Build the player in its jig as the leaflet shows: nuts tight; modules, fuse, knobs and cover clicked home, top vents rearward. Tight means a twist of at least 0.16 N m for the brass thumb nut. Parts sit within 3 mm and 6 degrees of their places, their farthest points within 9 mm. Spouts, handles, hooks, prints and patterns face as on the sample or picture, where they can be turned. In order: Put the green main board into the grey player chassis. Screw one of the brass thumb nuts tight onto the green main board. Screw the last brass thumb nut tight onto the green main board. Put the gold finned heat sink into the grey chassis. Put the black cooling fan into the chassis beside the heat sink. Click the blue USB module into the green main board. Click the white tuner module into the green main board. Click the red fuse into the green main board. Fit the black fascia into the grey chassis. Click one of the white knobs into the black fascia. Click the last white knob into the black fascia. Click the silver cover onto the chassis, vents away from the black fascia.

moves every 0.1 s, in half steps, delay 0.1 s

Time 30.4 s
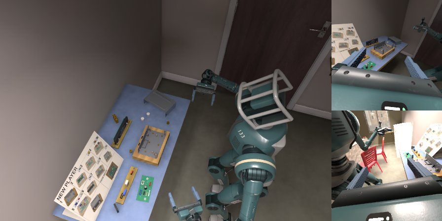C553 R559827509478512403403493522110e640846544 L524822368468515593594513531110e602854334

hold
Le512488482
Le529466455
Le542448439
Le539440438
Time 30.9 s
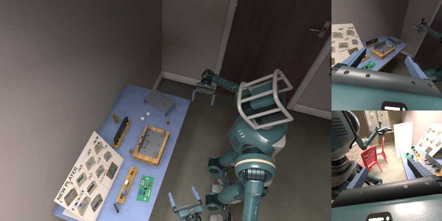C553 R559827509478512403403494522110e640846543 L524822368468515594594513530110e605851330

L499500498e534436441
Le529434445
Le523430448
Le519430454
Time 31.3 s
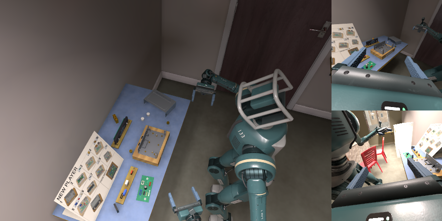C553 R559827509478512403403494522110e640846543 L524822368468515594594513530110e612838317

L500498500e514432461
Le509430464
Le506432469
Le503436474
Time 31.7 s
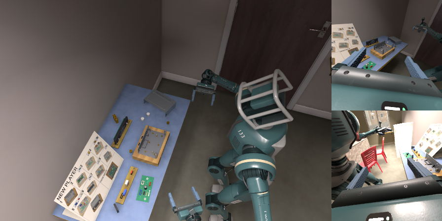C553 R559827509478512403403493522110e640846544 L524822368468514594594513530110e615823309

L500500500499500502500
hold
L499500498500500500500
hold
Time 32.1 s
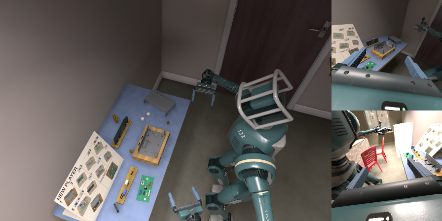C553 R559827509478512403403493522110e640846544 L524822368468515593594514530110e616815305

L500500500
L497504503500498500460
L487518512497492497460e497492497
L473536522496482493460e495488495
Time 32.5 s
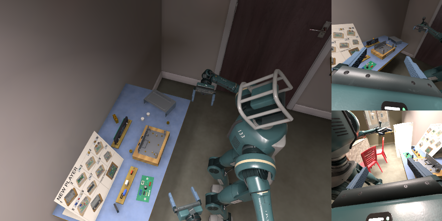C553 R559827509478512403403493522110e640846544 L523822369467515593594513532102e616815305

L463548531495474489460e490486494
L459554534494470487460e484484494
L459556534494468485460e475476492
L459554534494466485468
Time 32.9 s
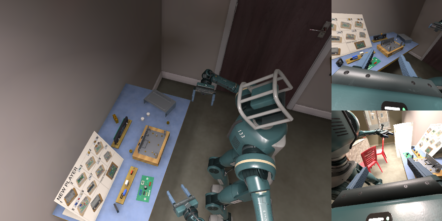C553 R559827509478512403403493522110e640846544 L515832375452522585588507548066e613812304

L459552534492464486500
L463548531494466487500
L475536521495476491500
L484520510497486495500
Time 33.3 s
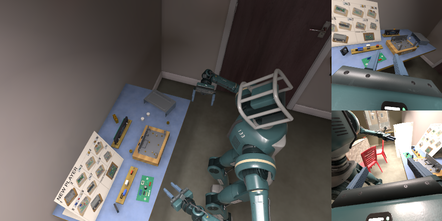C553 R559827509478512403403493522110e640845543 L508843382436531570574501567039e604805302

L490514509499490496500
L490514509499492496500
L490514509497492497500
L490514509499490496500
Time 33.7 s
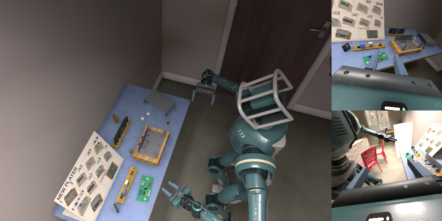C553 R559827509478512403403493522110e640845543 L506846383432533566570500572039e597801302

L490512509499490496500
L488512507499490496500
L488516507497490495500
L488518509497490495500
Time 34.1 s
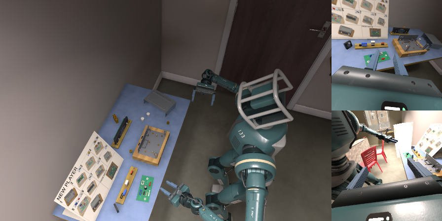C553 R559827509478512403403493522110e640845543 L503848385428536560564500577039e592799303

L490518509497490495500
L490520509498490494500
L488518509498490494500
L482524511498484494500
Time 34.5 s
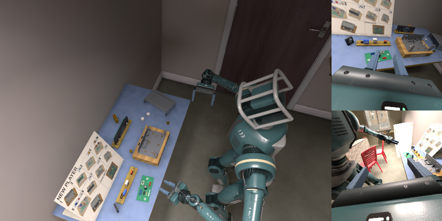C553 R559827509478512403403493522110e640845543 L501853387425540553557499582039e588804304

L472540518495474491500e474576528
L461556525494468487500e464598543
L455564525494466485500e457600557
L452566523494468485500e457592565
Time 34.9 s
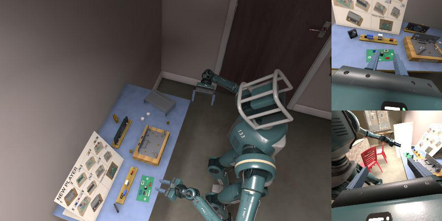C553 R559827509478512403403494522110e640846544 L494862391420547537541498591039e583818310

L450572522494468485500
L453568517494472487500
L459556511495478491500
L472536503497488495500
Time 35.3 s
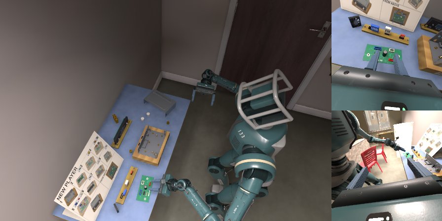C553 R559827509478512403403493522110e640846544 L485875394419556520523499597039e574836324

L488518501
L498504501500498500500
L500500500
hold
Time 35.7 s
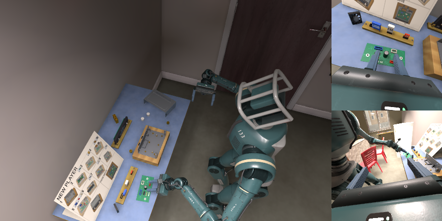C553 R559827509478512403403493522110e640846544 L482880395420558514517500599039e572839329

L494508500
L483524505
L475538507
L471540506
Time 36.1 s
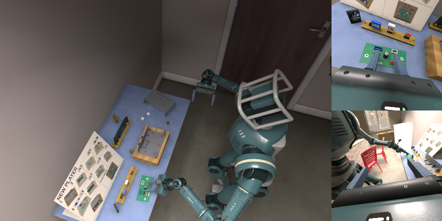C553 R559827509478512403403493522110e640846544 L479883396420558514517500599039e571840330

L478530504
L488514503
hold
hold
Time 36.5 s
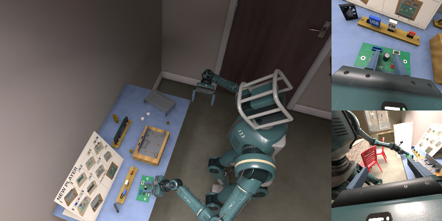C553 R559827509478512403403493522110e640846544 L475888396420558514517500599039e569843335

L500500500500500500461
hold
hold
hold
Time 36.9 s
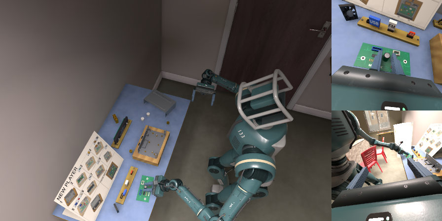C553 R559827509478512403403493522110e640846544 L475888396420558514517500599021e569843335

hold
hold
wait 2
L501476502
L502452508500502500500
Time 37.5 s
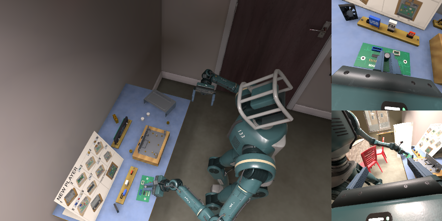C553 R559827509478512403403493522110e640846544 L475888396420558514517500599015e569843335

L502430524
L505420542500502500500
L507416556500504500500
L508418562500504500500
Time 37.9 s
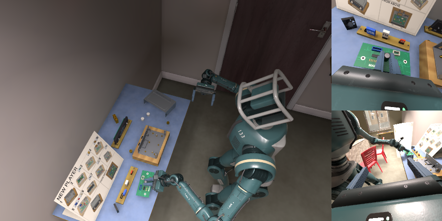C553 R559827509478512403403493522110e640846544 L476878400420558515518500598015e566839334

L510422568500504500500
L511426574500504500500
L511434580500504500500
L513440586500504500500e460506569
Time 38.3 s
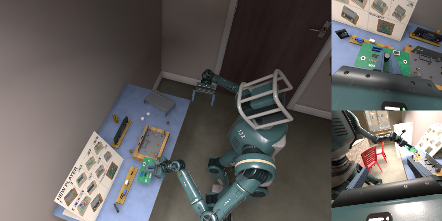C553 R559827509478512403403493522110e640846544 L478859415420558517521500598015e558838341

L514452591500504500500
L513462596502504499500
L514480598502504499500
L515494602501506502500
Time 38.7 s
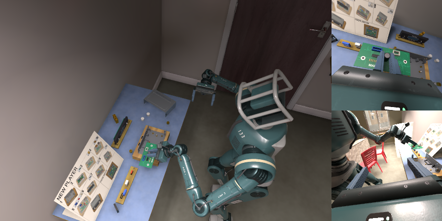C553 R559827509478512403403493522110e640846544 L481849434421558520524499597015e550839356

L515512602501506502500
L514528598500506500500
L513544586500506500500
L511554572
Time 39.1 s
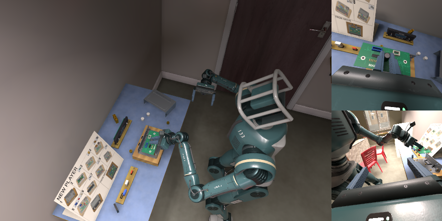C553 R559827509478512403403493522110e640846544 L483849452421558522527499596015e546839373

L508554545500504500500
L506548523
L502530506
hold
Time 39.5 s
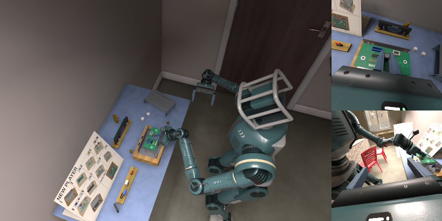C553 R559827509478512403403493522110e640846544 L485861465422558525530500595015e548842381

hold
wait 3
L502500499500498500500
L504504499500496500500
L504508501
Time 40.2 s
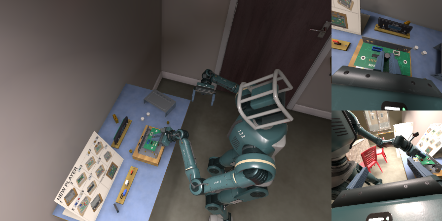C553 R559827509478512403403493522110e640846544 L485863465422558524530500596015e549843381

L500510500
L500510500
L500512500
L500512500
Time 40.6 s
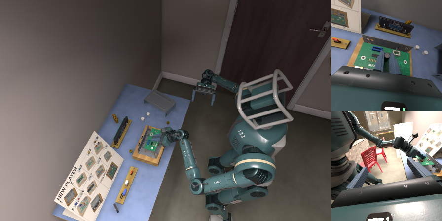C553 R559827509478512403403493522110e640846544 L486864465422558523528499596015e549843381

L500512500
L502510501
L500510500
L500510500
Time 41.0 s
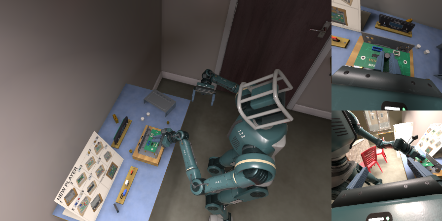C553 R559827509478512403403493522110e640846544 L486867465422558523528499596015e550844381

L500512500
L500512500
L500510500e507506504
L500510500e507506504
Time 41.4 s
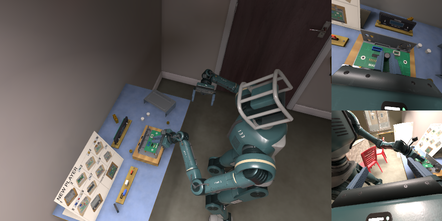C553 R559827509478512403403493522110e640846544 L486869465422558523528500596016e551845381

L500510500e505506503
L500512500
L500512500
L500510500
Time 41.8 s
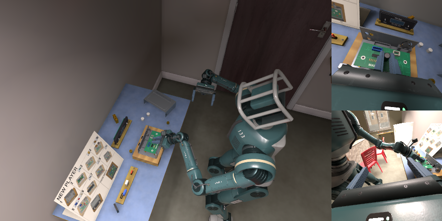C553 R559827509478512403403494522110e640846544 L486871465422558523528499596016e552846382

L500510500
L500510500
L502512499
L502512499
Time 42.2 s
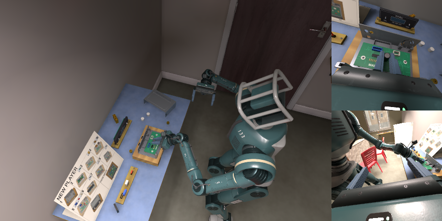C553 R559827509478512403403493522110e640846544 L486874465422558523528499596016e553846382

L500512500
L501510502
L500510500
L500500500
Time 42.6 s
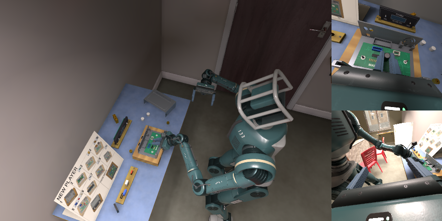C553 R559827509478512403403493522110e640846544 L486876465422558524528499596015e553847382

hold
hold
hold
hold
hold
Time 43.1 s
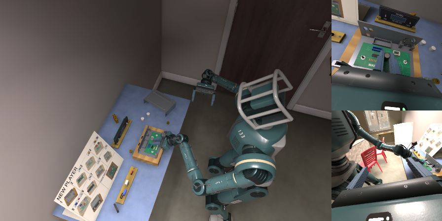C553 R559827509478512403403493522110e640846544 L486876465422558524528499596015e553847382

L500500500500500500510
hold
hold
hold
hold
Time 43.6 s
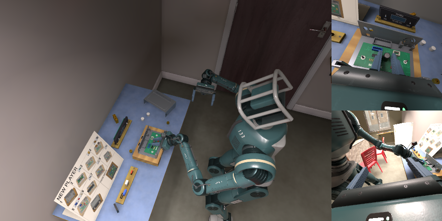C553 R559827509478512403403493522110e640846544 L486876465422558524528499596025e553847382

hold
R485510500508500498460 L521484492
R468522498517500495460 L541466483
R456526497525500493460 L547452458499504498500
R449522497531500494460 L539442436499506498500
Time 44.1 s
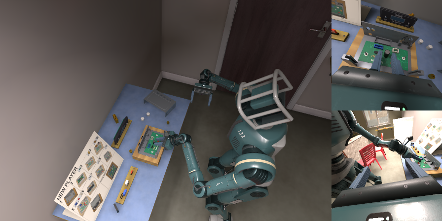C553 R555830509478520405402494521094e638844546 L491871463422558524529499596025e554847379

R446518498535500493460 L525440417498508501500
R444516500535500493460 L516444405498508501500
R446516500535502493500 L506450397500508500500
R446516500535502493500 L501456394500508500500
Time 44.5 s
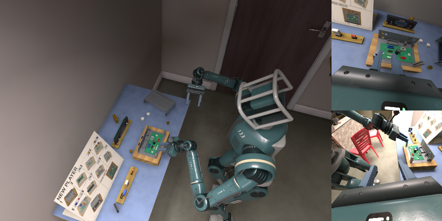C553 R545834508480541411402494519062e627837554 L496861448423558528534500594025e554845362

R449520501537500492500 L500466390500508500500
R449526503537500492500 L497472389500508500500
R451532503535502493500 L495480388500508500500
R453536502535502493500 L495486389500508500500
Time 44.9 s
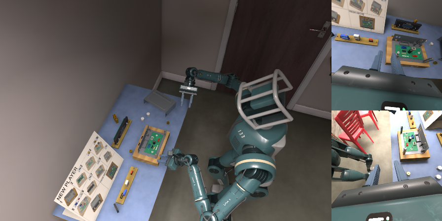C553 R533839509483566427402495518040e613830557 L496852423426558533540499592025e558836338

R453542502535500493500 L495490389500508500500
R453546502535500493500 L493494388500506500500
R455554504537502492500 L494494386500506500500
R458562505537502492500 L495494388500506500500
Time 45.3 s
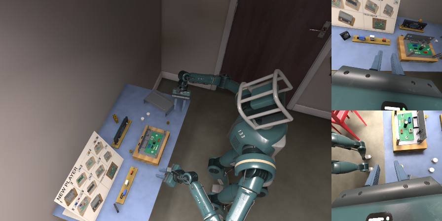C553 R523848510487583446402496518040e600829555 L495850399427558537545499589025e571820316

R460568505535500493500 L497492404500506500500
R460572505535500493500 L498490422
R462576504535500493500 L501494456500502500500
R464578505535500493500 L500498485
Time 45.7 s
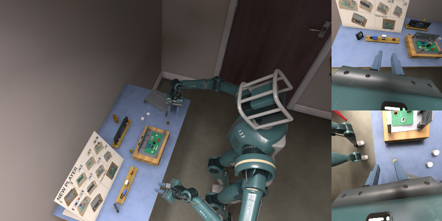C553 R516861511492594467402498517040e589829549 L495849382429558539548499588025e583803305

R469578506536500495500e462516460
R474572505532500496500
R484560502526500495500 L500500500
R491542505520502497500
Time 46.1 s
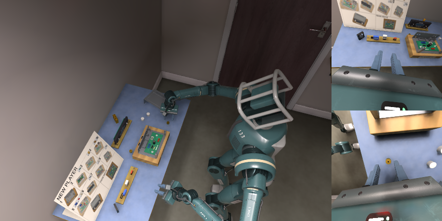C553 R509879512498600493401499517040e581832541 L495849380429558540548499588025e584801305

R497522503
R500508500504500499500
hold
hold
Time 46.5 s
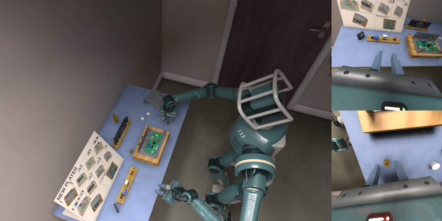C553 R508883513499600500401499517040e578833538 L495849380429558539548499588025e584801305

R501512502498500501500
R502526501
R502532501
R500526500
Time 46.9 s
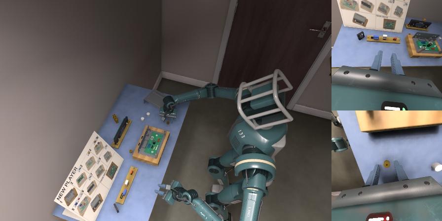C553 R508886513499600500401499517040e579833538 L495849380429558539548499588025e584801305

R500516500500498500500
hold
hold
R500500500500500500460
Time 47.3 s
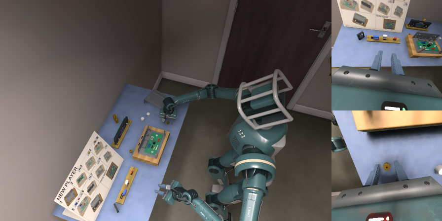C553 R508889513499600500401499516040e579834538 L495849380429558539548499588025e584801305

hold
hold
hold
hold
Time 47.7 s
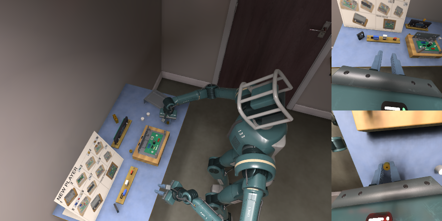C553 R508889513499600500401499516018e579834538 L495849380429558539548499588025e584801305

hold
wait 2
R499478496
R498454492500502500500
R491432484500504500500
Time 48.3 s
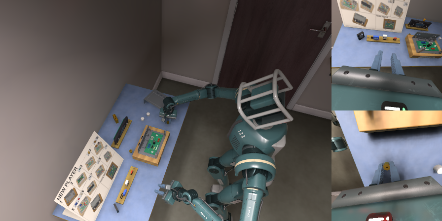C553 R508888513499600500401499516017e579834538 L495849380429558539548499588025e584801305

R484422471500506500500
R476420457500506500500
R471422448500506500500
R467432440500506500500e449466464
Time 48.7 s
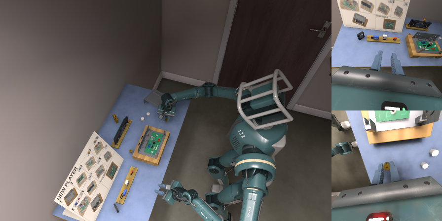C553 R505873507499600499402499520017e573829536 L495849380429558539548499588025e584801305

R461442432500506500500e444454461
R457462425500508500500e443454451
R456482421500508500500
R459512426500508500500
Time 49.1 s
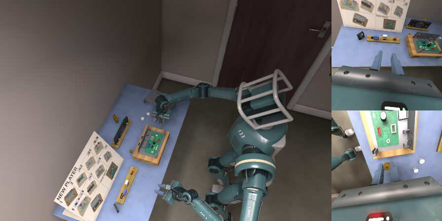C553 R496860491499600499403499526017e562821528 L495849380429558539548499588025e584801305

R465534437501508502500
R479546462501506502500
R491542484
R497528497
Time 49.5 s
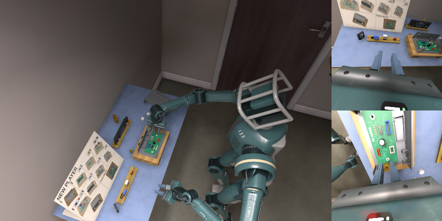C553 R490866481499600500405499530017e556820515 L495849380429558539548499588025e584801305

hold
R500500500
hold
hold
R501500504
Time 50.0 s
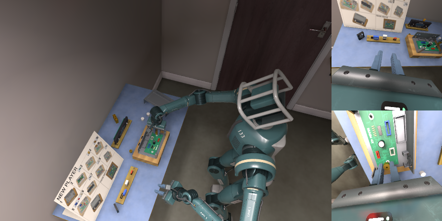C553 R489869480498600500405499530017e556821514 L495849380429558539548499588025e584801305

R500500506
R500500506
R498500507
R499504504
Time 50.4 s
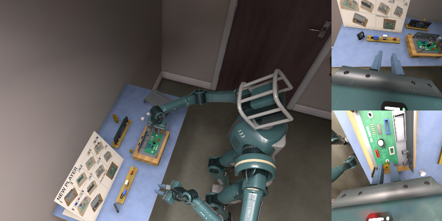C553 R489869481498600500405499530017e557821515 L495849380429558539548499588025e584801305

R501508502
R500510500
R500510500
R499510498
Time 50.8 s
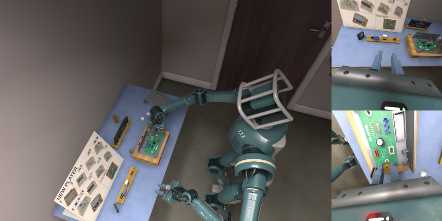C553 R489871482498600500405499530017e557821515 L495849380429558539548499588025e584801305

R499512498
R500510500
R500510500
R500512500
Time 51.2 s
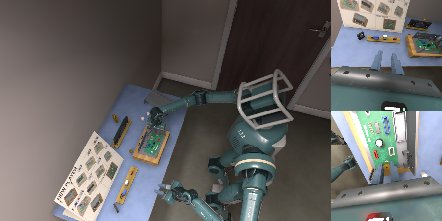C553 R489873482498600500405498530017e557822515 L495849380429558539548499588025e584801305

R500512500
R500510500
R500510500
R502512499
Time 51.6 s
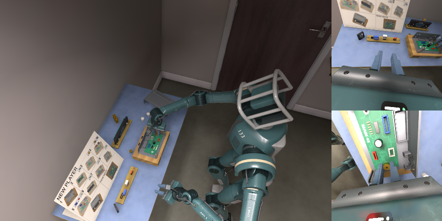C553 R489875482498600500405498530017e557823514 L495849380429558539548499588025e584801305

R502514499
R500500500
hold
hold
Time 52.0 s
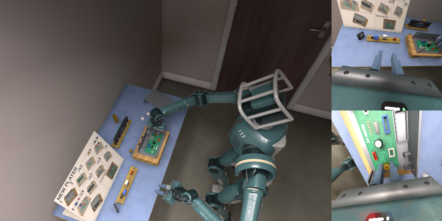C553 R489876482498600500405498530017e557823514 L495849380429558539548499588025e584801305

hold
hold
hold
R502500499499546498500
R502500499499592498500
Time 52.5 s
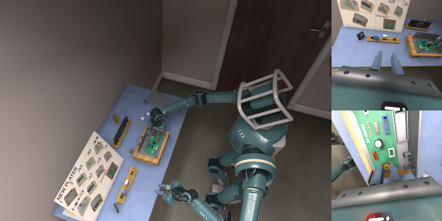C553 R489876482498600500406498533017e557823514 L495849380429558539548499588025e584801305

R502500499499612498500
R502500499499612498500
R502500499499614498500e507518486
R504500499499614498500
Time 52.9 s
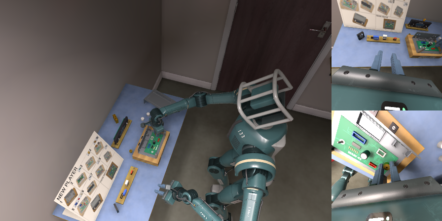C553 R489876482498600500457499590017e558825513 L495849380429558539548499588025e584801305

R504500499498616499500
R504500499498616499500
R503500497498614499500
R503500497498614499500e502506493
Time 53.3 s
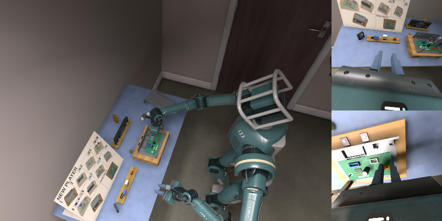C553 R489876482498600501537500593017e559828510 L495849380429558539548499588025e584801305

R503500497498614499500e500500500
R503500497498614499500
R503500495498612499500e500500500
R503500495498614499500
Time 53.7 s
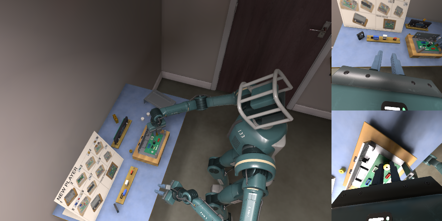C553 R489876482499600501593501536017e559829509 L495849380429558539548499588025e584801305

R501500496498614499500e499496502
R501500496498614501500
R501500496498616501500
R501500496498608501500
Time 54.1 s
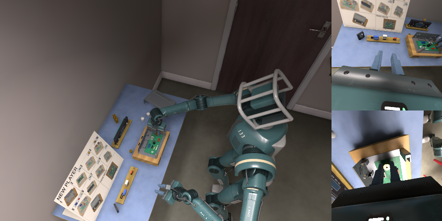C553 R489876482499600501590501456017e559829509 L495849380429558539548499588025e584801305

R499500496498568501500
hold
R499500496500504500500
hold
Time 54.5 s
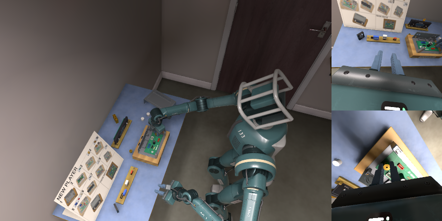C553 R489876482499600500565501424017e559831508 L495849380429558539548499588025e584801305

hold
R499502496498500501510
R499502496498500501507
hold
hold
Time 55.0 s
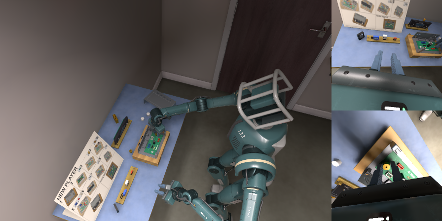C553 R489876482499600500565501424024e560831507 L495849380429558539548499588025e584801305

R500498500500492500500
R500498500500456500500
R498500501500418500500
R498500501500398500500
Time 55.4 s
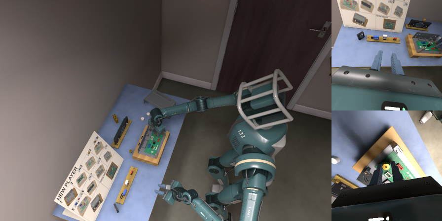C553 R489876481499600500574501433024e559830508 L495849380429558539548499588025e584801305

R500500500501394502500
R501500502501392502500
R500500500500392500500
R500498500500394500500
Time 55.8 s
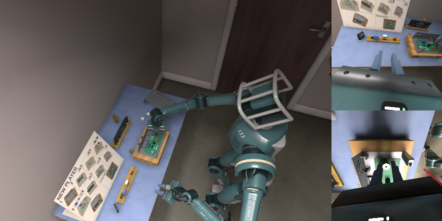C553 R489876482499600500600501501024e558827511 L495849380429558539548499588025e584801305

R500500500500394500500
R500500500500392500500
R500500500500392500500
R500500500500392500500
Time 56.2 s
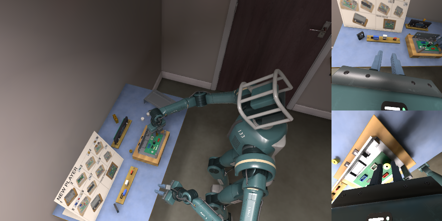C553 R489876482499600500571501570024e557824513 L495849380429558539548499588025e584801305

R500500500500394500500
R500500500500394500500
R500500500498392501500e499494504
R500500500500392500500
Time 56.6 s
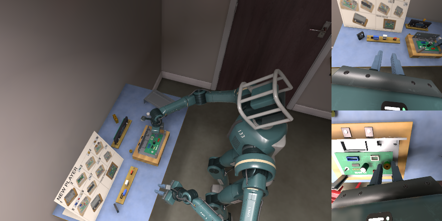C553 R489876482499600500511500599024e556821515 L495849380429558539548499588025e584801305

R500500500500392500500
R500500500500394500500
R500500500500394500500
R500500500500392500500
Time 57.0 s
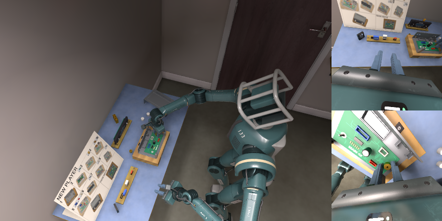C553 R489876482499600500439499579024e556819516 L495849380429558539548499588025e584801305

R500500500500392500500
R500500500500394500500
R500500500500394500500
R500500500500394500500
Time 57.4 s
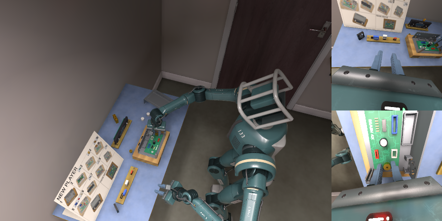C553 R489876482499600500401499514024e555816517 L495849380429558539548499588025e584801305

R500500500500392500500e498498501
R500500500500392500500
R500500500499392498500
R500498500500392500500
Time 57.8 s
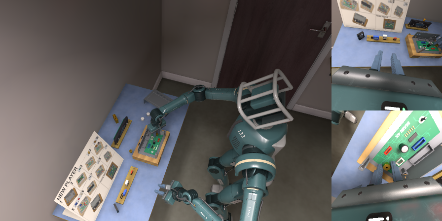C553 R489876482499600500426499433024e555815518 L495849380429558539548499588025e584801305

R500500500500392500500
R500500500500394500500
R500500500500400500500
R500500500500434500500
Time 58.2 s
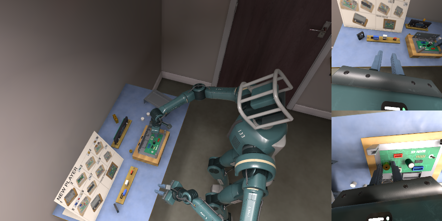C553 R489876482499600500493500400024e554813518 L495849380429558539548499588025e584801305

hold
hold
R500500500500500500491
hold
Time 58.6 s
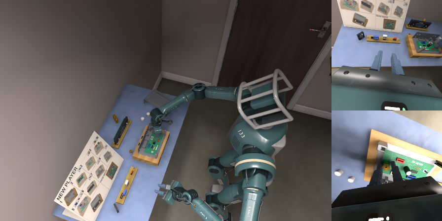C553 R489876482499600500522500402024e554812518 L495849380429558539548499588025e584801305

hold
R501500496500500500492
hold
R501500498500500500492
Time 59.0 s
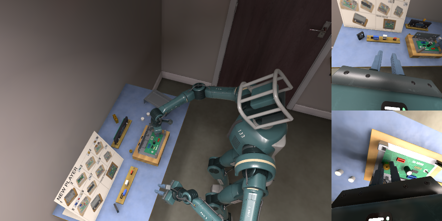C553 R489876482498600500522500402018e554812518 L495849380429558539548499588025e584801305

R501500498500508500500
R501500498500544500500
R501500496500584500500
R501500496500604500500
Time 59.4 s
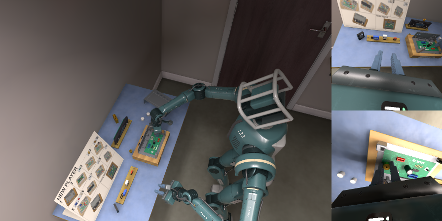C553 R489876482498600500510500401018e554812518 L495849380429558539548499588025e584801305

R501500498500610500500
R501500498500610500500e503516495
R501500498500612500500
R501500498500612500500
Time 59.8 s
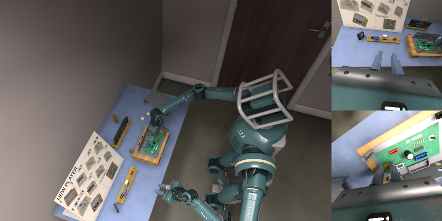C553 R489876482499600500439499421018e555814518 L495849380429558539548499588025e584801305

R501500498498612501500
R501500498498610501500
R501500498500610500500
R501500498500610500500
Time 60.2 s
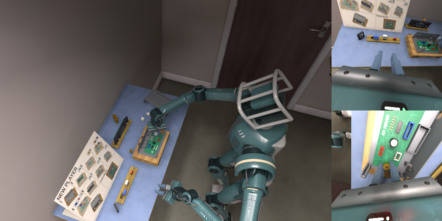C553 R489876482499600500402499478018e555816517 L495849380429558539548499588025e584801305

R501500498500610500500
R501500498498612501500
R501500498498612501500
R501500498500610500500e504518493
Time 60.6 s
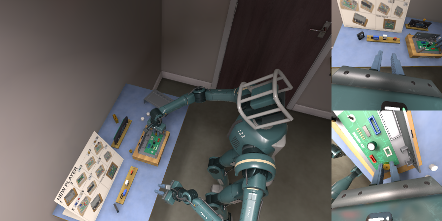C553 R489876482499600500421499562018e556818516 L495849380429558539548499588025e584801305

R501500498500610500500
R501500498500610500500
R501500498500612500500
R501500498500610500500
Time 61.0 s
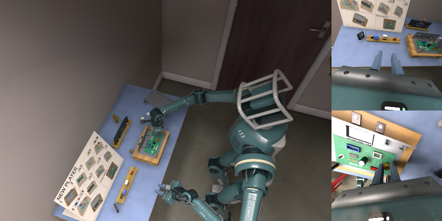C553 R489876482499600500478500598018e556821515 L495849380429558539548499588025e584801305

R501500498500612500500
R501500498500612500500
R501500498500612500500
R501500498498610501500
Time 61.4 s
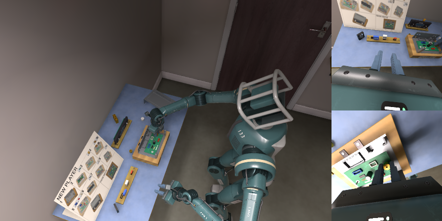C553 R489876482499600500562501578018e557823514 L495849380429558539548499588025e584801305

R501500498498610501500e507520488
R501500498498610501500
R501500498500612500500
R501500498499612498500
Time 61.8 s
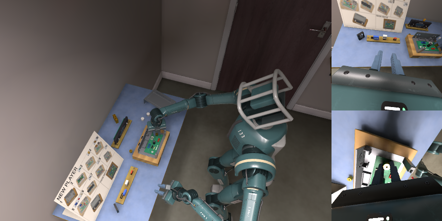C553 R489876482499600500599501512018e558826512 L495849380429558539548499588025e584801305

R501500498498612499500
R501500498498610501500
R501500498500602500500
R501500498499566498500
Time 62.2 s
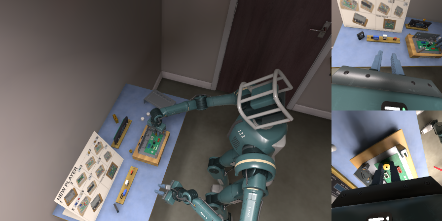C553 R489876482499600500584501445018e559829509 L495849380429558539548499588025e584801305

hold
hold
hold
R499500498498500501510
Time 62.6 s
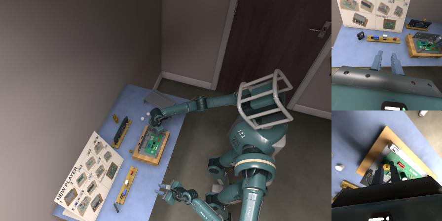C553 R489876482499600500557501418018e559830508 L495849380429558539548499588025e584801305

R499500498498500501507
hold
hold
R500500500500476500500
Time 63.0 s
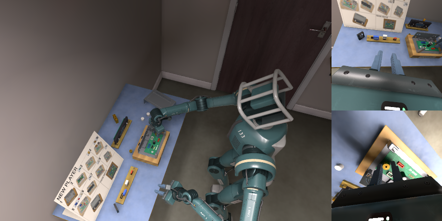C553 R489876482499600500556501417025e559830508 L495849380429558539548499588025e584801305

R500500500500434500500
R500498500500402500500
R501500502502392499500e496490509
R500500500500390500500
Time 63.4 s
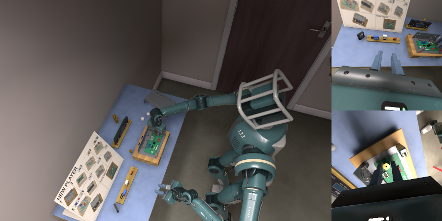C553 R489876482499600500589501454025e559828510 L495849380429558539548499588025e584801305

R500500500500390500500
R500498500501390502500
R502502499500390500500
R500500500500390500500
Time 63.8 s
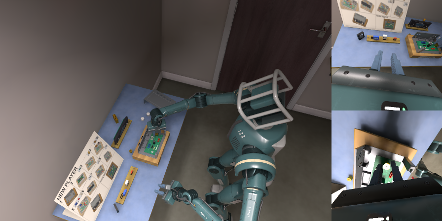C553 R489876482499600500598501521025e558826512 L495849380429558539548499588025e584801305

R500500500500390500500
R500500500500390500500
R500500500500392500500
R500500500500392500500
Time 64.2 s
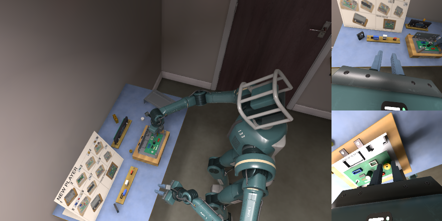C553 R489876482499600500545500589025e557823514 L495849380429558539548499588025e584801305

R500498500500390500500e499492504
R500500500500390500500
R500502500500392500500
R498500501500392500500
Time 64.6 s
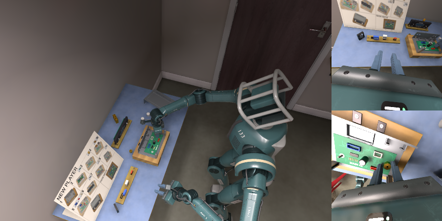C553 R489876482499600500468499595025e556820515 L495849380429558539548499588025e584801305

R500498500500390500500
R500500500500390500500
R500500500500392500500
R500500500500390500500
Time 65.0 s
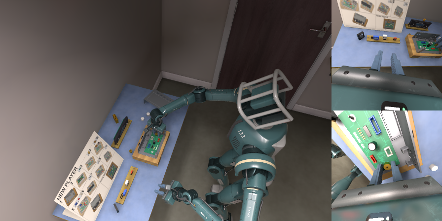C553 R489876482499600500410499544025e556818517 L495849380429558539548499588025e584801305

R500500500499390498500
R500500500499392498500e500496500
R499498498500392500500
R501502498500390500500
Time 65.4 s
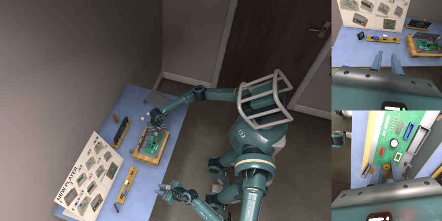C553 R489876482499600500403499477025e555815517 L495849380429558539548499588025e584801305

R500500500500390500500
R500500500500392500500
R500500500500392500500
R500500500500390500500
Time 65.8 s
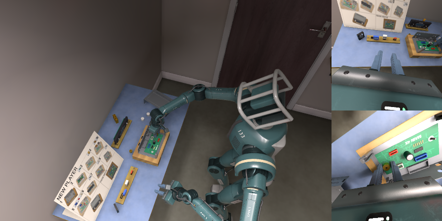C553 R489876481499600500455499410025e555814518 L495849380429558539548499588025e584801305

R501500502500390500500
R501500502500414500500
R500500500500456500500
hold
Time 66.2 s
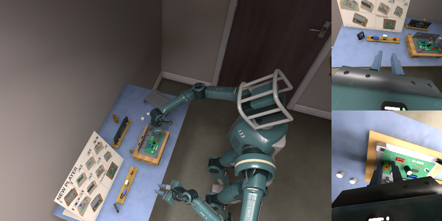C553 R489876482499600500517500402025e554812518 L495849380429558539548499588025e584801305

hold
R500500500500500500491
hold
R499500498500500500491
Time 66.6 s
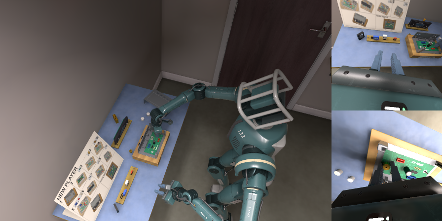C553 R489876482498600500523500403018e554812518 L495849380429558539548499588025e584801305

hold
hold
R501500498500500500492
R501500498500524500500
R501500496500566500500
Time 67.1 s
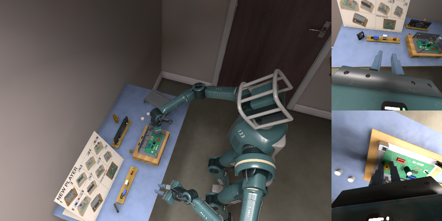C553 R489876482498600500522500402018e554812518 L495849380429558539548499588025e584801305

R501500496500596500500
R501500496500608500500e503514495
R501500498500610500500
R501500498498610501500
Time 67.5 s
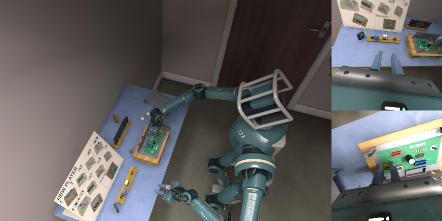C553 R489876482499600500456500410018e555813518 L495849380429558539548499588025e584801305

R501500498498610501500
R501500498498612501500
R501500498498612501500
R501500498500610500500
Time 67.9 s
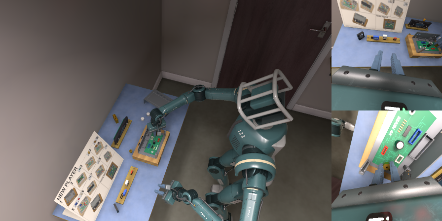C553 R489876482499600500405499468018e555815518 L495849380429558539548499588025e584801305

R501500498500610500500
R501500498498610501500
R501500498498610501500e505516497
R501500498500610500500
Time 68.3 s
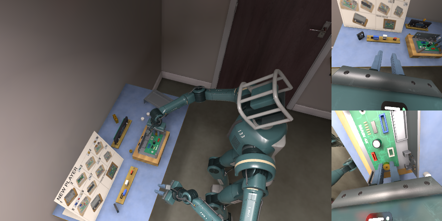C553 R489876482499600500410499544018e555817517 L495849380429558539548499588025e584801305

R501500498500610500500
R501500498500610500500
R501500498500610500500
R501500498500610500500
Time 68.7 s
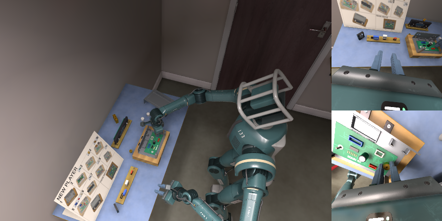C553 R489876482499600500468499595018e556819516 L495849380429558539548499588025e584801305

R501498498500610500500
R501498498500610500500e506518490
R501498498500610500500
R501498498500610500500
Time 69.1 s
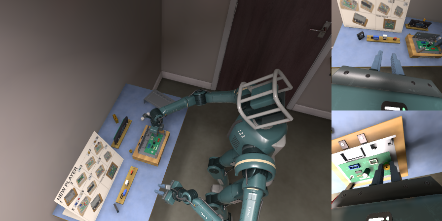C553 R489876482499600500545500590018e557822515 L495849380429558539548499588025e584801305

R501498498500610500500
R501498498498612501500
R501498498498610501500
R501498498500610500500
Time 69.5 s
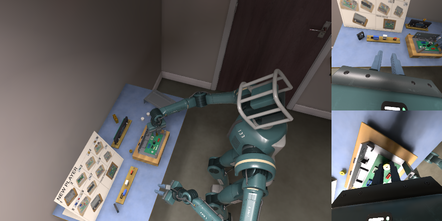C553 R489876482499600500591501541018e558825513 L495849380429558539548499588025e584801305

R501498498500610500500
R501498498498610501500
R501498498498610501500e504520482
R501498498500610500500
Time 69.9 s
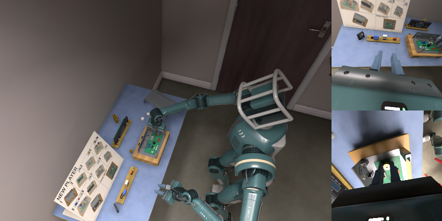C553 R489876482499600500589501455018e559827511 L495849380429558539548499588025e584801305

R499498498500586500500
R499498498498544501500
hold
hold
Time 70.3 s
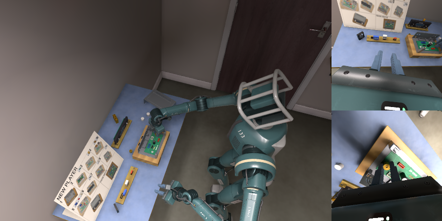C553 R489876482499600500558501418018e559830508 L495849380429558539548499588025e584801305

R499498498500500500510
R499498498499500498507
hold
hold
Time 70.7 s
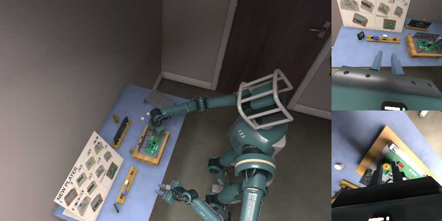C553 R489876482499600500558501418025e559830508 L495849380429558539548499588025e584801305

R500502500498494501500
R500500500501456502500
R502500499501416502500
R500500500500396500500
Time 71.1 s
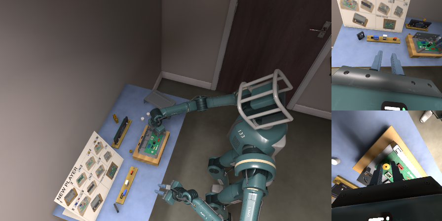C553 R489876481499600500574501432025e559830508 L495849380429558539548499588025e584801305

R501500502500392500500
R500500500500390500500
R500500500500390500500
R500500500500392500500
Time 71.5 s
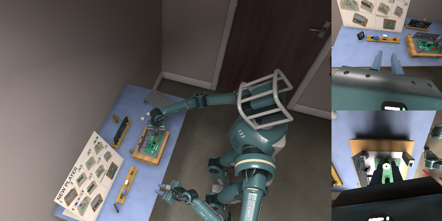C553 R489876482499600500600501494025e558826512 L495849380429558539548499588025e584801305

R498500501500392500500
R500500500500392500500e500492506
R500500500500390500500
R500500500500390500500
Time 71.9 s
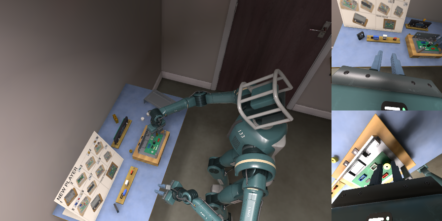C553 R489876482499600500569501573025e557824513 L495849380429558539548499588025e584801305

R500500500500390500500
R501500502500392500500
R500498500498392501500
R500500500498390501500
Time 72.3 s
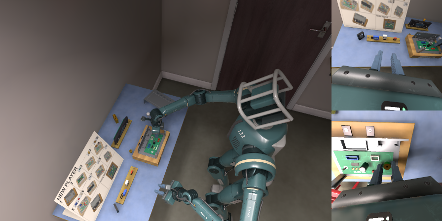C553 R489876482499600500497500600025e556821515 L495849380429558539548499588025e584801305

R500500500500390500500
R500500500500392500500
R500500500500392500500
R500500500500392500500e498496501
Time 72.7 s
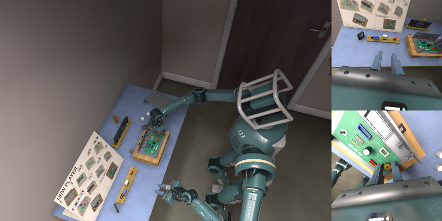C553 R489876482499600500427499569025e556818516 L495849380429558539548499588025e584801305

R500500500500390500500
R501502498500390500500
R500500500500390500500
R500500500500390500500
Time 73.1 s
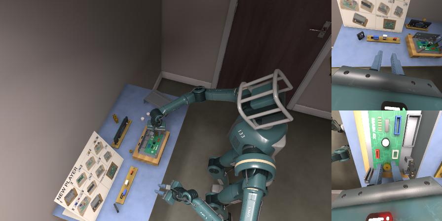C553 R489876482499600500400499507025e555817517 L495849380429558539548499588025e584801305

R498500501500392500500
R500500500500392500500
R500500500500390500500
R500500500500390500500
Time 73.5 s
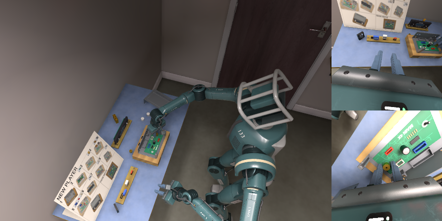C553 R489876482499600500432499427025e555814517 L495849380429558539548499588025e584801305

R500498500500390500500
R500500500499390498500
R500500500499400498500
R500500500500436500500
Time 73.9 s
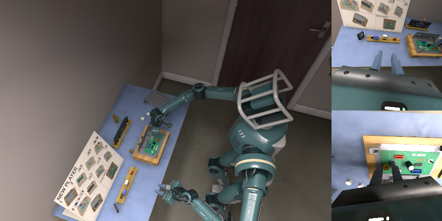C553 R489876482499600500503500400025e554812518 L495849380429558539548499588025e584801305

R500500500501474502500
hold
R500500500500500500491
hold
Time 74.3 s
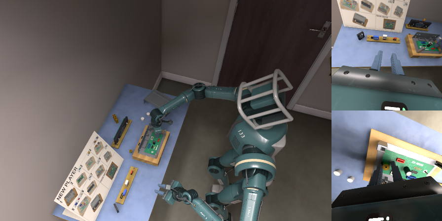C553 R489876482498600500523500403023e554812518 L495849380429558539548499588025e584801305

R501500498499500498491
hold
R501500498500508500492
R501500498500544500500e501510498
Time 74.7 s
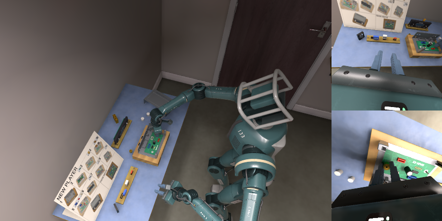C553 R489876482499600500522500403017e554811518 L495849380429558539548499588025e584801305

R501500498500584500500
R501500498500606500500
R501500498500610500500
R501500498500612500500
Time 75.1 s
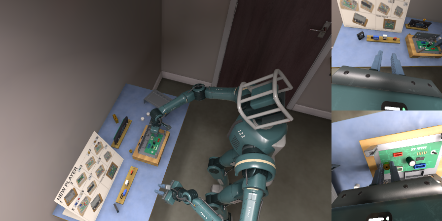C553 R489876482499600500465500406017e554813518 L495849380429558539548499588025e584801305

R501500498500612500500
R501500498500612500500
R500500500500472500500
R499500502500428500500
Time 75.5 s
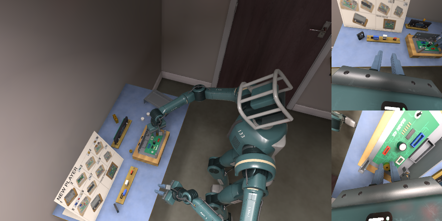C553 R489876482499600500412499453018e555815517 L495849380429558539548499588025e584801305

hold
hold
hold
R500500500500516500500
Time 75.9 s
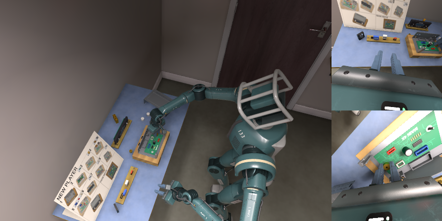C553 R489876482499600500433499426017e555814518 L495849380429558539548499588025e584801305

R500500500500530500500
R500500500500526500500
R500500500500514500500
hold
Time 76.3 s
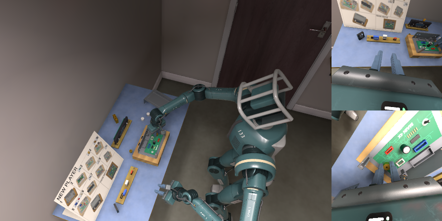C553 R489876482499600500424499436017e555814518 L495849380429558539548499588025e584801305

hold
R500500500500502500510
R500500500500502500507
hold
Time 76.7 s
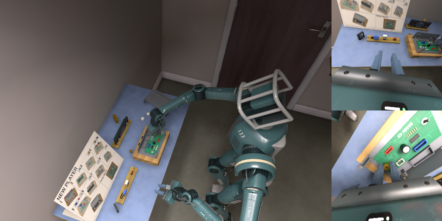C553 R489876482499600500423499436024e555814518 L495849380429558539548499588025e584801305

hold
R500500500500508500500
R500500500500542500500
R500500500500578500500
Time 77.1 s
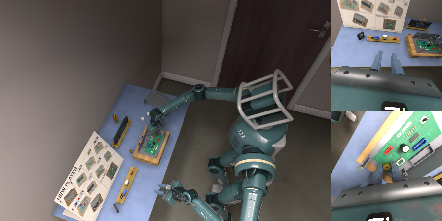C553 R489876482499600500419499441024e555814518 L495849380429558539548499588025e584801305

R500500500500598500500
R500500500500602500500
R500500500500604500500
R500500500500604500500e503514495
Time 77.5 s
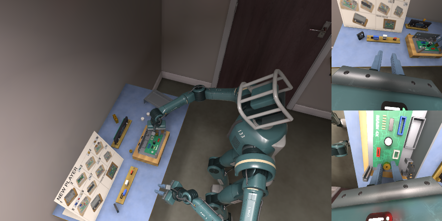C553 R489876482499600500400499506024e555815517 L495849380429558539548499588025e584801305

R500500500500602500500
R500500500500602500500
R500500500500602500500
R500500500502596499500
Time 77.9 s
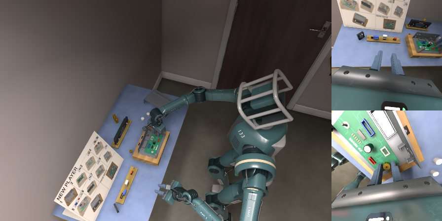C553 R489876482499600500431500572024e556818517 L495849380429558539548499588025e584801305

R500500500500562500500
R500500500500524500500
hold
hold
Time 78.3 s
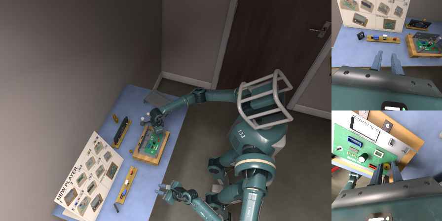C553 R489876482499600500462500592024e556819516 L495849380429558539548499588025e584801305

R500480500
R500460500
R500438500
R502430499
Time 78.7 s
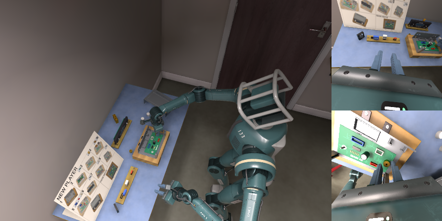C553 R489871482499600500462500592024e555817517 L495849380429558539548499588025e584801305

R500432500
R501444502
R501466502
hold
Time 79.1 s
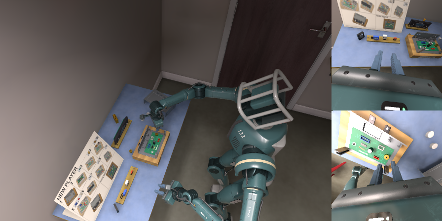C553 R489859482499600500462500592024e554811519 L495849380429558539548499588025e584801305

R500500500
hold
B501500500
B507501497
B520503491
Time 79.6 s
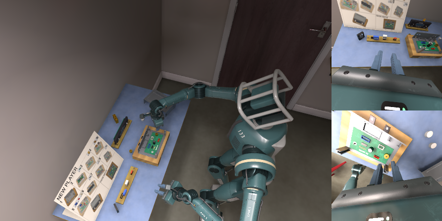C553 R489857482499600500462500592024e554811519 L495849380429558540548499588025e584801305

B535505485
B548507480
B556508476
B560509473
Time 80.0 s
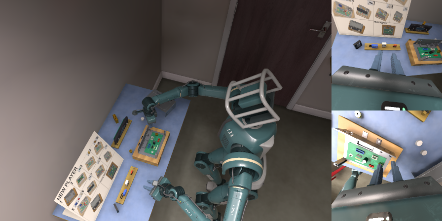C553 R476857489499600500466500594024e544811522 L476849387431558543552499585025e566801307

B561509473
B559508474
B553507477
B542506482
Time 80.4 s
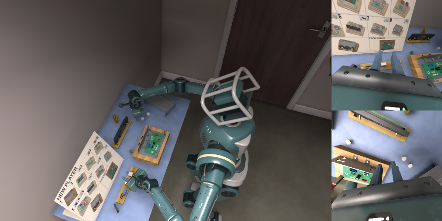C553 R455857501499600500473500596024e526811529 L448849399434558548558499581025e531801313

R502498499501500502500 B529505488
B514502494
hold
hold
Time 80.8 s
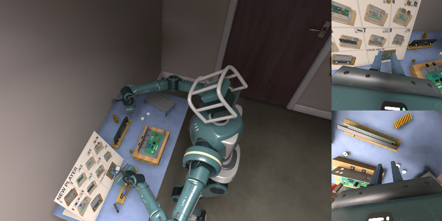C553 R446858506499600500476500597024e516811533 L436849405436558550561499579025e512801317

hold
hold
hold
hold
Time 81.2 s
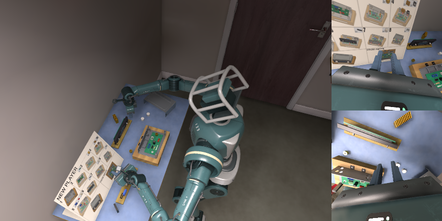C553 R447857506499600500476500597024e517811533 L437849405436558550561499579025e513801317

R500510476500504500516
R501520449500508500500
R503530422500514500500
R503532409500518500500
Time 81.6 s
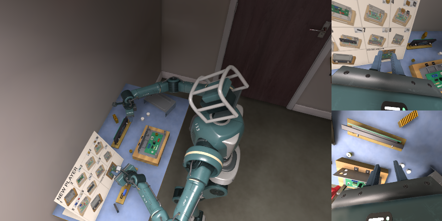C553 R447859501499600500479500598038e516812531 L437849405436558550561499579025e513801317

R503534398500520500500
R502534396500520500500
R502538396500522500500
R502542401500522500500
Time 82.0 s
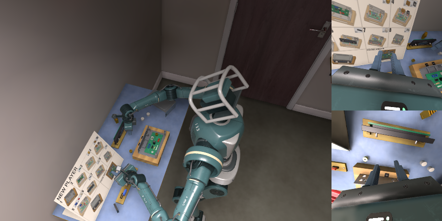C553 R447866481499600500493500600040e512816519 L436849405436558550561499579025e513801317

R502550405498522501500
R503556418498522501500
R501556443498518501500
R499548468500512500500
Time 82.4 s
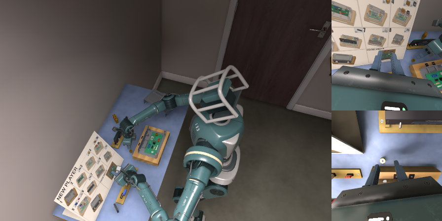C553 R448878460499600500511500599040e510820504 L436849405436558550561499579025e513801317

R500528489500506500500
hold
R500502500
R500500500
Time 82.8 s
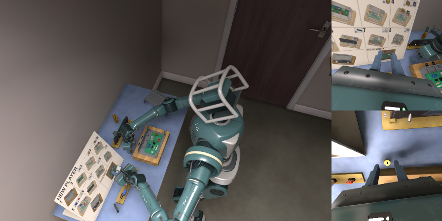C553 R448883458499600500515500599040e510821498 L436849405436558550561499579025e513801317

R500502500
R501512502
R503526503
R503530501
R502526499
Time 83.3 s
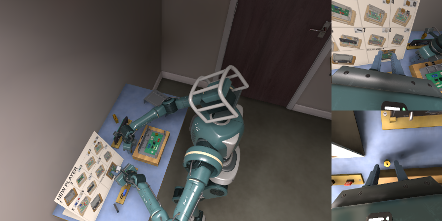C553 R448886458499600500515500599040e511823498 L436849405436558550561499579025e513801317

R502516499
hold
hold
R500500500500500500460
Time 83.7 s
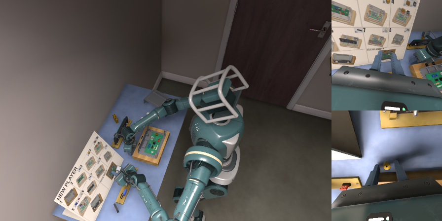C553 R448890458499600500514500599040e511824497 L436849405436558550561499579025e513801317

hold
hold
hold
hold
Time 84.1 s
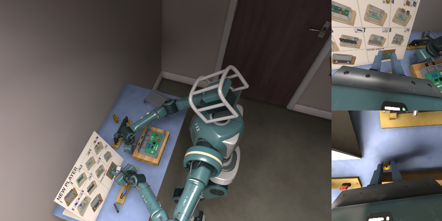C553 R448890458499600500514500599019e511824497 L436849405436558550561499579025e513801317

hold
hold
hold
R496476502500496500500
R493452503500490500500
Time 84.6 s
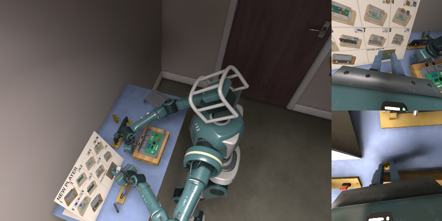C553 R448890458499600500514500599017e511824497 L436849405436558550561499579025e513801317

R486426508500482500500
R482414513500474500500
R480406515500468500500e484458509
R486410513500466500500
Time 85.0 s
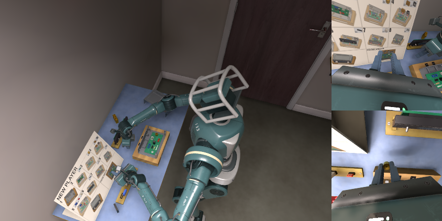C553 R445874460499600500499500600017e509818500 L436849405436558550561499579025e513801317

R501420508500464500500
R521434502502464499500
R544456496502464499500
R565476489500466500500
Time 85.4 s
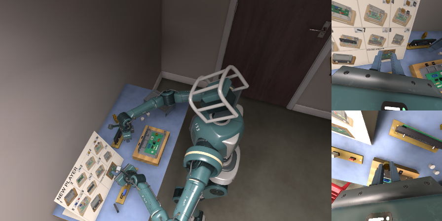C553 R447858461499600500474500596017e507811504 L436849405436558550561499579025e513801317

R582496483500466500500
R591510479500468500500e517524543
R597524477500470500500e515518539
R596534475499474498500
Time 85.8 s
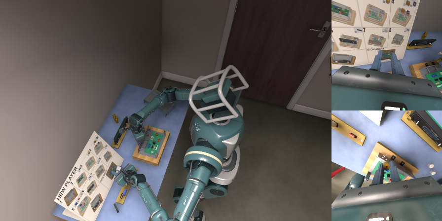C553 R464857457498600500451499587017e510814513 L437849405436558550561499579025e513801317

R588544476501476497500
R575548478499476498500
R550548484500482500500
R527544492500488500500
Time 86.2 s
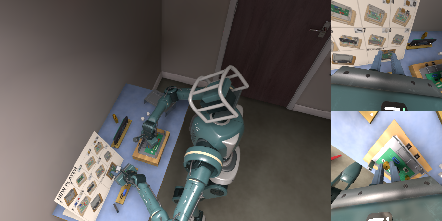C553 R481866452499600500436499577017e513820518 L436849405436558550561499579025e513801317

R509528496
R502510499
hold
R500500500
hold
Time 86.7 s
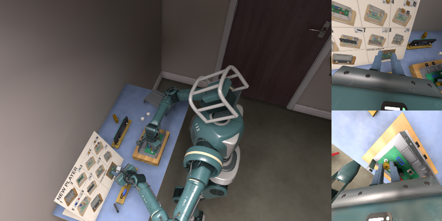C553 R483871451499600500434499575017e515823519 L436849405436558550561499579025e513801317

R501500497499500498500
R502500495
R501504497499500498500
R500508500
R500510500
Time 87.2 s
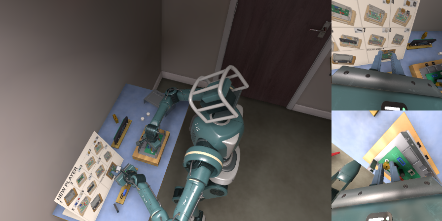C553 R484872451500600499434500575017e515823518 L436849405436558550561499579025e513801317

R500510500
R500510500
R500510500
R500510500
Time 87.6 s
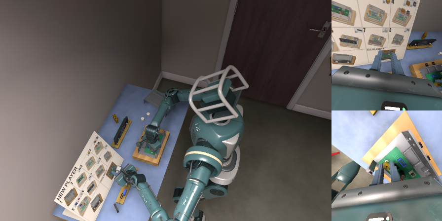C553 R484874451500600499434500575017e515824518 L436849405436558550561499579025e513801317

R500510500
R500510500
R500508500
R499508498
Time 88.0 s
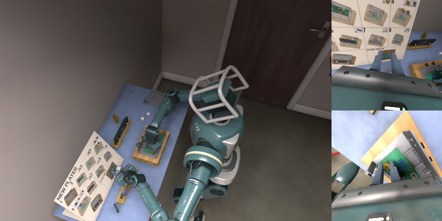C553 R484876451500600500434500575017e516825518 L436849405436558550561499579025e513801317

R499510498
R500500500
hold
hold
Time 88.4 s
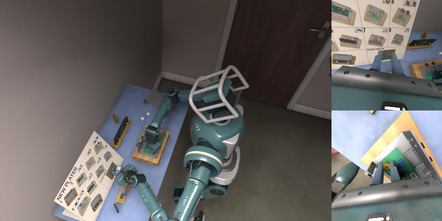C553 R484876451500600500434500575017e516825518 L436849405436558550561499579025e513801317

hold
hold
hold
R501500497500540500500
R501500497500578500500
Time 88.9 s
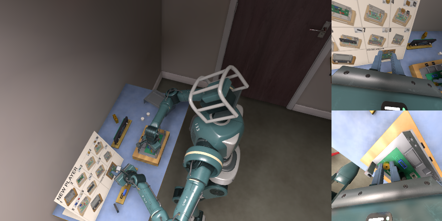C553 R484876451500600500435500576017e516825518 L436849405436558550561499579025e513801317

R502500499500598500500
R500500500500598500500
R500500500500600500500
R500500500499598498500
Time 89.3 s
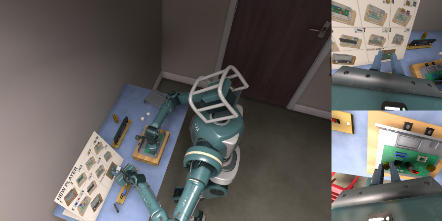C553 R484876451500600500499500600017e518829517 L436849405436558550561499579025e513801317

R500500500499598498500e507514495
R500500500500598500500
R500500500500598500500e502504499
R500500500500598500500e501500502
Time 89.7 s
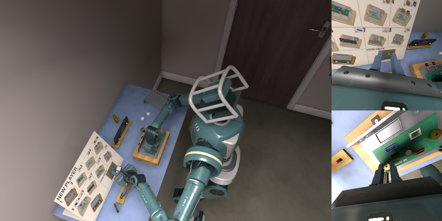C553 R484876451500600499564500577017e519833515 L436849405436558550561499579025e513801317

R501500502500600500500
R501500502499600498500
R501500502499598498500
R501500502499592498500
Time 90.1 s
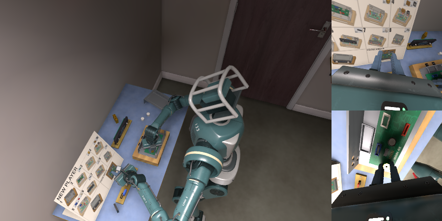C553 R484876451500600499597500525017e521835514 L436849405436558550561499579025e513801317

R501500502500560500500
hold
hold
R501500502502500499500
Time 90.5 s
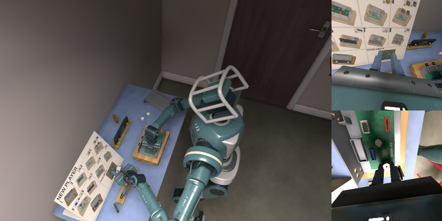C553 R484877451500600499598500481017e523839512 L436849405436558550561499579025e513801317

hold
hold
R501500502500500500510
R501500502500500500508
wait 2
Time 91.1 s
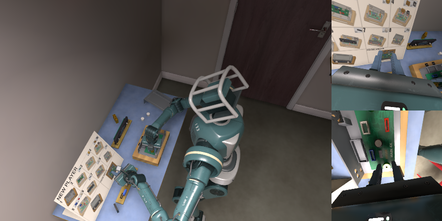C553 R484877451499600499598500481025e523839512 L437849405436558550561499579025e513801317

R502500499502492499500
R502500499500456500500
R500500500500418500500
R498500501500398500500
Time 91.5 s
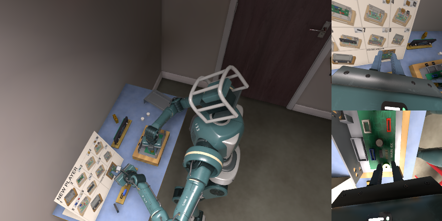C553 R484877451500600499600500493025e522838513 L436849405436558550561499579025e513801317

R500500500500394500500
R500500500500392500500
R500500500500392500500
R500500500500394500500
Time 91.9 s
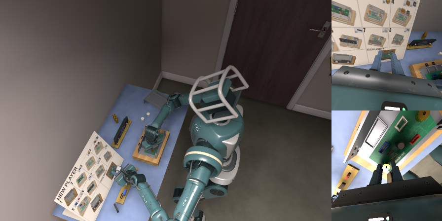C553 R484877451500600500578500563025e518831516 L436849405436558550561499579025e513801317

R500500500498394501500
R500500500498394501500
R500500500500394500500
R502500499500392500500
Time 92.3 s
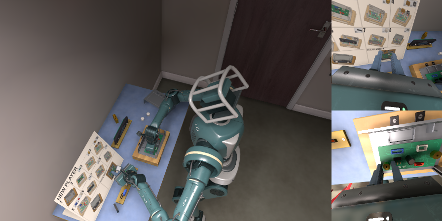C553 R484877451500600499513501599025e516825518 L436849405436558550561499579025e513801317

R502500499500394500500
R500500500500394500500
R500500500500392500500e495482502
R499500498500392500500
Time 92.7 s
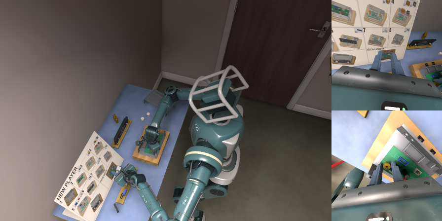C553 R484877451500600500440500580025e513819519 L436849405436558550561499579025e513801317

R500500500500392500500
R500500500498392501500
R500500500500392500500
R500500500500394500500
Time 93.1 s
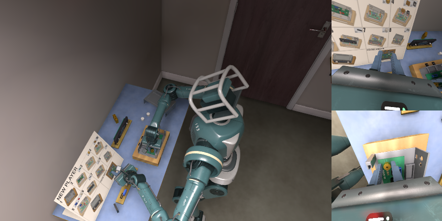C553 R484877451500600499401500515025e512815519 L436849405436558550561499579025e513801317

R502500499500394500500
R500500500500392500500
R501500502500392500500
R500500500500394500500
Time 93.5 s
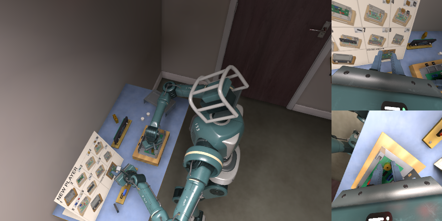C553 R484877451500600500418500442025e511811519 L436849405436558550561499579025e513801317

R500500500500394500500
R499500498500392500500
R500500500500394500500e497492499
R500500500500394500500
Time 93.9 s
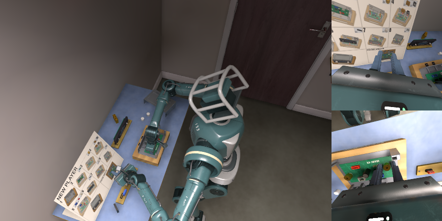C553 R484876451500600499482499402025e509807519 L436849405436558550561499579025e513801317

R500500500500394500500
R500500500500392500500
R501502502502400499500
R500500500500434500500
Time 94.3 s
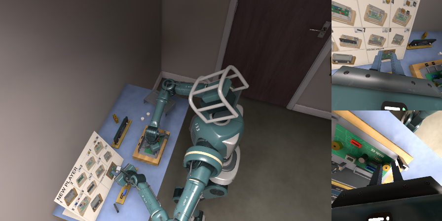C553 R484877451500600499555499416025e509805519 L436849405436558550561499579025e513801317

hold
hold
R500500500502500499491
hold
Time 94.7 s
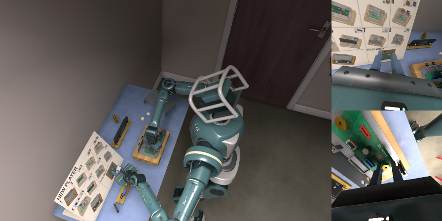C553 R484876451500600499577500436025e509804519 L436849405436558550561499579025e513801317

hold
R504500498498500501492
hold
R504500498500500500492
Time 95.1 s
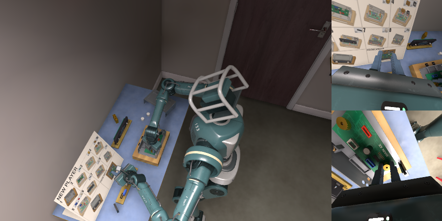C553 R483876451500600500577500436018e509804519 L436849405436558550561499579025e513801317

R504500498499508498500
R504500498499544498500
R504500498499584498500
R504500498499606498500
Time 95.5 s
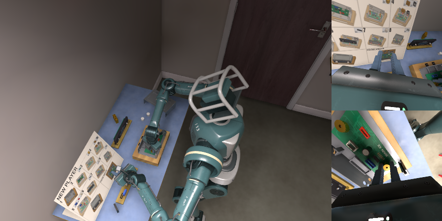C553 R483876451499600499573500432017e509804519 L436849405436558550561499579025e513801317

R504500498499610498500
R502500499500610500500
R502500499500612500500
R502500499500612500500
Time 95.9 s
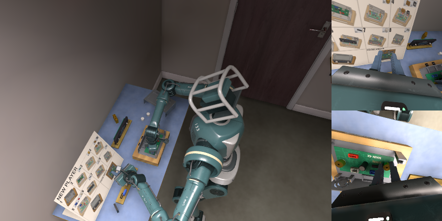C553 R484877451500600500500500400017e509807519 L436849405436558550561499579025e513801317

R502500499500612500500
R502500499498610501500
R503500501498610501500
R503500501500610500500
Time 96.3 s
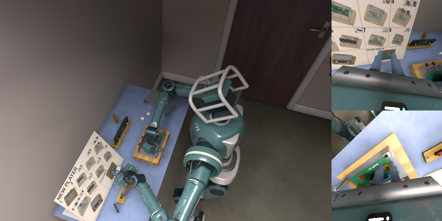C553 R483877451500600500429500430017e510810519 L436849405436558550561499579025e513801317

R503500501500610500500e510528502
R503498501500612500500
R503498501500612500500
R503498501500612500500
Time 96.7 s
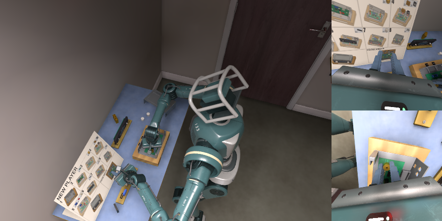C553 R483877451500600500400500501017e512815519 L436849405436558550561499579025e513801317

R503498501500610500500
R503498501500610500500
R504498500500610500500
R504498500500612500500
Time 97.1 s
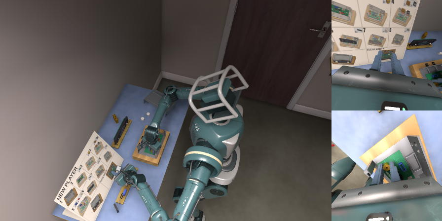C553 R483877451500600500430500572017e513819519 L436849405436558550561499579025e513801317

R504498500500610500500
R504498500499612498500
R504498500497610499500
R504498500500610500500
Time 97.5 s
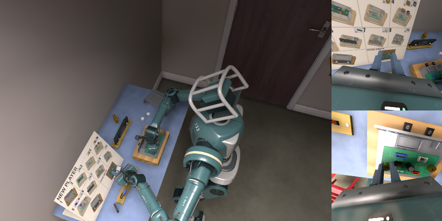C553 R483877451500600500501500600017e515824518 L436849405436558550561499579025e513801317

R504498498499610498500
R504498498499612498500
R504496498499610498500
R504496498499610498500
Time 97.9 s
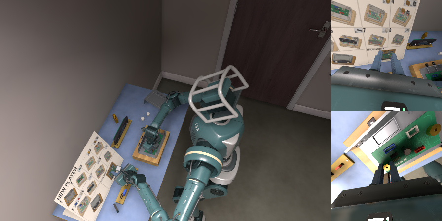C553 R483877451500600500572500570017e518830516 L436849405436558550561499579025e513801317

R504496498499612498500
R502496499499612498500e522538480
R502496499499604498500
R502496499499566498500
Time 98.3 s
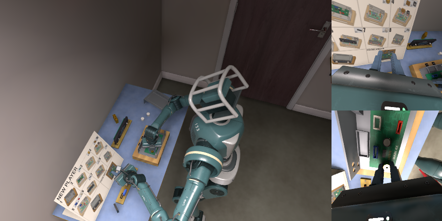C553 R484877451500600500600500498017e522836513 L436849405436558550561499579025e513801317

hold
R502496499498504501500
hold
hold
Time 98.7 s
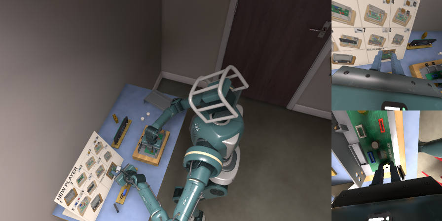C553 R484877451500600500595500469017e523839512 L436849405436558550561499579025e513801317

R500500500500500500500
hold
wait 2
R500500500500500500510
R500500500500500500507
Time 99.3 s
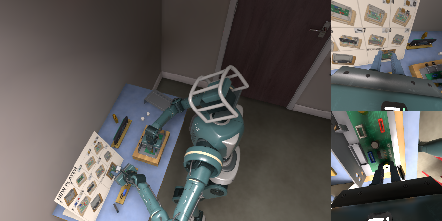C553 R484877451500600499595500469017e523839512 L436849405436558550561499579025e513801317

hold
hold
R500500500500498500500
R502498499500466500500
R502498499500422500500
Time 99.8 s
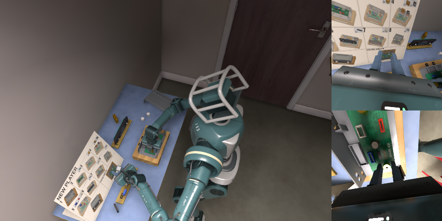C553 R484877451500600499595500469024e523839512 L436849405436558550561499579025e513801317

R500498500500398500500
R498498501500392500500
R500500500500390500500
R502500499500390500500
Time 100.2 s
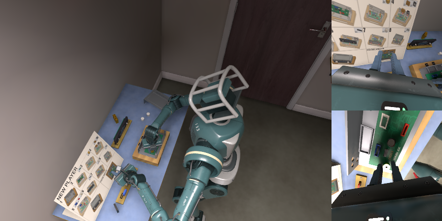C553 R484877451500600499597500523024e520833515 L436849405436558550561499579025e513801317

R500500500500390500500
R500500500500392500500
R500500500498392501500
R500500500498392501500
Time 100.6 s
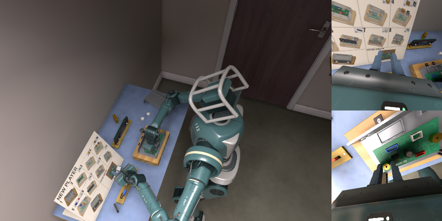C553 R484877451500600500544500590024e517827517 L436849405436558550561499579025e513801317

R500500500500392500500
R500500500500390500500
R499500498500390500500
R500500500500392500500e493482503
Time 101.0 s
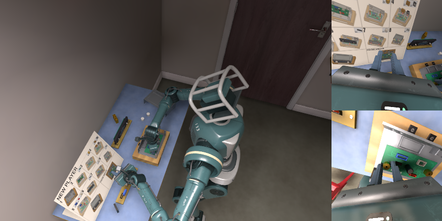C553 R484877451500600499467501594024e514821519 L436849405436558550561499579025e513801317

R502500499500392500500
R502500499500392500500
R500500500498390501500
R500500500498390501500
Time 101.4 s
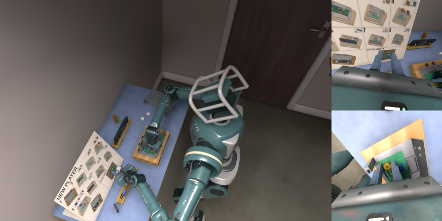C553 R484877451500600500410500544024e512817519 L436849405436558550561499579025e513801317

R500500500500390500500
R500500500500392500500
R500500500500392500500
R501500502500392500500
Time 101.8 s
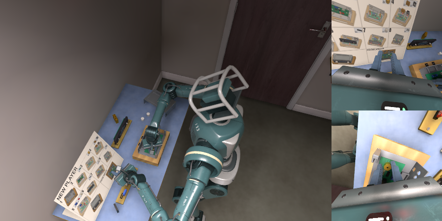C553 R484877451500600499406500467024e511812519 L436849405436558550561499579025e513801317

R499500498500392500500
R500500500500392500500
R500500500500392500500
R501500502500390500500
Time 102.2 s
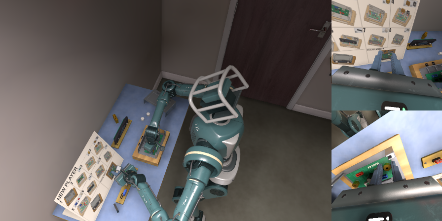C553 R484877451500600499456499410024e510808519 L436849405436558550561499579025e513801317

R500500500500392500500
R500500500500392500500
R500502500500392500500
R500500500500392500500
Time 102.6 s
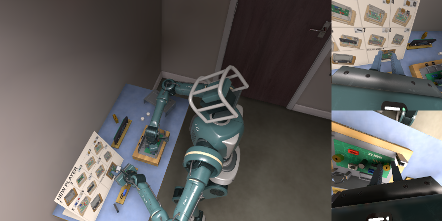C553 R484877451500600499532499405024e509805519 L436849405436558550561499579025e513801317

R500500500500426500500
R500500500500468500500
hold
R500500500500500500491
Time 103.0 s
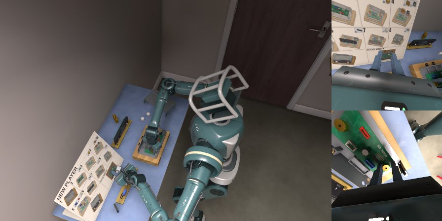C553 R484877451500600499576499435024e508803519 L436849405436558550561499579025e513801317

hold
hold
R503500497500500500492
hold
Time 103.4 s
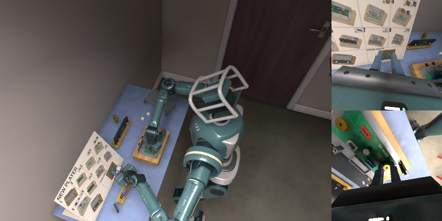C553 R483877451500600499576500435018e508803519 L436849405436558550561499579025e513801317

R503500497500500500492
R503500497500502500500
R503500497500536500500
R503500497500578500500
R503500497500602500500
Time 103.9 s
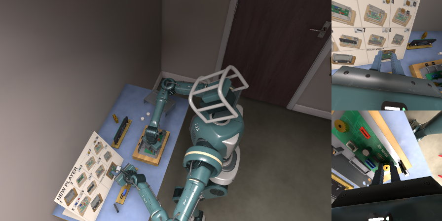C553 R483877451500600499574500432017e508803519 L436849405436558550561499579025e513801317

R501500497500610500500e505522502
R502500499500612500500
R502498499500610500500
R502498499500610500500
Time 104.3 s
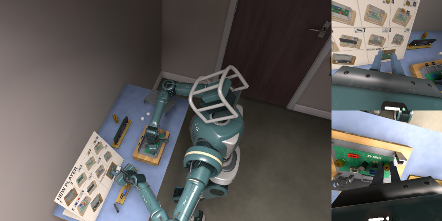C553 R484877451500600500511500401017e509807519 L436849405436558550561499579025e513801317

R502498499500610500500
R500498500500610500500
R501498502500610500500
R501498502500608500500
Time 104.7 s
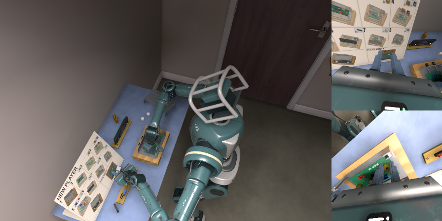C553 R484877451500600500430500429017e510810519 L436849405436558550561499579025e513801317

R503498501500610500500
R503498501500610500500
R503498501500610500500
R503498503500608500500
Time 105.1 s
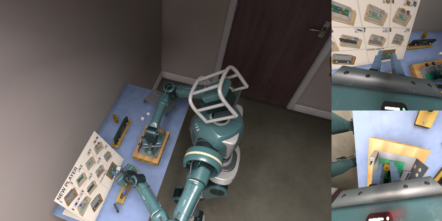C553 R483877451500600499400500499017e511814519 L436849405436558550561499579025e513801317

R503498503500608500500
R503498503500610500500
R505498502500610500500
R505498502499610498500
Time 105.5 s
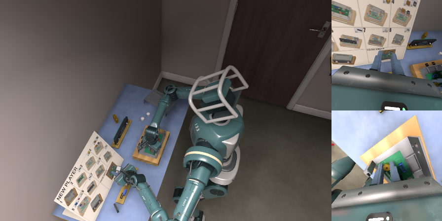C553 R483877451500600499422500563017e513818519 L436849405436558550561499579025e513801317

R504498500499608498500e513530494
R504496500499610498500
R504496500499608498500
R504496500499608498500
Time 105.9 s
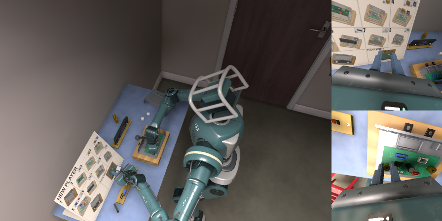C553 R483877451499600499500501600017e515824518 L436849405436558550561499579025e513801317

R504496500499610498500
R504496498499610498500
R504496498497610499500
R504496498497608499500
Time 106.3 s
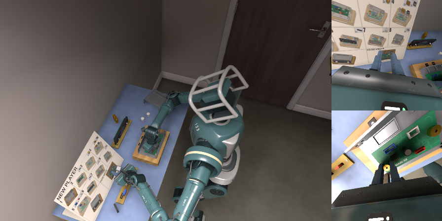C553 R483877451499600500564500577017e518829517 L436849405436558550561499579025e513801317

R504496498497608499500
R503496497499608498500
R501496497499608498500
R501496497497574499500
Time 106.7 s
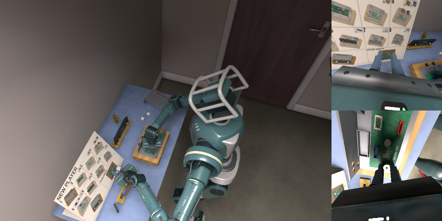C553 R484877451500600500600500500017e521836514 L436849405436558550561499579025e513801317

R501496497498532501500
hold
hold
R501496497500500500510
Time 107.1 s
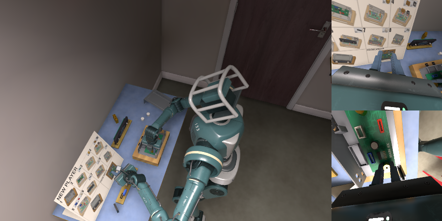C553 R484877451500600500595500467017e523838512 L436849405436558550561499579025e513801317

R501496497500500500507
hold
hold
R499500503500496500500
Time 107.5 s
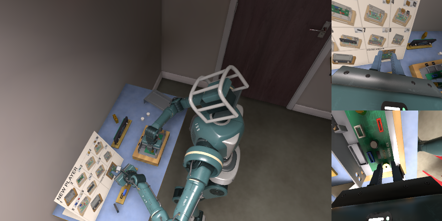C553 R484877451500600500594500467024e523838512 L437849405436558550561499579025e513801317

R500500500500464500500
R500500500500422500500
R500500500500398500500
R501502502500390500500
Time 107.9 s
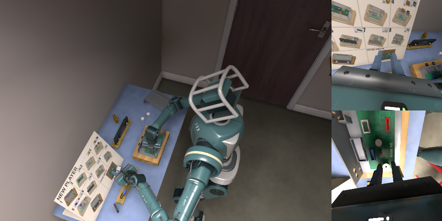C553 R484877451500600500600500493024e521836513 L437849405436558550561499579025e513801317

R500500500500390500500
R500500500500390500500e487476510
R500500500500392500500
R500500500500390500500
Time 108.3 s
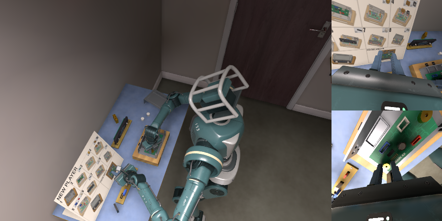C553 R484877451500600500575500566024e518830516 L436849405436558550561499579025e513801317

R500500500498390501500
R500500500500390500500
R500500500500392500500
R499500498500392500500
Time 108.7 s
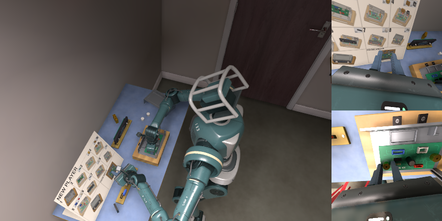C553 R484877451500600500506500600024e515824518 L436849405436558550561499579025e513801317

R500500500500390500500
R502500499500390500500
R502500499500392500500
R500500500500390500500
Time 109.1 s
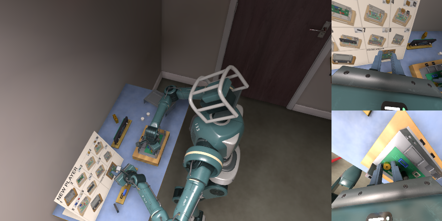C553 R484877451500600500434500575024e513818519 L436849405436558550561499579025e513801317

R500500500500390500500
R500500500500390500500
R500500500500390500500
R500500500499390498500e496488502
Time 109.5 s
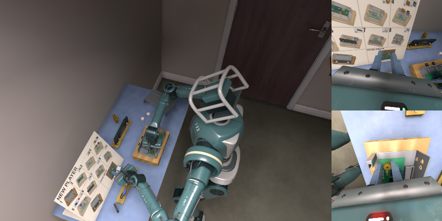C553 R484877451500600500400500506024e511813519 L436849405436558550561499579025e513801317

R500500500499390498500
R500500500500390500500
R500500500500390500500
R502500499500392500500
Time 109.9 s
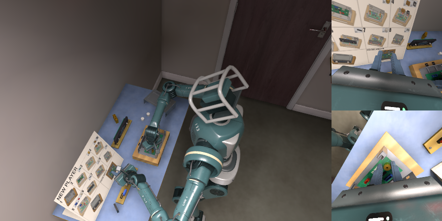C553 R484877451500600499426499433024e510810519 L436849405436558550561499579025e513801317

R500500500500392500500
R501500502500390500500
R500500500500390500500
R500500500500390500500
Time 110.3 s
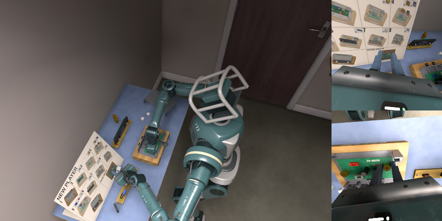C553 R484877451500600499495499400024e509807519 L436849405436558550561499579025e513801317

R500500500500390500500
R500500500500392500500
R500500500500426500500
R500500500500468500500
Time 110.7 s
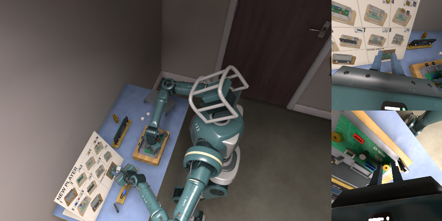C553 R484877451500600499567500426024e509804519 L436849405436558550561499579025e513801317

R500500500
R500500500500500500491
hold
R502500499500500500491
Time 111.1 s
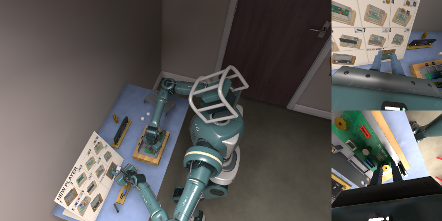C553 R484877451499600499577500436021e508803519 L436849405436558550561499579025e513801317

hold
R503500497499504498500
R503500497499536498492
R503500497500576500500
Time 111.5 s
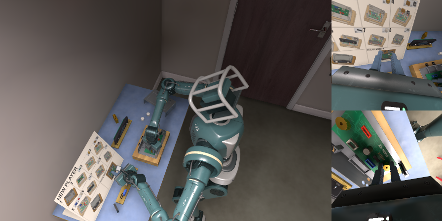C553 R483877451500600499576500435018e508803519 L436849405436558550561499579025e513801317

R503500497500602500500
R501500497500610500500
R502500499500612500500
R502500499500612500500
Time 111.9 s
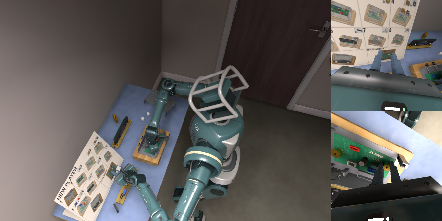C553 R484877451500600500523500403018e509805519 L436849405436558550561499579025e513801317

R502500499500610500500
R502500499500610500500
R500500500500610500500e508524503
R501500502500610500500
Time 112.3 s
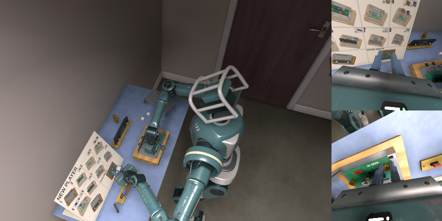C553 R484877451500600499447500415018e510808519 L436849405436558550561499579025e513801317

R501500502500608500500
R503498501500610500500
R503498501500610500500
R503498501500610500500
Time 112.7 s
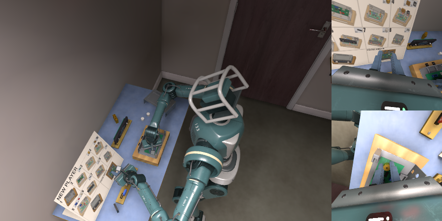C553 R483877451500600499402500478018e511813519 L436849405436558550561499579025e513801317

R503498503500610500500
R503498501500610500500
R502500499500470500500
hold
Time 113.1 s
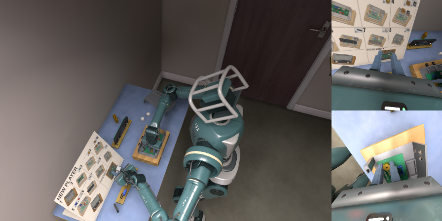C553 R483877451499600499410500544018e512817519 L436849405436558550561499579025e513801317

hold
hold
hold
R499500498500516500500
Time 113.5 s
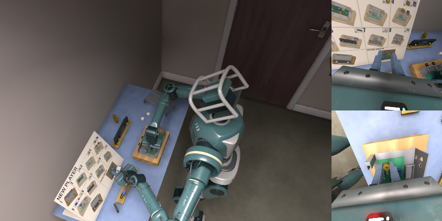C553 R483877451499600499403499523017e512815519 L436849405436558550561499579025e513801317

R499500498500530500500
R500500500500526500500
hold
hold
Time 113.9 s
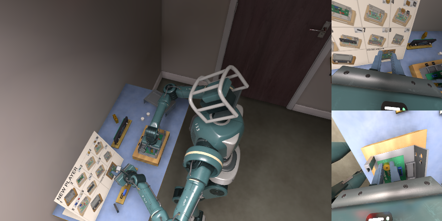C553 R483877451499600499406500534018e512815519 L436849405436558550561499579025e513801317

R500500500500502500510
hold
hold
R500500500500502500500
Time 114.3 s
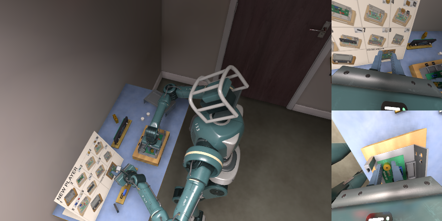C553 R483877451499600499407500536027e512815519 L437849405436558550561499579025e513801317

hold
hold
R500472500
R501446502
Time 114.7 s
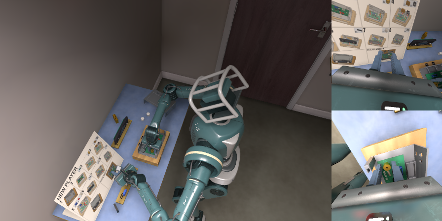C553 R483877451500600500407500537027e512816519 L436849405436558550561499579025e513801317

R498426510496506506500
R498426521491514510500
R499434542488522516500
R499450562487526519500
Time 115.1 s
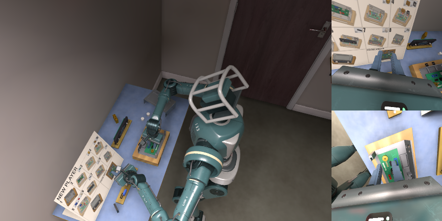C553 R483864452495600496409497542027e512810524 L436849405436558550561499579025e513801317

R500458579486530522500
R499462588484530523500
R501464596484528523500
R501466600483528521500
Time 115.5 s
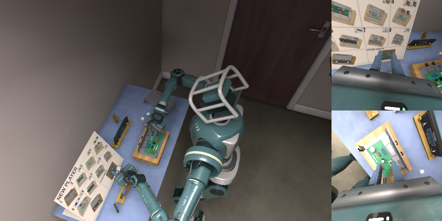C553 R483853470476596488422489562027e522807543 L436849405436558550561499579025e513801317

R501468602485528520500
R501470607485528520500
R501470607485528520500
R502472608485528520500
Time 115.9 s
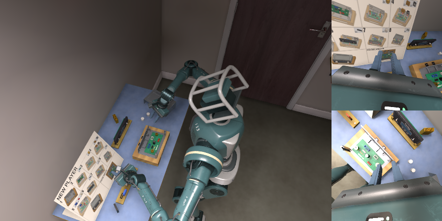C553 R484846489461591483436486576027e543806561 L436849405436558550561499579025e513801317

R502472608487526519500
R503472610487524519500
R503472610487524519500
R503472610487526519500
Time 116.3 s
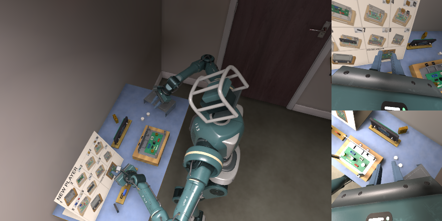C553 R485839515443581483456487589027e569802571 L436849405436558550561499579025e513801317

R502472608487526519500
R503472610487524519500
R504472612488524516500
R504472612488524516500
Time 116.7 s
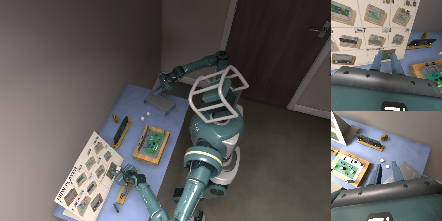C553 R486833538430570488475492596027e591795572 L436849405436558550561499579025e513801317

R504472608488522516500
R504472608488520516500
R503472595489518514500
R503478575491514510500
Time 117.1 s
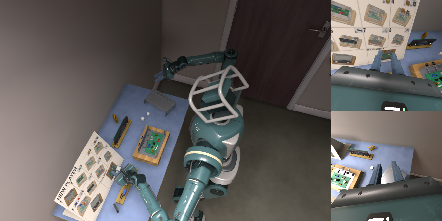C553 R487827561421560494491498600027e603789569 L437849405436558550561499579025e513801317

R502488543496508506500
hold
R500500500
hold
hold
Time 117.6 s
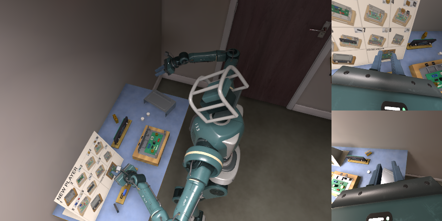C553 R487824569418557496496501600027e606787569 L436849405436558550561499579025e513801317

B500498500
B501495500
B502491500
B503487500
B503483500
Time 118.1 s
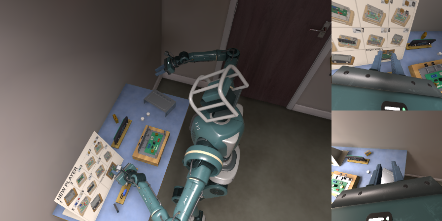C553 R487824571418557497496500600027e606787570 L437849407436558550561499579025e513801319

B504480500
B505477500
B505474500
B505471500
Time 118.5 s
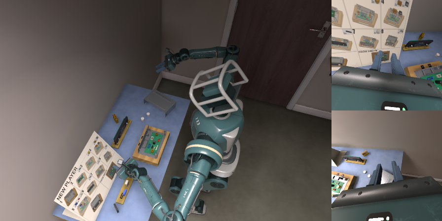C553 R488824579418557497496500600027e607787579 L438849415436558550561499579025e514801327

B506469500
B507466500
B507464501
B508462501
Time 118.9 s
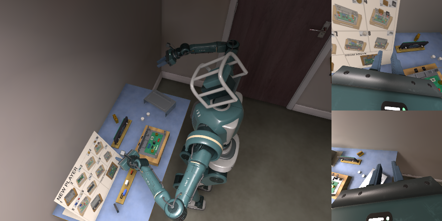C553 R490824592418557496496501600027e609787592 L439849428436558550561499579025e516801340

B508462500
B508461500
B508460500
B508459500
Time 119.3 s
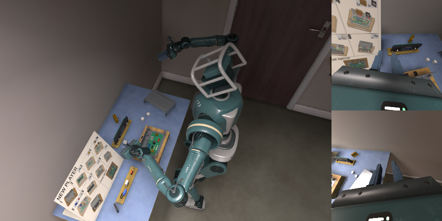C553 R491824606418557496496501600027e610787608 L441849442436558550561499579025e518801356

B508460500
B508460500
B507462500
B507462500
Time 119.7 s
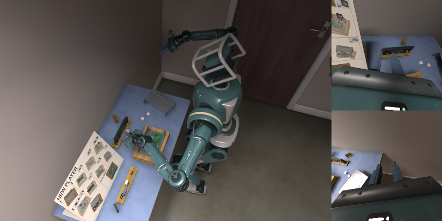C553 R493824625418557496496501600027e612787625 L443849461436558550561499579025e519801373

B507464500
B507466500
B506468500
B506470501
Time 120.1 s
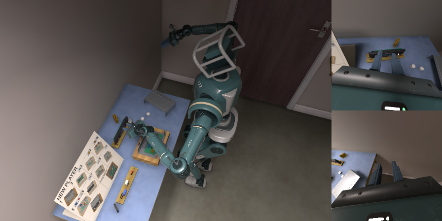C553 R495824641418557496496501600027e614787641 L445849477436558550561499579025e521801389

B505474501
B505477500
B504480500
B503483500
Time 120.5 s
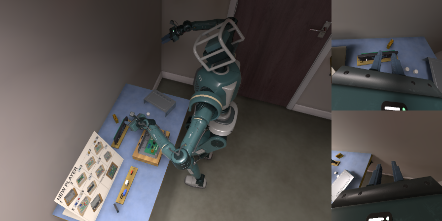C553 R496824651418557496496501600027e615787652 L446849487436558550561499580025e523801400

B503486500
B502490500
B501494500
hold
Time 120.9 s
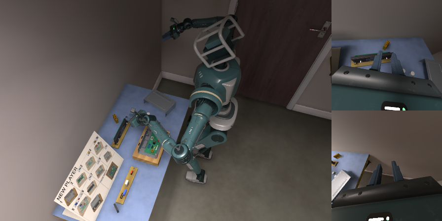C553 R497824659418557496496501600027e616787658 L447849494436558550561499579025e523801406

hold
hold
hold
L497500503500498500537
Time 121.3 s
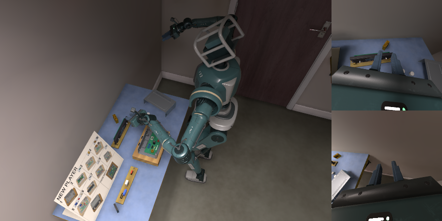C553 R497824659418557496496501600027e616787659 L447849495436558550561499579025e524801407

L483502512499492498500
L467506525500482496500
L445502539501474493500
L428496549500468491500
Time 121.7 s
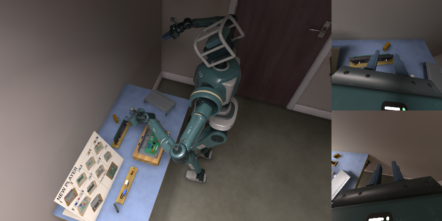C553 R497824659418557496496501600027e616787659 L444849497434559546556498583045e520806410

L419492553500464489500
L420492552498462490500
L429494551498462490500
L438498547499462492500
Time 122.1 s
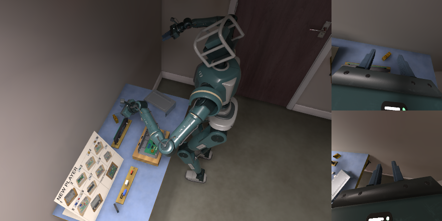C553 R497824659418557496496500600027e616787659 L430848506429564531537496593062e504821428

L450508541500464491500
L464516538500464491500
L479526531500462489500
L492532526498462490500
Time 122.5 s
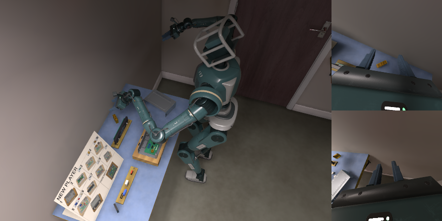C553 R497824659418557496496500600027e616787659 L417850517428569509507495600062e493826449

L506542519499464492500
L517552514499464492500
L526560508500464489500
L532566503500464489500
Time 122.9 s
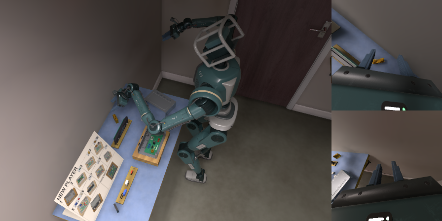C553 R497824659418557496496501600027e616787659 L417858521434574489480496598062e491829463

L531570497499464492500
L528568494499466492500
L518556490499472494500
L507540490499480494500
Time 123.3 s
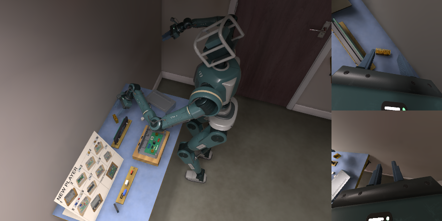C553 R497824659418557496496501600027e616787659 L423872521444578473455499589062e493834472

L502522495
hold
L500500500500500500500
hold
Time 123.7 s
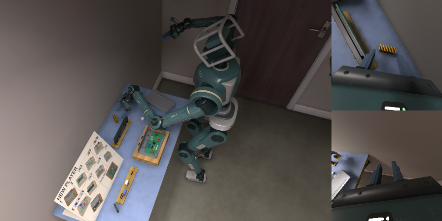C553 R497824659418557496496501600027e616787659 L424878520449579468447501585062e494835475

L497502499
L489516494501502502500
L478530490501506502500
L474536485
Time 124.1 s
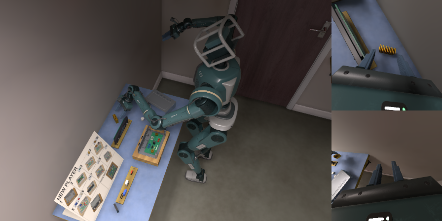C553 R497824659418557496496501600027e616787659 L423879519448579468448500585062e494835475

L477532488
L488520492
hold
hold
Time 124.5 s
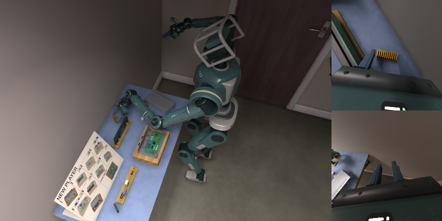C553 R497824659418557496496501600027e616787659 L419885517447579469449500586062e494836475

L500500500500500500460
L500500500500500500460
L501500502500500500460
L501500502500500500460
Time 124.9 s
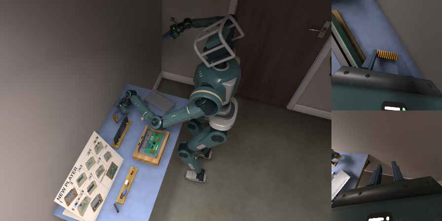C553 R497824659418557496496501600027e616787659 L419885517447579469449500586053e494836475

L500500500500500500490
L500500500500500500490
L500500500500500500490
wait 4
L500474500
L500446500
L497416499
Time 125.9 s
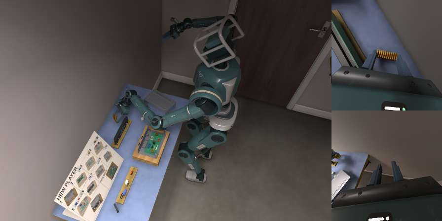C553 R497824659418557496496501600027e616787659 L419884517447579469449500586052e494836475

L499404498
L500408500
L500424500
L500456500
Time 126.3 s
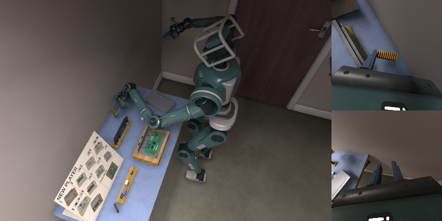C553 R497824659418557496496501600027e616787659 L419865517447579469449500586052e490830473

hold
L500500500500500500500
L498500501
B499500500
B490500500
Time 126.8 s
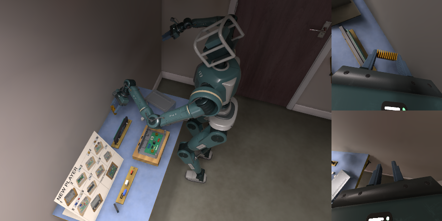C553 R497824659418557496496501600027e616787659 L419860517447579469449500586052e489828473

B476499500
L504496498 B463499499
B460499499
B469499499
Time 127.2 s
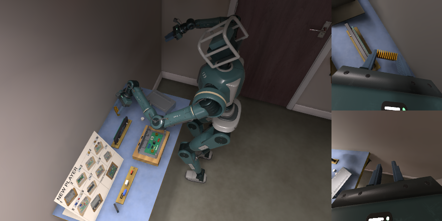C553 R505824657418557496496501600027e624787657 L426860515447579469449500586052e497828471

hold
hold
hold
hold
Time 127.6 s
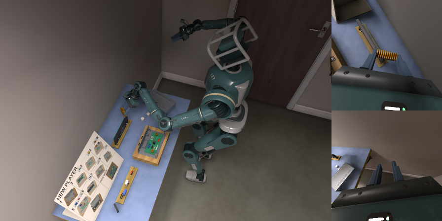C553 R514824655418557497496500600027e632787654 L435859512447579469450500586052e505828468

hold
hold
hold
L515498480500508500500
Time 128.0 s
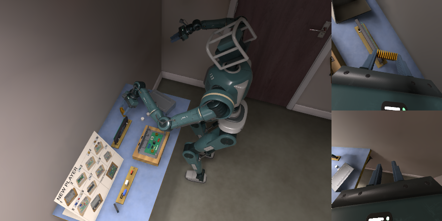C553 R513824655418557496496501600027e632787654 L434860513447579469450500586052e504828469

L533494457500516500500
L550490434500524500500
L560486423500528500500
L564484417500532500500
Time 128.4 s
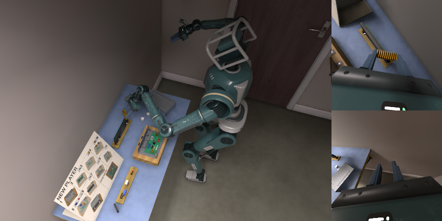C553 R513824655418557496496501600027e632787654 L440859505444579475459500591052e508830455

L567484414500536500500
L567484414499538498500
L568484415499538498500
L565488419500538500500
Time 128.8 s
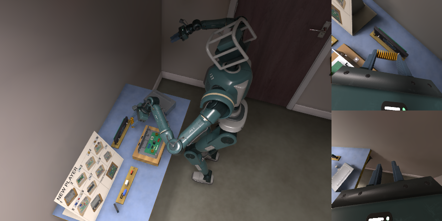C553 R513824655418557496496501600027e632787654 L454855487439579490483500599052e520826427

L564494422498540501500
L560502428498540501500
L553514437500538500500
L542542455500534500500
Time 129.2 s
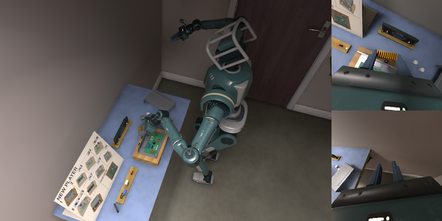C553 R513824655418557496496501600027e632787654 L467854471439579507511500599052e539804403

L527566473500526500500
L511572486499516498500
L504560494
L500534500
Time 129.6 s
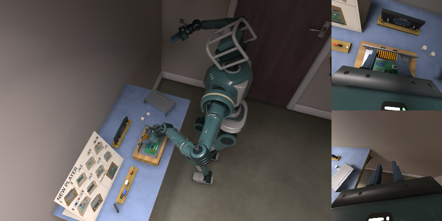C553 R513824655418557496496501600027e632787654 L474863465441579518529500596052e545790399

L500512500
hold
hold
L498498501501500502500
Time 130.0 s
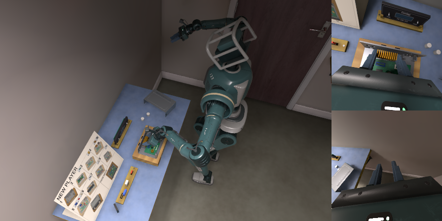C553 R513824655418557496496501600027e632787654 L474870464442579518530500595052e545793399

L496498502502498504500
L493500503502498505500
L495504502
L498508501
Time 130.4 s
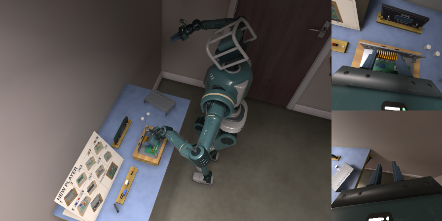C553 R513824655418557496496501600027e632787654 L473870465440578519529500596052e545794399

L500510500
L499510498
L499510498
L500510500
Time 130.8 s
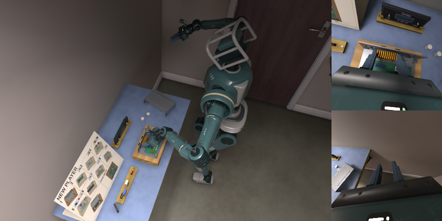C553 R513824655418557496496501600027e632787654 L473871465440577519529500596052e544795400

L501510502
L500510500
L500510500
L500500500
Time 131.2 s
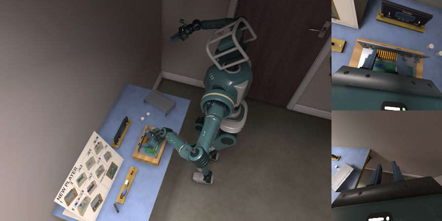C553 R513824655418557496496501600027e632787654 L473874465440577519530500596052e544797400

hold
hold
hold
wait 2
L500500500500500500510
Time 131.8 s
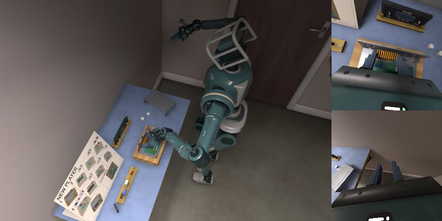C553 R513824655418557496496501600027e632787654 L473873465440577519529500596052e544797400

hold
hold
hold
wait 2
L507474497500500500503
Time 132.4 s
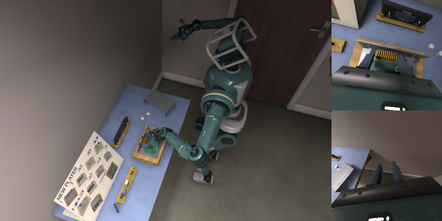C553 R513824655418557496496501600027e632787654 L473874465440577519529500596062e544797400

L513450485500496500500
L508444453500486500500
L497454418500476500500
L484472395502470499500
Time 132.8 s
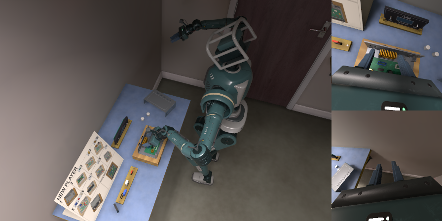C553 R513824655418557496496501600027e632787654 L474866461439577516525500597065e546787399

L477488388500472500500
L473498385500474500500
L471504386500476500500
L470508387500476500500
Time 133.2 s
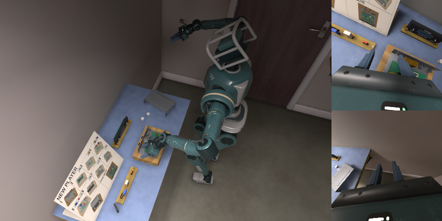C553 R513824655418557496496501600027e632787654 L470862438437577504505499600065e551773399

L468512387500476500500
L468514387500476500500e496508500
L466516388498476501500e488520499
L466516388498476501500e482526499
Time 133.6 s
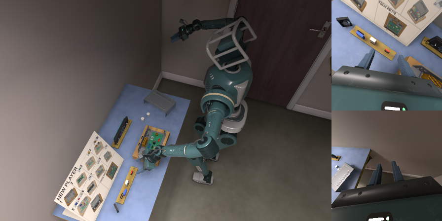C553 R513824655418557496496501600027e632787654 L464864414437577493488499599065e551772400

L465520391500476500500
L464524394500476500500
L461526393500476500500
L461530397498476501500
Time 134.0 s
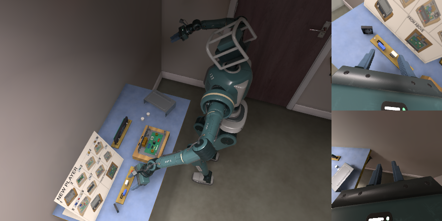C553 R513824655418557496496501600027e632787654 L456868391439577482471499596065e547778399

L462532405498476501500
L468536427500480500500
L472532451500484500500
L483520477499490498500
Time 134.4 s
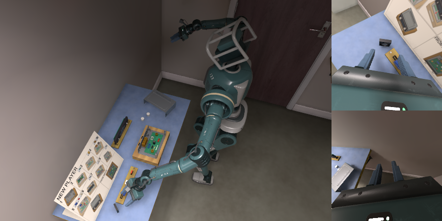C553 R513824655418557496496501600027e632787654 L448875372443577473456499590065e545797400

hold
L498498501
hold
hold
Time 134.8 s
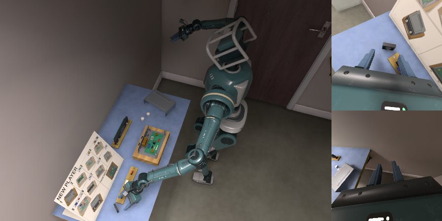C553 R513824655418557496496501600027e632787654 L446877369445578470452500588065e543804401

hold
L488506499501496502500
L476516495501492502500
L470528491
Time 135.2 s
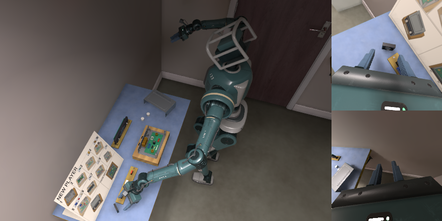C553 R513824655418557496496501600027e632787654 L445878369444577469451500587065e543805402

L470534487
L477532488
L483526492
L491514495
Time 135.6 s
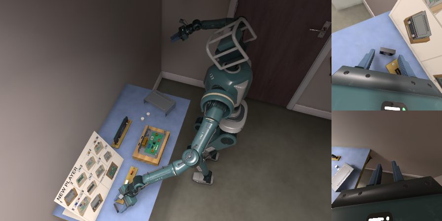C553 R513824655418557496496501600027e632787654 L439884367445577468449499586065e536816408

hold
hold
L500500500500498500460
L500500500500498500460
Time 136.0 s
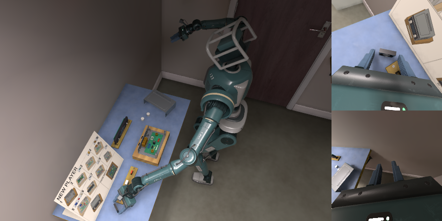C553 R513824655418557496496501600027e632787654 L438886366445577468449499586065e534818410

L500500500500500500460
L500500500500500500460
L500500500500500500460
L500500500500500500490
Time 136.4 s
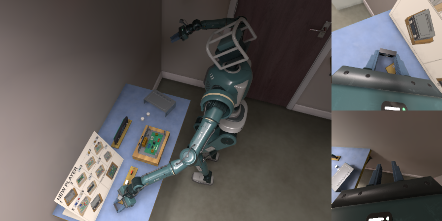C553 R513824655418557496496501600027e632787654 L438886366445577468449499586041e534818410

L500500500500500500490
L500500500500500500490
L500500500
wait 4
L502474504500502500500
L502448510500506500500
L510426528500512500500
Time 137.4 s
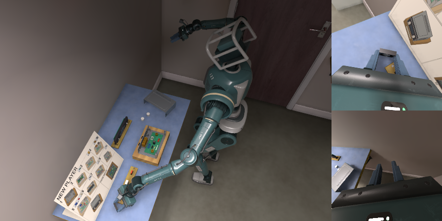C553 R513824655418557496496501600027e632787654 L438882367445577468450499586041e535817409

L516422552500516500500
L523424573500520500500
L525434587501520502500
L529446596500520500500
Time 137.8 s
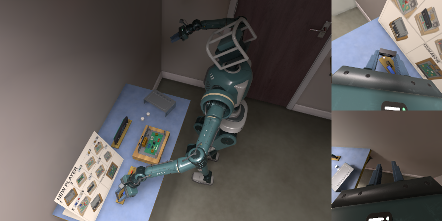C553 R513824655418557496496501600027e632787654 L441869376442577473458500591041e543800401

L533454599502520499500
L534458601502520499500e517414503
L536462600502518499500e521436504
L535466603500518500500
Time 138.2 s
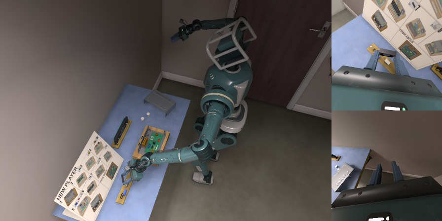C553 R513824655418557496496501600027e632787654 L449858399438577483473500596041e546778400

L535468603500518500500
L535472603502518499500
L535474605503518501500
L535478605501518502500
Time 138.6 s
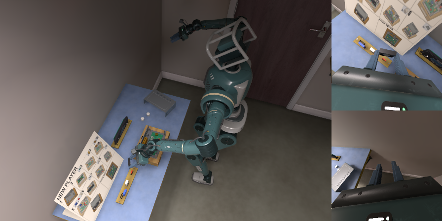C553 R513824655418557496496501600027e632787654 L457851420437577491485500599041e550770400

L535482605500520500500
L535484605500520500500
L536488606500518500500
L536492606500518500500
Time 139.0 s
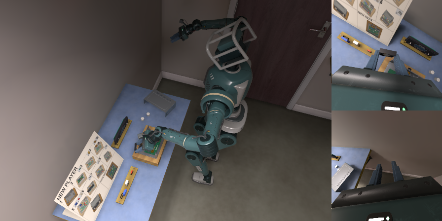C553 R513824655418557496496501600027e632787654 L464847442436577500499500600041e551768401

L535498605502520499500e482560493
L536504606502520499500
L536508606500520500500
L536522602500522500500
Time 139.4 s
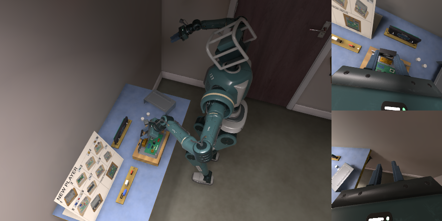C553 R513824655418557496496501600027e632787654 L472847464437577509513499599041e547781399

L535536598500522500500
L527558576500520500500
L517576554500516500500
L510576526500510500500
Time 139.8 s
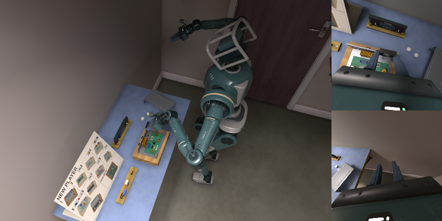C553 R513824655418557496496501600027e632787654 L478856482438577518527500596041e541808403

L504558509
L502532499
hold
L500502500
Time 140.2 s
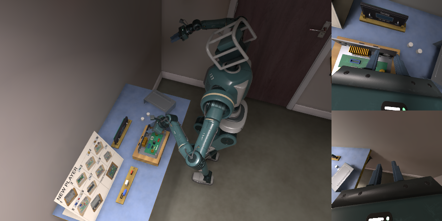C553 R513824655418557496496501600027e632787654 L479866484439577520530500595041e542816405

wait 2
L498500501
L496500502499500498500
L496504502
L498508501
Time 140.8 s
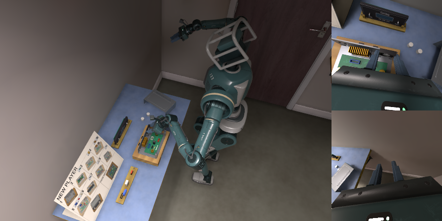C553 R513824655418557496496501600027e632787654 L479866484439577520530500595041e542817405

L499512498
L500512500
L500512500
L500512500
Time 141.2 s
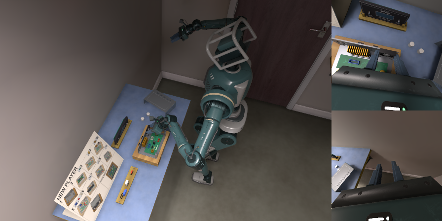C553 R513824655418557496496501600027e632787654 L479869484440577519530500595041e542818406

L500512500
L500512500
L500510500
L500510500
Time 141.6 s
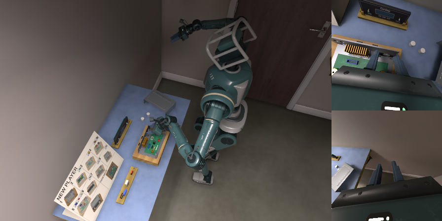C553 R513824655418557496496501600027e632787654 L479871485440577520530500595041e542819406

L502512499
L502512499
L502512499
L502512499
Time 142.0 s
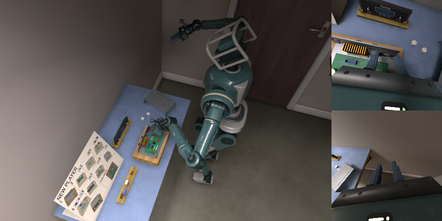C553 R513824655418557496496501600027e632787654 L479873485439577520530500595041e543820406

L502512499
L502512499
L500500500
hold
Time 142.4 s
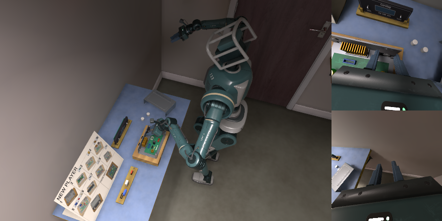C553 R513824655418557496496501600027e632787654 L479875485439576520530499595041e543821406

hold
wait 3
L502500499500500500511
hold
hold
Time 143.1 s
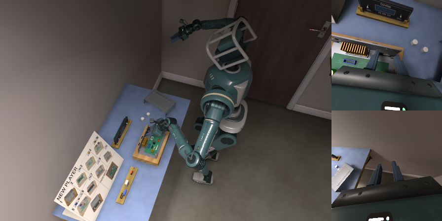C553 R513824655418557496496501600027e632787654 L479875485439577520531500595041e543821407

hold
hold
hold
hold
hold
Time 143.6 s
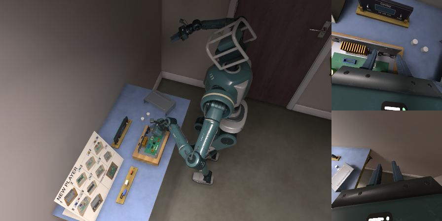C553 R513824655418557496496501600027e632787654 L479875484440577520530500595052e543821406

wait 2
L505476498500498500504
L509450490
L493434470502500504500
L469432450501500508500
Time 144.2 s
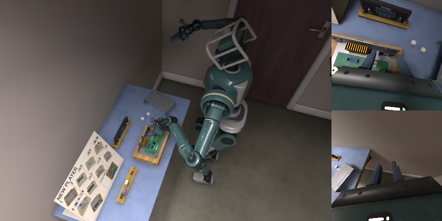C553 R513824655418557496496501600027e632787654 L480870484439577519530500595056e543817405

L449440435501500508500
L439450426502500505500
L436458419502500505500
L437466416503500507500
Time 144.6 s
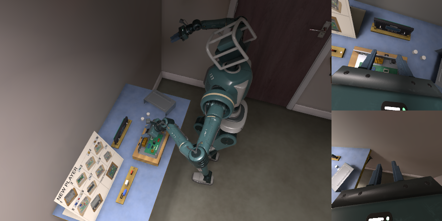C553 R513824655418557496496501600027e632787654 L471857471436574520530500595056e544794399

L441474410501500508500
L446480403501500506500
L456490401502500505500
L461498397503500507500
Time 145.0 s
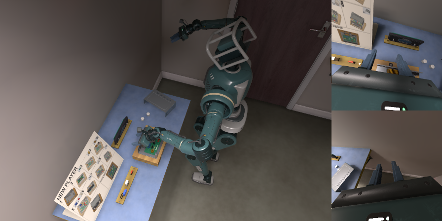C553 R513824655418557496496501600027e632787654 L458851452432571521530500596056e547776400

L471508395501500508500
L480516395501500506500
L489522396501500506500
L496528397502500505500e494506501
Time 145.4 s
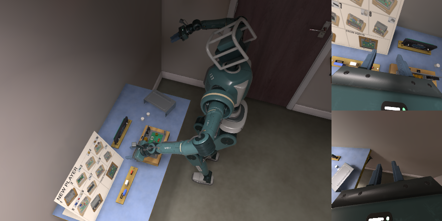C553 R513824655418557496496501600027e632787654 L452853430429567522530500596056e547768402

L503534398502500505500e494520496
L507540398501500506500e495530493
L512546403501500506500e496542491
L514550404501500506500
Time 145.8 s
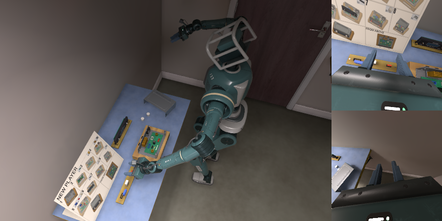C553 R513824655418557496496501600027e632787654 L452859409426563523530499595056e546772401

L513554411502500505500
L511556421502498505500
L502552440501498506500
L496544460
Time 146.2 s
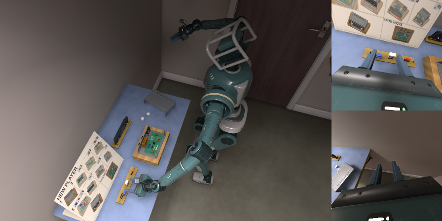C553 R513824655418557496496501600027e632787654 L454869392424560525530499595056e545785399

L496526480
hold
hold
hold
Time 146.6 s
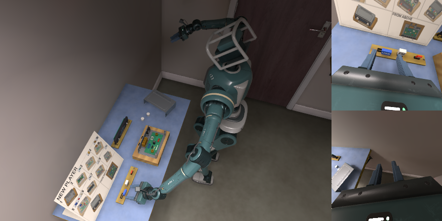C553 R513824655418557496496501600027e632787654 L454876385423558524530500595056e546794399

L489506505503504501500
L477514508503506501500
L472526510
L471530508
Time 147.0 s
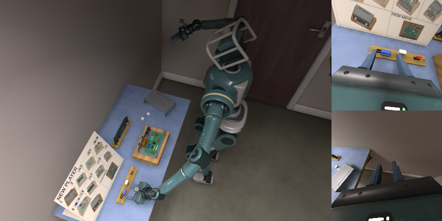C553 R513824655418557496496501600027e632787654 L452877386423558527532499595056e546799399

L475530509
L484522507
L491512504
hold
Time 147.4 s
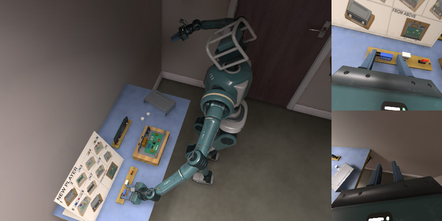C553 R513824655418557496496501600027e632787654 L447883387423558527532499595056e544809402

hold
L502500499500500500460
L500500500500500500460
L500500500500500500460
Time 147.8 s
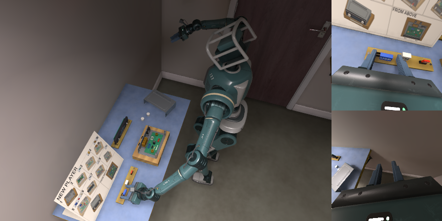C553 R513824655418557496496501600027e632787654 L446883388423558527532499595056e544810402

L500500500500500500460
L500500500500500500463
L500500500
hold
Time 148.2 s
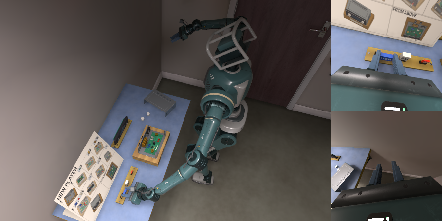C553 R513824655418557496496501600027e632787654 L446883388423558527532499595033e544810402

hold
L499476503
L496450511
L489428529
L482426554
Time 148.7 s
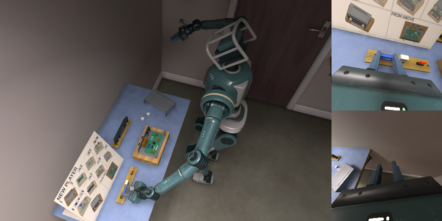C553 R513824655418557496496501600027e632787654 L446879388423558527532499595033e544805401

L477426571
L478430580
L481434585501500502500
L487440589
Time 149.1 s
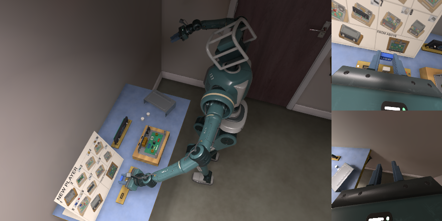C553 R513824655418557496496501600027e632787654 L442864402423558527532499595033e545790399

L496448594
L506456598
L521466598
L534476597
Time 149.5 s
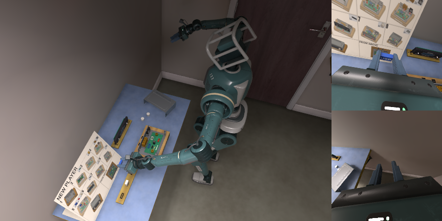C553 R513824655418557496496501600027e632787654 L441853421422557526532499595033e546779400

L549490592
L560502587500500500500
L570514578
L577524571
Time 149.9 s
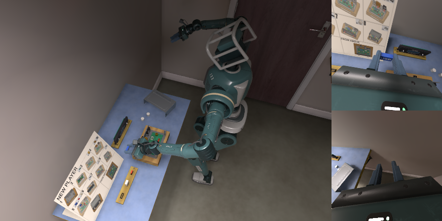C553 R513824655418557496496501600027e632787654 L449850438422557526531499595033e549776399

L580534563502500499500
L582542558
L576550549
L568556540500500500500
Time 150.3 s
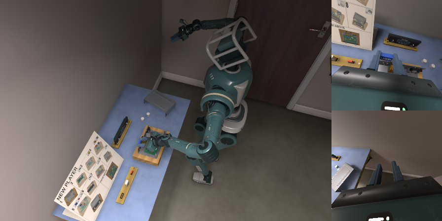C553 R513824655418557496496501600027e632787654 L467856454422557526531499595033e552779398

L544556526
L524550514
L509532505
hold
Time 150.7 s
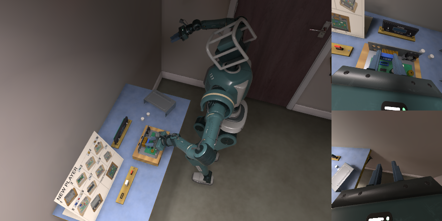C553 R513824655418557496496501600027e632787654 L477867460422557526531499595033e549786398

hold
hold
L499500498499498498500
L504500498
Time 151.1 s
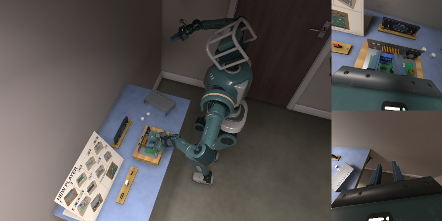C553 R513824655418557496496501600027e632787654 L478869460422557526531499595033e549787398

L504502500499500498500
L504506498
L500510500
L500512500
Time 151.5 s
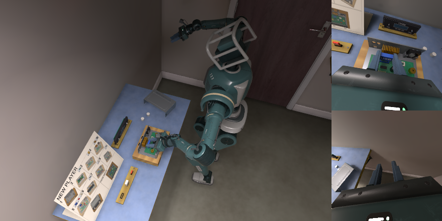C553 R513824655418557496496501600027e632787654 L479869460423558525530499595033e549787398

L500512500
L500510500
L500510500
L500512500
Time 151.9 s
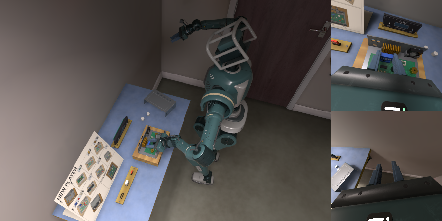C553 R513824655418557496496501600027e632787654 L478871460423558525530499595033e548789398

L500514500
L500516500
L500518500
L500518500
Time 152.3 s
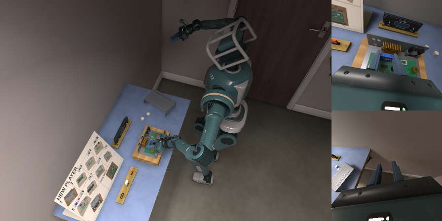C553 R513824655418557496496501600027e632787654 L478873460422558525530499595033e548790398

L500522500
L500528500
L497502499499500498500
hold
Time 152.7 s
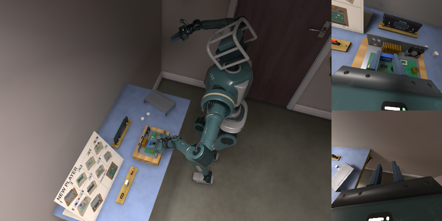C553 R513824655418557496496501600027e632787654 L479873460421556526530499595033e548790398

L498502501
hold
hold
hold
L500502500499500498500
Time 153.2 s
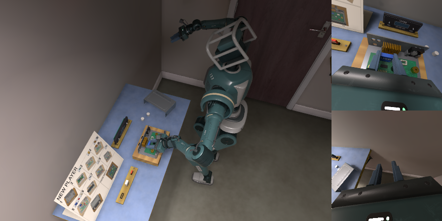C553 R513824655418557496496501600027e632788654 L479873460422558525530499595033e548790398

hold
L500498500
hold
L500494500
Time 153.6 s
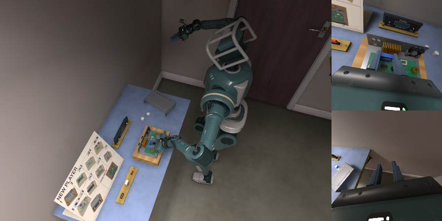C553 R513824655418557496496501600027e632787654 L478873460423558525530499595033e548790398

L500500500
hold
hold
hold
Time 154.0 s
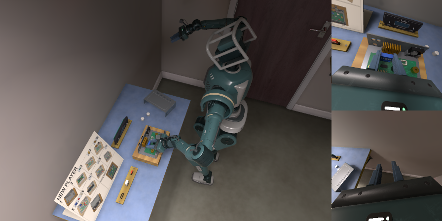C553 R513824655418557496496501600027e632787654 L478873460423558525530499595033e548790398

hold
hold
L500500500500500500510
hold
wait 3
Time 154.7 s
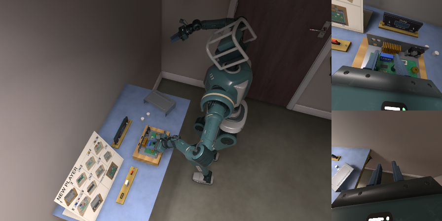C553 R513824655418557496496501600027e632787654 L478873460423558525530499595043e548790398

hold
L511478495
L520454487500500500505
L518442461
L508448435
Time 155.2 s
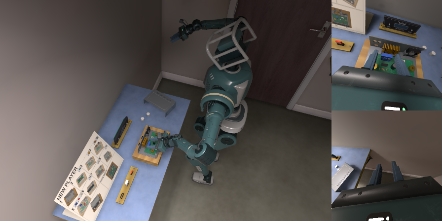C553 R513824655418557496496501600027e632787654 L480868459423558525530499595048e550784398

L490468413
L473488400
L465502395
L463510401e538528487
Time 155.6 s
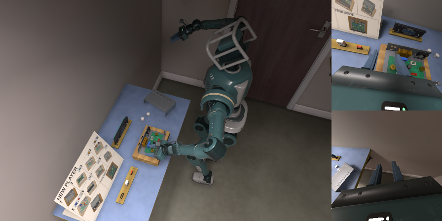C553 R513824655418557496496501600027e632787654 L478861439423558525530499595048e559772398

L469512420
L478510444
L481510456
L479508457
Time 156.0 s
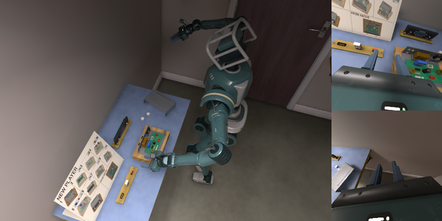C553 R513824655418557496496501600027e632787654 L472863424423558525530499595048e566778395

L475512448
L466520434
L454528422
L448536422500500500500
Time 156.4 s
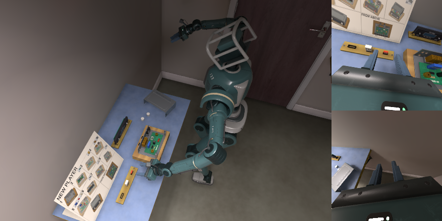C553 R513824655418557496496501600027e632787654 L466867412423558525531499595048e560779396

L449540433
L456540456
L467534475
L481518491
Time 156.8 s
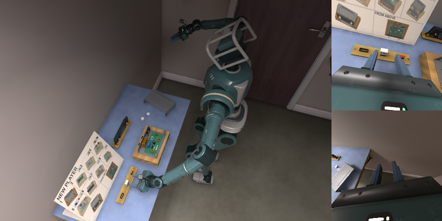C553 R513824655418557496496501600027e632787654 L456875400423558526531499595048e550787398

hold
hold
hold
L485514505
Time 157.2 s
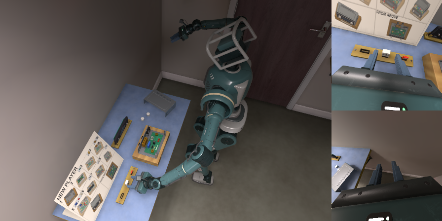C553 R513824655418557496496501600027e632787654 L455876399423558526531499595048e548791398

L467528510
L464536514
L472530510
L483518505
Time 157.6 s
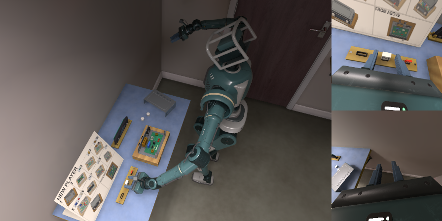C553 R513824655418557496496501600027e632787654 L449882401423558526531499595048e544797400

hold
hold
L503500501500500500460
L500500500500500500460
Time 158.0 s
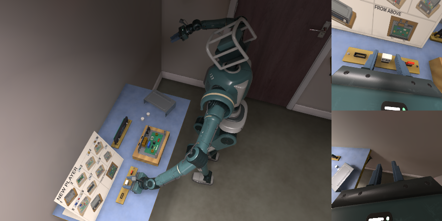C553 R513824655418557496496501600027e632787654 L447883402423558525531499595048e543800401

L500500500500500500460
L500500500500500500465
hold
hold
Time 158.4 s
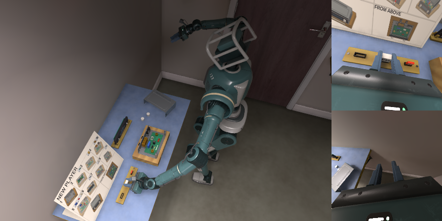C553 R513824655418557496496501600027e632787654 L448883402423558525531499595025e543800401

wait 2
L503476501502498504500
L509452505504498505500
L523438516505498511500
L539442529506496515500
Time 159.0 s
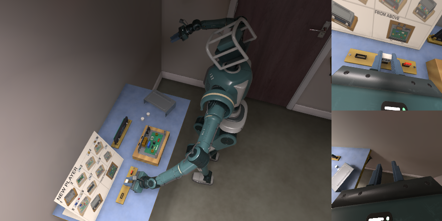C553 R513824655418557496496501600027e632787654 L448879402421556525530499596024e545796399

L553444536507494516500e544440487
L565444543508494518500
L571446552508496518500
L573450557507496516500
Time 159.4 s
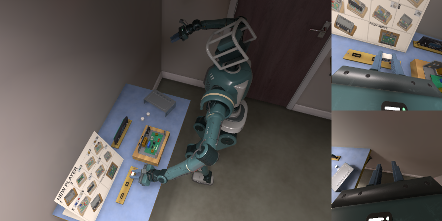C553 R513824655418557496496501600027e632788654 L459866409414546525526497596024e553784397

L571452562508496514500
L570458565507498512500
L565464572505498511500
L560468581503498507500
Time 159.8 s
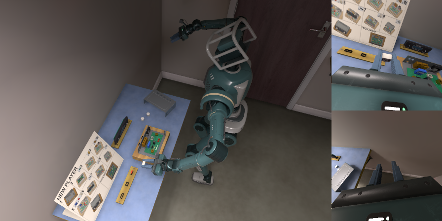C553 R513824655418557496496501600027e632788654 L474856422409535524523495597024e562774397

L552474588502500504500
L544484594500502500500
L528494599498504496500
L513506604496504491500
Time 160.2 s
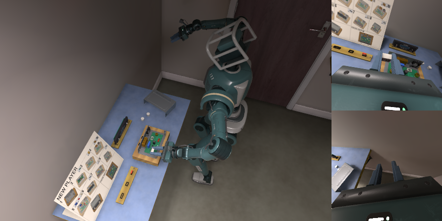C553 R513824655418557496496501600027e632788654 L485851440408532523522494597024e564771397

L499518606494506485500
L486530602491506480500
L480542592489508476500
L477554582489510474500
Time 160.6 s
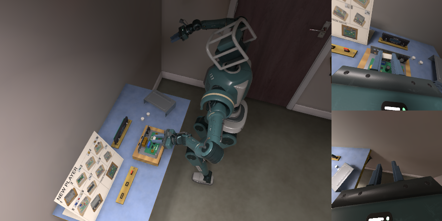C553 R513824655418557496496501600027e632788654 L486854461413542524525496597024e555780397

L480558559490508478500
L489554533494506485500
L497540512494502492500
L501520502
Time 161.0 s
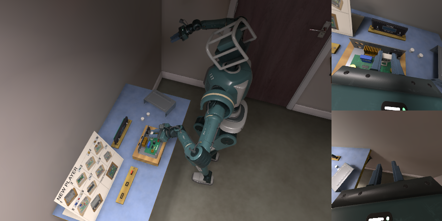C553 R513824655418557496496501600027e632788654 L482865474421556526530498595024e545795399

hold
hold
hold
L500502500
L499504498
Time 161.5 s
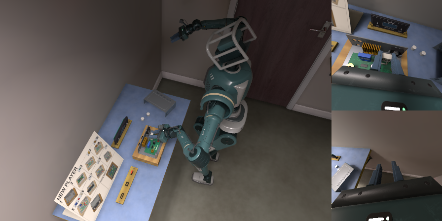C553 R513824655418557496496501600027e632788654 L482868474423558525530499595024e544797400

L501506497
L501508497
L500510500
L500510500499500498500
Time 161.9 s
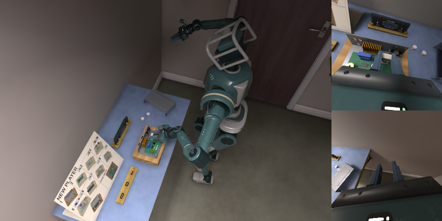C553 R513824655418557496496501600027e632788654 L482869474422558525530499595024e544797400

L500510500
L500510500
L500510500
L500512500
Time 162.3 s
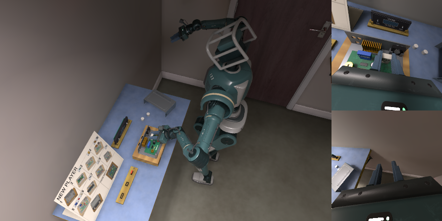C553 R513824655418557496496501600027e632788654 L482871474423558525530499595024e543798400

L500516500
L500518500
L498522501
L497524499
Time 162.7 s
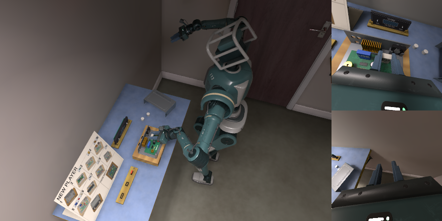C553 R513824655418557496496501600027e632788654 L482872474422557525530500595024e543799400

L499526498
L497502499500500500500
hold
L497502499499500498500
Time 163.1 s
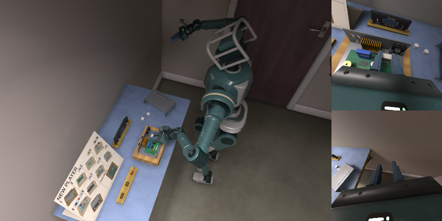C553 R513824655418557496496501600027e632788654 L482873474422557525530499595024e543800401

hold
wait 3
L497500499
L497498499
L497496499
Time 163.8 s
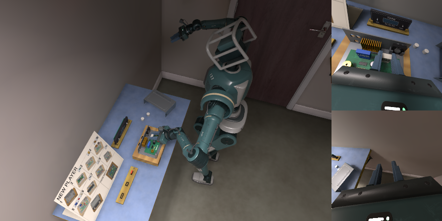C553 R513824655418557496496501600027e632788654 L482873474423558525531499595024e543799400

L500500500500500500500
hold
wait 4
L499500498500500500510
hold
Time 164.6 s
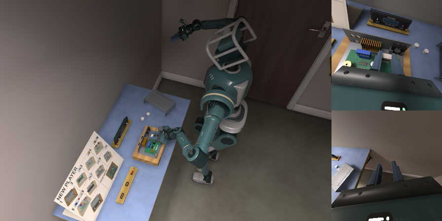C553 R513824655418557496496501600027e632788654 L482873474423558525531499595024e543799400

L497500499500498500500
hold
hold
hold
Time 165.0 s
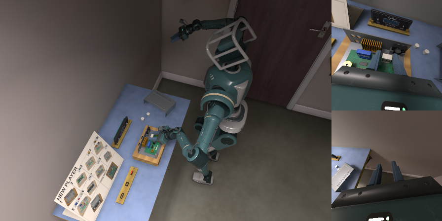C553 R513824655418557496496501600027e632788654 L482873474423558525530499595034e543799400

L514476496
L523452488500500500508
L520436465501500502500
L508434439502500505500
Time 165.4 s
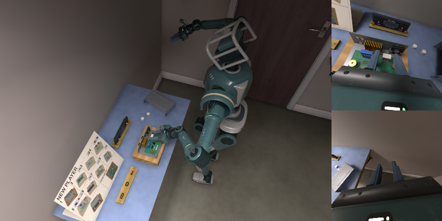C553 R513824655418557496496501600027e632788654 L485866472423558525530499595042e545795399

L491448414502500505500
L476468401502500505500
L466490393501500506500
L462506394501500508500
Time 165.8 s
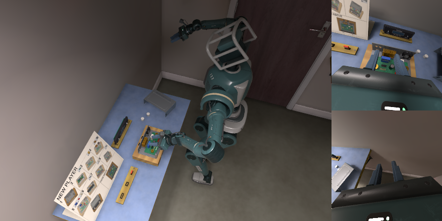C553 R513824655418557496496501600027e632788654 L483857457420555525530499596042e557776397

L458520396e530518493
L456532401502498505500e517534490
L455544408502498505500e495544493
L455554417502500505500e477546497
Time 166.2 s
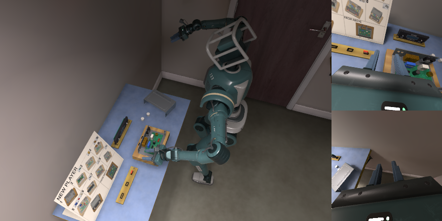C553 R513824655418557496496501600027e632787654 L473862433418550526529499596042e564778396

L454562426500500504500
L453564438500500504500
L457558458502500504500
L466546478502498504500
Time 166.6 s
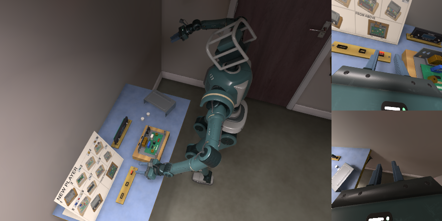C553 R513824655418557496496501600027e632788654 L464875418416548526530499596042e556787396

L481524491501498502500
hold
hold
hold
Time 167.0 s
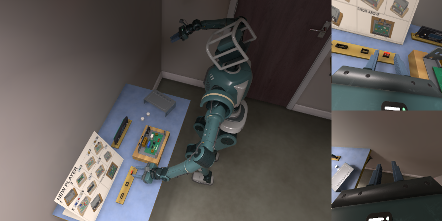C553 R513824655418557496496501600027e632788654 L460879417415546526529499596042e549792398

L487510506
L476522511501500502500
L474528511
L479524507
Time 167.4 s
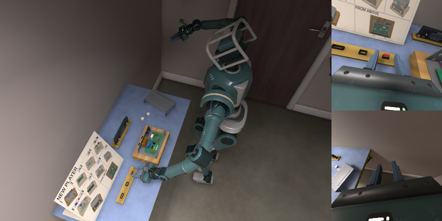C553 R513824655418557496496501600027e632788654 L457882418415546526529499596042e547794399

L489514505
L496506502
hold
L500500500500500500460
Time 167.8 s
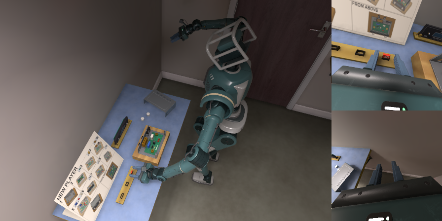C553 R513824655418557496496501600027e632788654 L455884419415546526529499596042e544797400

L500500500500500500460
L500500500500500500460
hold
hold
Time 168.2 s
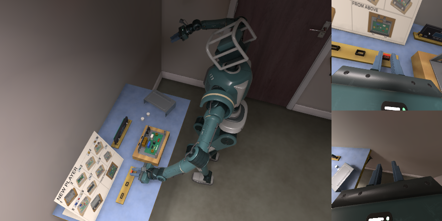C553 R513824655418557496496501600027e632788654 L455884419415546526529499596020e544797400

hold
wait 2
L503474501
L507446506
L515422520
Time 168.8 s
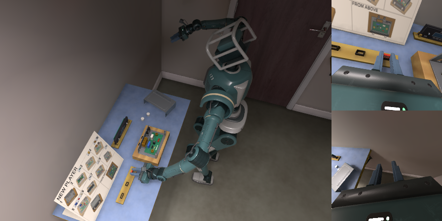C553 R513824655418557496496501600027e632788654 L455884419415546526529499596019e545796399

L525414537
L537414549
L543416558
L549426566
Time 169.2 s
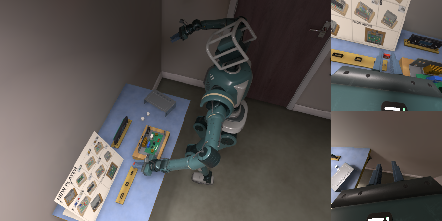C553 R513824655418557496496501600027e632788654 L460866425415546526529499596019e556787396

L552436573
L557450580
L560462585
L562484586
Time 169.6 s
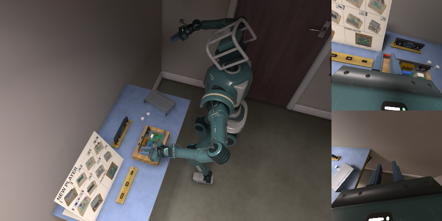C553 R513824655418557496496501600027e632788654 L471852440415546526529499596019e565776396

L562506586500502500500
L560530585
L558546582
L550562570
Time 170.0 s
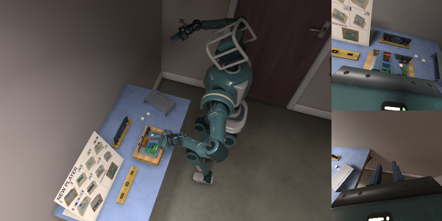C553 R513824655418557496496501600027e632788654 L483851456415546526529499596019e560776397

L541570558
L525568537
L513556518
L504532505
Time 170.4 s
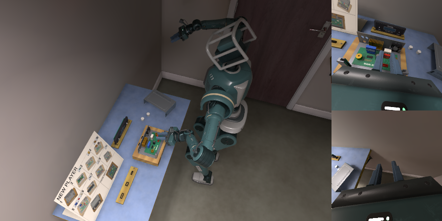C553 R513824655418557496496501600027e632788654 L492864469415546527530499596019e548793398

L502510499
hold
L500500500
hold
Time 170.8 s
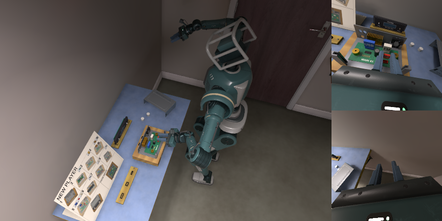C553 R513824655418557496496501600027e632788654 L494870470415546527530499596019e546796399

L502500499500502500500
L505500498
L505506498
L502510499
L500512500499500498500
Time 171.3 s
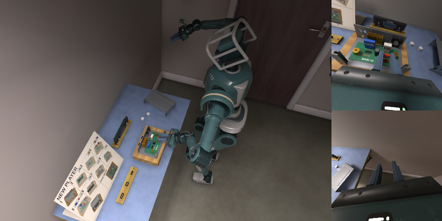C553 R513824655418557496496501600027e632788654 L494870470416546527530499595019e547796399

L500510500
L500510500
L500512500
L499514498
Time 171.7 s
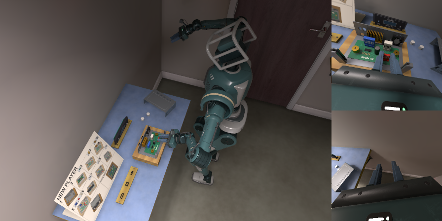C553 R513824655418557496496501600027e632788654 L494872470416546527530499595019e546797399

L499516498
L499520498
L499524498
L497526499
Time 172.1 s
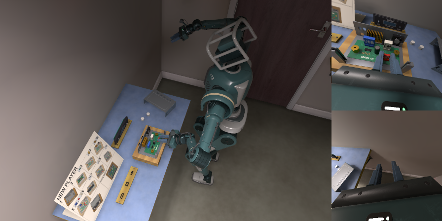C553 R513824655418557496496501600027e632788654 L495872470415545527530500595019e546798399

L497502499499500498500
L497502499500500496500
hold
hold
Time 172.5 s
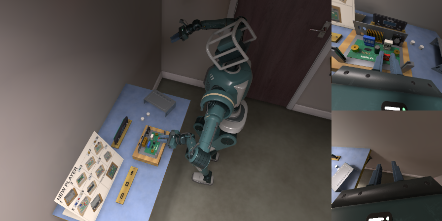C553 R513825655418557496496501600027e632788654 L494873470415545528531499595019e546798399

hold
hold
L497502499499500498500
L497508499
L497512499499500498500
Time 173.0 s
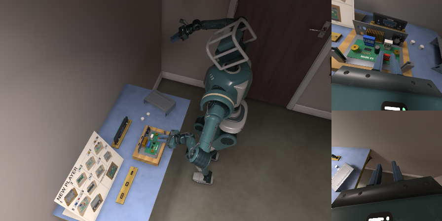C553 R513824655418557496496501600027e632788654 L494873470416546528531499595019e546798399

L497516499
L497522499
L499526498
L499532498
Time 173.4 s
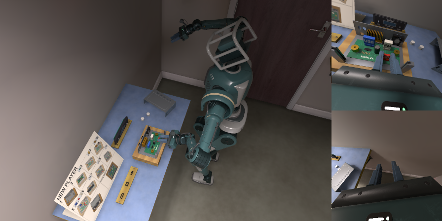C553 R513824655418557496496501600027e632788654 L495873470415544528531499595019e545798399

L497536499
L500534500
L500540500
L500544500
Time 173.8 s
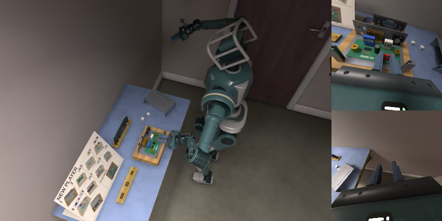C553 R514824655418557496496501600027e632788654 L494874470414542528530500595019e545800400

L500548500
L502550499
L496504500499500498500
R493502499
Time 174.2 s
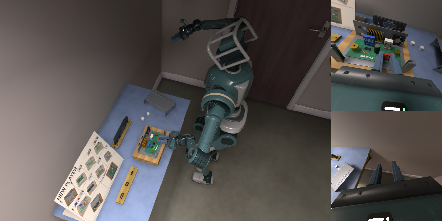C553 R514824655418557496496501600027e632788654 L494874470412540528530500595019e544802400

hold
hold
hold
hold
L496502500
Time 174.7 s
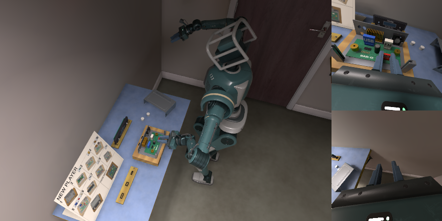C553 R513824655418557496496501600027e632788654 L494874470413541528530500595019e545801400

L496500500
L496498500
L496496500
L500500500500500500500
R500500500 L497500499
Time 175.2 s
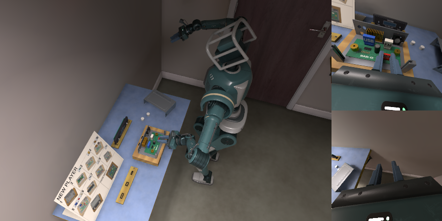C553 R513824655418557496496501600027e632788654 L494874470414542528530499595019e545801400

hold
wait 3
L497500499501500502510
hold
hold
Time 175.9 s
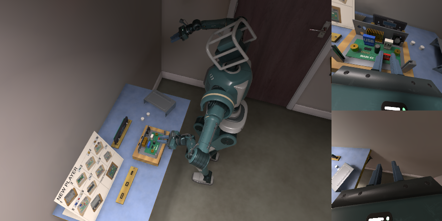C553 R513824655418557496496501600027e632788654 L494874470413541528530499595025e545800400

hold
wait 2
L516490493499496498515
L528480483501490497500
L514468472504480494500
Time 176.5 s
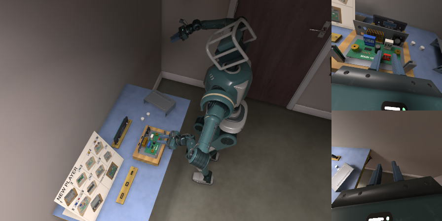C553 R513824655418557496496501600027e632788654 L495873470413542527529499596031e545800400

L486460463507470490500
L459452457508466488500
L443450455507464486500
L431450458507464486500
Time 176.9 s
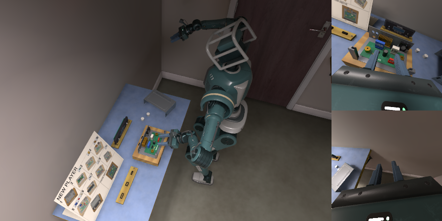C553 R513824655418557496496501600027e632788654 L495867464412545515514495599044e548793398

L426454465508464488500
L423458470506462489500
L423464479505462487500
L424472492507464486500
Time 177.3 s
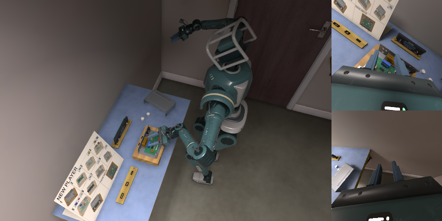C553 R513824655418557496496501600027e632788654 L480857455415553495488490599044e548790398

L427478504508464488500
L430484516508464488500
L431492526507464486500
L434500538507464486500
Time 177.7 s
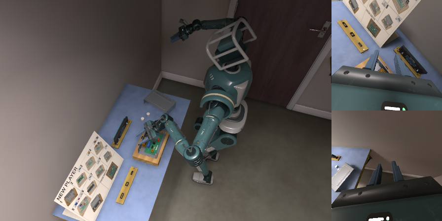C553 R513824655418557496496501600027e632788654 L463851455426562474458488590044e536801404

L437506550508462488500e407550587
L441514559508464488500
L443520569506464489500
L449528577505464487500
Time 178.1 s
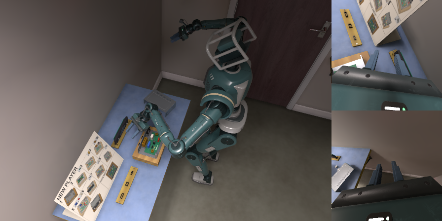C553 R513824655418557497496500600027e632788654 L449852465442570460435489575044e517812421

L452534585508464488500
L456540587508464488500
L458544584506464489500
L463546575506466489500
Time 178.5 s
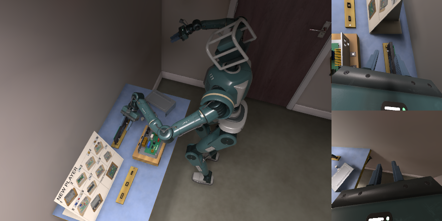C553 R513824655418557497496500600027e632788654 L440858479459577451419493558044e504818448

L471548563506468489500
L479542538506474493500
L488532516505480496500
L494518501
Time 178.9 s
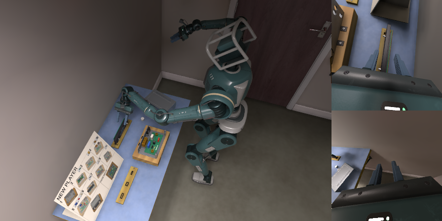C553 R513824655418557496496501600027e632788654 L433868495480582446406500534044e499818475

hold
L499502498500500500500
L499500498
hold
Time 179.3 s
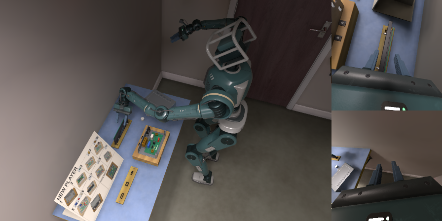C553 R513824655418557496496501600027e632788654 L432870495483582446404500529044e500817479

hold
hold
L497514493498502501500
L496528486
L495538478
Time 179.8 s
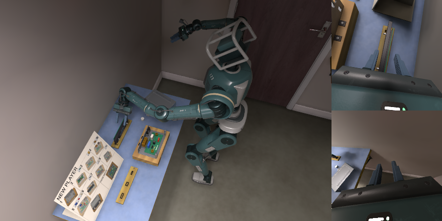C553 R513824655418557496496501600027e632788654 L431871494483582446405500530044e500817479

L493538475
L494534476
L495524485
L497512493
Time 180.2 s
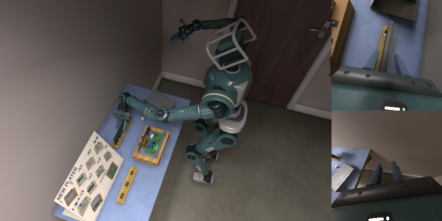C553 R513824655418557496496501600027e632788654 L431878490483582445405500530044e501820478

L499504498500502500500
hold
L500500500500500500460
L500500500500500500460
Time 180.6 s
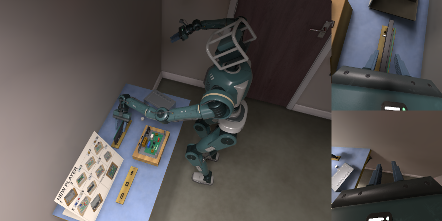C553 R513824655418557496496501600027e632788654 L430880489482582445405500531044e501821478

L500500500500500500460
hold
hold
hold
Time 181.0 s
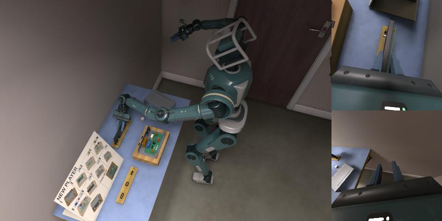C553 R513824655418557496496501600027e632788654 L430880489482582445405500531021e501821478

hold
hold
L500476500
L504450498
L521430493
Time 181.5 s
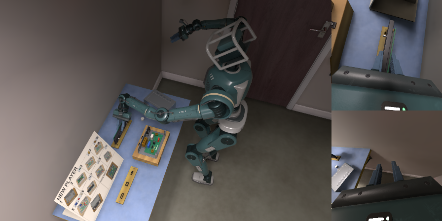C553 R513824655418557496496501600027e632788654 L430877489482582445405500531021e501820477

L546426484
L567432473
L579442467e513496405
L586450466500498500500e507464403
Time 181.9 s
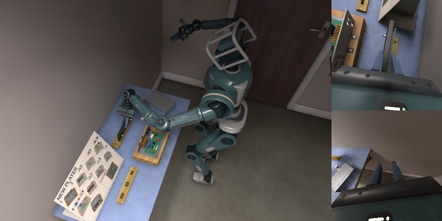C553 R513824655418557496496501600027e632788654 L440863485482582446405500531021e501820462

L590452467e504430404
L594456465e508420414
L595460462e515422421
L595464462e521430429
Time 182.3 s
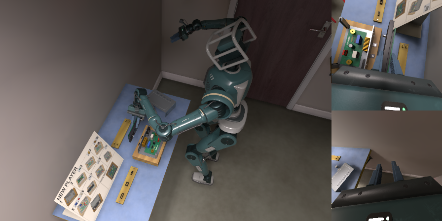C553 R513824655418557496496501600027e632788654 L459853478481582445405499531021e502809443

L595466462e523434439
L595470462e529442441
L596474460e533452446
L597480457e537464446
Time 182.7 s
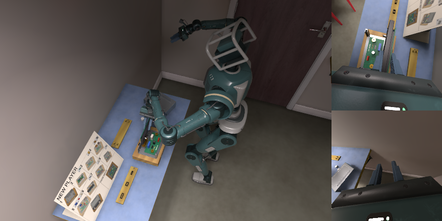C553 R513825655418557496496501600027e632789654 L476847471482582446405499531021e508795429

Re499494498 L592494457e541474449
L576526460e537486460
L555554467e526502471
L530560480e510514487
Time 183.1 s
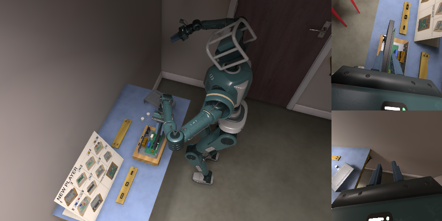C553 R513824655418557496496501600027e632788654 L497848461482582445405500531021e516789419

L512552493500500500500e500512500
L504532498e497508503
Le499504503
hold
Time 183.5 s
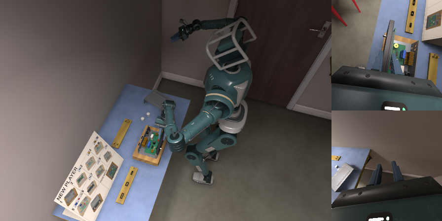C553 R513824655418557496496501600027e632788654 L499857459483582445405500530021e517792417

hold
hold
L501500497
L503500497501500502500
L503504497
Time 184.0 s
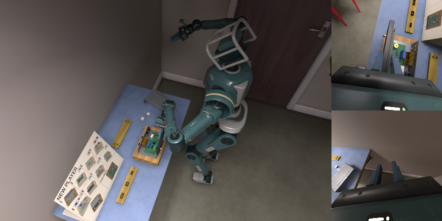C553 R513824655418557496496501600027e632788654 L499857459482582445405500530021e517792417

L500508500
L500510500
L500510500
L500512500
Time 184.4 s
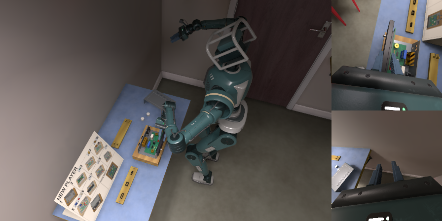C553 R513824655418557496496501600027e632788654 L500859459482582446405499531021e517792417

L500512500
L500510500
L500510500
L500510500
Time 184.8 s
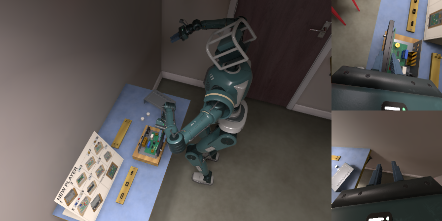C553 R513824655418557496496501600027e632788654 L500861459482582446405499530021e517793417

L500510500
L500512500
L501512502
L501510502
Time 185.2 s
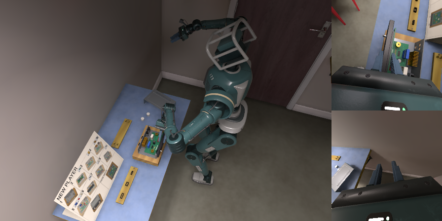C553 R513824655418557496496501600027e632788654 L500863459482582446405499530021e517794418

L500510500
L500510500
L500510500
L500510500
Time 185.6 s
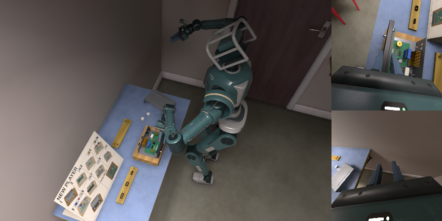C553 R513824655418557496496501600027e632788654 L500866459482582446405499530021e516795418

L500510500
L500510500
L500510500
L500512500
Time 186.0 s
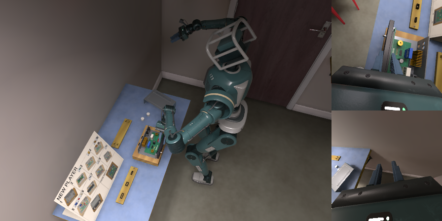C553 R513824655418557496496501600027e632788654 L500868459482582446405499530021e516796419

L500512500
L500510500
L501510502
L501510502
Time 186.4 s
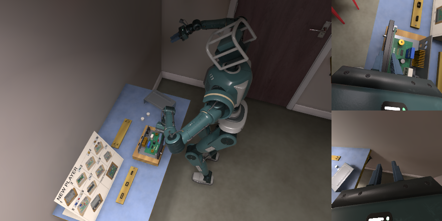C553 R513824655418557496496500600027e632788654 L500870459482582446405499530021e516797419

L500510500
L500510500
L500500500
hold
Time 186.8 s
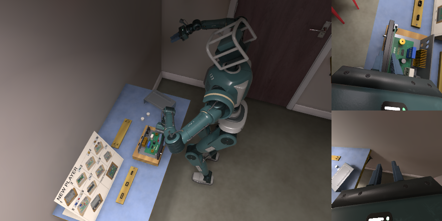C553 R513824655418557496496501600027e632788654 L500872459482582446405499530021e515798420

hold
hold
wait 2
L500500500500500500510
hold
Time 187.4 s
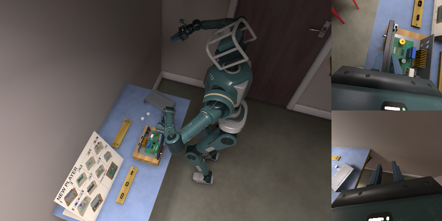C553 R513824655418557496496501600027e632788654 L500872459482582446405499530021e515798420

hold
hold
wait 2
L501474508
L504448518500502500515
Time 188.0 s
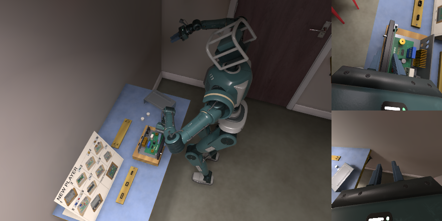C553 R513824655418557496496501600027e632788654 L500872459482582446405499530031e515798420

L499430533504512494500
L490428546509520490500
L474434560511528486500
L464446566513532485500
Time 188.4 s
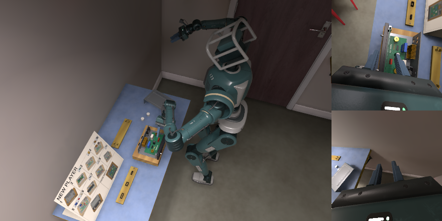C553 R513824655418557496496500600027e632788654 L499859465481584450407501538046e514793420

L456460574514532483500
L454472575514532483500
L451488576515532485500e473484538
L451502576515532485500
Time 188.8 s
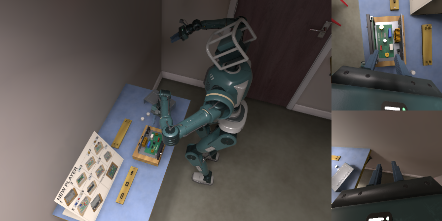C553 R513824655418557496496500600027e632788654 L492850478481590461417507556046e509789427

L451520576515532485500
L452534578515532485500
L451550576515532485500
L452564574515532485500
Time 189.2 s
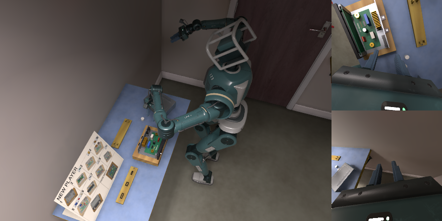C553 R513824655418557496496500600027e632788654 L482852494485596475433509574046e503789436

L456576568516532486500
L458584562516532486500
L463588556514530487500
L470588546512528488500e491540548
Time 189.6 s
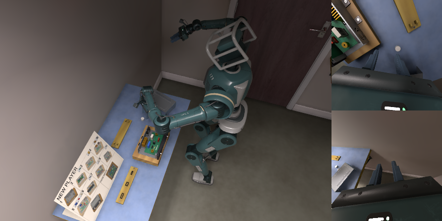C553 R513824655418557496496500600027e632788654 L472866509492599489453506588046e499797447

L481576532510522489500e496538537
L488558518508516492500e500532524
L495534509505510498500
hold
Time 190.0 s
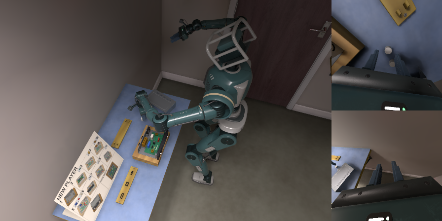C553 R513824655418557496496501600027e632787654 L466882518500600498470502595046e498805456

hold
hold
L498514501499500498500
L498528501
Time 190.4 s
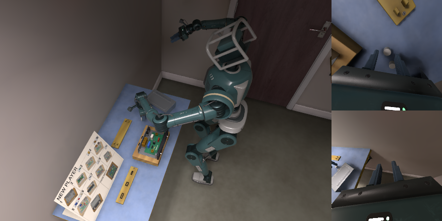C553 R513824655418557496496501600027e632788654 L466885519500600499473501596046e498806456

L498532501
L498526501
L500516500
hold
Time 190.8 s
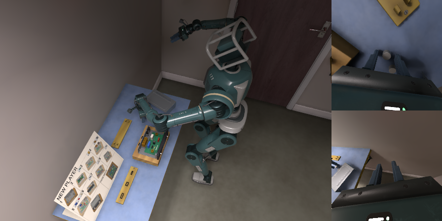C553 R513824655418557496496501600027e632788654 L466891519501600499473501596046e498809458

hold
L500500500500500500460
L500500500500500500460
L500500500500500500460
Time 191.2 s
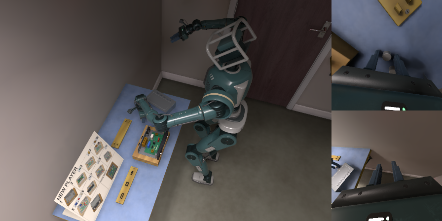C553 R513824655418557496496501600027e632788654 L466891519501600499473501596037e498810458

hold
hold
hold
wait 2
L499480498501498506500
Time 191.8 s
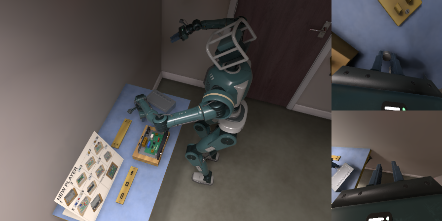C553 R513824655418557496496501600027e632788654 L466891519501600499473501596022e498810458

L497460499502498514500
L496450495504498524500
L499450492506496533500
L501452487505496537500
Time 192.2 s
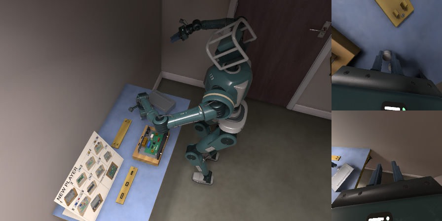C553 R513824655418557496496501600027e632788654 L465886519494600500472498596022e498806453

L502452486504496540500e509470457
L503454483504496538500
L505454481504496538500
L507456477504494538500
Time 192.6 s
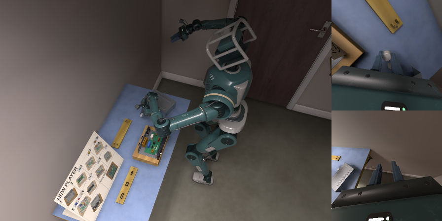C553 R513824655418557496496501600027e632788654 L466875516464593503472486595022e500800444

L508456474504494540500
L512458473503494540500
L513460470502494539500
L513460470502494539500
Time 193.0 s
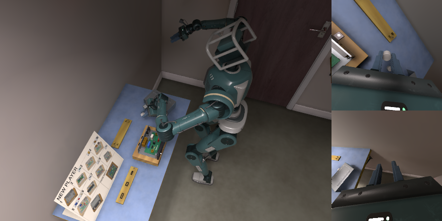C553 R513824655418557496496501600027e632788654 L468865510439579504474475593022e504799437

L514460468500494539500
L516458467500494539500
L518460466500494539500
L519462463498494540500
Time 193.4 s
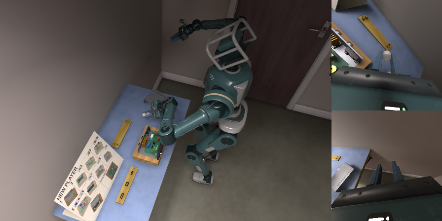C553 R513824655418557496496501600027e632788654 L471857504420559502478467592022e506801432

L522464462498494540500
L525464458497494538500
L528466455497494538500
L532468453497492538500
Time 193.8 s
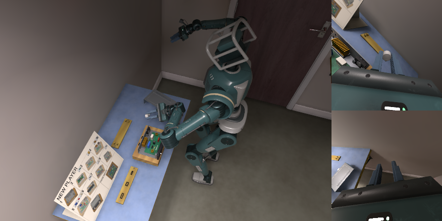C553 R513824655418557496496501600027e632788654 L475849496406535498484463591022e509804429

L536472449495492539500e528536474
L540476443494494540500e543542464
L545482434492494541500e551538453
L553488426489496540500e567532444
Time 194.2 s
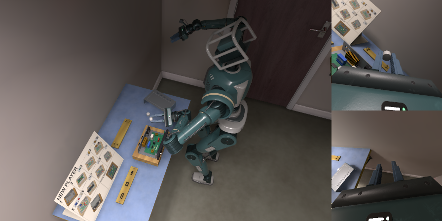C553 R513824655418557496496501600027e632787654 L483843485401508492490462592022e515810423

L559498421485496535500e580526438
L562514418484500529500e584512439
L564528417481504521500e581498447
L561542421480508513500e569486454
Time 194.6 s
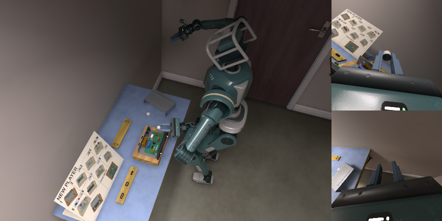C553 R513824655418557496496501600027e632788654 L494843469402482491497469595022e530815411

L556554425478510505500e553480466
L550568430479514496500
L544576432477518488500
L532580440477522484500
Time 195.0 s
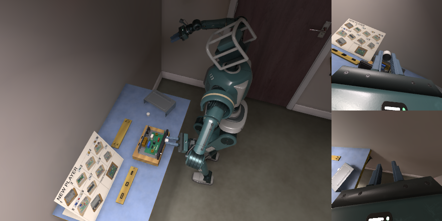C553 R513824655418557496496501600027e632787654 L505851454403476500504482598022e542812403

L520578452478524479500
L499570468481524478500
L477556484483522477500
L462534497488516483500
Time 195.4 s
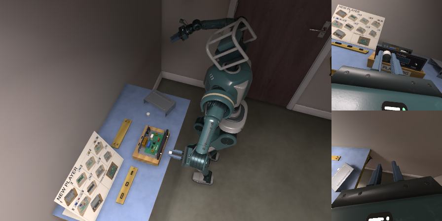C553 R513824655418557496496500600027e632787654 L511869442403491521522497598022e545808401

L456516509493510490500
L469504509498504495500
hold
L500500500
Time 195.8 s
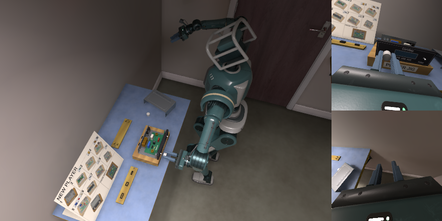C553 R513824655418557496496500600027e632787654 L503874443405501530530500595022e545804400

hold
hold
L498500501499500498500
L496500502
L493500503499500498500
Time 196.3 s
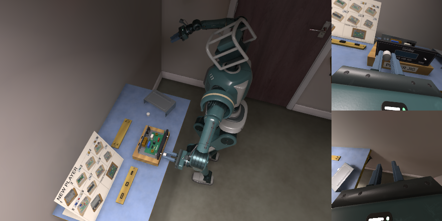C553 R513824655418557496496501600027e632787654 L503874443405502530530500595022e546804400

L490500502
L490500502
L490500502
L489500505
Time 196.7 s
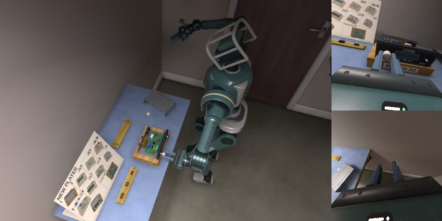C553 R513824655418557496496501600027e632787654 L502874443405503530530501595022e546803400

L488500503
L488500503
L488500503
L491500504
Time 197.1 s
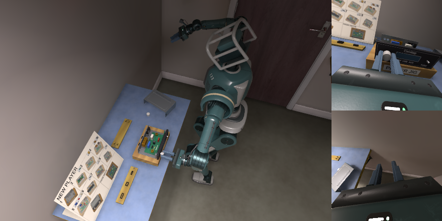C553 R513824655418557496496501600027e632787654 L499874444405503530530501595022e545803400

L491500504
L486500504
L483500505
L479500507
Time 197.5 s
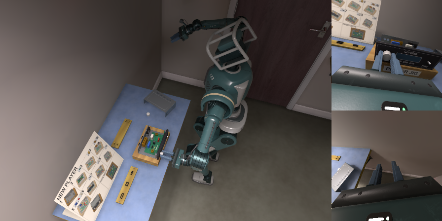C553 R513824655418557496496500600027e632787654 L499874444405503530530501595022e545803400

L475500509
hold
L498502501
hold
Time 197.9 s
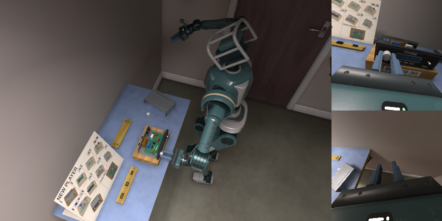C553 R513824655418557496496500600027e632787654 L498874444405503530530501595022e545803400

hold
hold
hold
hold
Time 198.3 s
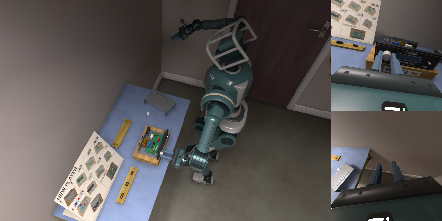C553 R513824655418557496496501600027e632787654 L498874444405502530530501595022e545803400

L498500501
L500500500
L502500499
L506502499
L508502499
L500500500
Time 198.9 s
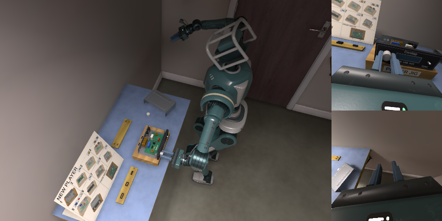C553 R513824655418557496496501600027e632787654 L499874444405503530530501595022e545803400

hold
hold
hold
hold
hold
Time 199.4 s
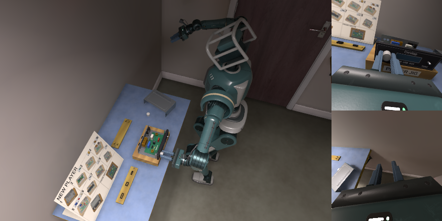C553 R513824655418557496496501600027e632787654 L499874444405503530530501595022e545803400

L500500500500500500510
hold
hold
hold
L500502500
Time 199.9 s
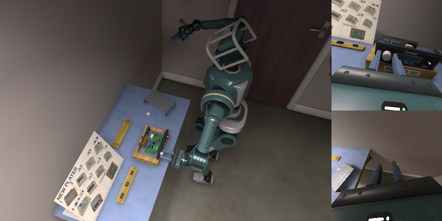C553 R513824655418557496496501600027e632787654 L499874444405503530530501595032e545803400

hold
hold
L504500498500500500513
L525498493
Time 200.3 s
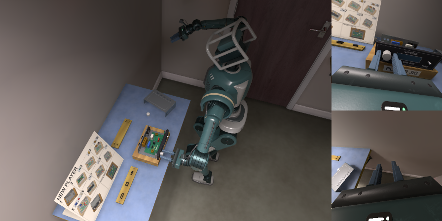C553 R513824655418557496496501600027e632787654 L499874444405503530530501595032e545803400

L547496488502502499500
L558482498506514499500
L553466516511526500500
L528448544513532499500
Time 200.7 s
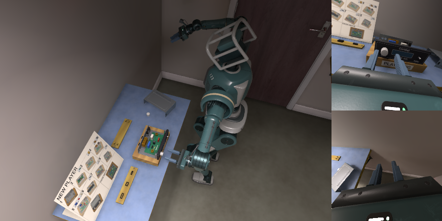C553 R513824655418557496496501600027e632787654 L507872443406502533533499594045e547802399

L502440569507534497500
L479442586500532496500
L468454591492528492500
L459466595485522487500
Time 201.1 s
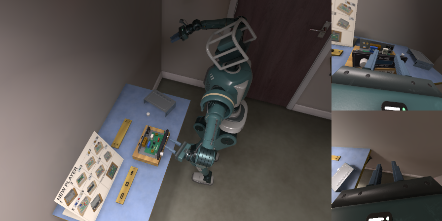C553 R513824655418557496496500600027e632787654 L509861456416502554554493584045e551791397

L455478596479520483500
L454490593474516481500
L456498587473512479500
L461504576476508480500
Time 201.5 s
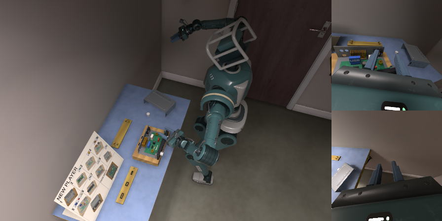C553 R513824655418557496496500600027e632787654 L498856478427522564565498576045e553786397

L469506564477506482500
L474508555479506483500
L476510550481504482500
L476512545482502484500
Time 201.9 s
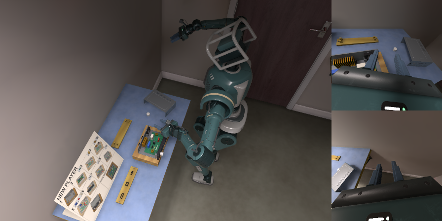C553 R513824655418557496496500600027e632787654 L493857490433539563569500573045e548791398

L478512545482502484500
L476516545479502483500
L477518547478502479500
L476522550474502476500e427534543
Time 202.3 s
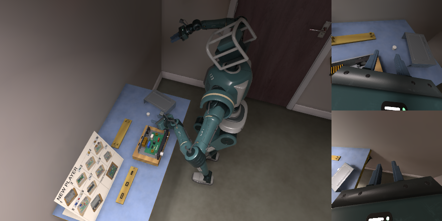C553 R513824655418557496496500600027e632787654 L487860501441557557570502571045e540800402

L475524553473502475500
L475526553473502473500
L477530552473502473500
L478530549473500473500
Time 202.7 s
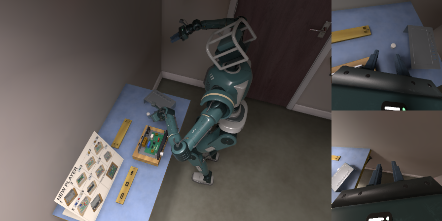C553 R513824655418557496496500600027e632787654 L482865512454576545572502569045e524806413

L480530548473500473500
L482530543473500473500
L483530540474500472500e443496589
L484532538474500472500
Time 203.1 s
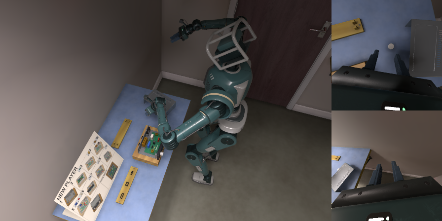C553 R513824655418557497496500600027e632787654 L478872521471591529573502568045e509809431

L485532535474498472500
L491534528475498474500
L493536523476498476500
L496534515480500478500
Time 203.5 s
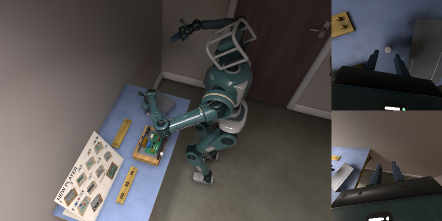C553 R513824655418557496496500600027e632788654 L475879528490599511573500569045e500809449

L499528507483500481500
L500518500491498489500
hold
L500502500500500500500
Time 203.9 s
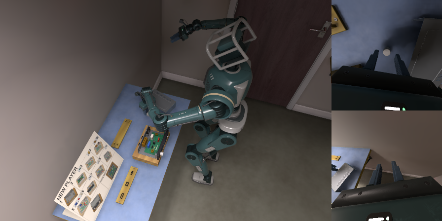C553 R513824655418557496496501600027e632788654 L475884529501600501572499569045e498811460

hold
hold
L500510500
L502524499497500499500
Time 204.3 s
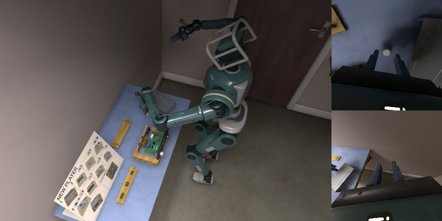C553 R513824655418557496496501600027e632788654 L475884529501600501572499569045e498812460

L504534498
L503534501
L500524500
hold
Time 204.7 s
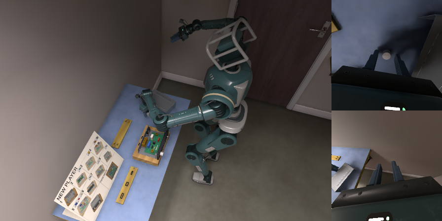C553 R513824655418557496496501600027e632788654 L475890529502600500572499569045e499814462

hold
L500500500500500500460
L500500500500500500460
L500500500500500500460
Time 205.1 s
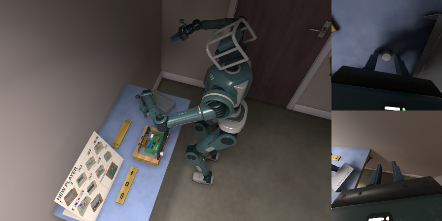C553 R513824655418557496496501600027e632788654 L475891529501600500572499569040e499815462

L500500500500500500465
hold
hold
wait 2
L497480499502500505500
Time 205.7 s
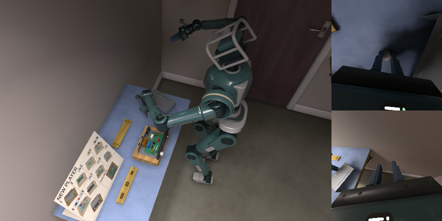C553 R513824655418557496496501600027e632788654 L475891529501600500572499569022e499815462

L497462499507500512500
L498450495513500520500
L500450489518500527500
L502448484523500532500
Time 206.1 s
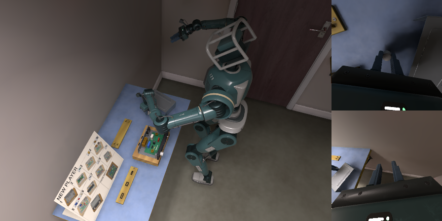C553 R513824655418557496496501600027e632788654 L475885529493600505572502569022e499812457

L504448479525500531500
L507450475525500531500
L508450473523500532500
L509450470523500532500
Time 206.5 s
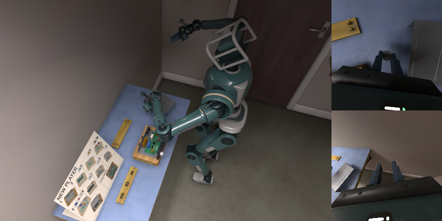C553 R513824655418557496496501600027e632788654 L475874525471593521571506570022e504809440

L510450467524500529500
L511452465525500531500
L514452463525500531500
L516452462525500531500
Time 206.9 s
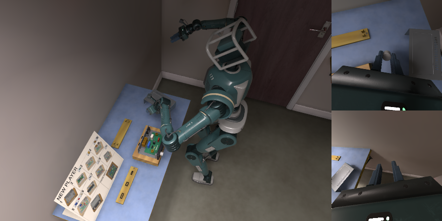C553 R513824655418557496496501600027e632788654 L477863518451580536569510571022e513807425

L515452460525500531500
L516454458525500531500
L520456456525500531500
L524458455526500530500
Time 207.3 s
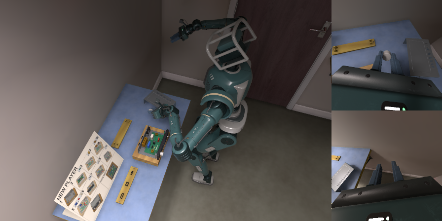C553 R513824655418557496496501600027e632788654 L481853510436559549567512574022e526804411

L524458455526498528500
L525462454526498528500
L527468453526498528500
L533472451526498528500
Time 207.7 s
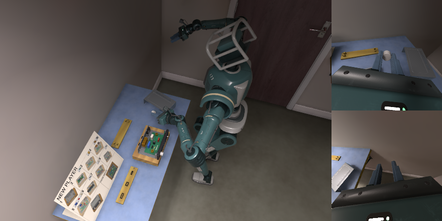C553 R513824655418557496496501600027e632788654 L486845500425535556563511577022e541798401

L540472447528498529500
L550478445530496528500
L559490441529494526500
L567512440528492523500
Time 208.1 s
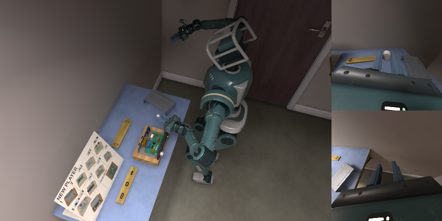C553 R513824655418557496496501600027e632788654 L494840489419509559559508580022e550790397

L572532440525490517500
L573554448520486511500
L567572459515484504500
L558590472505482498500e467596525
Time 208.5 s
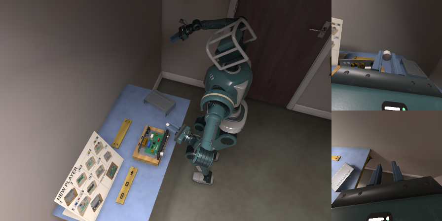C553 R513824655418557496496501600027e632788654 L509845476415489552552500585022e548796398

L548600479499480492500
L525602491493476488500
L503598501488474483500
L476568511490480487500
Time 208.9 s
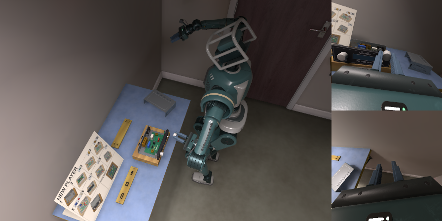C553 R513824655418557496496501600027e632788654 L519865471408493539540498592022e543815404

L460532513494490492500
L467508510498496495500
L486502504
hold
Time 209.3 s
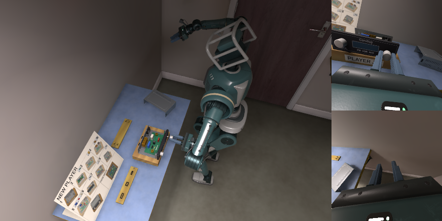C553 R513824655418557496496500600027e632788654 L513874474405501531531500595022e541822408

hold
hold
L498500501499500498500
L496500500498500496500
L492500501
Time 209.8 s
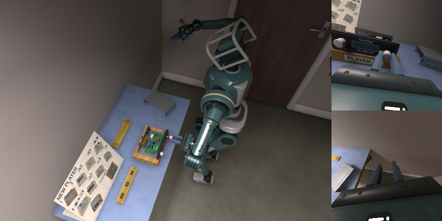C553 R513824655418557496496501600027e632788654 L513874474405502531531500595022e541822408

L491500504
L491500504
L490500502
L490500502
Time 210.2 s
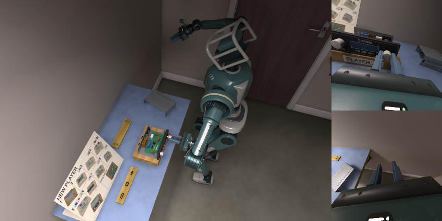C553 R513824655418557496496501600027e632788654 L511874474405503530531500595022e541821408

L490500502
L486500504
L483500505
L479500507
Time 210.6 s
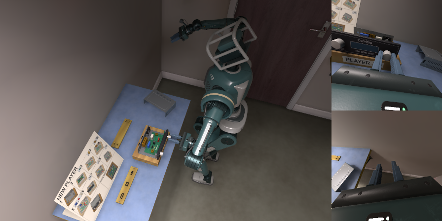C553 R513824655418557496496500600027e632788654 L511874474405503531531500595022e541821408

L475500509
L498502501
L498500501
hold
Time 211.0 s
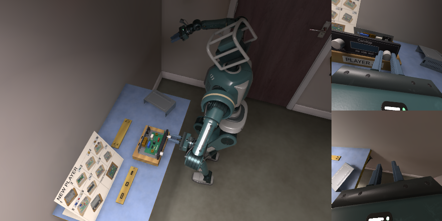C553 R513824655418557496496500600027e632788654 L511874474405503530530500595022e541821408

hold
hold
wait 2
L493498503
L488498503
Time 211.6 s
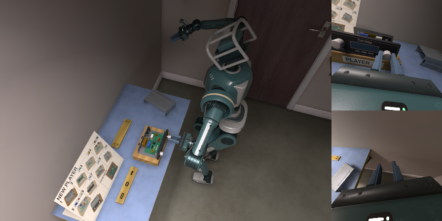C553 R513824655418557496496500600027e632788654 L511874474405503531531500595022e541821408

L483498505
L479498507
L475498507
L469498509
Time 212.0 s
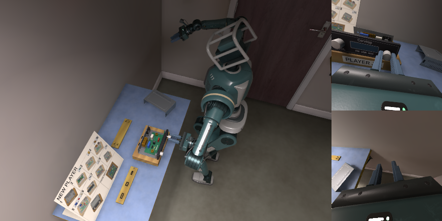C553 R513824655418557496496500600027e632788654 L511874474405503531531500595022e541821408

L465498511
L462498512
L457496512501500502500
L457494512
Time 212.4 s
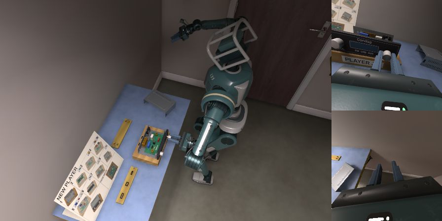C553 R513824655418557496496500600027e632788654 L510875474405504531531500595023e541821408

L464496512
L458496514
L454496514
L496502502500500500500
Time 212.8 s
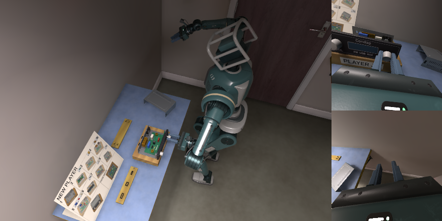C553 R514824655418557496496500600027e632788654 L508875475405504531531500595022e540821408

L498498501
hold
L496498502501500502500
hold
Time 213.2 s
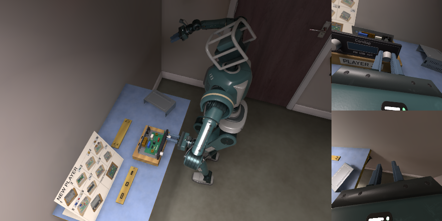C553 R513824655418557496496501600027e632788654 L508875475405505531531500595022e540821408

hold
L521488493502500504500
L544480487503502503500
L552480490509512496500
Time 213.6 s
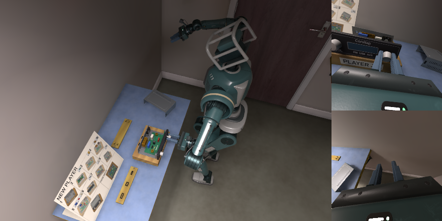C553 R513824655418557496496501600027e632788654 L509874475405503531531500595022e541821407

L542480501516520493500
L530478513520528491500
L524474524520530491500
L518470531520532491500
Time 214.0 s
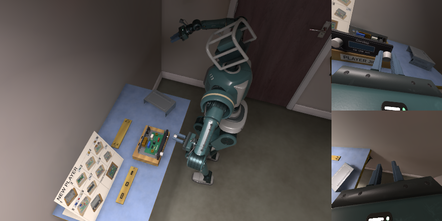C553 R513824655418557496496501600027e632788654 L518870474409504540540491591022e544815404

L516468537520532491500
L513466540518534492500
L512464543517534495500
L509462544517534495500
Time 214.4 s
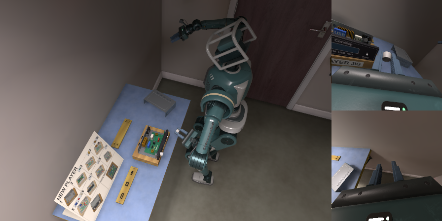C553 R513824655418557496496500600027e632788654 L522863482422501563560473575022e545807401

L510462548516534493500
L508462549513536494500
L507460551512538497500
L506462554508538499500
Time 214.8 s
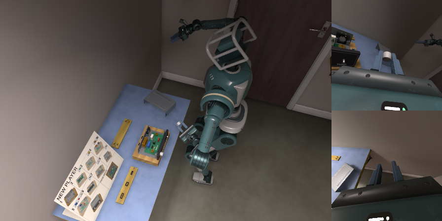C553 R513824655418557496496500600027e632788654 L524854492440496580575463554022e546801399

L505464557505538498500
L502466558499538498500
L499472557494536501500
L498484555485532500500
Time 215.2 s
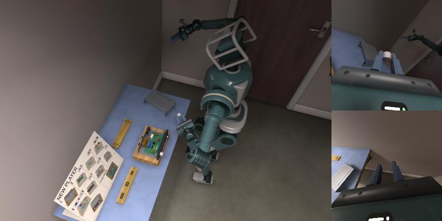C553 R513824655418557496496500600027e632788654 L525847504464493593586460530022e546798399

L494496551476526500500
L489508540469518499500
L488518527464510498500
L488526518462506497500
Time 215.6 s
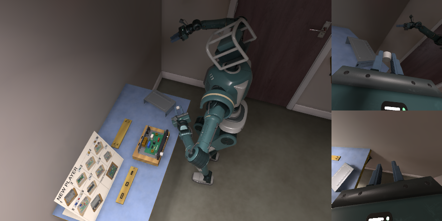C553 R513824655418557496496500600027e632788654 L524845515483508598591463518022e544798400

L490528511463502496500
L491522504472500497500
L495514502483498497500
L498512501488498499500
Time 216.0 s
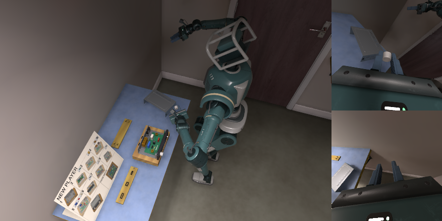C553 R513824655418557496496501600027e632788654 L522850517487532594591466524022e542798401

L498510501490498498500
L497510499490498498500e504510500
L498510501490498498500e508516499
L497510499488498499500e508514499
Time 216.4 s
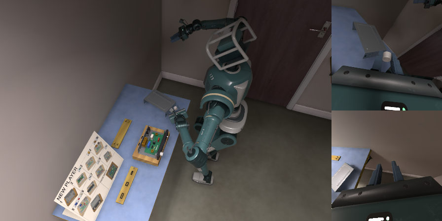C553 R513824655418557496496501600027e632788654 L521852517487539591590467527022e542799401

L493516499481496497500e503518501
L490526498472494495500
L488534497466492493500
L487536495464492492500
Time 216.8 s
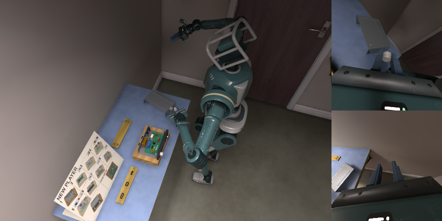C553 R513824655418557496496500600027e632787654 L520857517486552584589469534022e542804401

L490536491463490490500
L491536491463490490500
L491538489463488490500
L493538488465488489500
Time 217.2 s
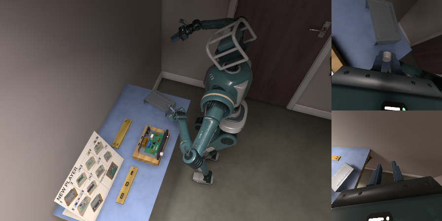C553 R513824655418557496496500600027e632787654 L518864516485573567584474547022e538813406

L494538487465488489500
L494538487464488488500
L494536487466486487500
L494534487466486487500
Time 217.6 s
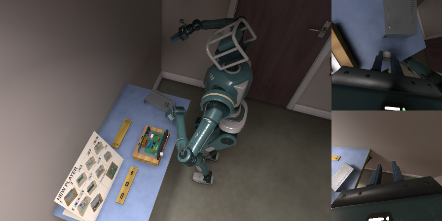C553 R513824655418557496496500600027e632787654 L517872513487588545578482560022e532824414

L497534488466486487500
L499536487466486487500e464526553
L499534487468484486500e465518550
L500532489469484485500
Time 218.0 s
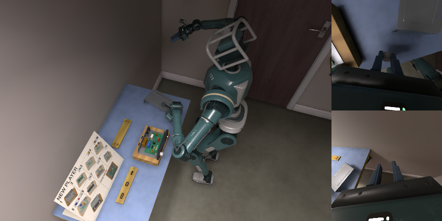C553 R513824655418557496496500600027e632788654 L516880511492598520570491571022e525831425

L501532493475488489500
L500532496484492494500
L501524497492496497500
hold
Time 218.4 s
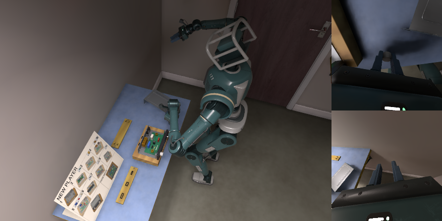C553 R513824655418557496496501600027e632788654 L516885509499600503563498577022e521835433

L500502500
hold
hold
L500504500
L500508500
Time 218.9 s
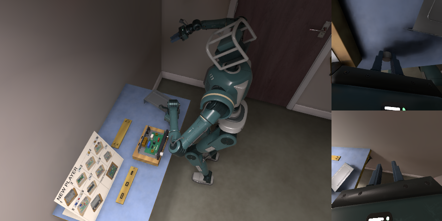C553 R513824655418557496496501600027e632788654 L516888509500600501562499578022e521835434

L500512500
L500512500
L500512500
L500508500
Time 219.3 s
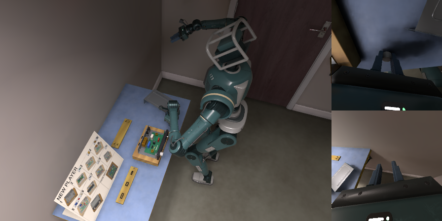C553 R513824655418557496496501600027e632788654 L516890509500600501562499578022e522836433

L501506502
L500506500
L500506500
L500506500
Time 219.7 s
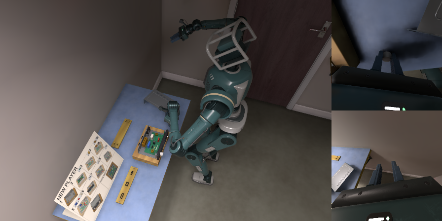C553 R513824655418557496496501600027e632788654 L516891509500600501562499578022e522836434

L500500500
hold
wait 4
L502500499500500500514
hold
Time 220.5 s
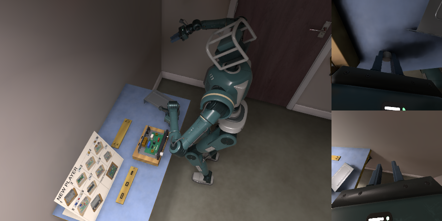C553 R513824655418557496496501600027e632788654 L516891509500600501562499578022e522836434

hold
hold
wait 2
L496498502499500498500
L495496504
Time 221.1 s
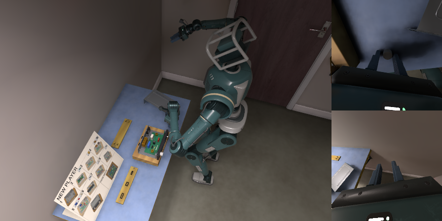C553 R513824655418557496496501600027e632788654 L516891509500600501562499578036e522836434

L494496507497500499500
L495496504497500499500
hold
hold
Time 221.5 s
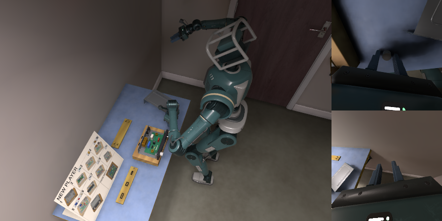C553 R513824655418557496496501600027e632788654 L515891510501600500562500578036e521837435

L500500500
L500500500500500500464
hold
hold
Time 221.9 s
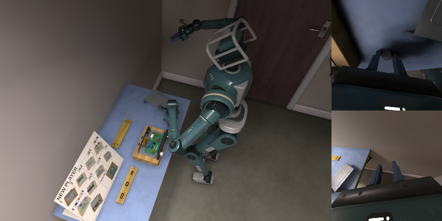C553 R513824655418557496496501600027e632788654 L515891510501600500562500578031e521837435

hold
hold
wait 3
L500490500
L500480500
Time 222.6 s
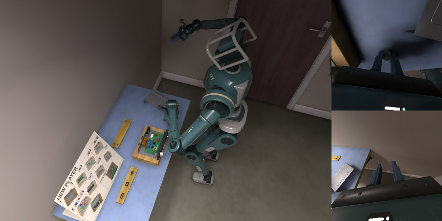C553 R513824655418557496496501600027e632788654 L515890510501600500562500578022e521837435

L500484500
hold
hold
hold
L499500503e515522504
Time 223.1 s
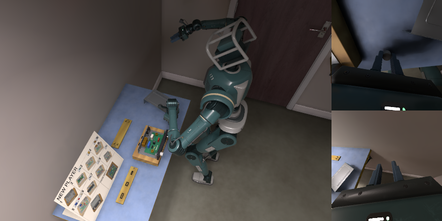C553 R513824655418557496496501600027e632788654 L515888510501600500562500578022e521836435

Le535542509
L502500499e545552513
Le549552516
Le548552520
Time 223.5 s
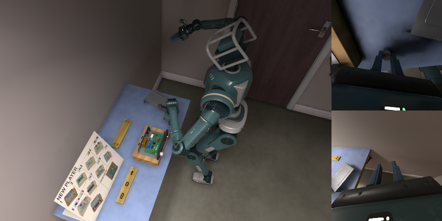C553 R513824655418557496496500600027e632787654 L515888510501600500562499578022e526843437

Le551550526
Le552548529
Le542536525
L502502499
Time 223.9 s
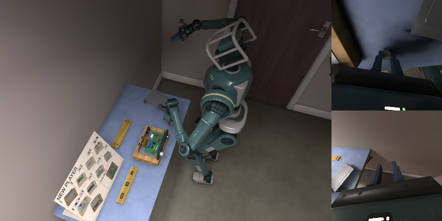C553 R513824655418557496496501600027e632788654 L515888510501600500562499578022e537853442

hold
L500500500499500498500
hold
hold
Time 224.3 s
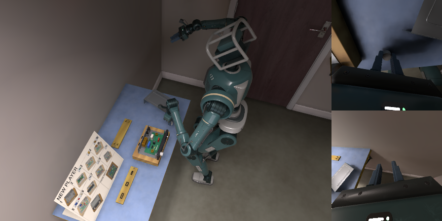C553 R513824655418557496496500600027e632788654 L515888510501600500562499578022e539855443

L500486500501502497500e489492496
L502468499502504495500e473482494
L502458495503510488500e461472487
L504460489506516478500e461466480
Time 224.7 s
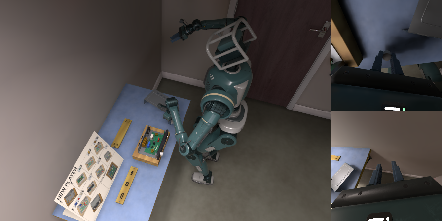C553 R513824655418557496496500600027e632788654 L515884510504600501564497577022e537854443

L505460482509520470500e463460475
L505458476510520467500e467458471
L504456470510520467500e470456467
L504456465510520467500e474454466
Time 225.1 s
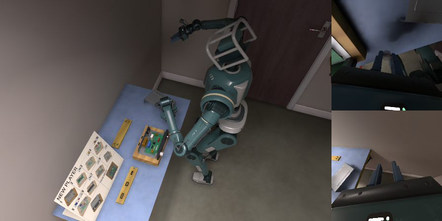C553 R513824655418557496496501600027e632788654 L516875506525597504572479567022e529846438

L504454463510518467500e475448463
L505452461510518467500e478442460
L505450456511516467500e482440460
L505450452511514467500e488440459
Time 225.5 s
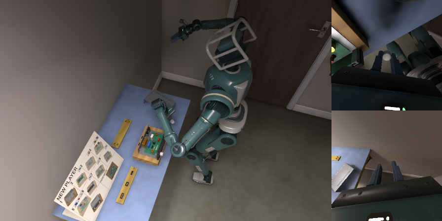C553 R513824655418557496496501600027e632788654 L517867499544589506573460556022e524835430

L504448446513512466500e496438456
L506446438513510466500e503436453
L508448429516502471500e522430440
L510456423519490479500e546428427
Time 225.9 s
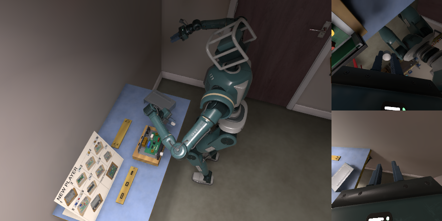C553 R513824655418557496496501600027e632788654 L518854486567573509563436544022e523822421

L512474433519480494500
L512496453516474511500
L509510472512474521500
L505516482509474525500
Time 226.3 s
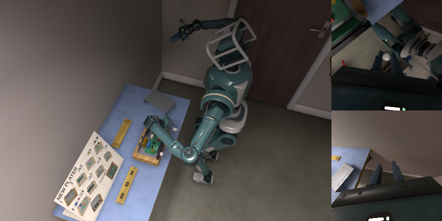C553 R513824655418557496496501600027e632787654 L520850473565571528556430545022e535806406

L504520489509474526500
L503522492508476527500
L502522495508476529500
L501522497508476529500
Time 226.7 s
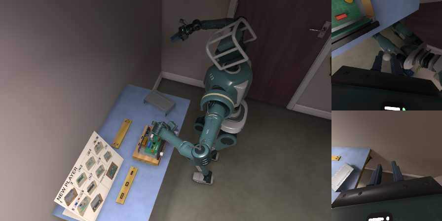C553 R513824655418557496496501600027e632787654 L521854471544579543560439551022e546788399

L502522499507476530500
L500522500507476532500
L498522501507478532500
L498522501507478532500
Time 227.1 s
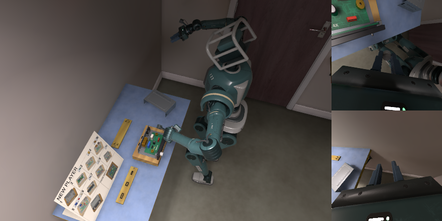C553 R513824655418557496496501600027e632787654 L522859471518583553563449559022e555773398

L498522501507478530500
L498520501507478532500
L498520501507480532500
L497520503507480532500
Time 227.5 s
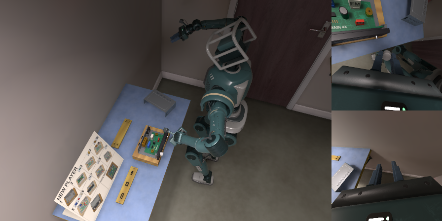C553 R513824655418557496496501600027e632787654 L521864471490581558563460567022e560766399

L497520503507480532500
L497518503507480532500e473506503
L497516503507480532500e466516502
L497516503507480532500
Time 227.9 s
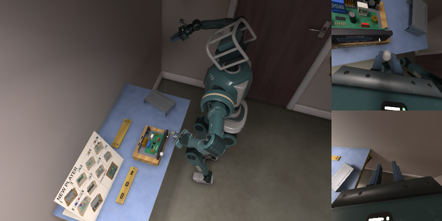C553 R513824655418557496496501600027e632787654 L521868472464573558561471574022e558766399

L496516502506480533500
L496514500506480533500
L495514502506480534500
L495512502506482534500
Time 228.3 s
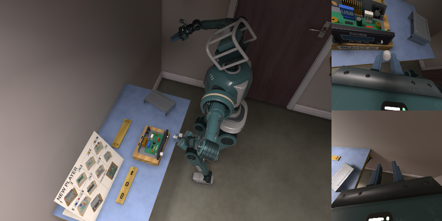C553 R513824655418557496496501600027e632788654 L520871472443561555556480580022e553776398

L495512502506482533500
L495510502507482532500
L495508502508480534500
L494508501506482534500
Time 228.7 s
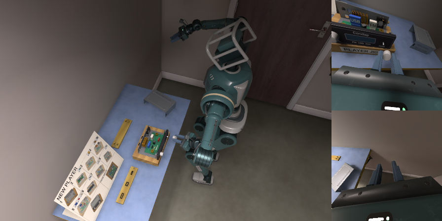C553 R513824655418557496496501600027e632788654 L519873473422540548548489587022e549793398

L492506501506482534500
L490504502506482534500
L488500503506482533500
L487498501506484533500
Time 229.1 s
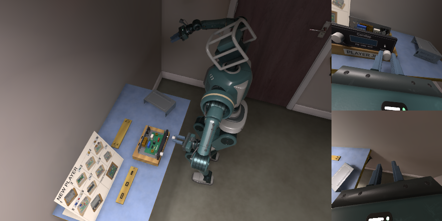C553 R513824655418557496496501600027e632788654 L517875473409517538538496592022e548811401

L482498504504486524500
L475498507503492516500
L478498505501496508500
hold
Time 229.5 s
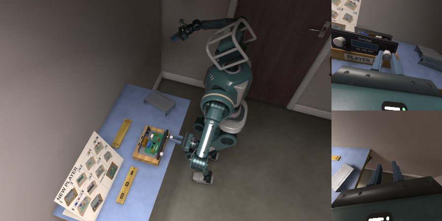C553 R513824655418557496496501600027e632788654 L513874474405501531531499595022e548822405

hold
L500500500500500500500
hold
L499500498499500498500
L498498496498500496500
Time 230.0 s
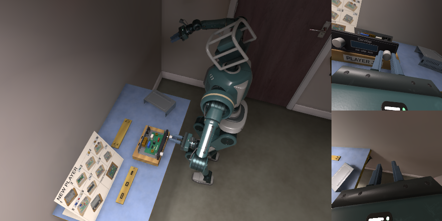C553 R513824655418557496496501600027e632788654 L513874474405501530530499595022e547823405

L496498495
L493498499
L490500502
L491500504
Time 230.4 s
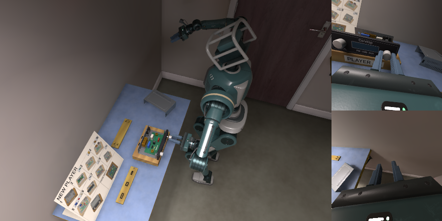C553 R513824655418557496496501600027e632788654 L512874474405502530530500595022e547821405

L491500504
L491500504
L491500504
L490500502
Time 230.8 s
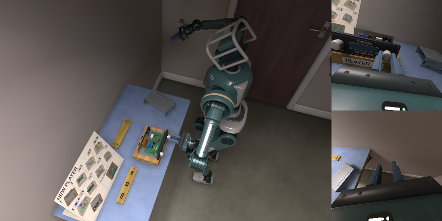C553 R513824655418557496496501600027e632788654 L510874474405502530530500595022e547821405

L490500502
L490500502
L489500505
L500500500
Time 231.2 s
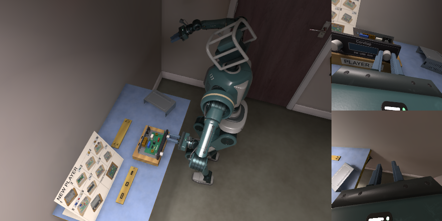C553 R513824655418557496496500600027e632788654 L509874475405502530530500595022e546821405

hold
hold
hold
hold
hold
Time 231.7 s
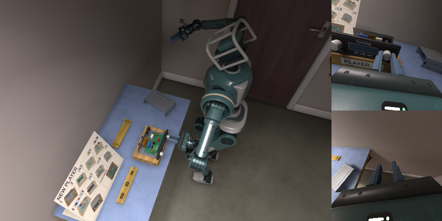C553 R513824655418557496496501600027e632788654 L509874475405502530530500595022e546821405

hold
L496500502
L491500504
L486500504
L483500505
L477500508
L475500507499500498500
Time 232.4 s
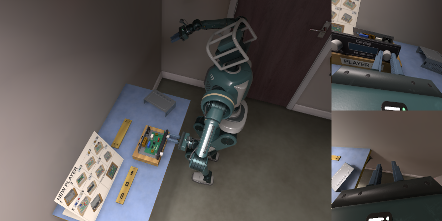C553 R513824655418557496496500600027e632788654 L508874475405502530530500595022e546821405

L469500509
L465500511
L462500512
L455500513
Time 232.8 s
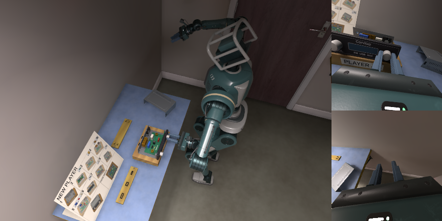C553 R514824655418557496496500600027e632788654 L508874475405503530530500595022e546821405

L496502502
L500500500
hold
L498500501
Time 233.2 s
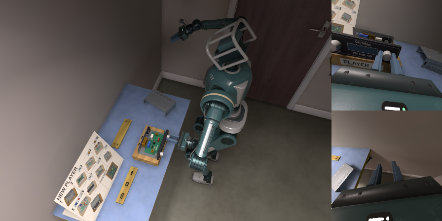C553 R513824655418557497496501600027e632788654 L508874475405503531531500595023e546821405

hold
hold
hold
L502498499
L504498498
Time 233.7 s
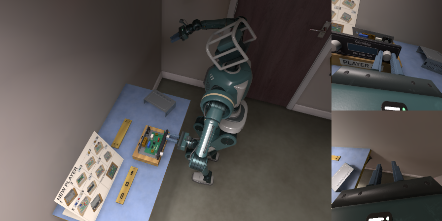C553 R513824655418557496496501600027e632788654 L508874475405503531531500595022e546821405

L505500498
L507500497
L500500500
hold
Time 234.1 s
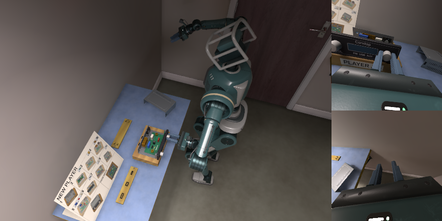C553 R513824655418557496496501600027e632788654 L508874475405503531531500595022e546821405

hold
hold
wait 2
L500500500500500500510
hold
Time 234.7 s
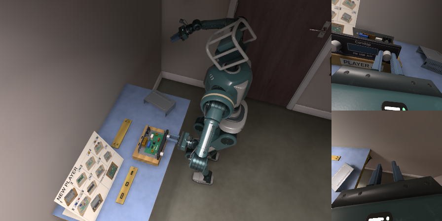C553 R513824655418557496496501600027e632788654 L508874475405503531531500595022e547821405

hold
hold
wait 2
L525500491500502500493
L548498485500504500500
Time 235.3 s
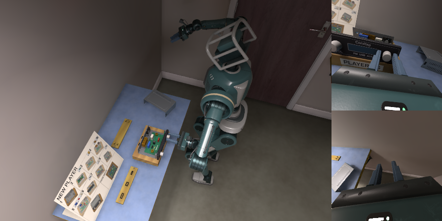C553 R513824655418557496496501600027e632788654 L508874475405503531531500595032e547821405

L555486491493514499500
L545472502486526498500
L523458516482532495500
L501446526482534495500
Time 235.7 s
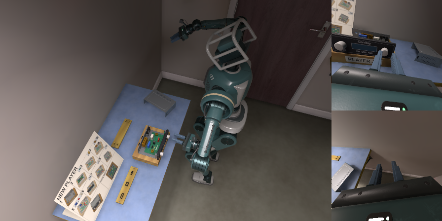C553 R513824655418557496496501600027e632788654 L517872473407505537537502593025e548815402

L482438534482534495500
L471438539482534495500
L465440544482534495500
L461442546482534495500
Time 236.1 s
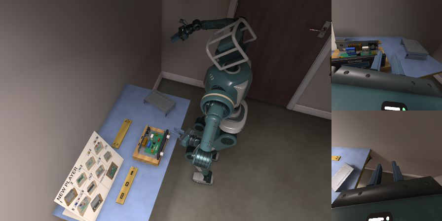C553 R513824655418557496496500600027e632788654 L515859480421516559561513578025e548795398

L456444548482534495500
L452450550482534495500
L451458552482534495500
L450464550484532494500
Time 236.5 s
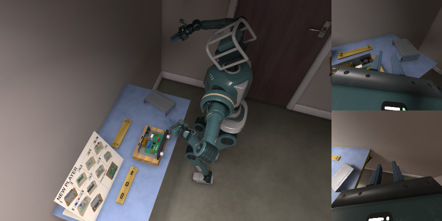C553 R513824655418557496496500600027e632788654 L506847490438527574579519559025e552780398

L461474539487526495500
L471486528489520496500
L476492524490514498500
Re500498500 L473494523493512499500e488540499
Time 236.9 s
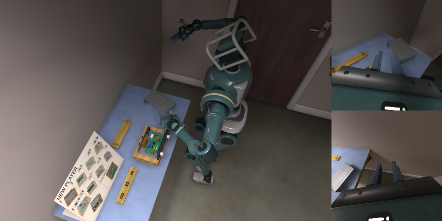C553 R513824655418557496496501600027e632788654 L498842499455537581589520540025e551782398

L470492531492518497500e476550504
L458492543488526497500
L449496553484532494500
L444506556482534495500e418578543
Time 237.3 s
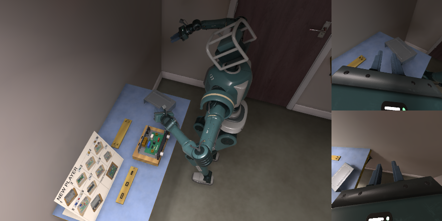C553 R513824655418557496496500600027e632788654 L491840506467543584594521526025e545792399

L444514556482534495500e410570559
L446520557482534495500
L446530557482532493500
L448538556480532494500
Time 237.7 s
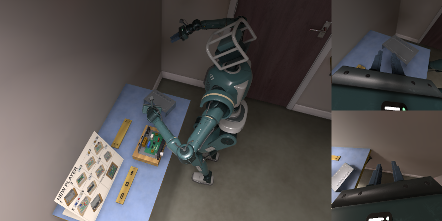C553 R513824655418557497496500600027e632787654 L480842516487553584598520502025e527807411

L448544556481534495500
L451550557482534495500
L455556557482532495500
L459562555481532496500
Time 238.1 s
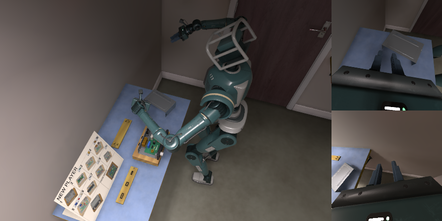C553 R513824655418557497496500600027e632787654 L468851530513565575595513473025e510816432

L465566555481532496500
L475568553482532495500
L488564547485528496500
L500552535488520499500
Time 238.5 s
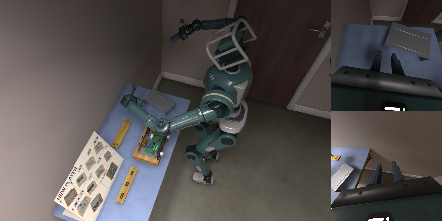C553 R513824655418557497496500600027e632787654 L461864541532573561586504449025e500818460

L505536522491512500500
L501518508496506500500
hold
hold
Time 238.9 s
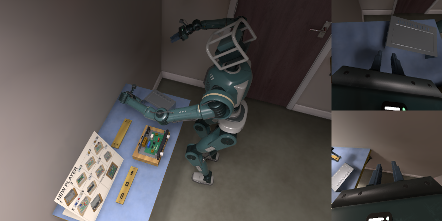C553 R513824655418557496496500600027e632787654 L461872547540575552580500440025e499818475

L500500500
L504508505
L510522513498500501500
L517536523
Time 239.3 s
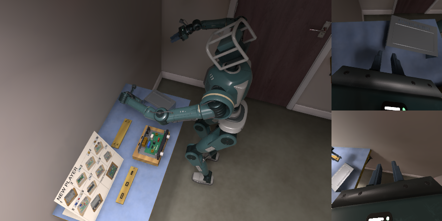C553 R513824655418557496496500600027e632787654 L461873547539576552580500440025e500818475

L522544530498498501500
L522546530
L520538526
L514528518
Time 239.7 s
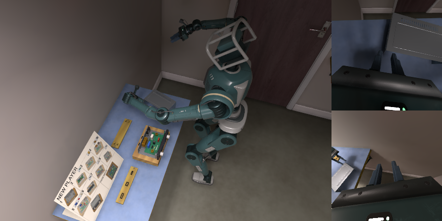C553 R513824655418557496496500600027e632787654 L466881552539576552580500440025e501822478

hold
hold
L498500501500500500475
hold
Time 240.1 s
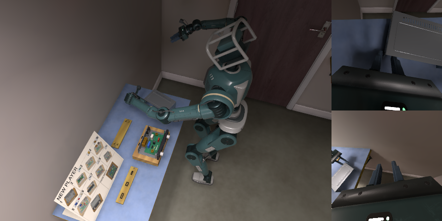C553 R513824655418557496496500600027e632787654 L467885554539576552580500440025e502823480

L500500500
hold
hold
hold
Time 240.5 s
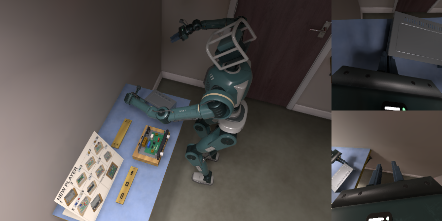C553 R513824655418557496496500600027e632787654 L467885555539576552580500440003e502823481

hold
hold
R493506475499496503522 L497480499500496500500
R485512446497490503500 L495460493500488500500
R474514417497484503500 L487442480500476500500
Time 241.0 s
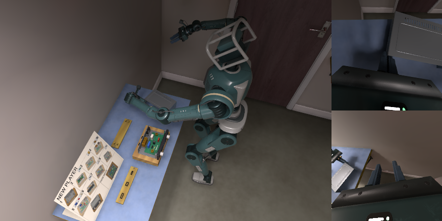C553 R512825651418556494494501600036e632788654 L467882554537577552582500442003e502823479

R464512404496482506500 L482436464502468499500
R454510396495478509500 L476434451502464499500
R449508396495476509500 L477436442501462497500
R448506396494476507500 L476436436501462497500
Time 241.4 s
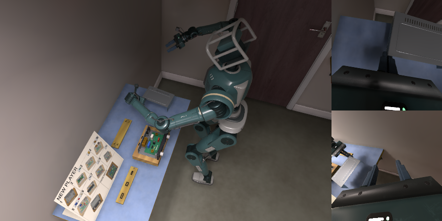C553 R504828631417552481479503598049e624793657 L463870546523577560593501463003e501820462

R447506395494476507500e424542505 L478438431501462497500
R449506396493474510500 L482444425501462497500
R453508394493472510500 L484446420501462497500
R461514393493472510500 L490450417502462499500e533464416
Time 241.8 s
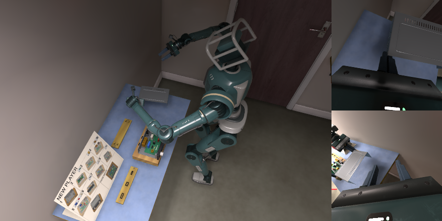C553 R492829609419546463461505592049e607802658 L459857531506577564600500491003e504815442

R467516390493474510500 L495454415500462500500
R473520389493474510500 L502462411499462498500
R481524388493472510500 L507466407501462497500
R490530388495472509500 L514472404501462497500
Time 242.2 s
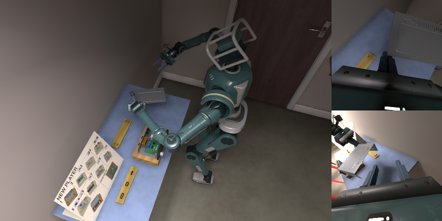C553 R485833586425539446444506582049e592812654 L458848513488577563598500519003e513807425

R497534390495474509500e442538467 L520478402502462499500
R504536391492476508500e448536466 L526482401502462499500
R509540391492476508500 L532488399502462499500
R514542393494476507500 L538494398499464498500
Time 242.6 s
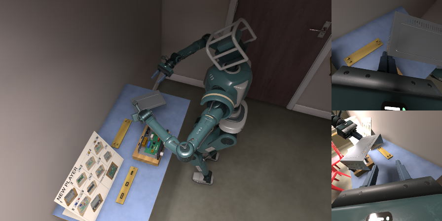C553 R485841563435532431429506570049e580820648 L462844492470577557589500546003e528800409

R519544395495476509500 L543498395499464498500
R523544398495476509500 L549504398502464499500
R525546397494476507500 L551510399502462499500
R525544397494478507500 L552514400502464499500
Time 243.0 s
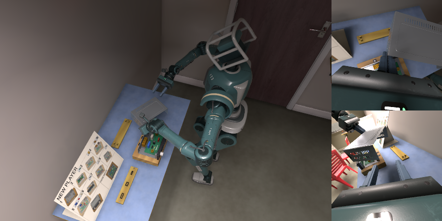C553 R488850541446526420418504557049e572830638 L472844471456577547573500568003e549789398

R525544397494478507500 L555518401500464500500e597448492
R524544400495478509500 L556524405500464500500e591454499
R521542399495478509500 L554528410500462500500e582460503
R510538399495478509500 L548532422502462499500e566474506
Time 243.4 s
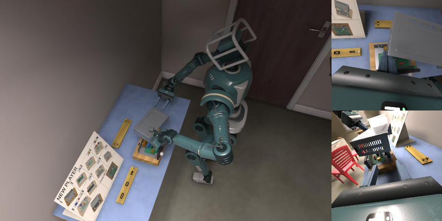C553 R492859522457522412410502544049e568843623 L482847453446577535555500583003e570778395

R499530404494482507500 L540534437502466499500e551496506
R491520421497488503500 L524540461502476499500
R488512442 L512538482500484500500
R489504470 L502524495
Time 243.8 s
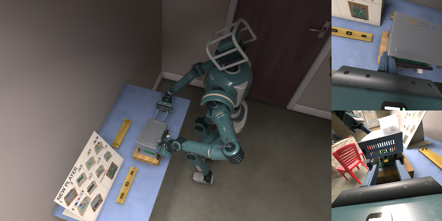C553 R493866502468517407405499532049e564852605 L490855439440577522534500594003e581776396

hold
R500500500
hold
L501500502503500501500
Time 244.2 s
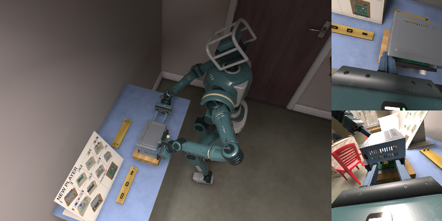C553 R492867498468517407405499532049e562852601 L490858439439577519531501595003e580779396

R499502498 L501500502504498500500
R499504494 L502502504506498499500
R499504492 L501504502
R500504491 L501508502
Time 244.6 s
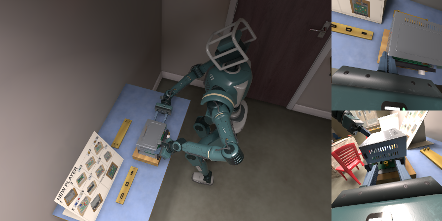C553 R491867497468518407405499532049e562852600 L491858439439577520530498595003e580779396

R499504492 L500510500
R499506492 L501510502
R499504492 L500510500
R500504491 L500510500
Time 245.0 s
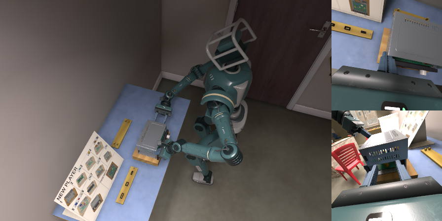C553 R491868496468518407405499532049e562852598 L491861439439577521530498595003e580780395

R500504491 L500510500
R499504492 L501510502
R499504492502502499500 L503510501
R499504492 L503510501
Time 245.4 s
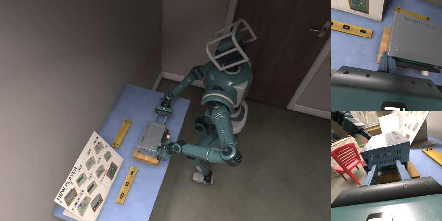C553 R491869494468518407405499532049e562853597 L491863439439577520530498595003e579781395

R499502492 L500508500
R499504494499500498500 L500510500
R500502496
hold
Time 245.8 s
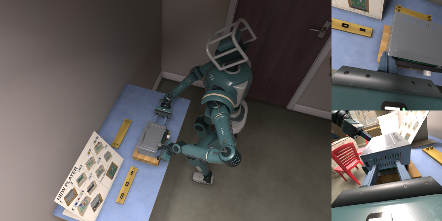C553 R491870492468518407406499533049e561852596 L491865439439577520530498595003e578783395

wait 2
R499500498
R498500496
R497502493
R497502493
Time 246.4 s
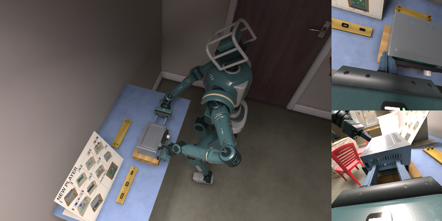C553 R491870492468518407406499533049e561852595 L491865439439577520530498595003e578783395

R499502492
hold
hold
hold
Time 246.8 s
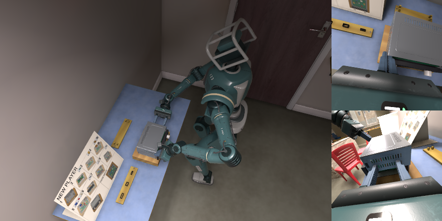C553 R490870491468518407405499533050e561852594 L491865439439577520530499595003e578783395

R499500492 L502500504502500499512
hold
hold
hold
R499498492 L504496498
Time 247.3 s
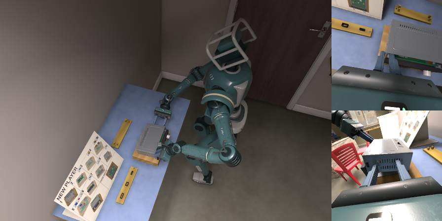C553 R490870491468518407405500533049e561852594 L491865439439577520530498595015e578783395

L511486495
R498498490 L518476492
L525470491
L521476493
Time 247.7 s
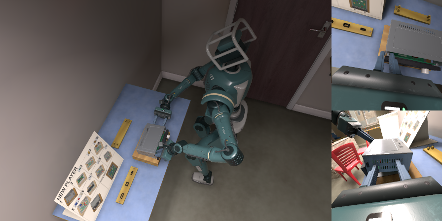C553 R490870491468518407405500533049e561852594 L493862438439577520530498595015e581780396

R499498492 L511488495
hold
R498498490
hold
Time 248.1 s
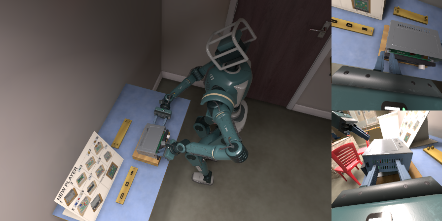C553 R490870491468518407405500533049e561852594 L496859438439577520530498595015e585776397

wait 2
R499498492 L498502496
hold
L499502498
R498498490
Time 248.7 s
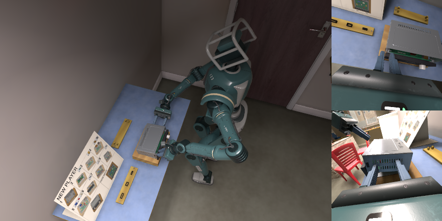C553 R490870491468518407405500533049e561852594 L496859437439577520530498595015e585776397

hold
R498500490
R499506492
R499512492
R501520493
R501522493
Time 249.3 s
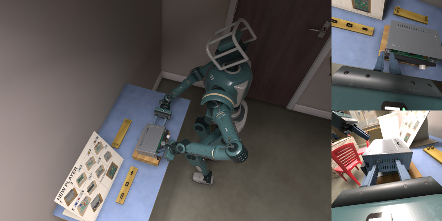C553 R490871491468518407405499533050e561853593 L496859437439577520530498595015e585776397

R501520493
R502518495
R502520495
R500520496
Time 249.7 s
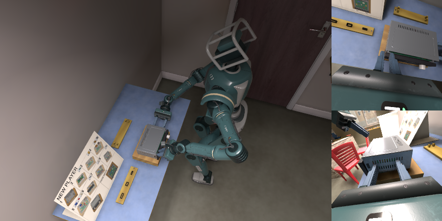C553 R491875491468518407405499532049e563855591 L496859437439577520530498595015e585776397

hold
R498508496
hold
hold
R506498519 L491498519501506502486
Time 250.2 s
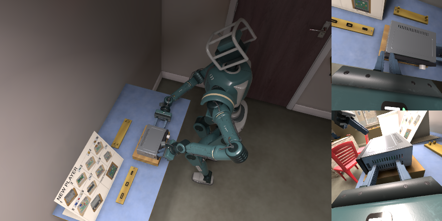C553 R491877491468518407405499532049e564856590 L496859437439577521530498595015e585776397

R514494546500502500500 L483494540502512504500
R519488577503510497500 L474490564502518505500
R522484593505518496500 L470486577503522507500
R519484597506522493500 L468486580504526509500
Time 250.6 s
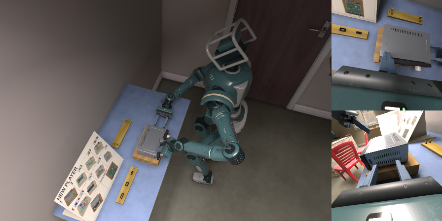C553 R493876500465519408406500535049e567855600 L493858445439575526537498593000e580779396

R515486594508524492500 L469488577504526509500
R512486582506522493500e502440593 L476496563506522508500
R508486568504520494500e530476557 L483504547505518507500
R505488557503518492500e559516524 L489510533502516505500
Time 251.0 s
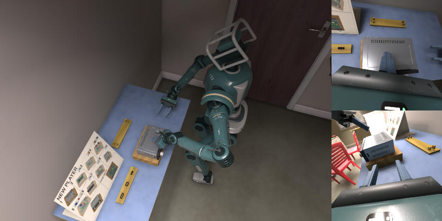C553 R497872519452525416414502550049e570845622 L486856460441570539553498585000e569783395

R504490557504518494500e567528512 L491512528502514505500
R504486577504522494500e577524516 L492524521502510504500
R506482598506528493500 L497534512501508502500
R508480612507530490500 L501528506
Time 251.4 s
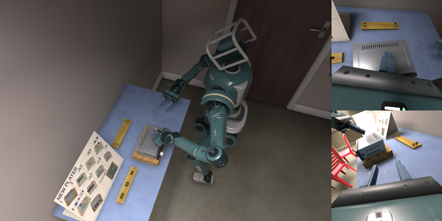C553 R499869532442529423421504561049e583849627 L484859466442568546561498579000e563786395

R508478612507532490500
R508478612507532490500 L500502500
R508478612507532490500
R508478612507532490500
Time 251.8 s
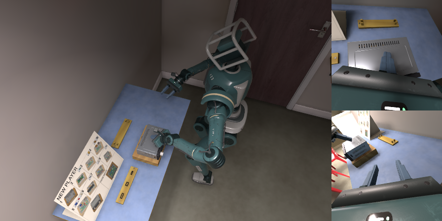C553 R501864555429536439437506577049e600850632 L484863467443567547563498578000e561788395

R508478612507532490500e550472528
R508478612507532490500e545466533
R510478612507530490500
R511478613507530490500
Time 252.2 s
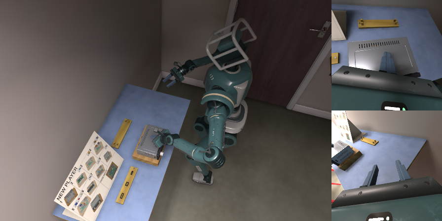C553 R503859579421544458456505590049e611844638 L484863467443567547563498578000e561788395

R511478613508530492500
R510476612508530492500
R513476613507528490500e529444531
R512476611507526490500e528438534
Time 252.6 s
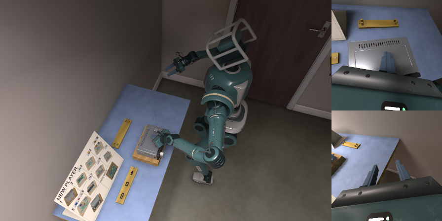C553 R505854602417551478476503597049e619835644 L484863467443567547563498578000e561788395

R513478608506526493500e526436528
R512480597504522494500
R510482583505518496500
R507490550503510497500
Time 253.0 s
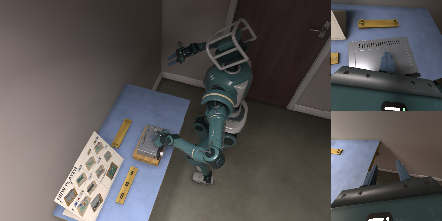C553 R508850622417555494492500600049e625821650 L484863467443567547563498578000e561788395

R503498521
hold
R500500500
hold
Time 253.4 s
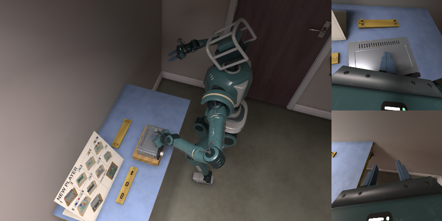C553 R509848631418557499498499600049e626817651 L484863467443567547563498578000e561788395

hold
hold
L501498502
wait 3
L499502498
L499506498
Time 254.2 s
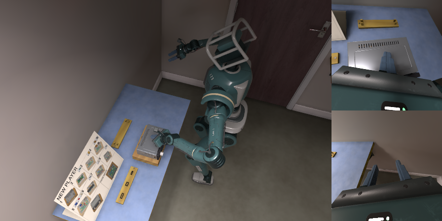C553 R509848631418557499498499600049e626817651 L484862467443567547563498578000e561788395

L500510500
L501512502
L500512500
L500512500
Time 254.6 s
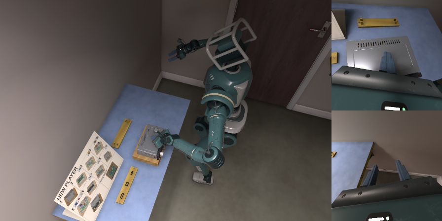C553 R509848631418557499498499600049e626817651 L484864467443567547563498578000e560788395

L499514498
L501518497
L502524495
L502528495
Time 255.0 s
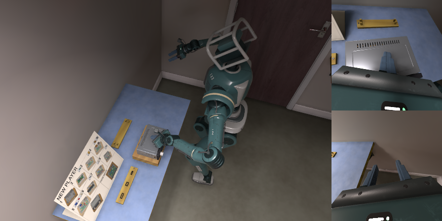C553 R509848631418557499498499600049e626817651 L484865468442566548563498578000e560789395

L497502499500500500500
L500502496498498496500
hold
hold
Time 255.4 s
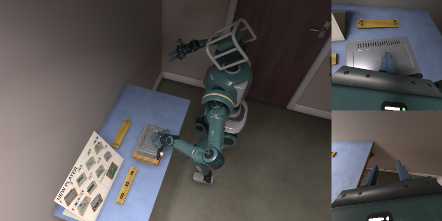C553 R509848631418557499498499600049e626817651 L484865468442566548563498578000e560789395

hold
hold
L501504497499500498500
L503506497497500497500
L502512495
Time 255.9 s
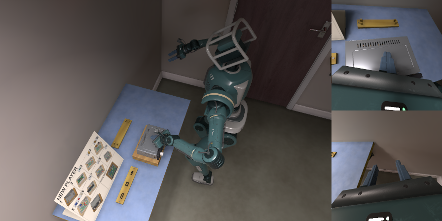C553 R509848631418557499498499600049e626817651 L484865468442566548563498578000e560789395

L500516496
L500520496498498496500
L502526495
L503530492
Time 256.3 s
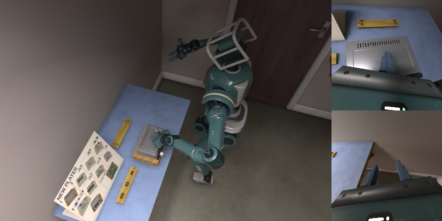C553 R509848631418557499498499600049e626817651 L484865468442566548563499578000e560789395

L502536490
L502540490
L504546489494498492500
L503550488493498490500
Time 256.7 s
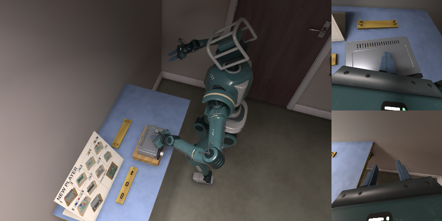C553 R509848631418557499498499600049e626817651 L484865468441564549563499578000e560790395

L497504497500500500500
hold
hold
L500504504498500496500
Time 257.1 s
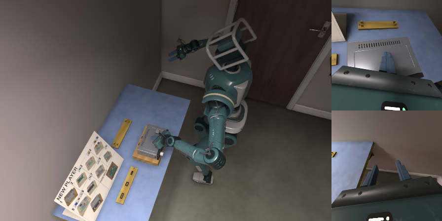C553 R509848631418557499498499600049e626817651 L484865467440563549563499578000e561790395

hold
hold
L503484492498498496500
R500502500 L509466485495498493540
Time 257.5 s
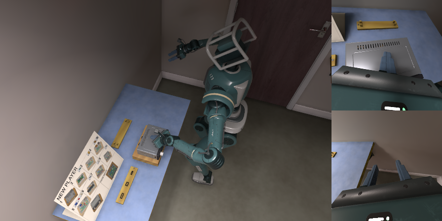C553 R509848631418557499498499600049e626817652 L484865468441564549563499577000e560790395

L523448477495500493540
L536444469498500495540
L540448467499500498540
L537458470500500500540
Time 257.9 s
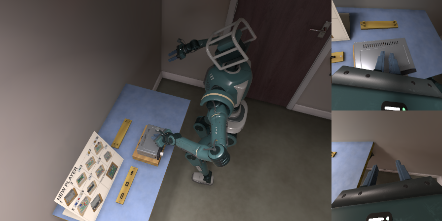C553 R509848631418557499498499600049e626817651 L488856464443568547563498578018e567780395

L534464472500500500540
L532468473500498500540
L529470476500500500536
L527470477e477392561
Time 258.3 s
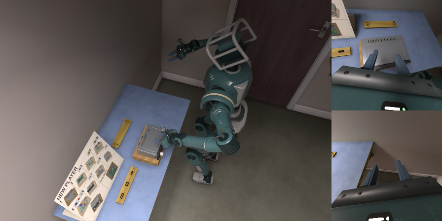C553 R509848631418557499498499600049e626817651 L495847457443568546562499578054e573760401

L530472478e490416557
L533470476e505432555
L533470475e505438555
L520482485
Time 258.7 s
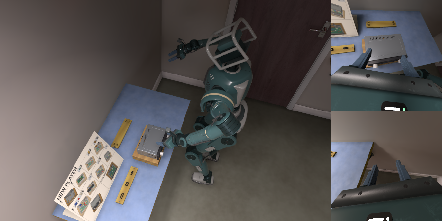C553 R509848631418557499498499600049e626817651 L501841453443568546562499578081e570740413

hold
L500502500
hold
hold
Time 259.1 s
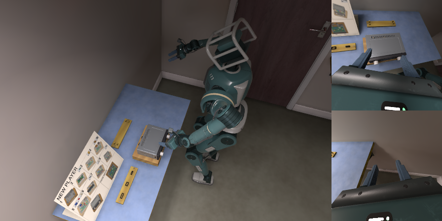C553 R509848631418557499498499600049e626817651 L504838451443568547562499578081e571735417

hold
hold
hold
hold
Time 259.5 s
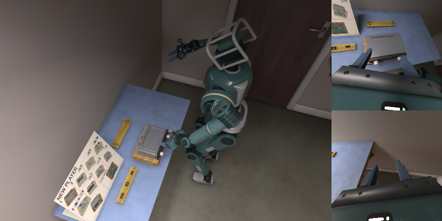C553 R509848631418557499498499600049e626817651 L504838451443568547562499578081e571735417

hold
hold
hold
hold
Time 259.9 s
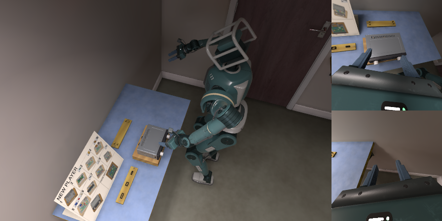C553 R509848631418557499498499600049e626817651 L504838451443568546562499578081e571736417

done
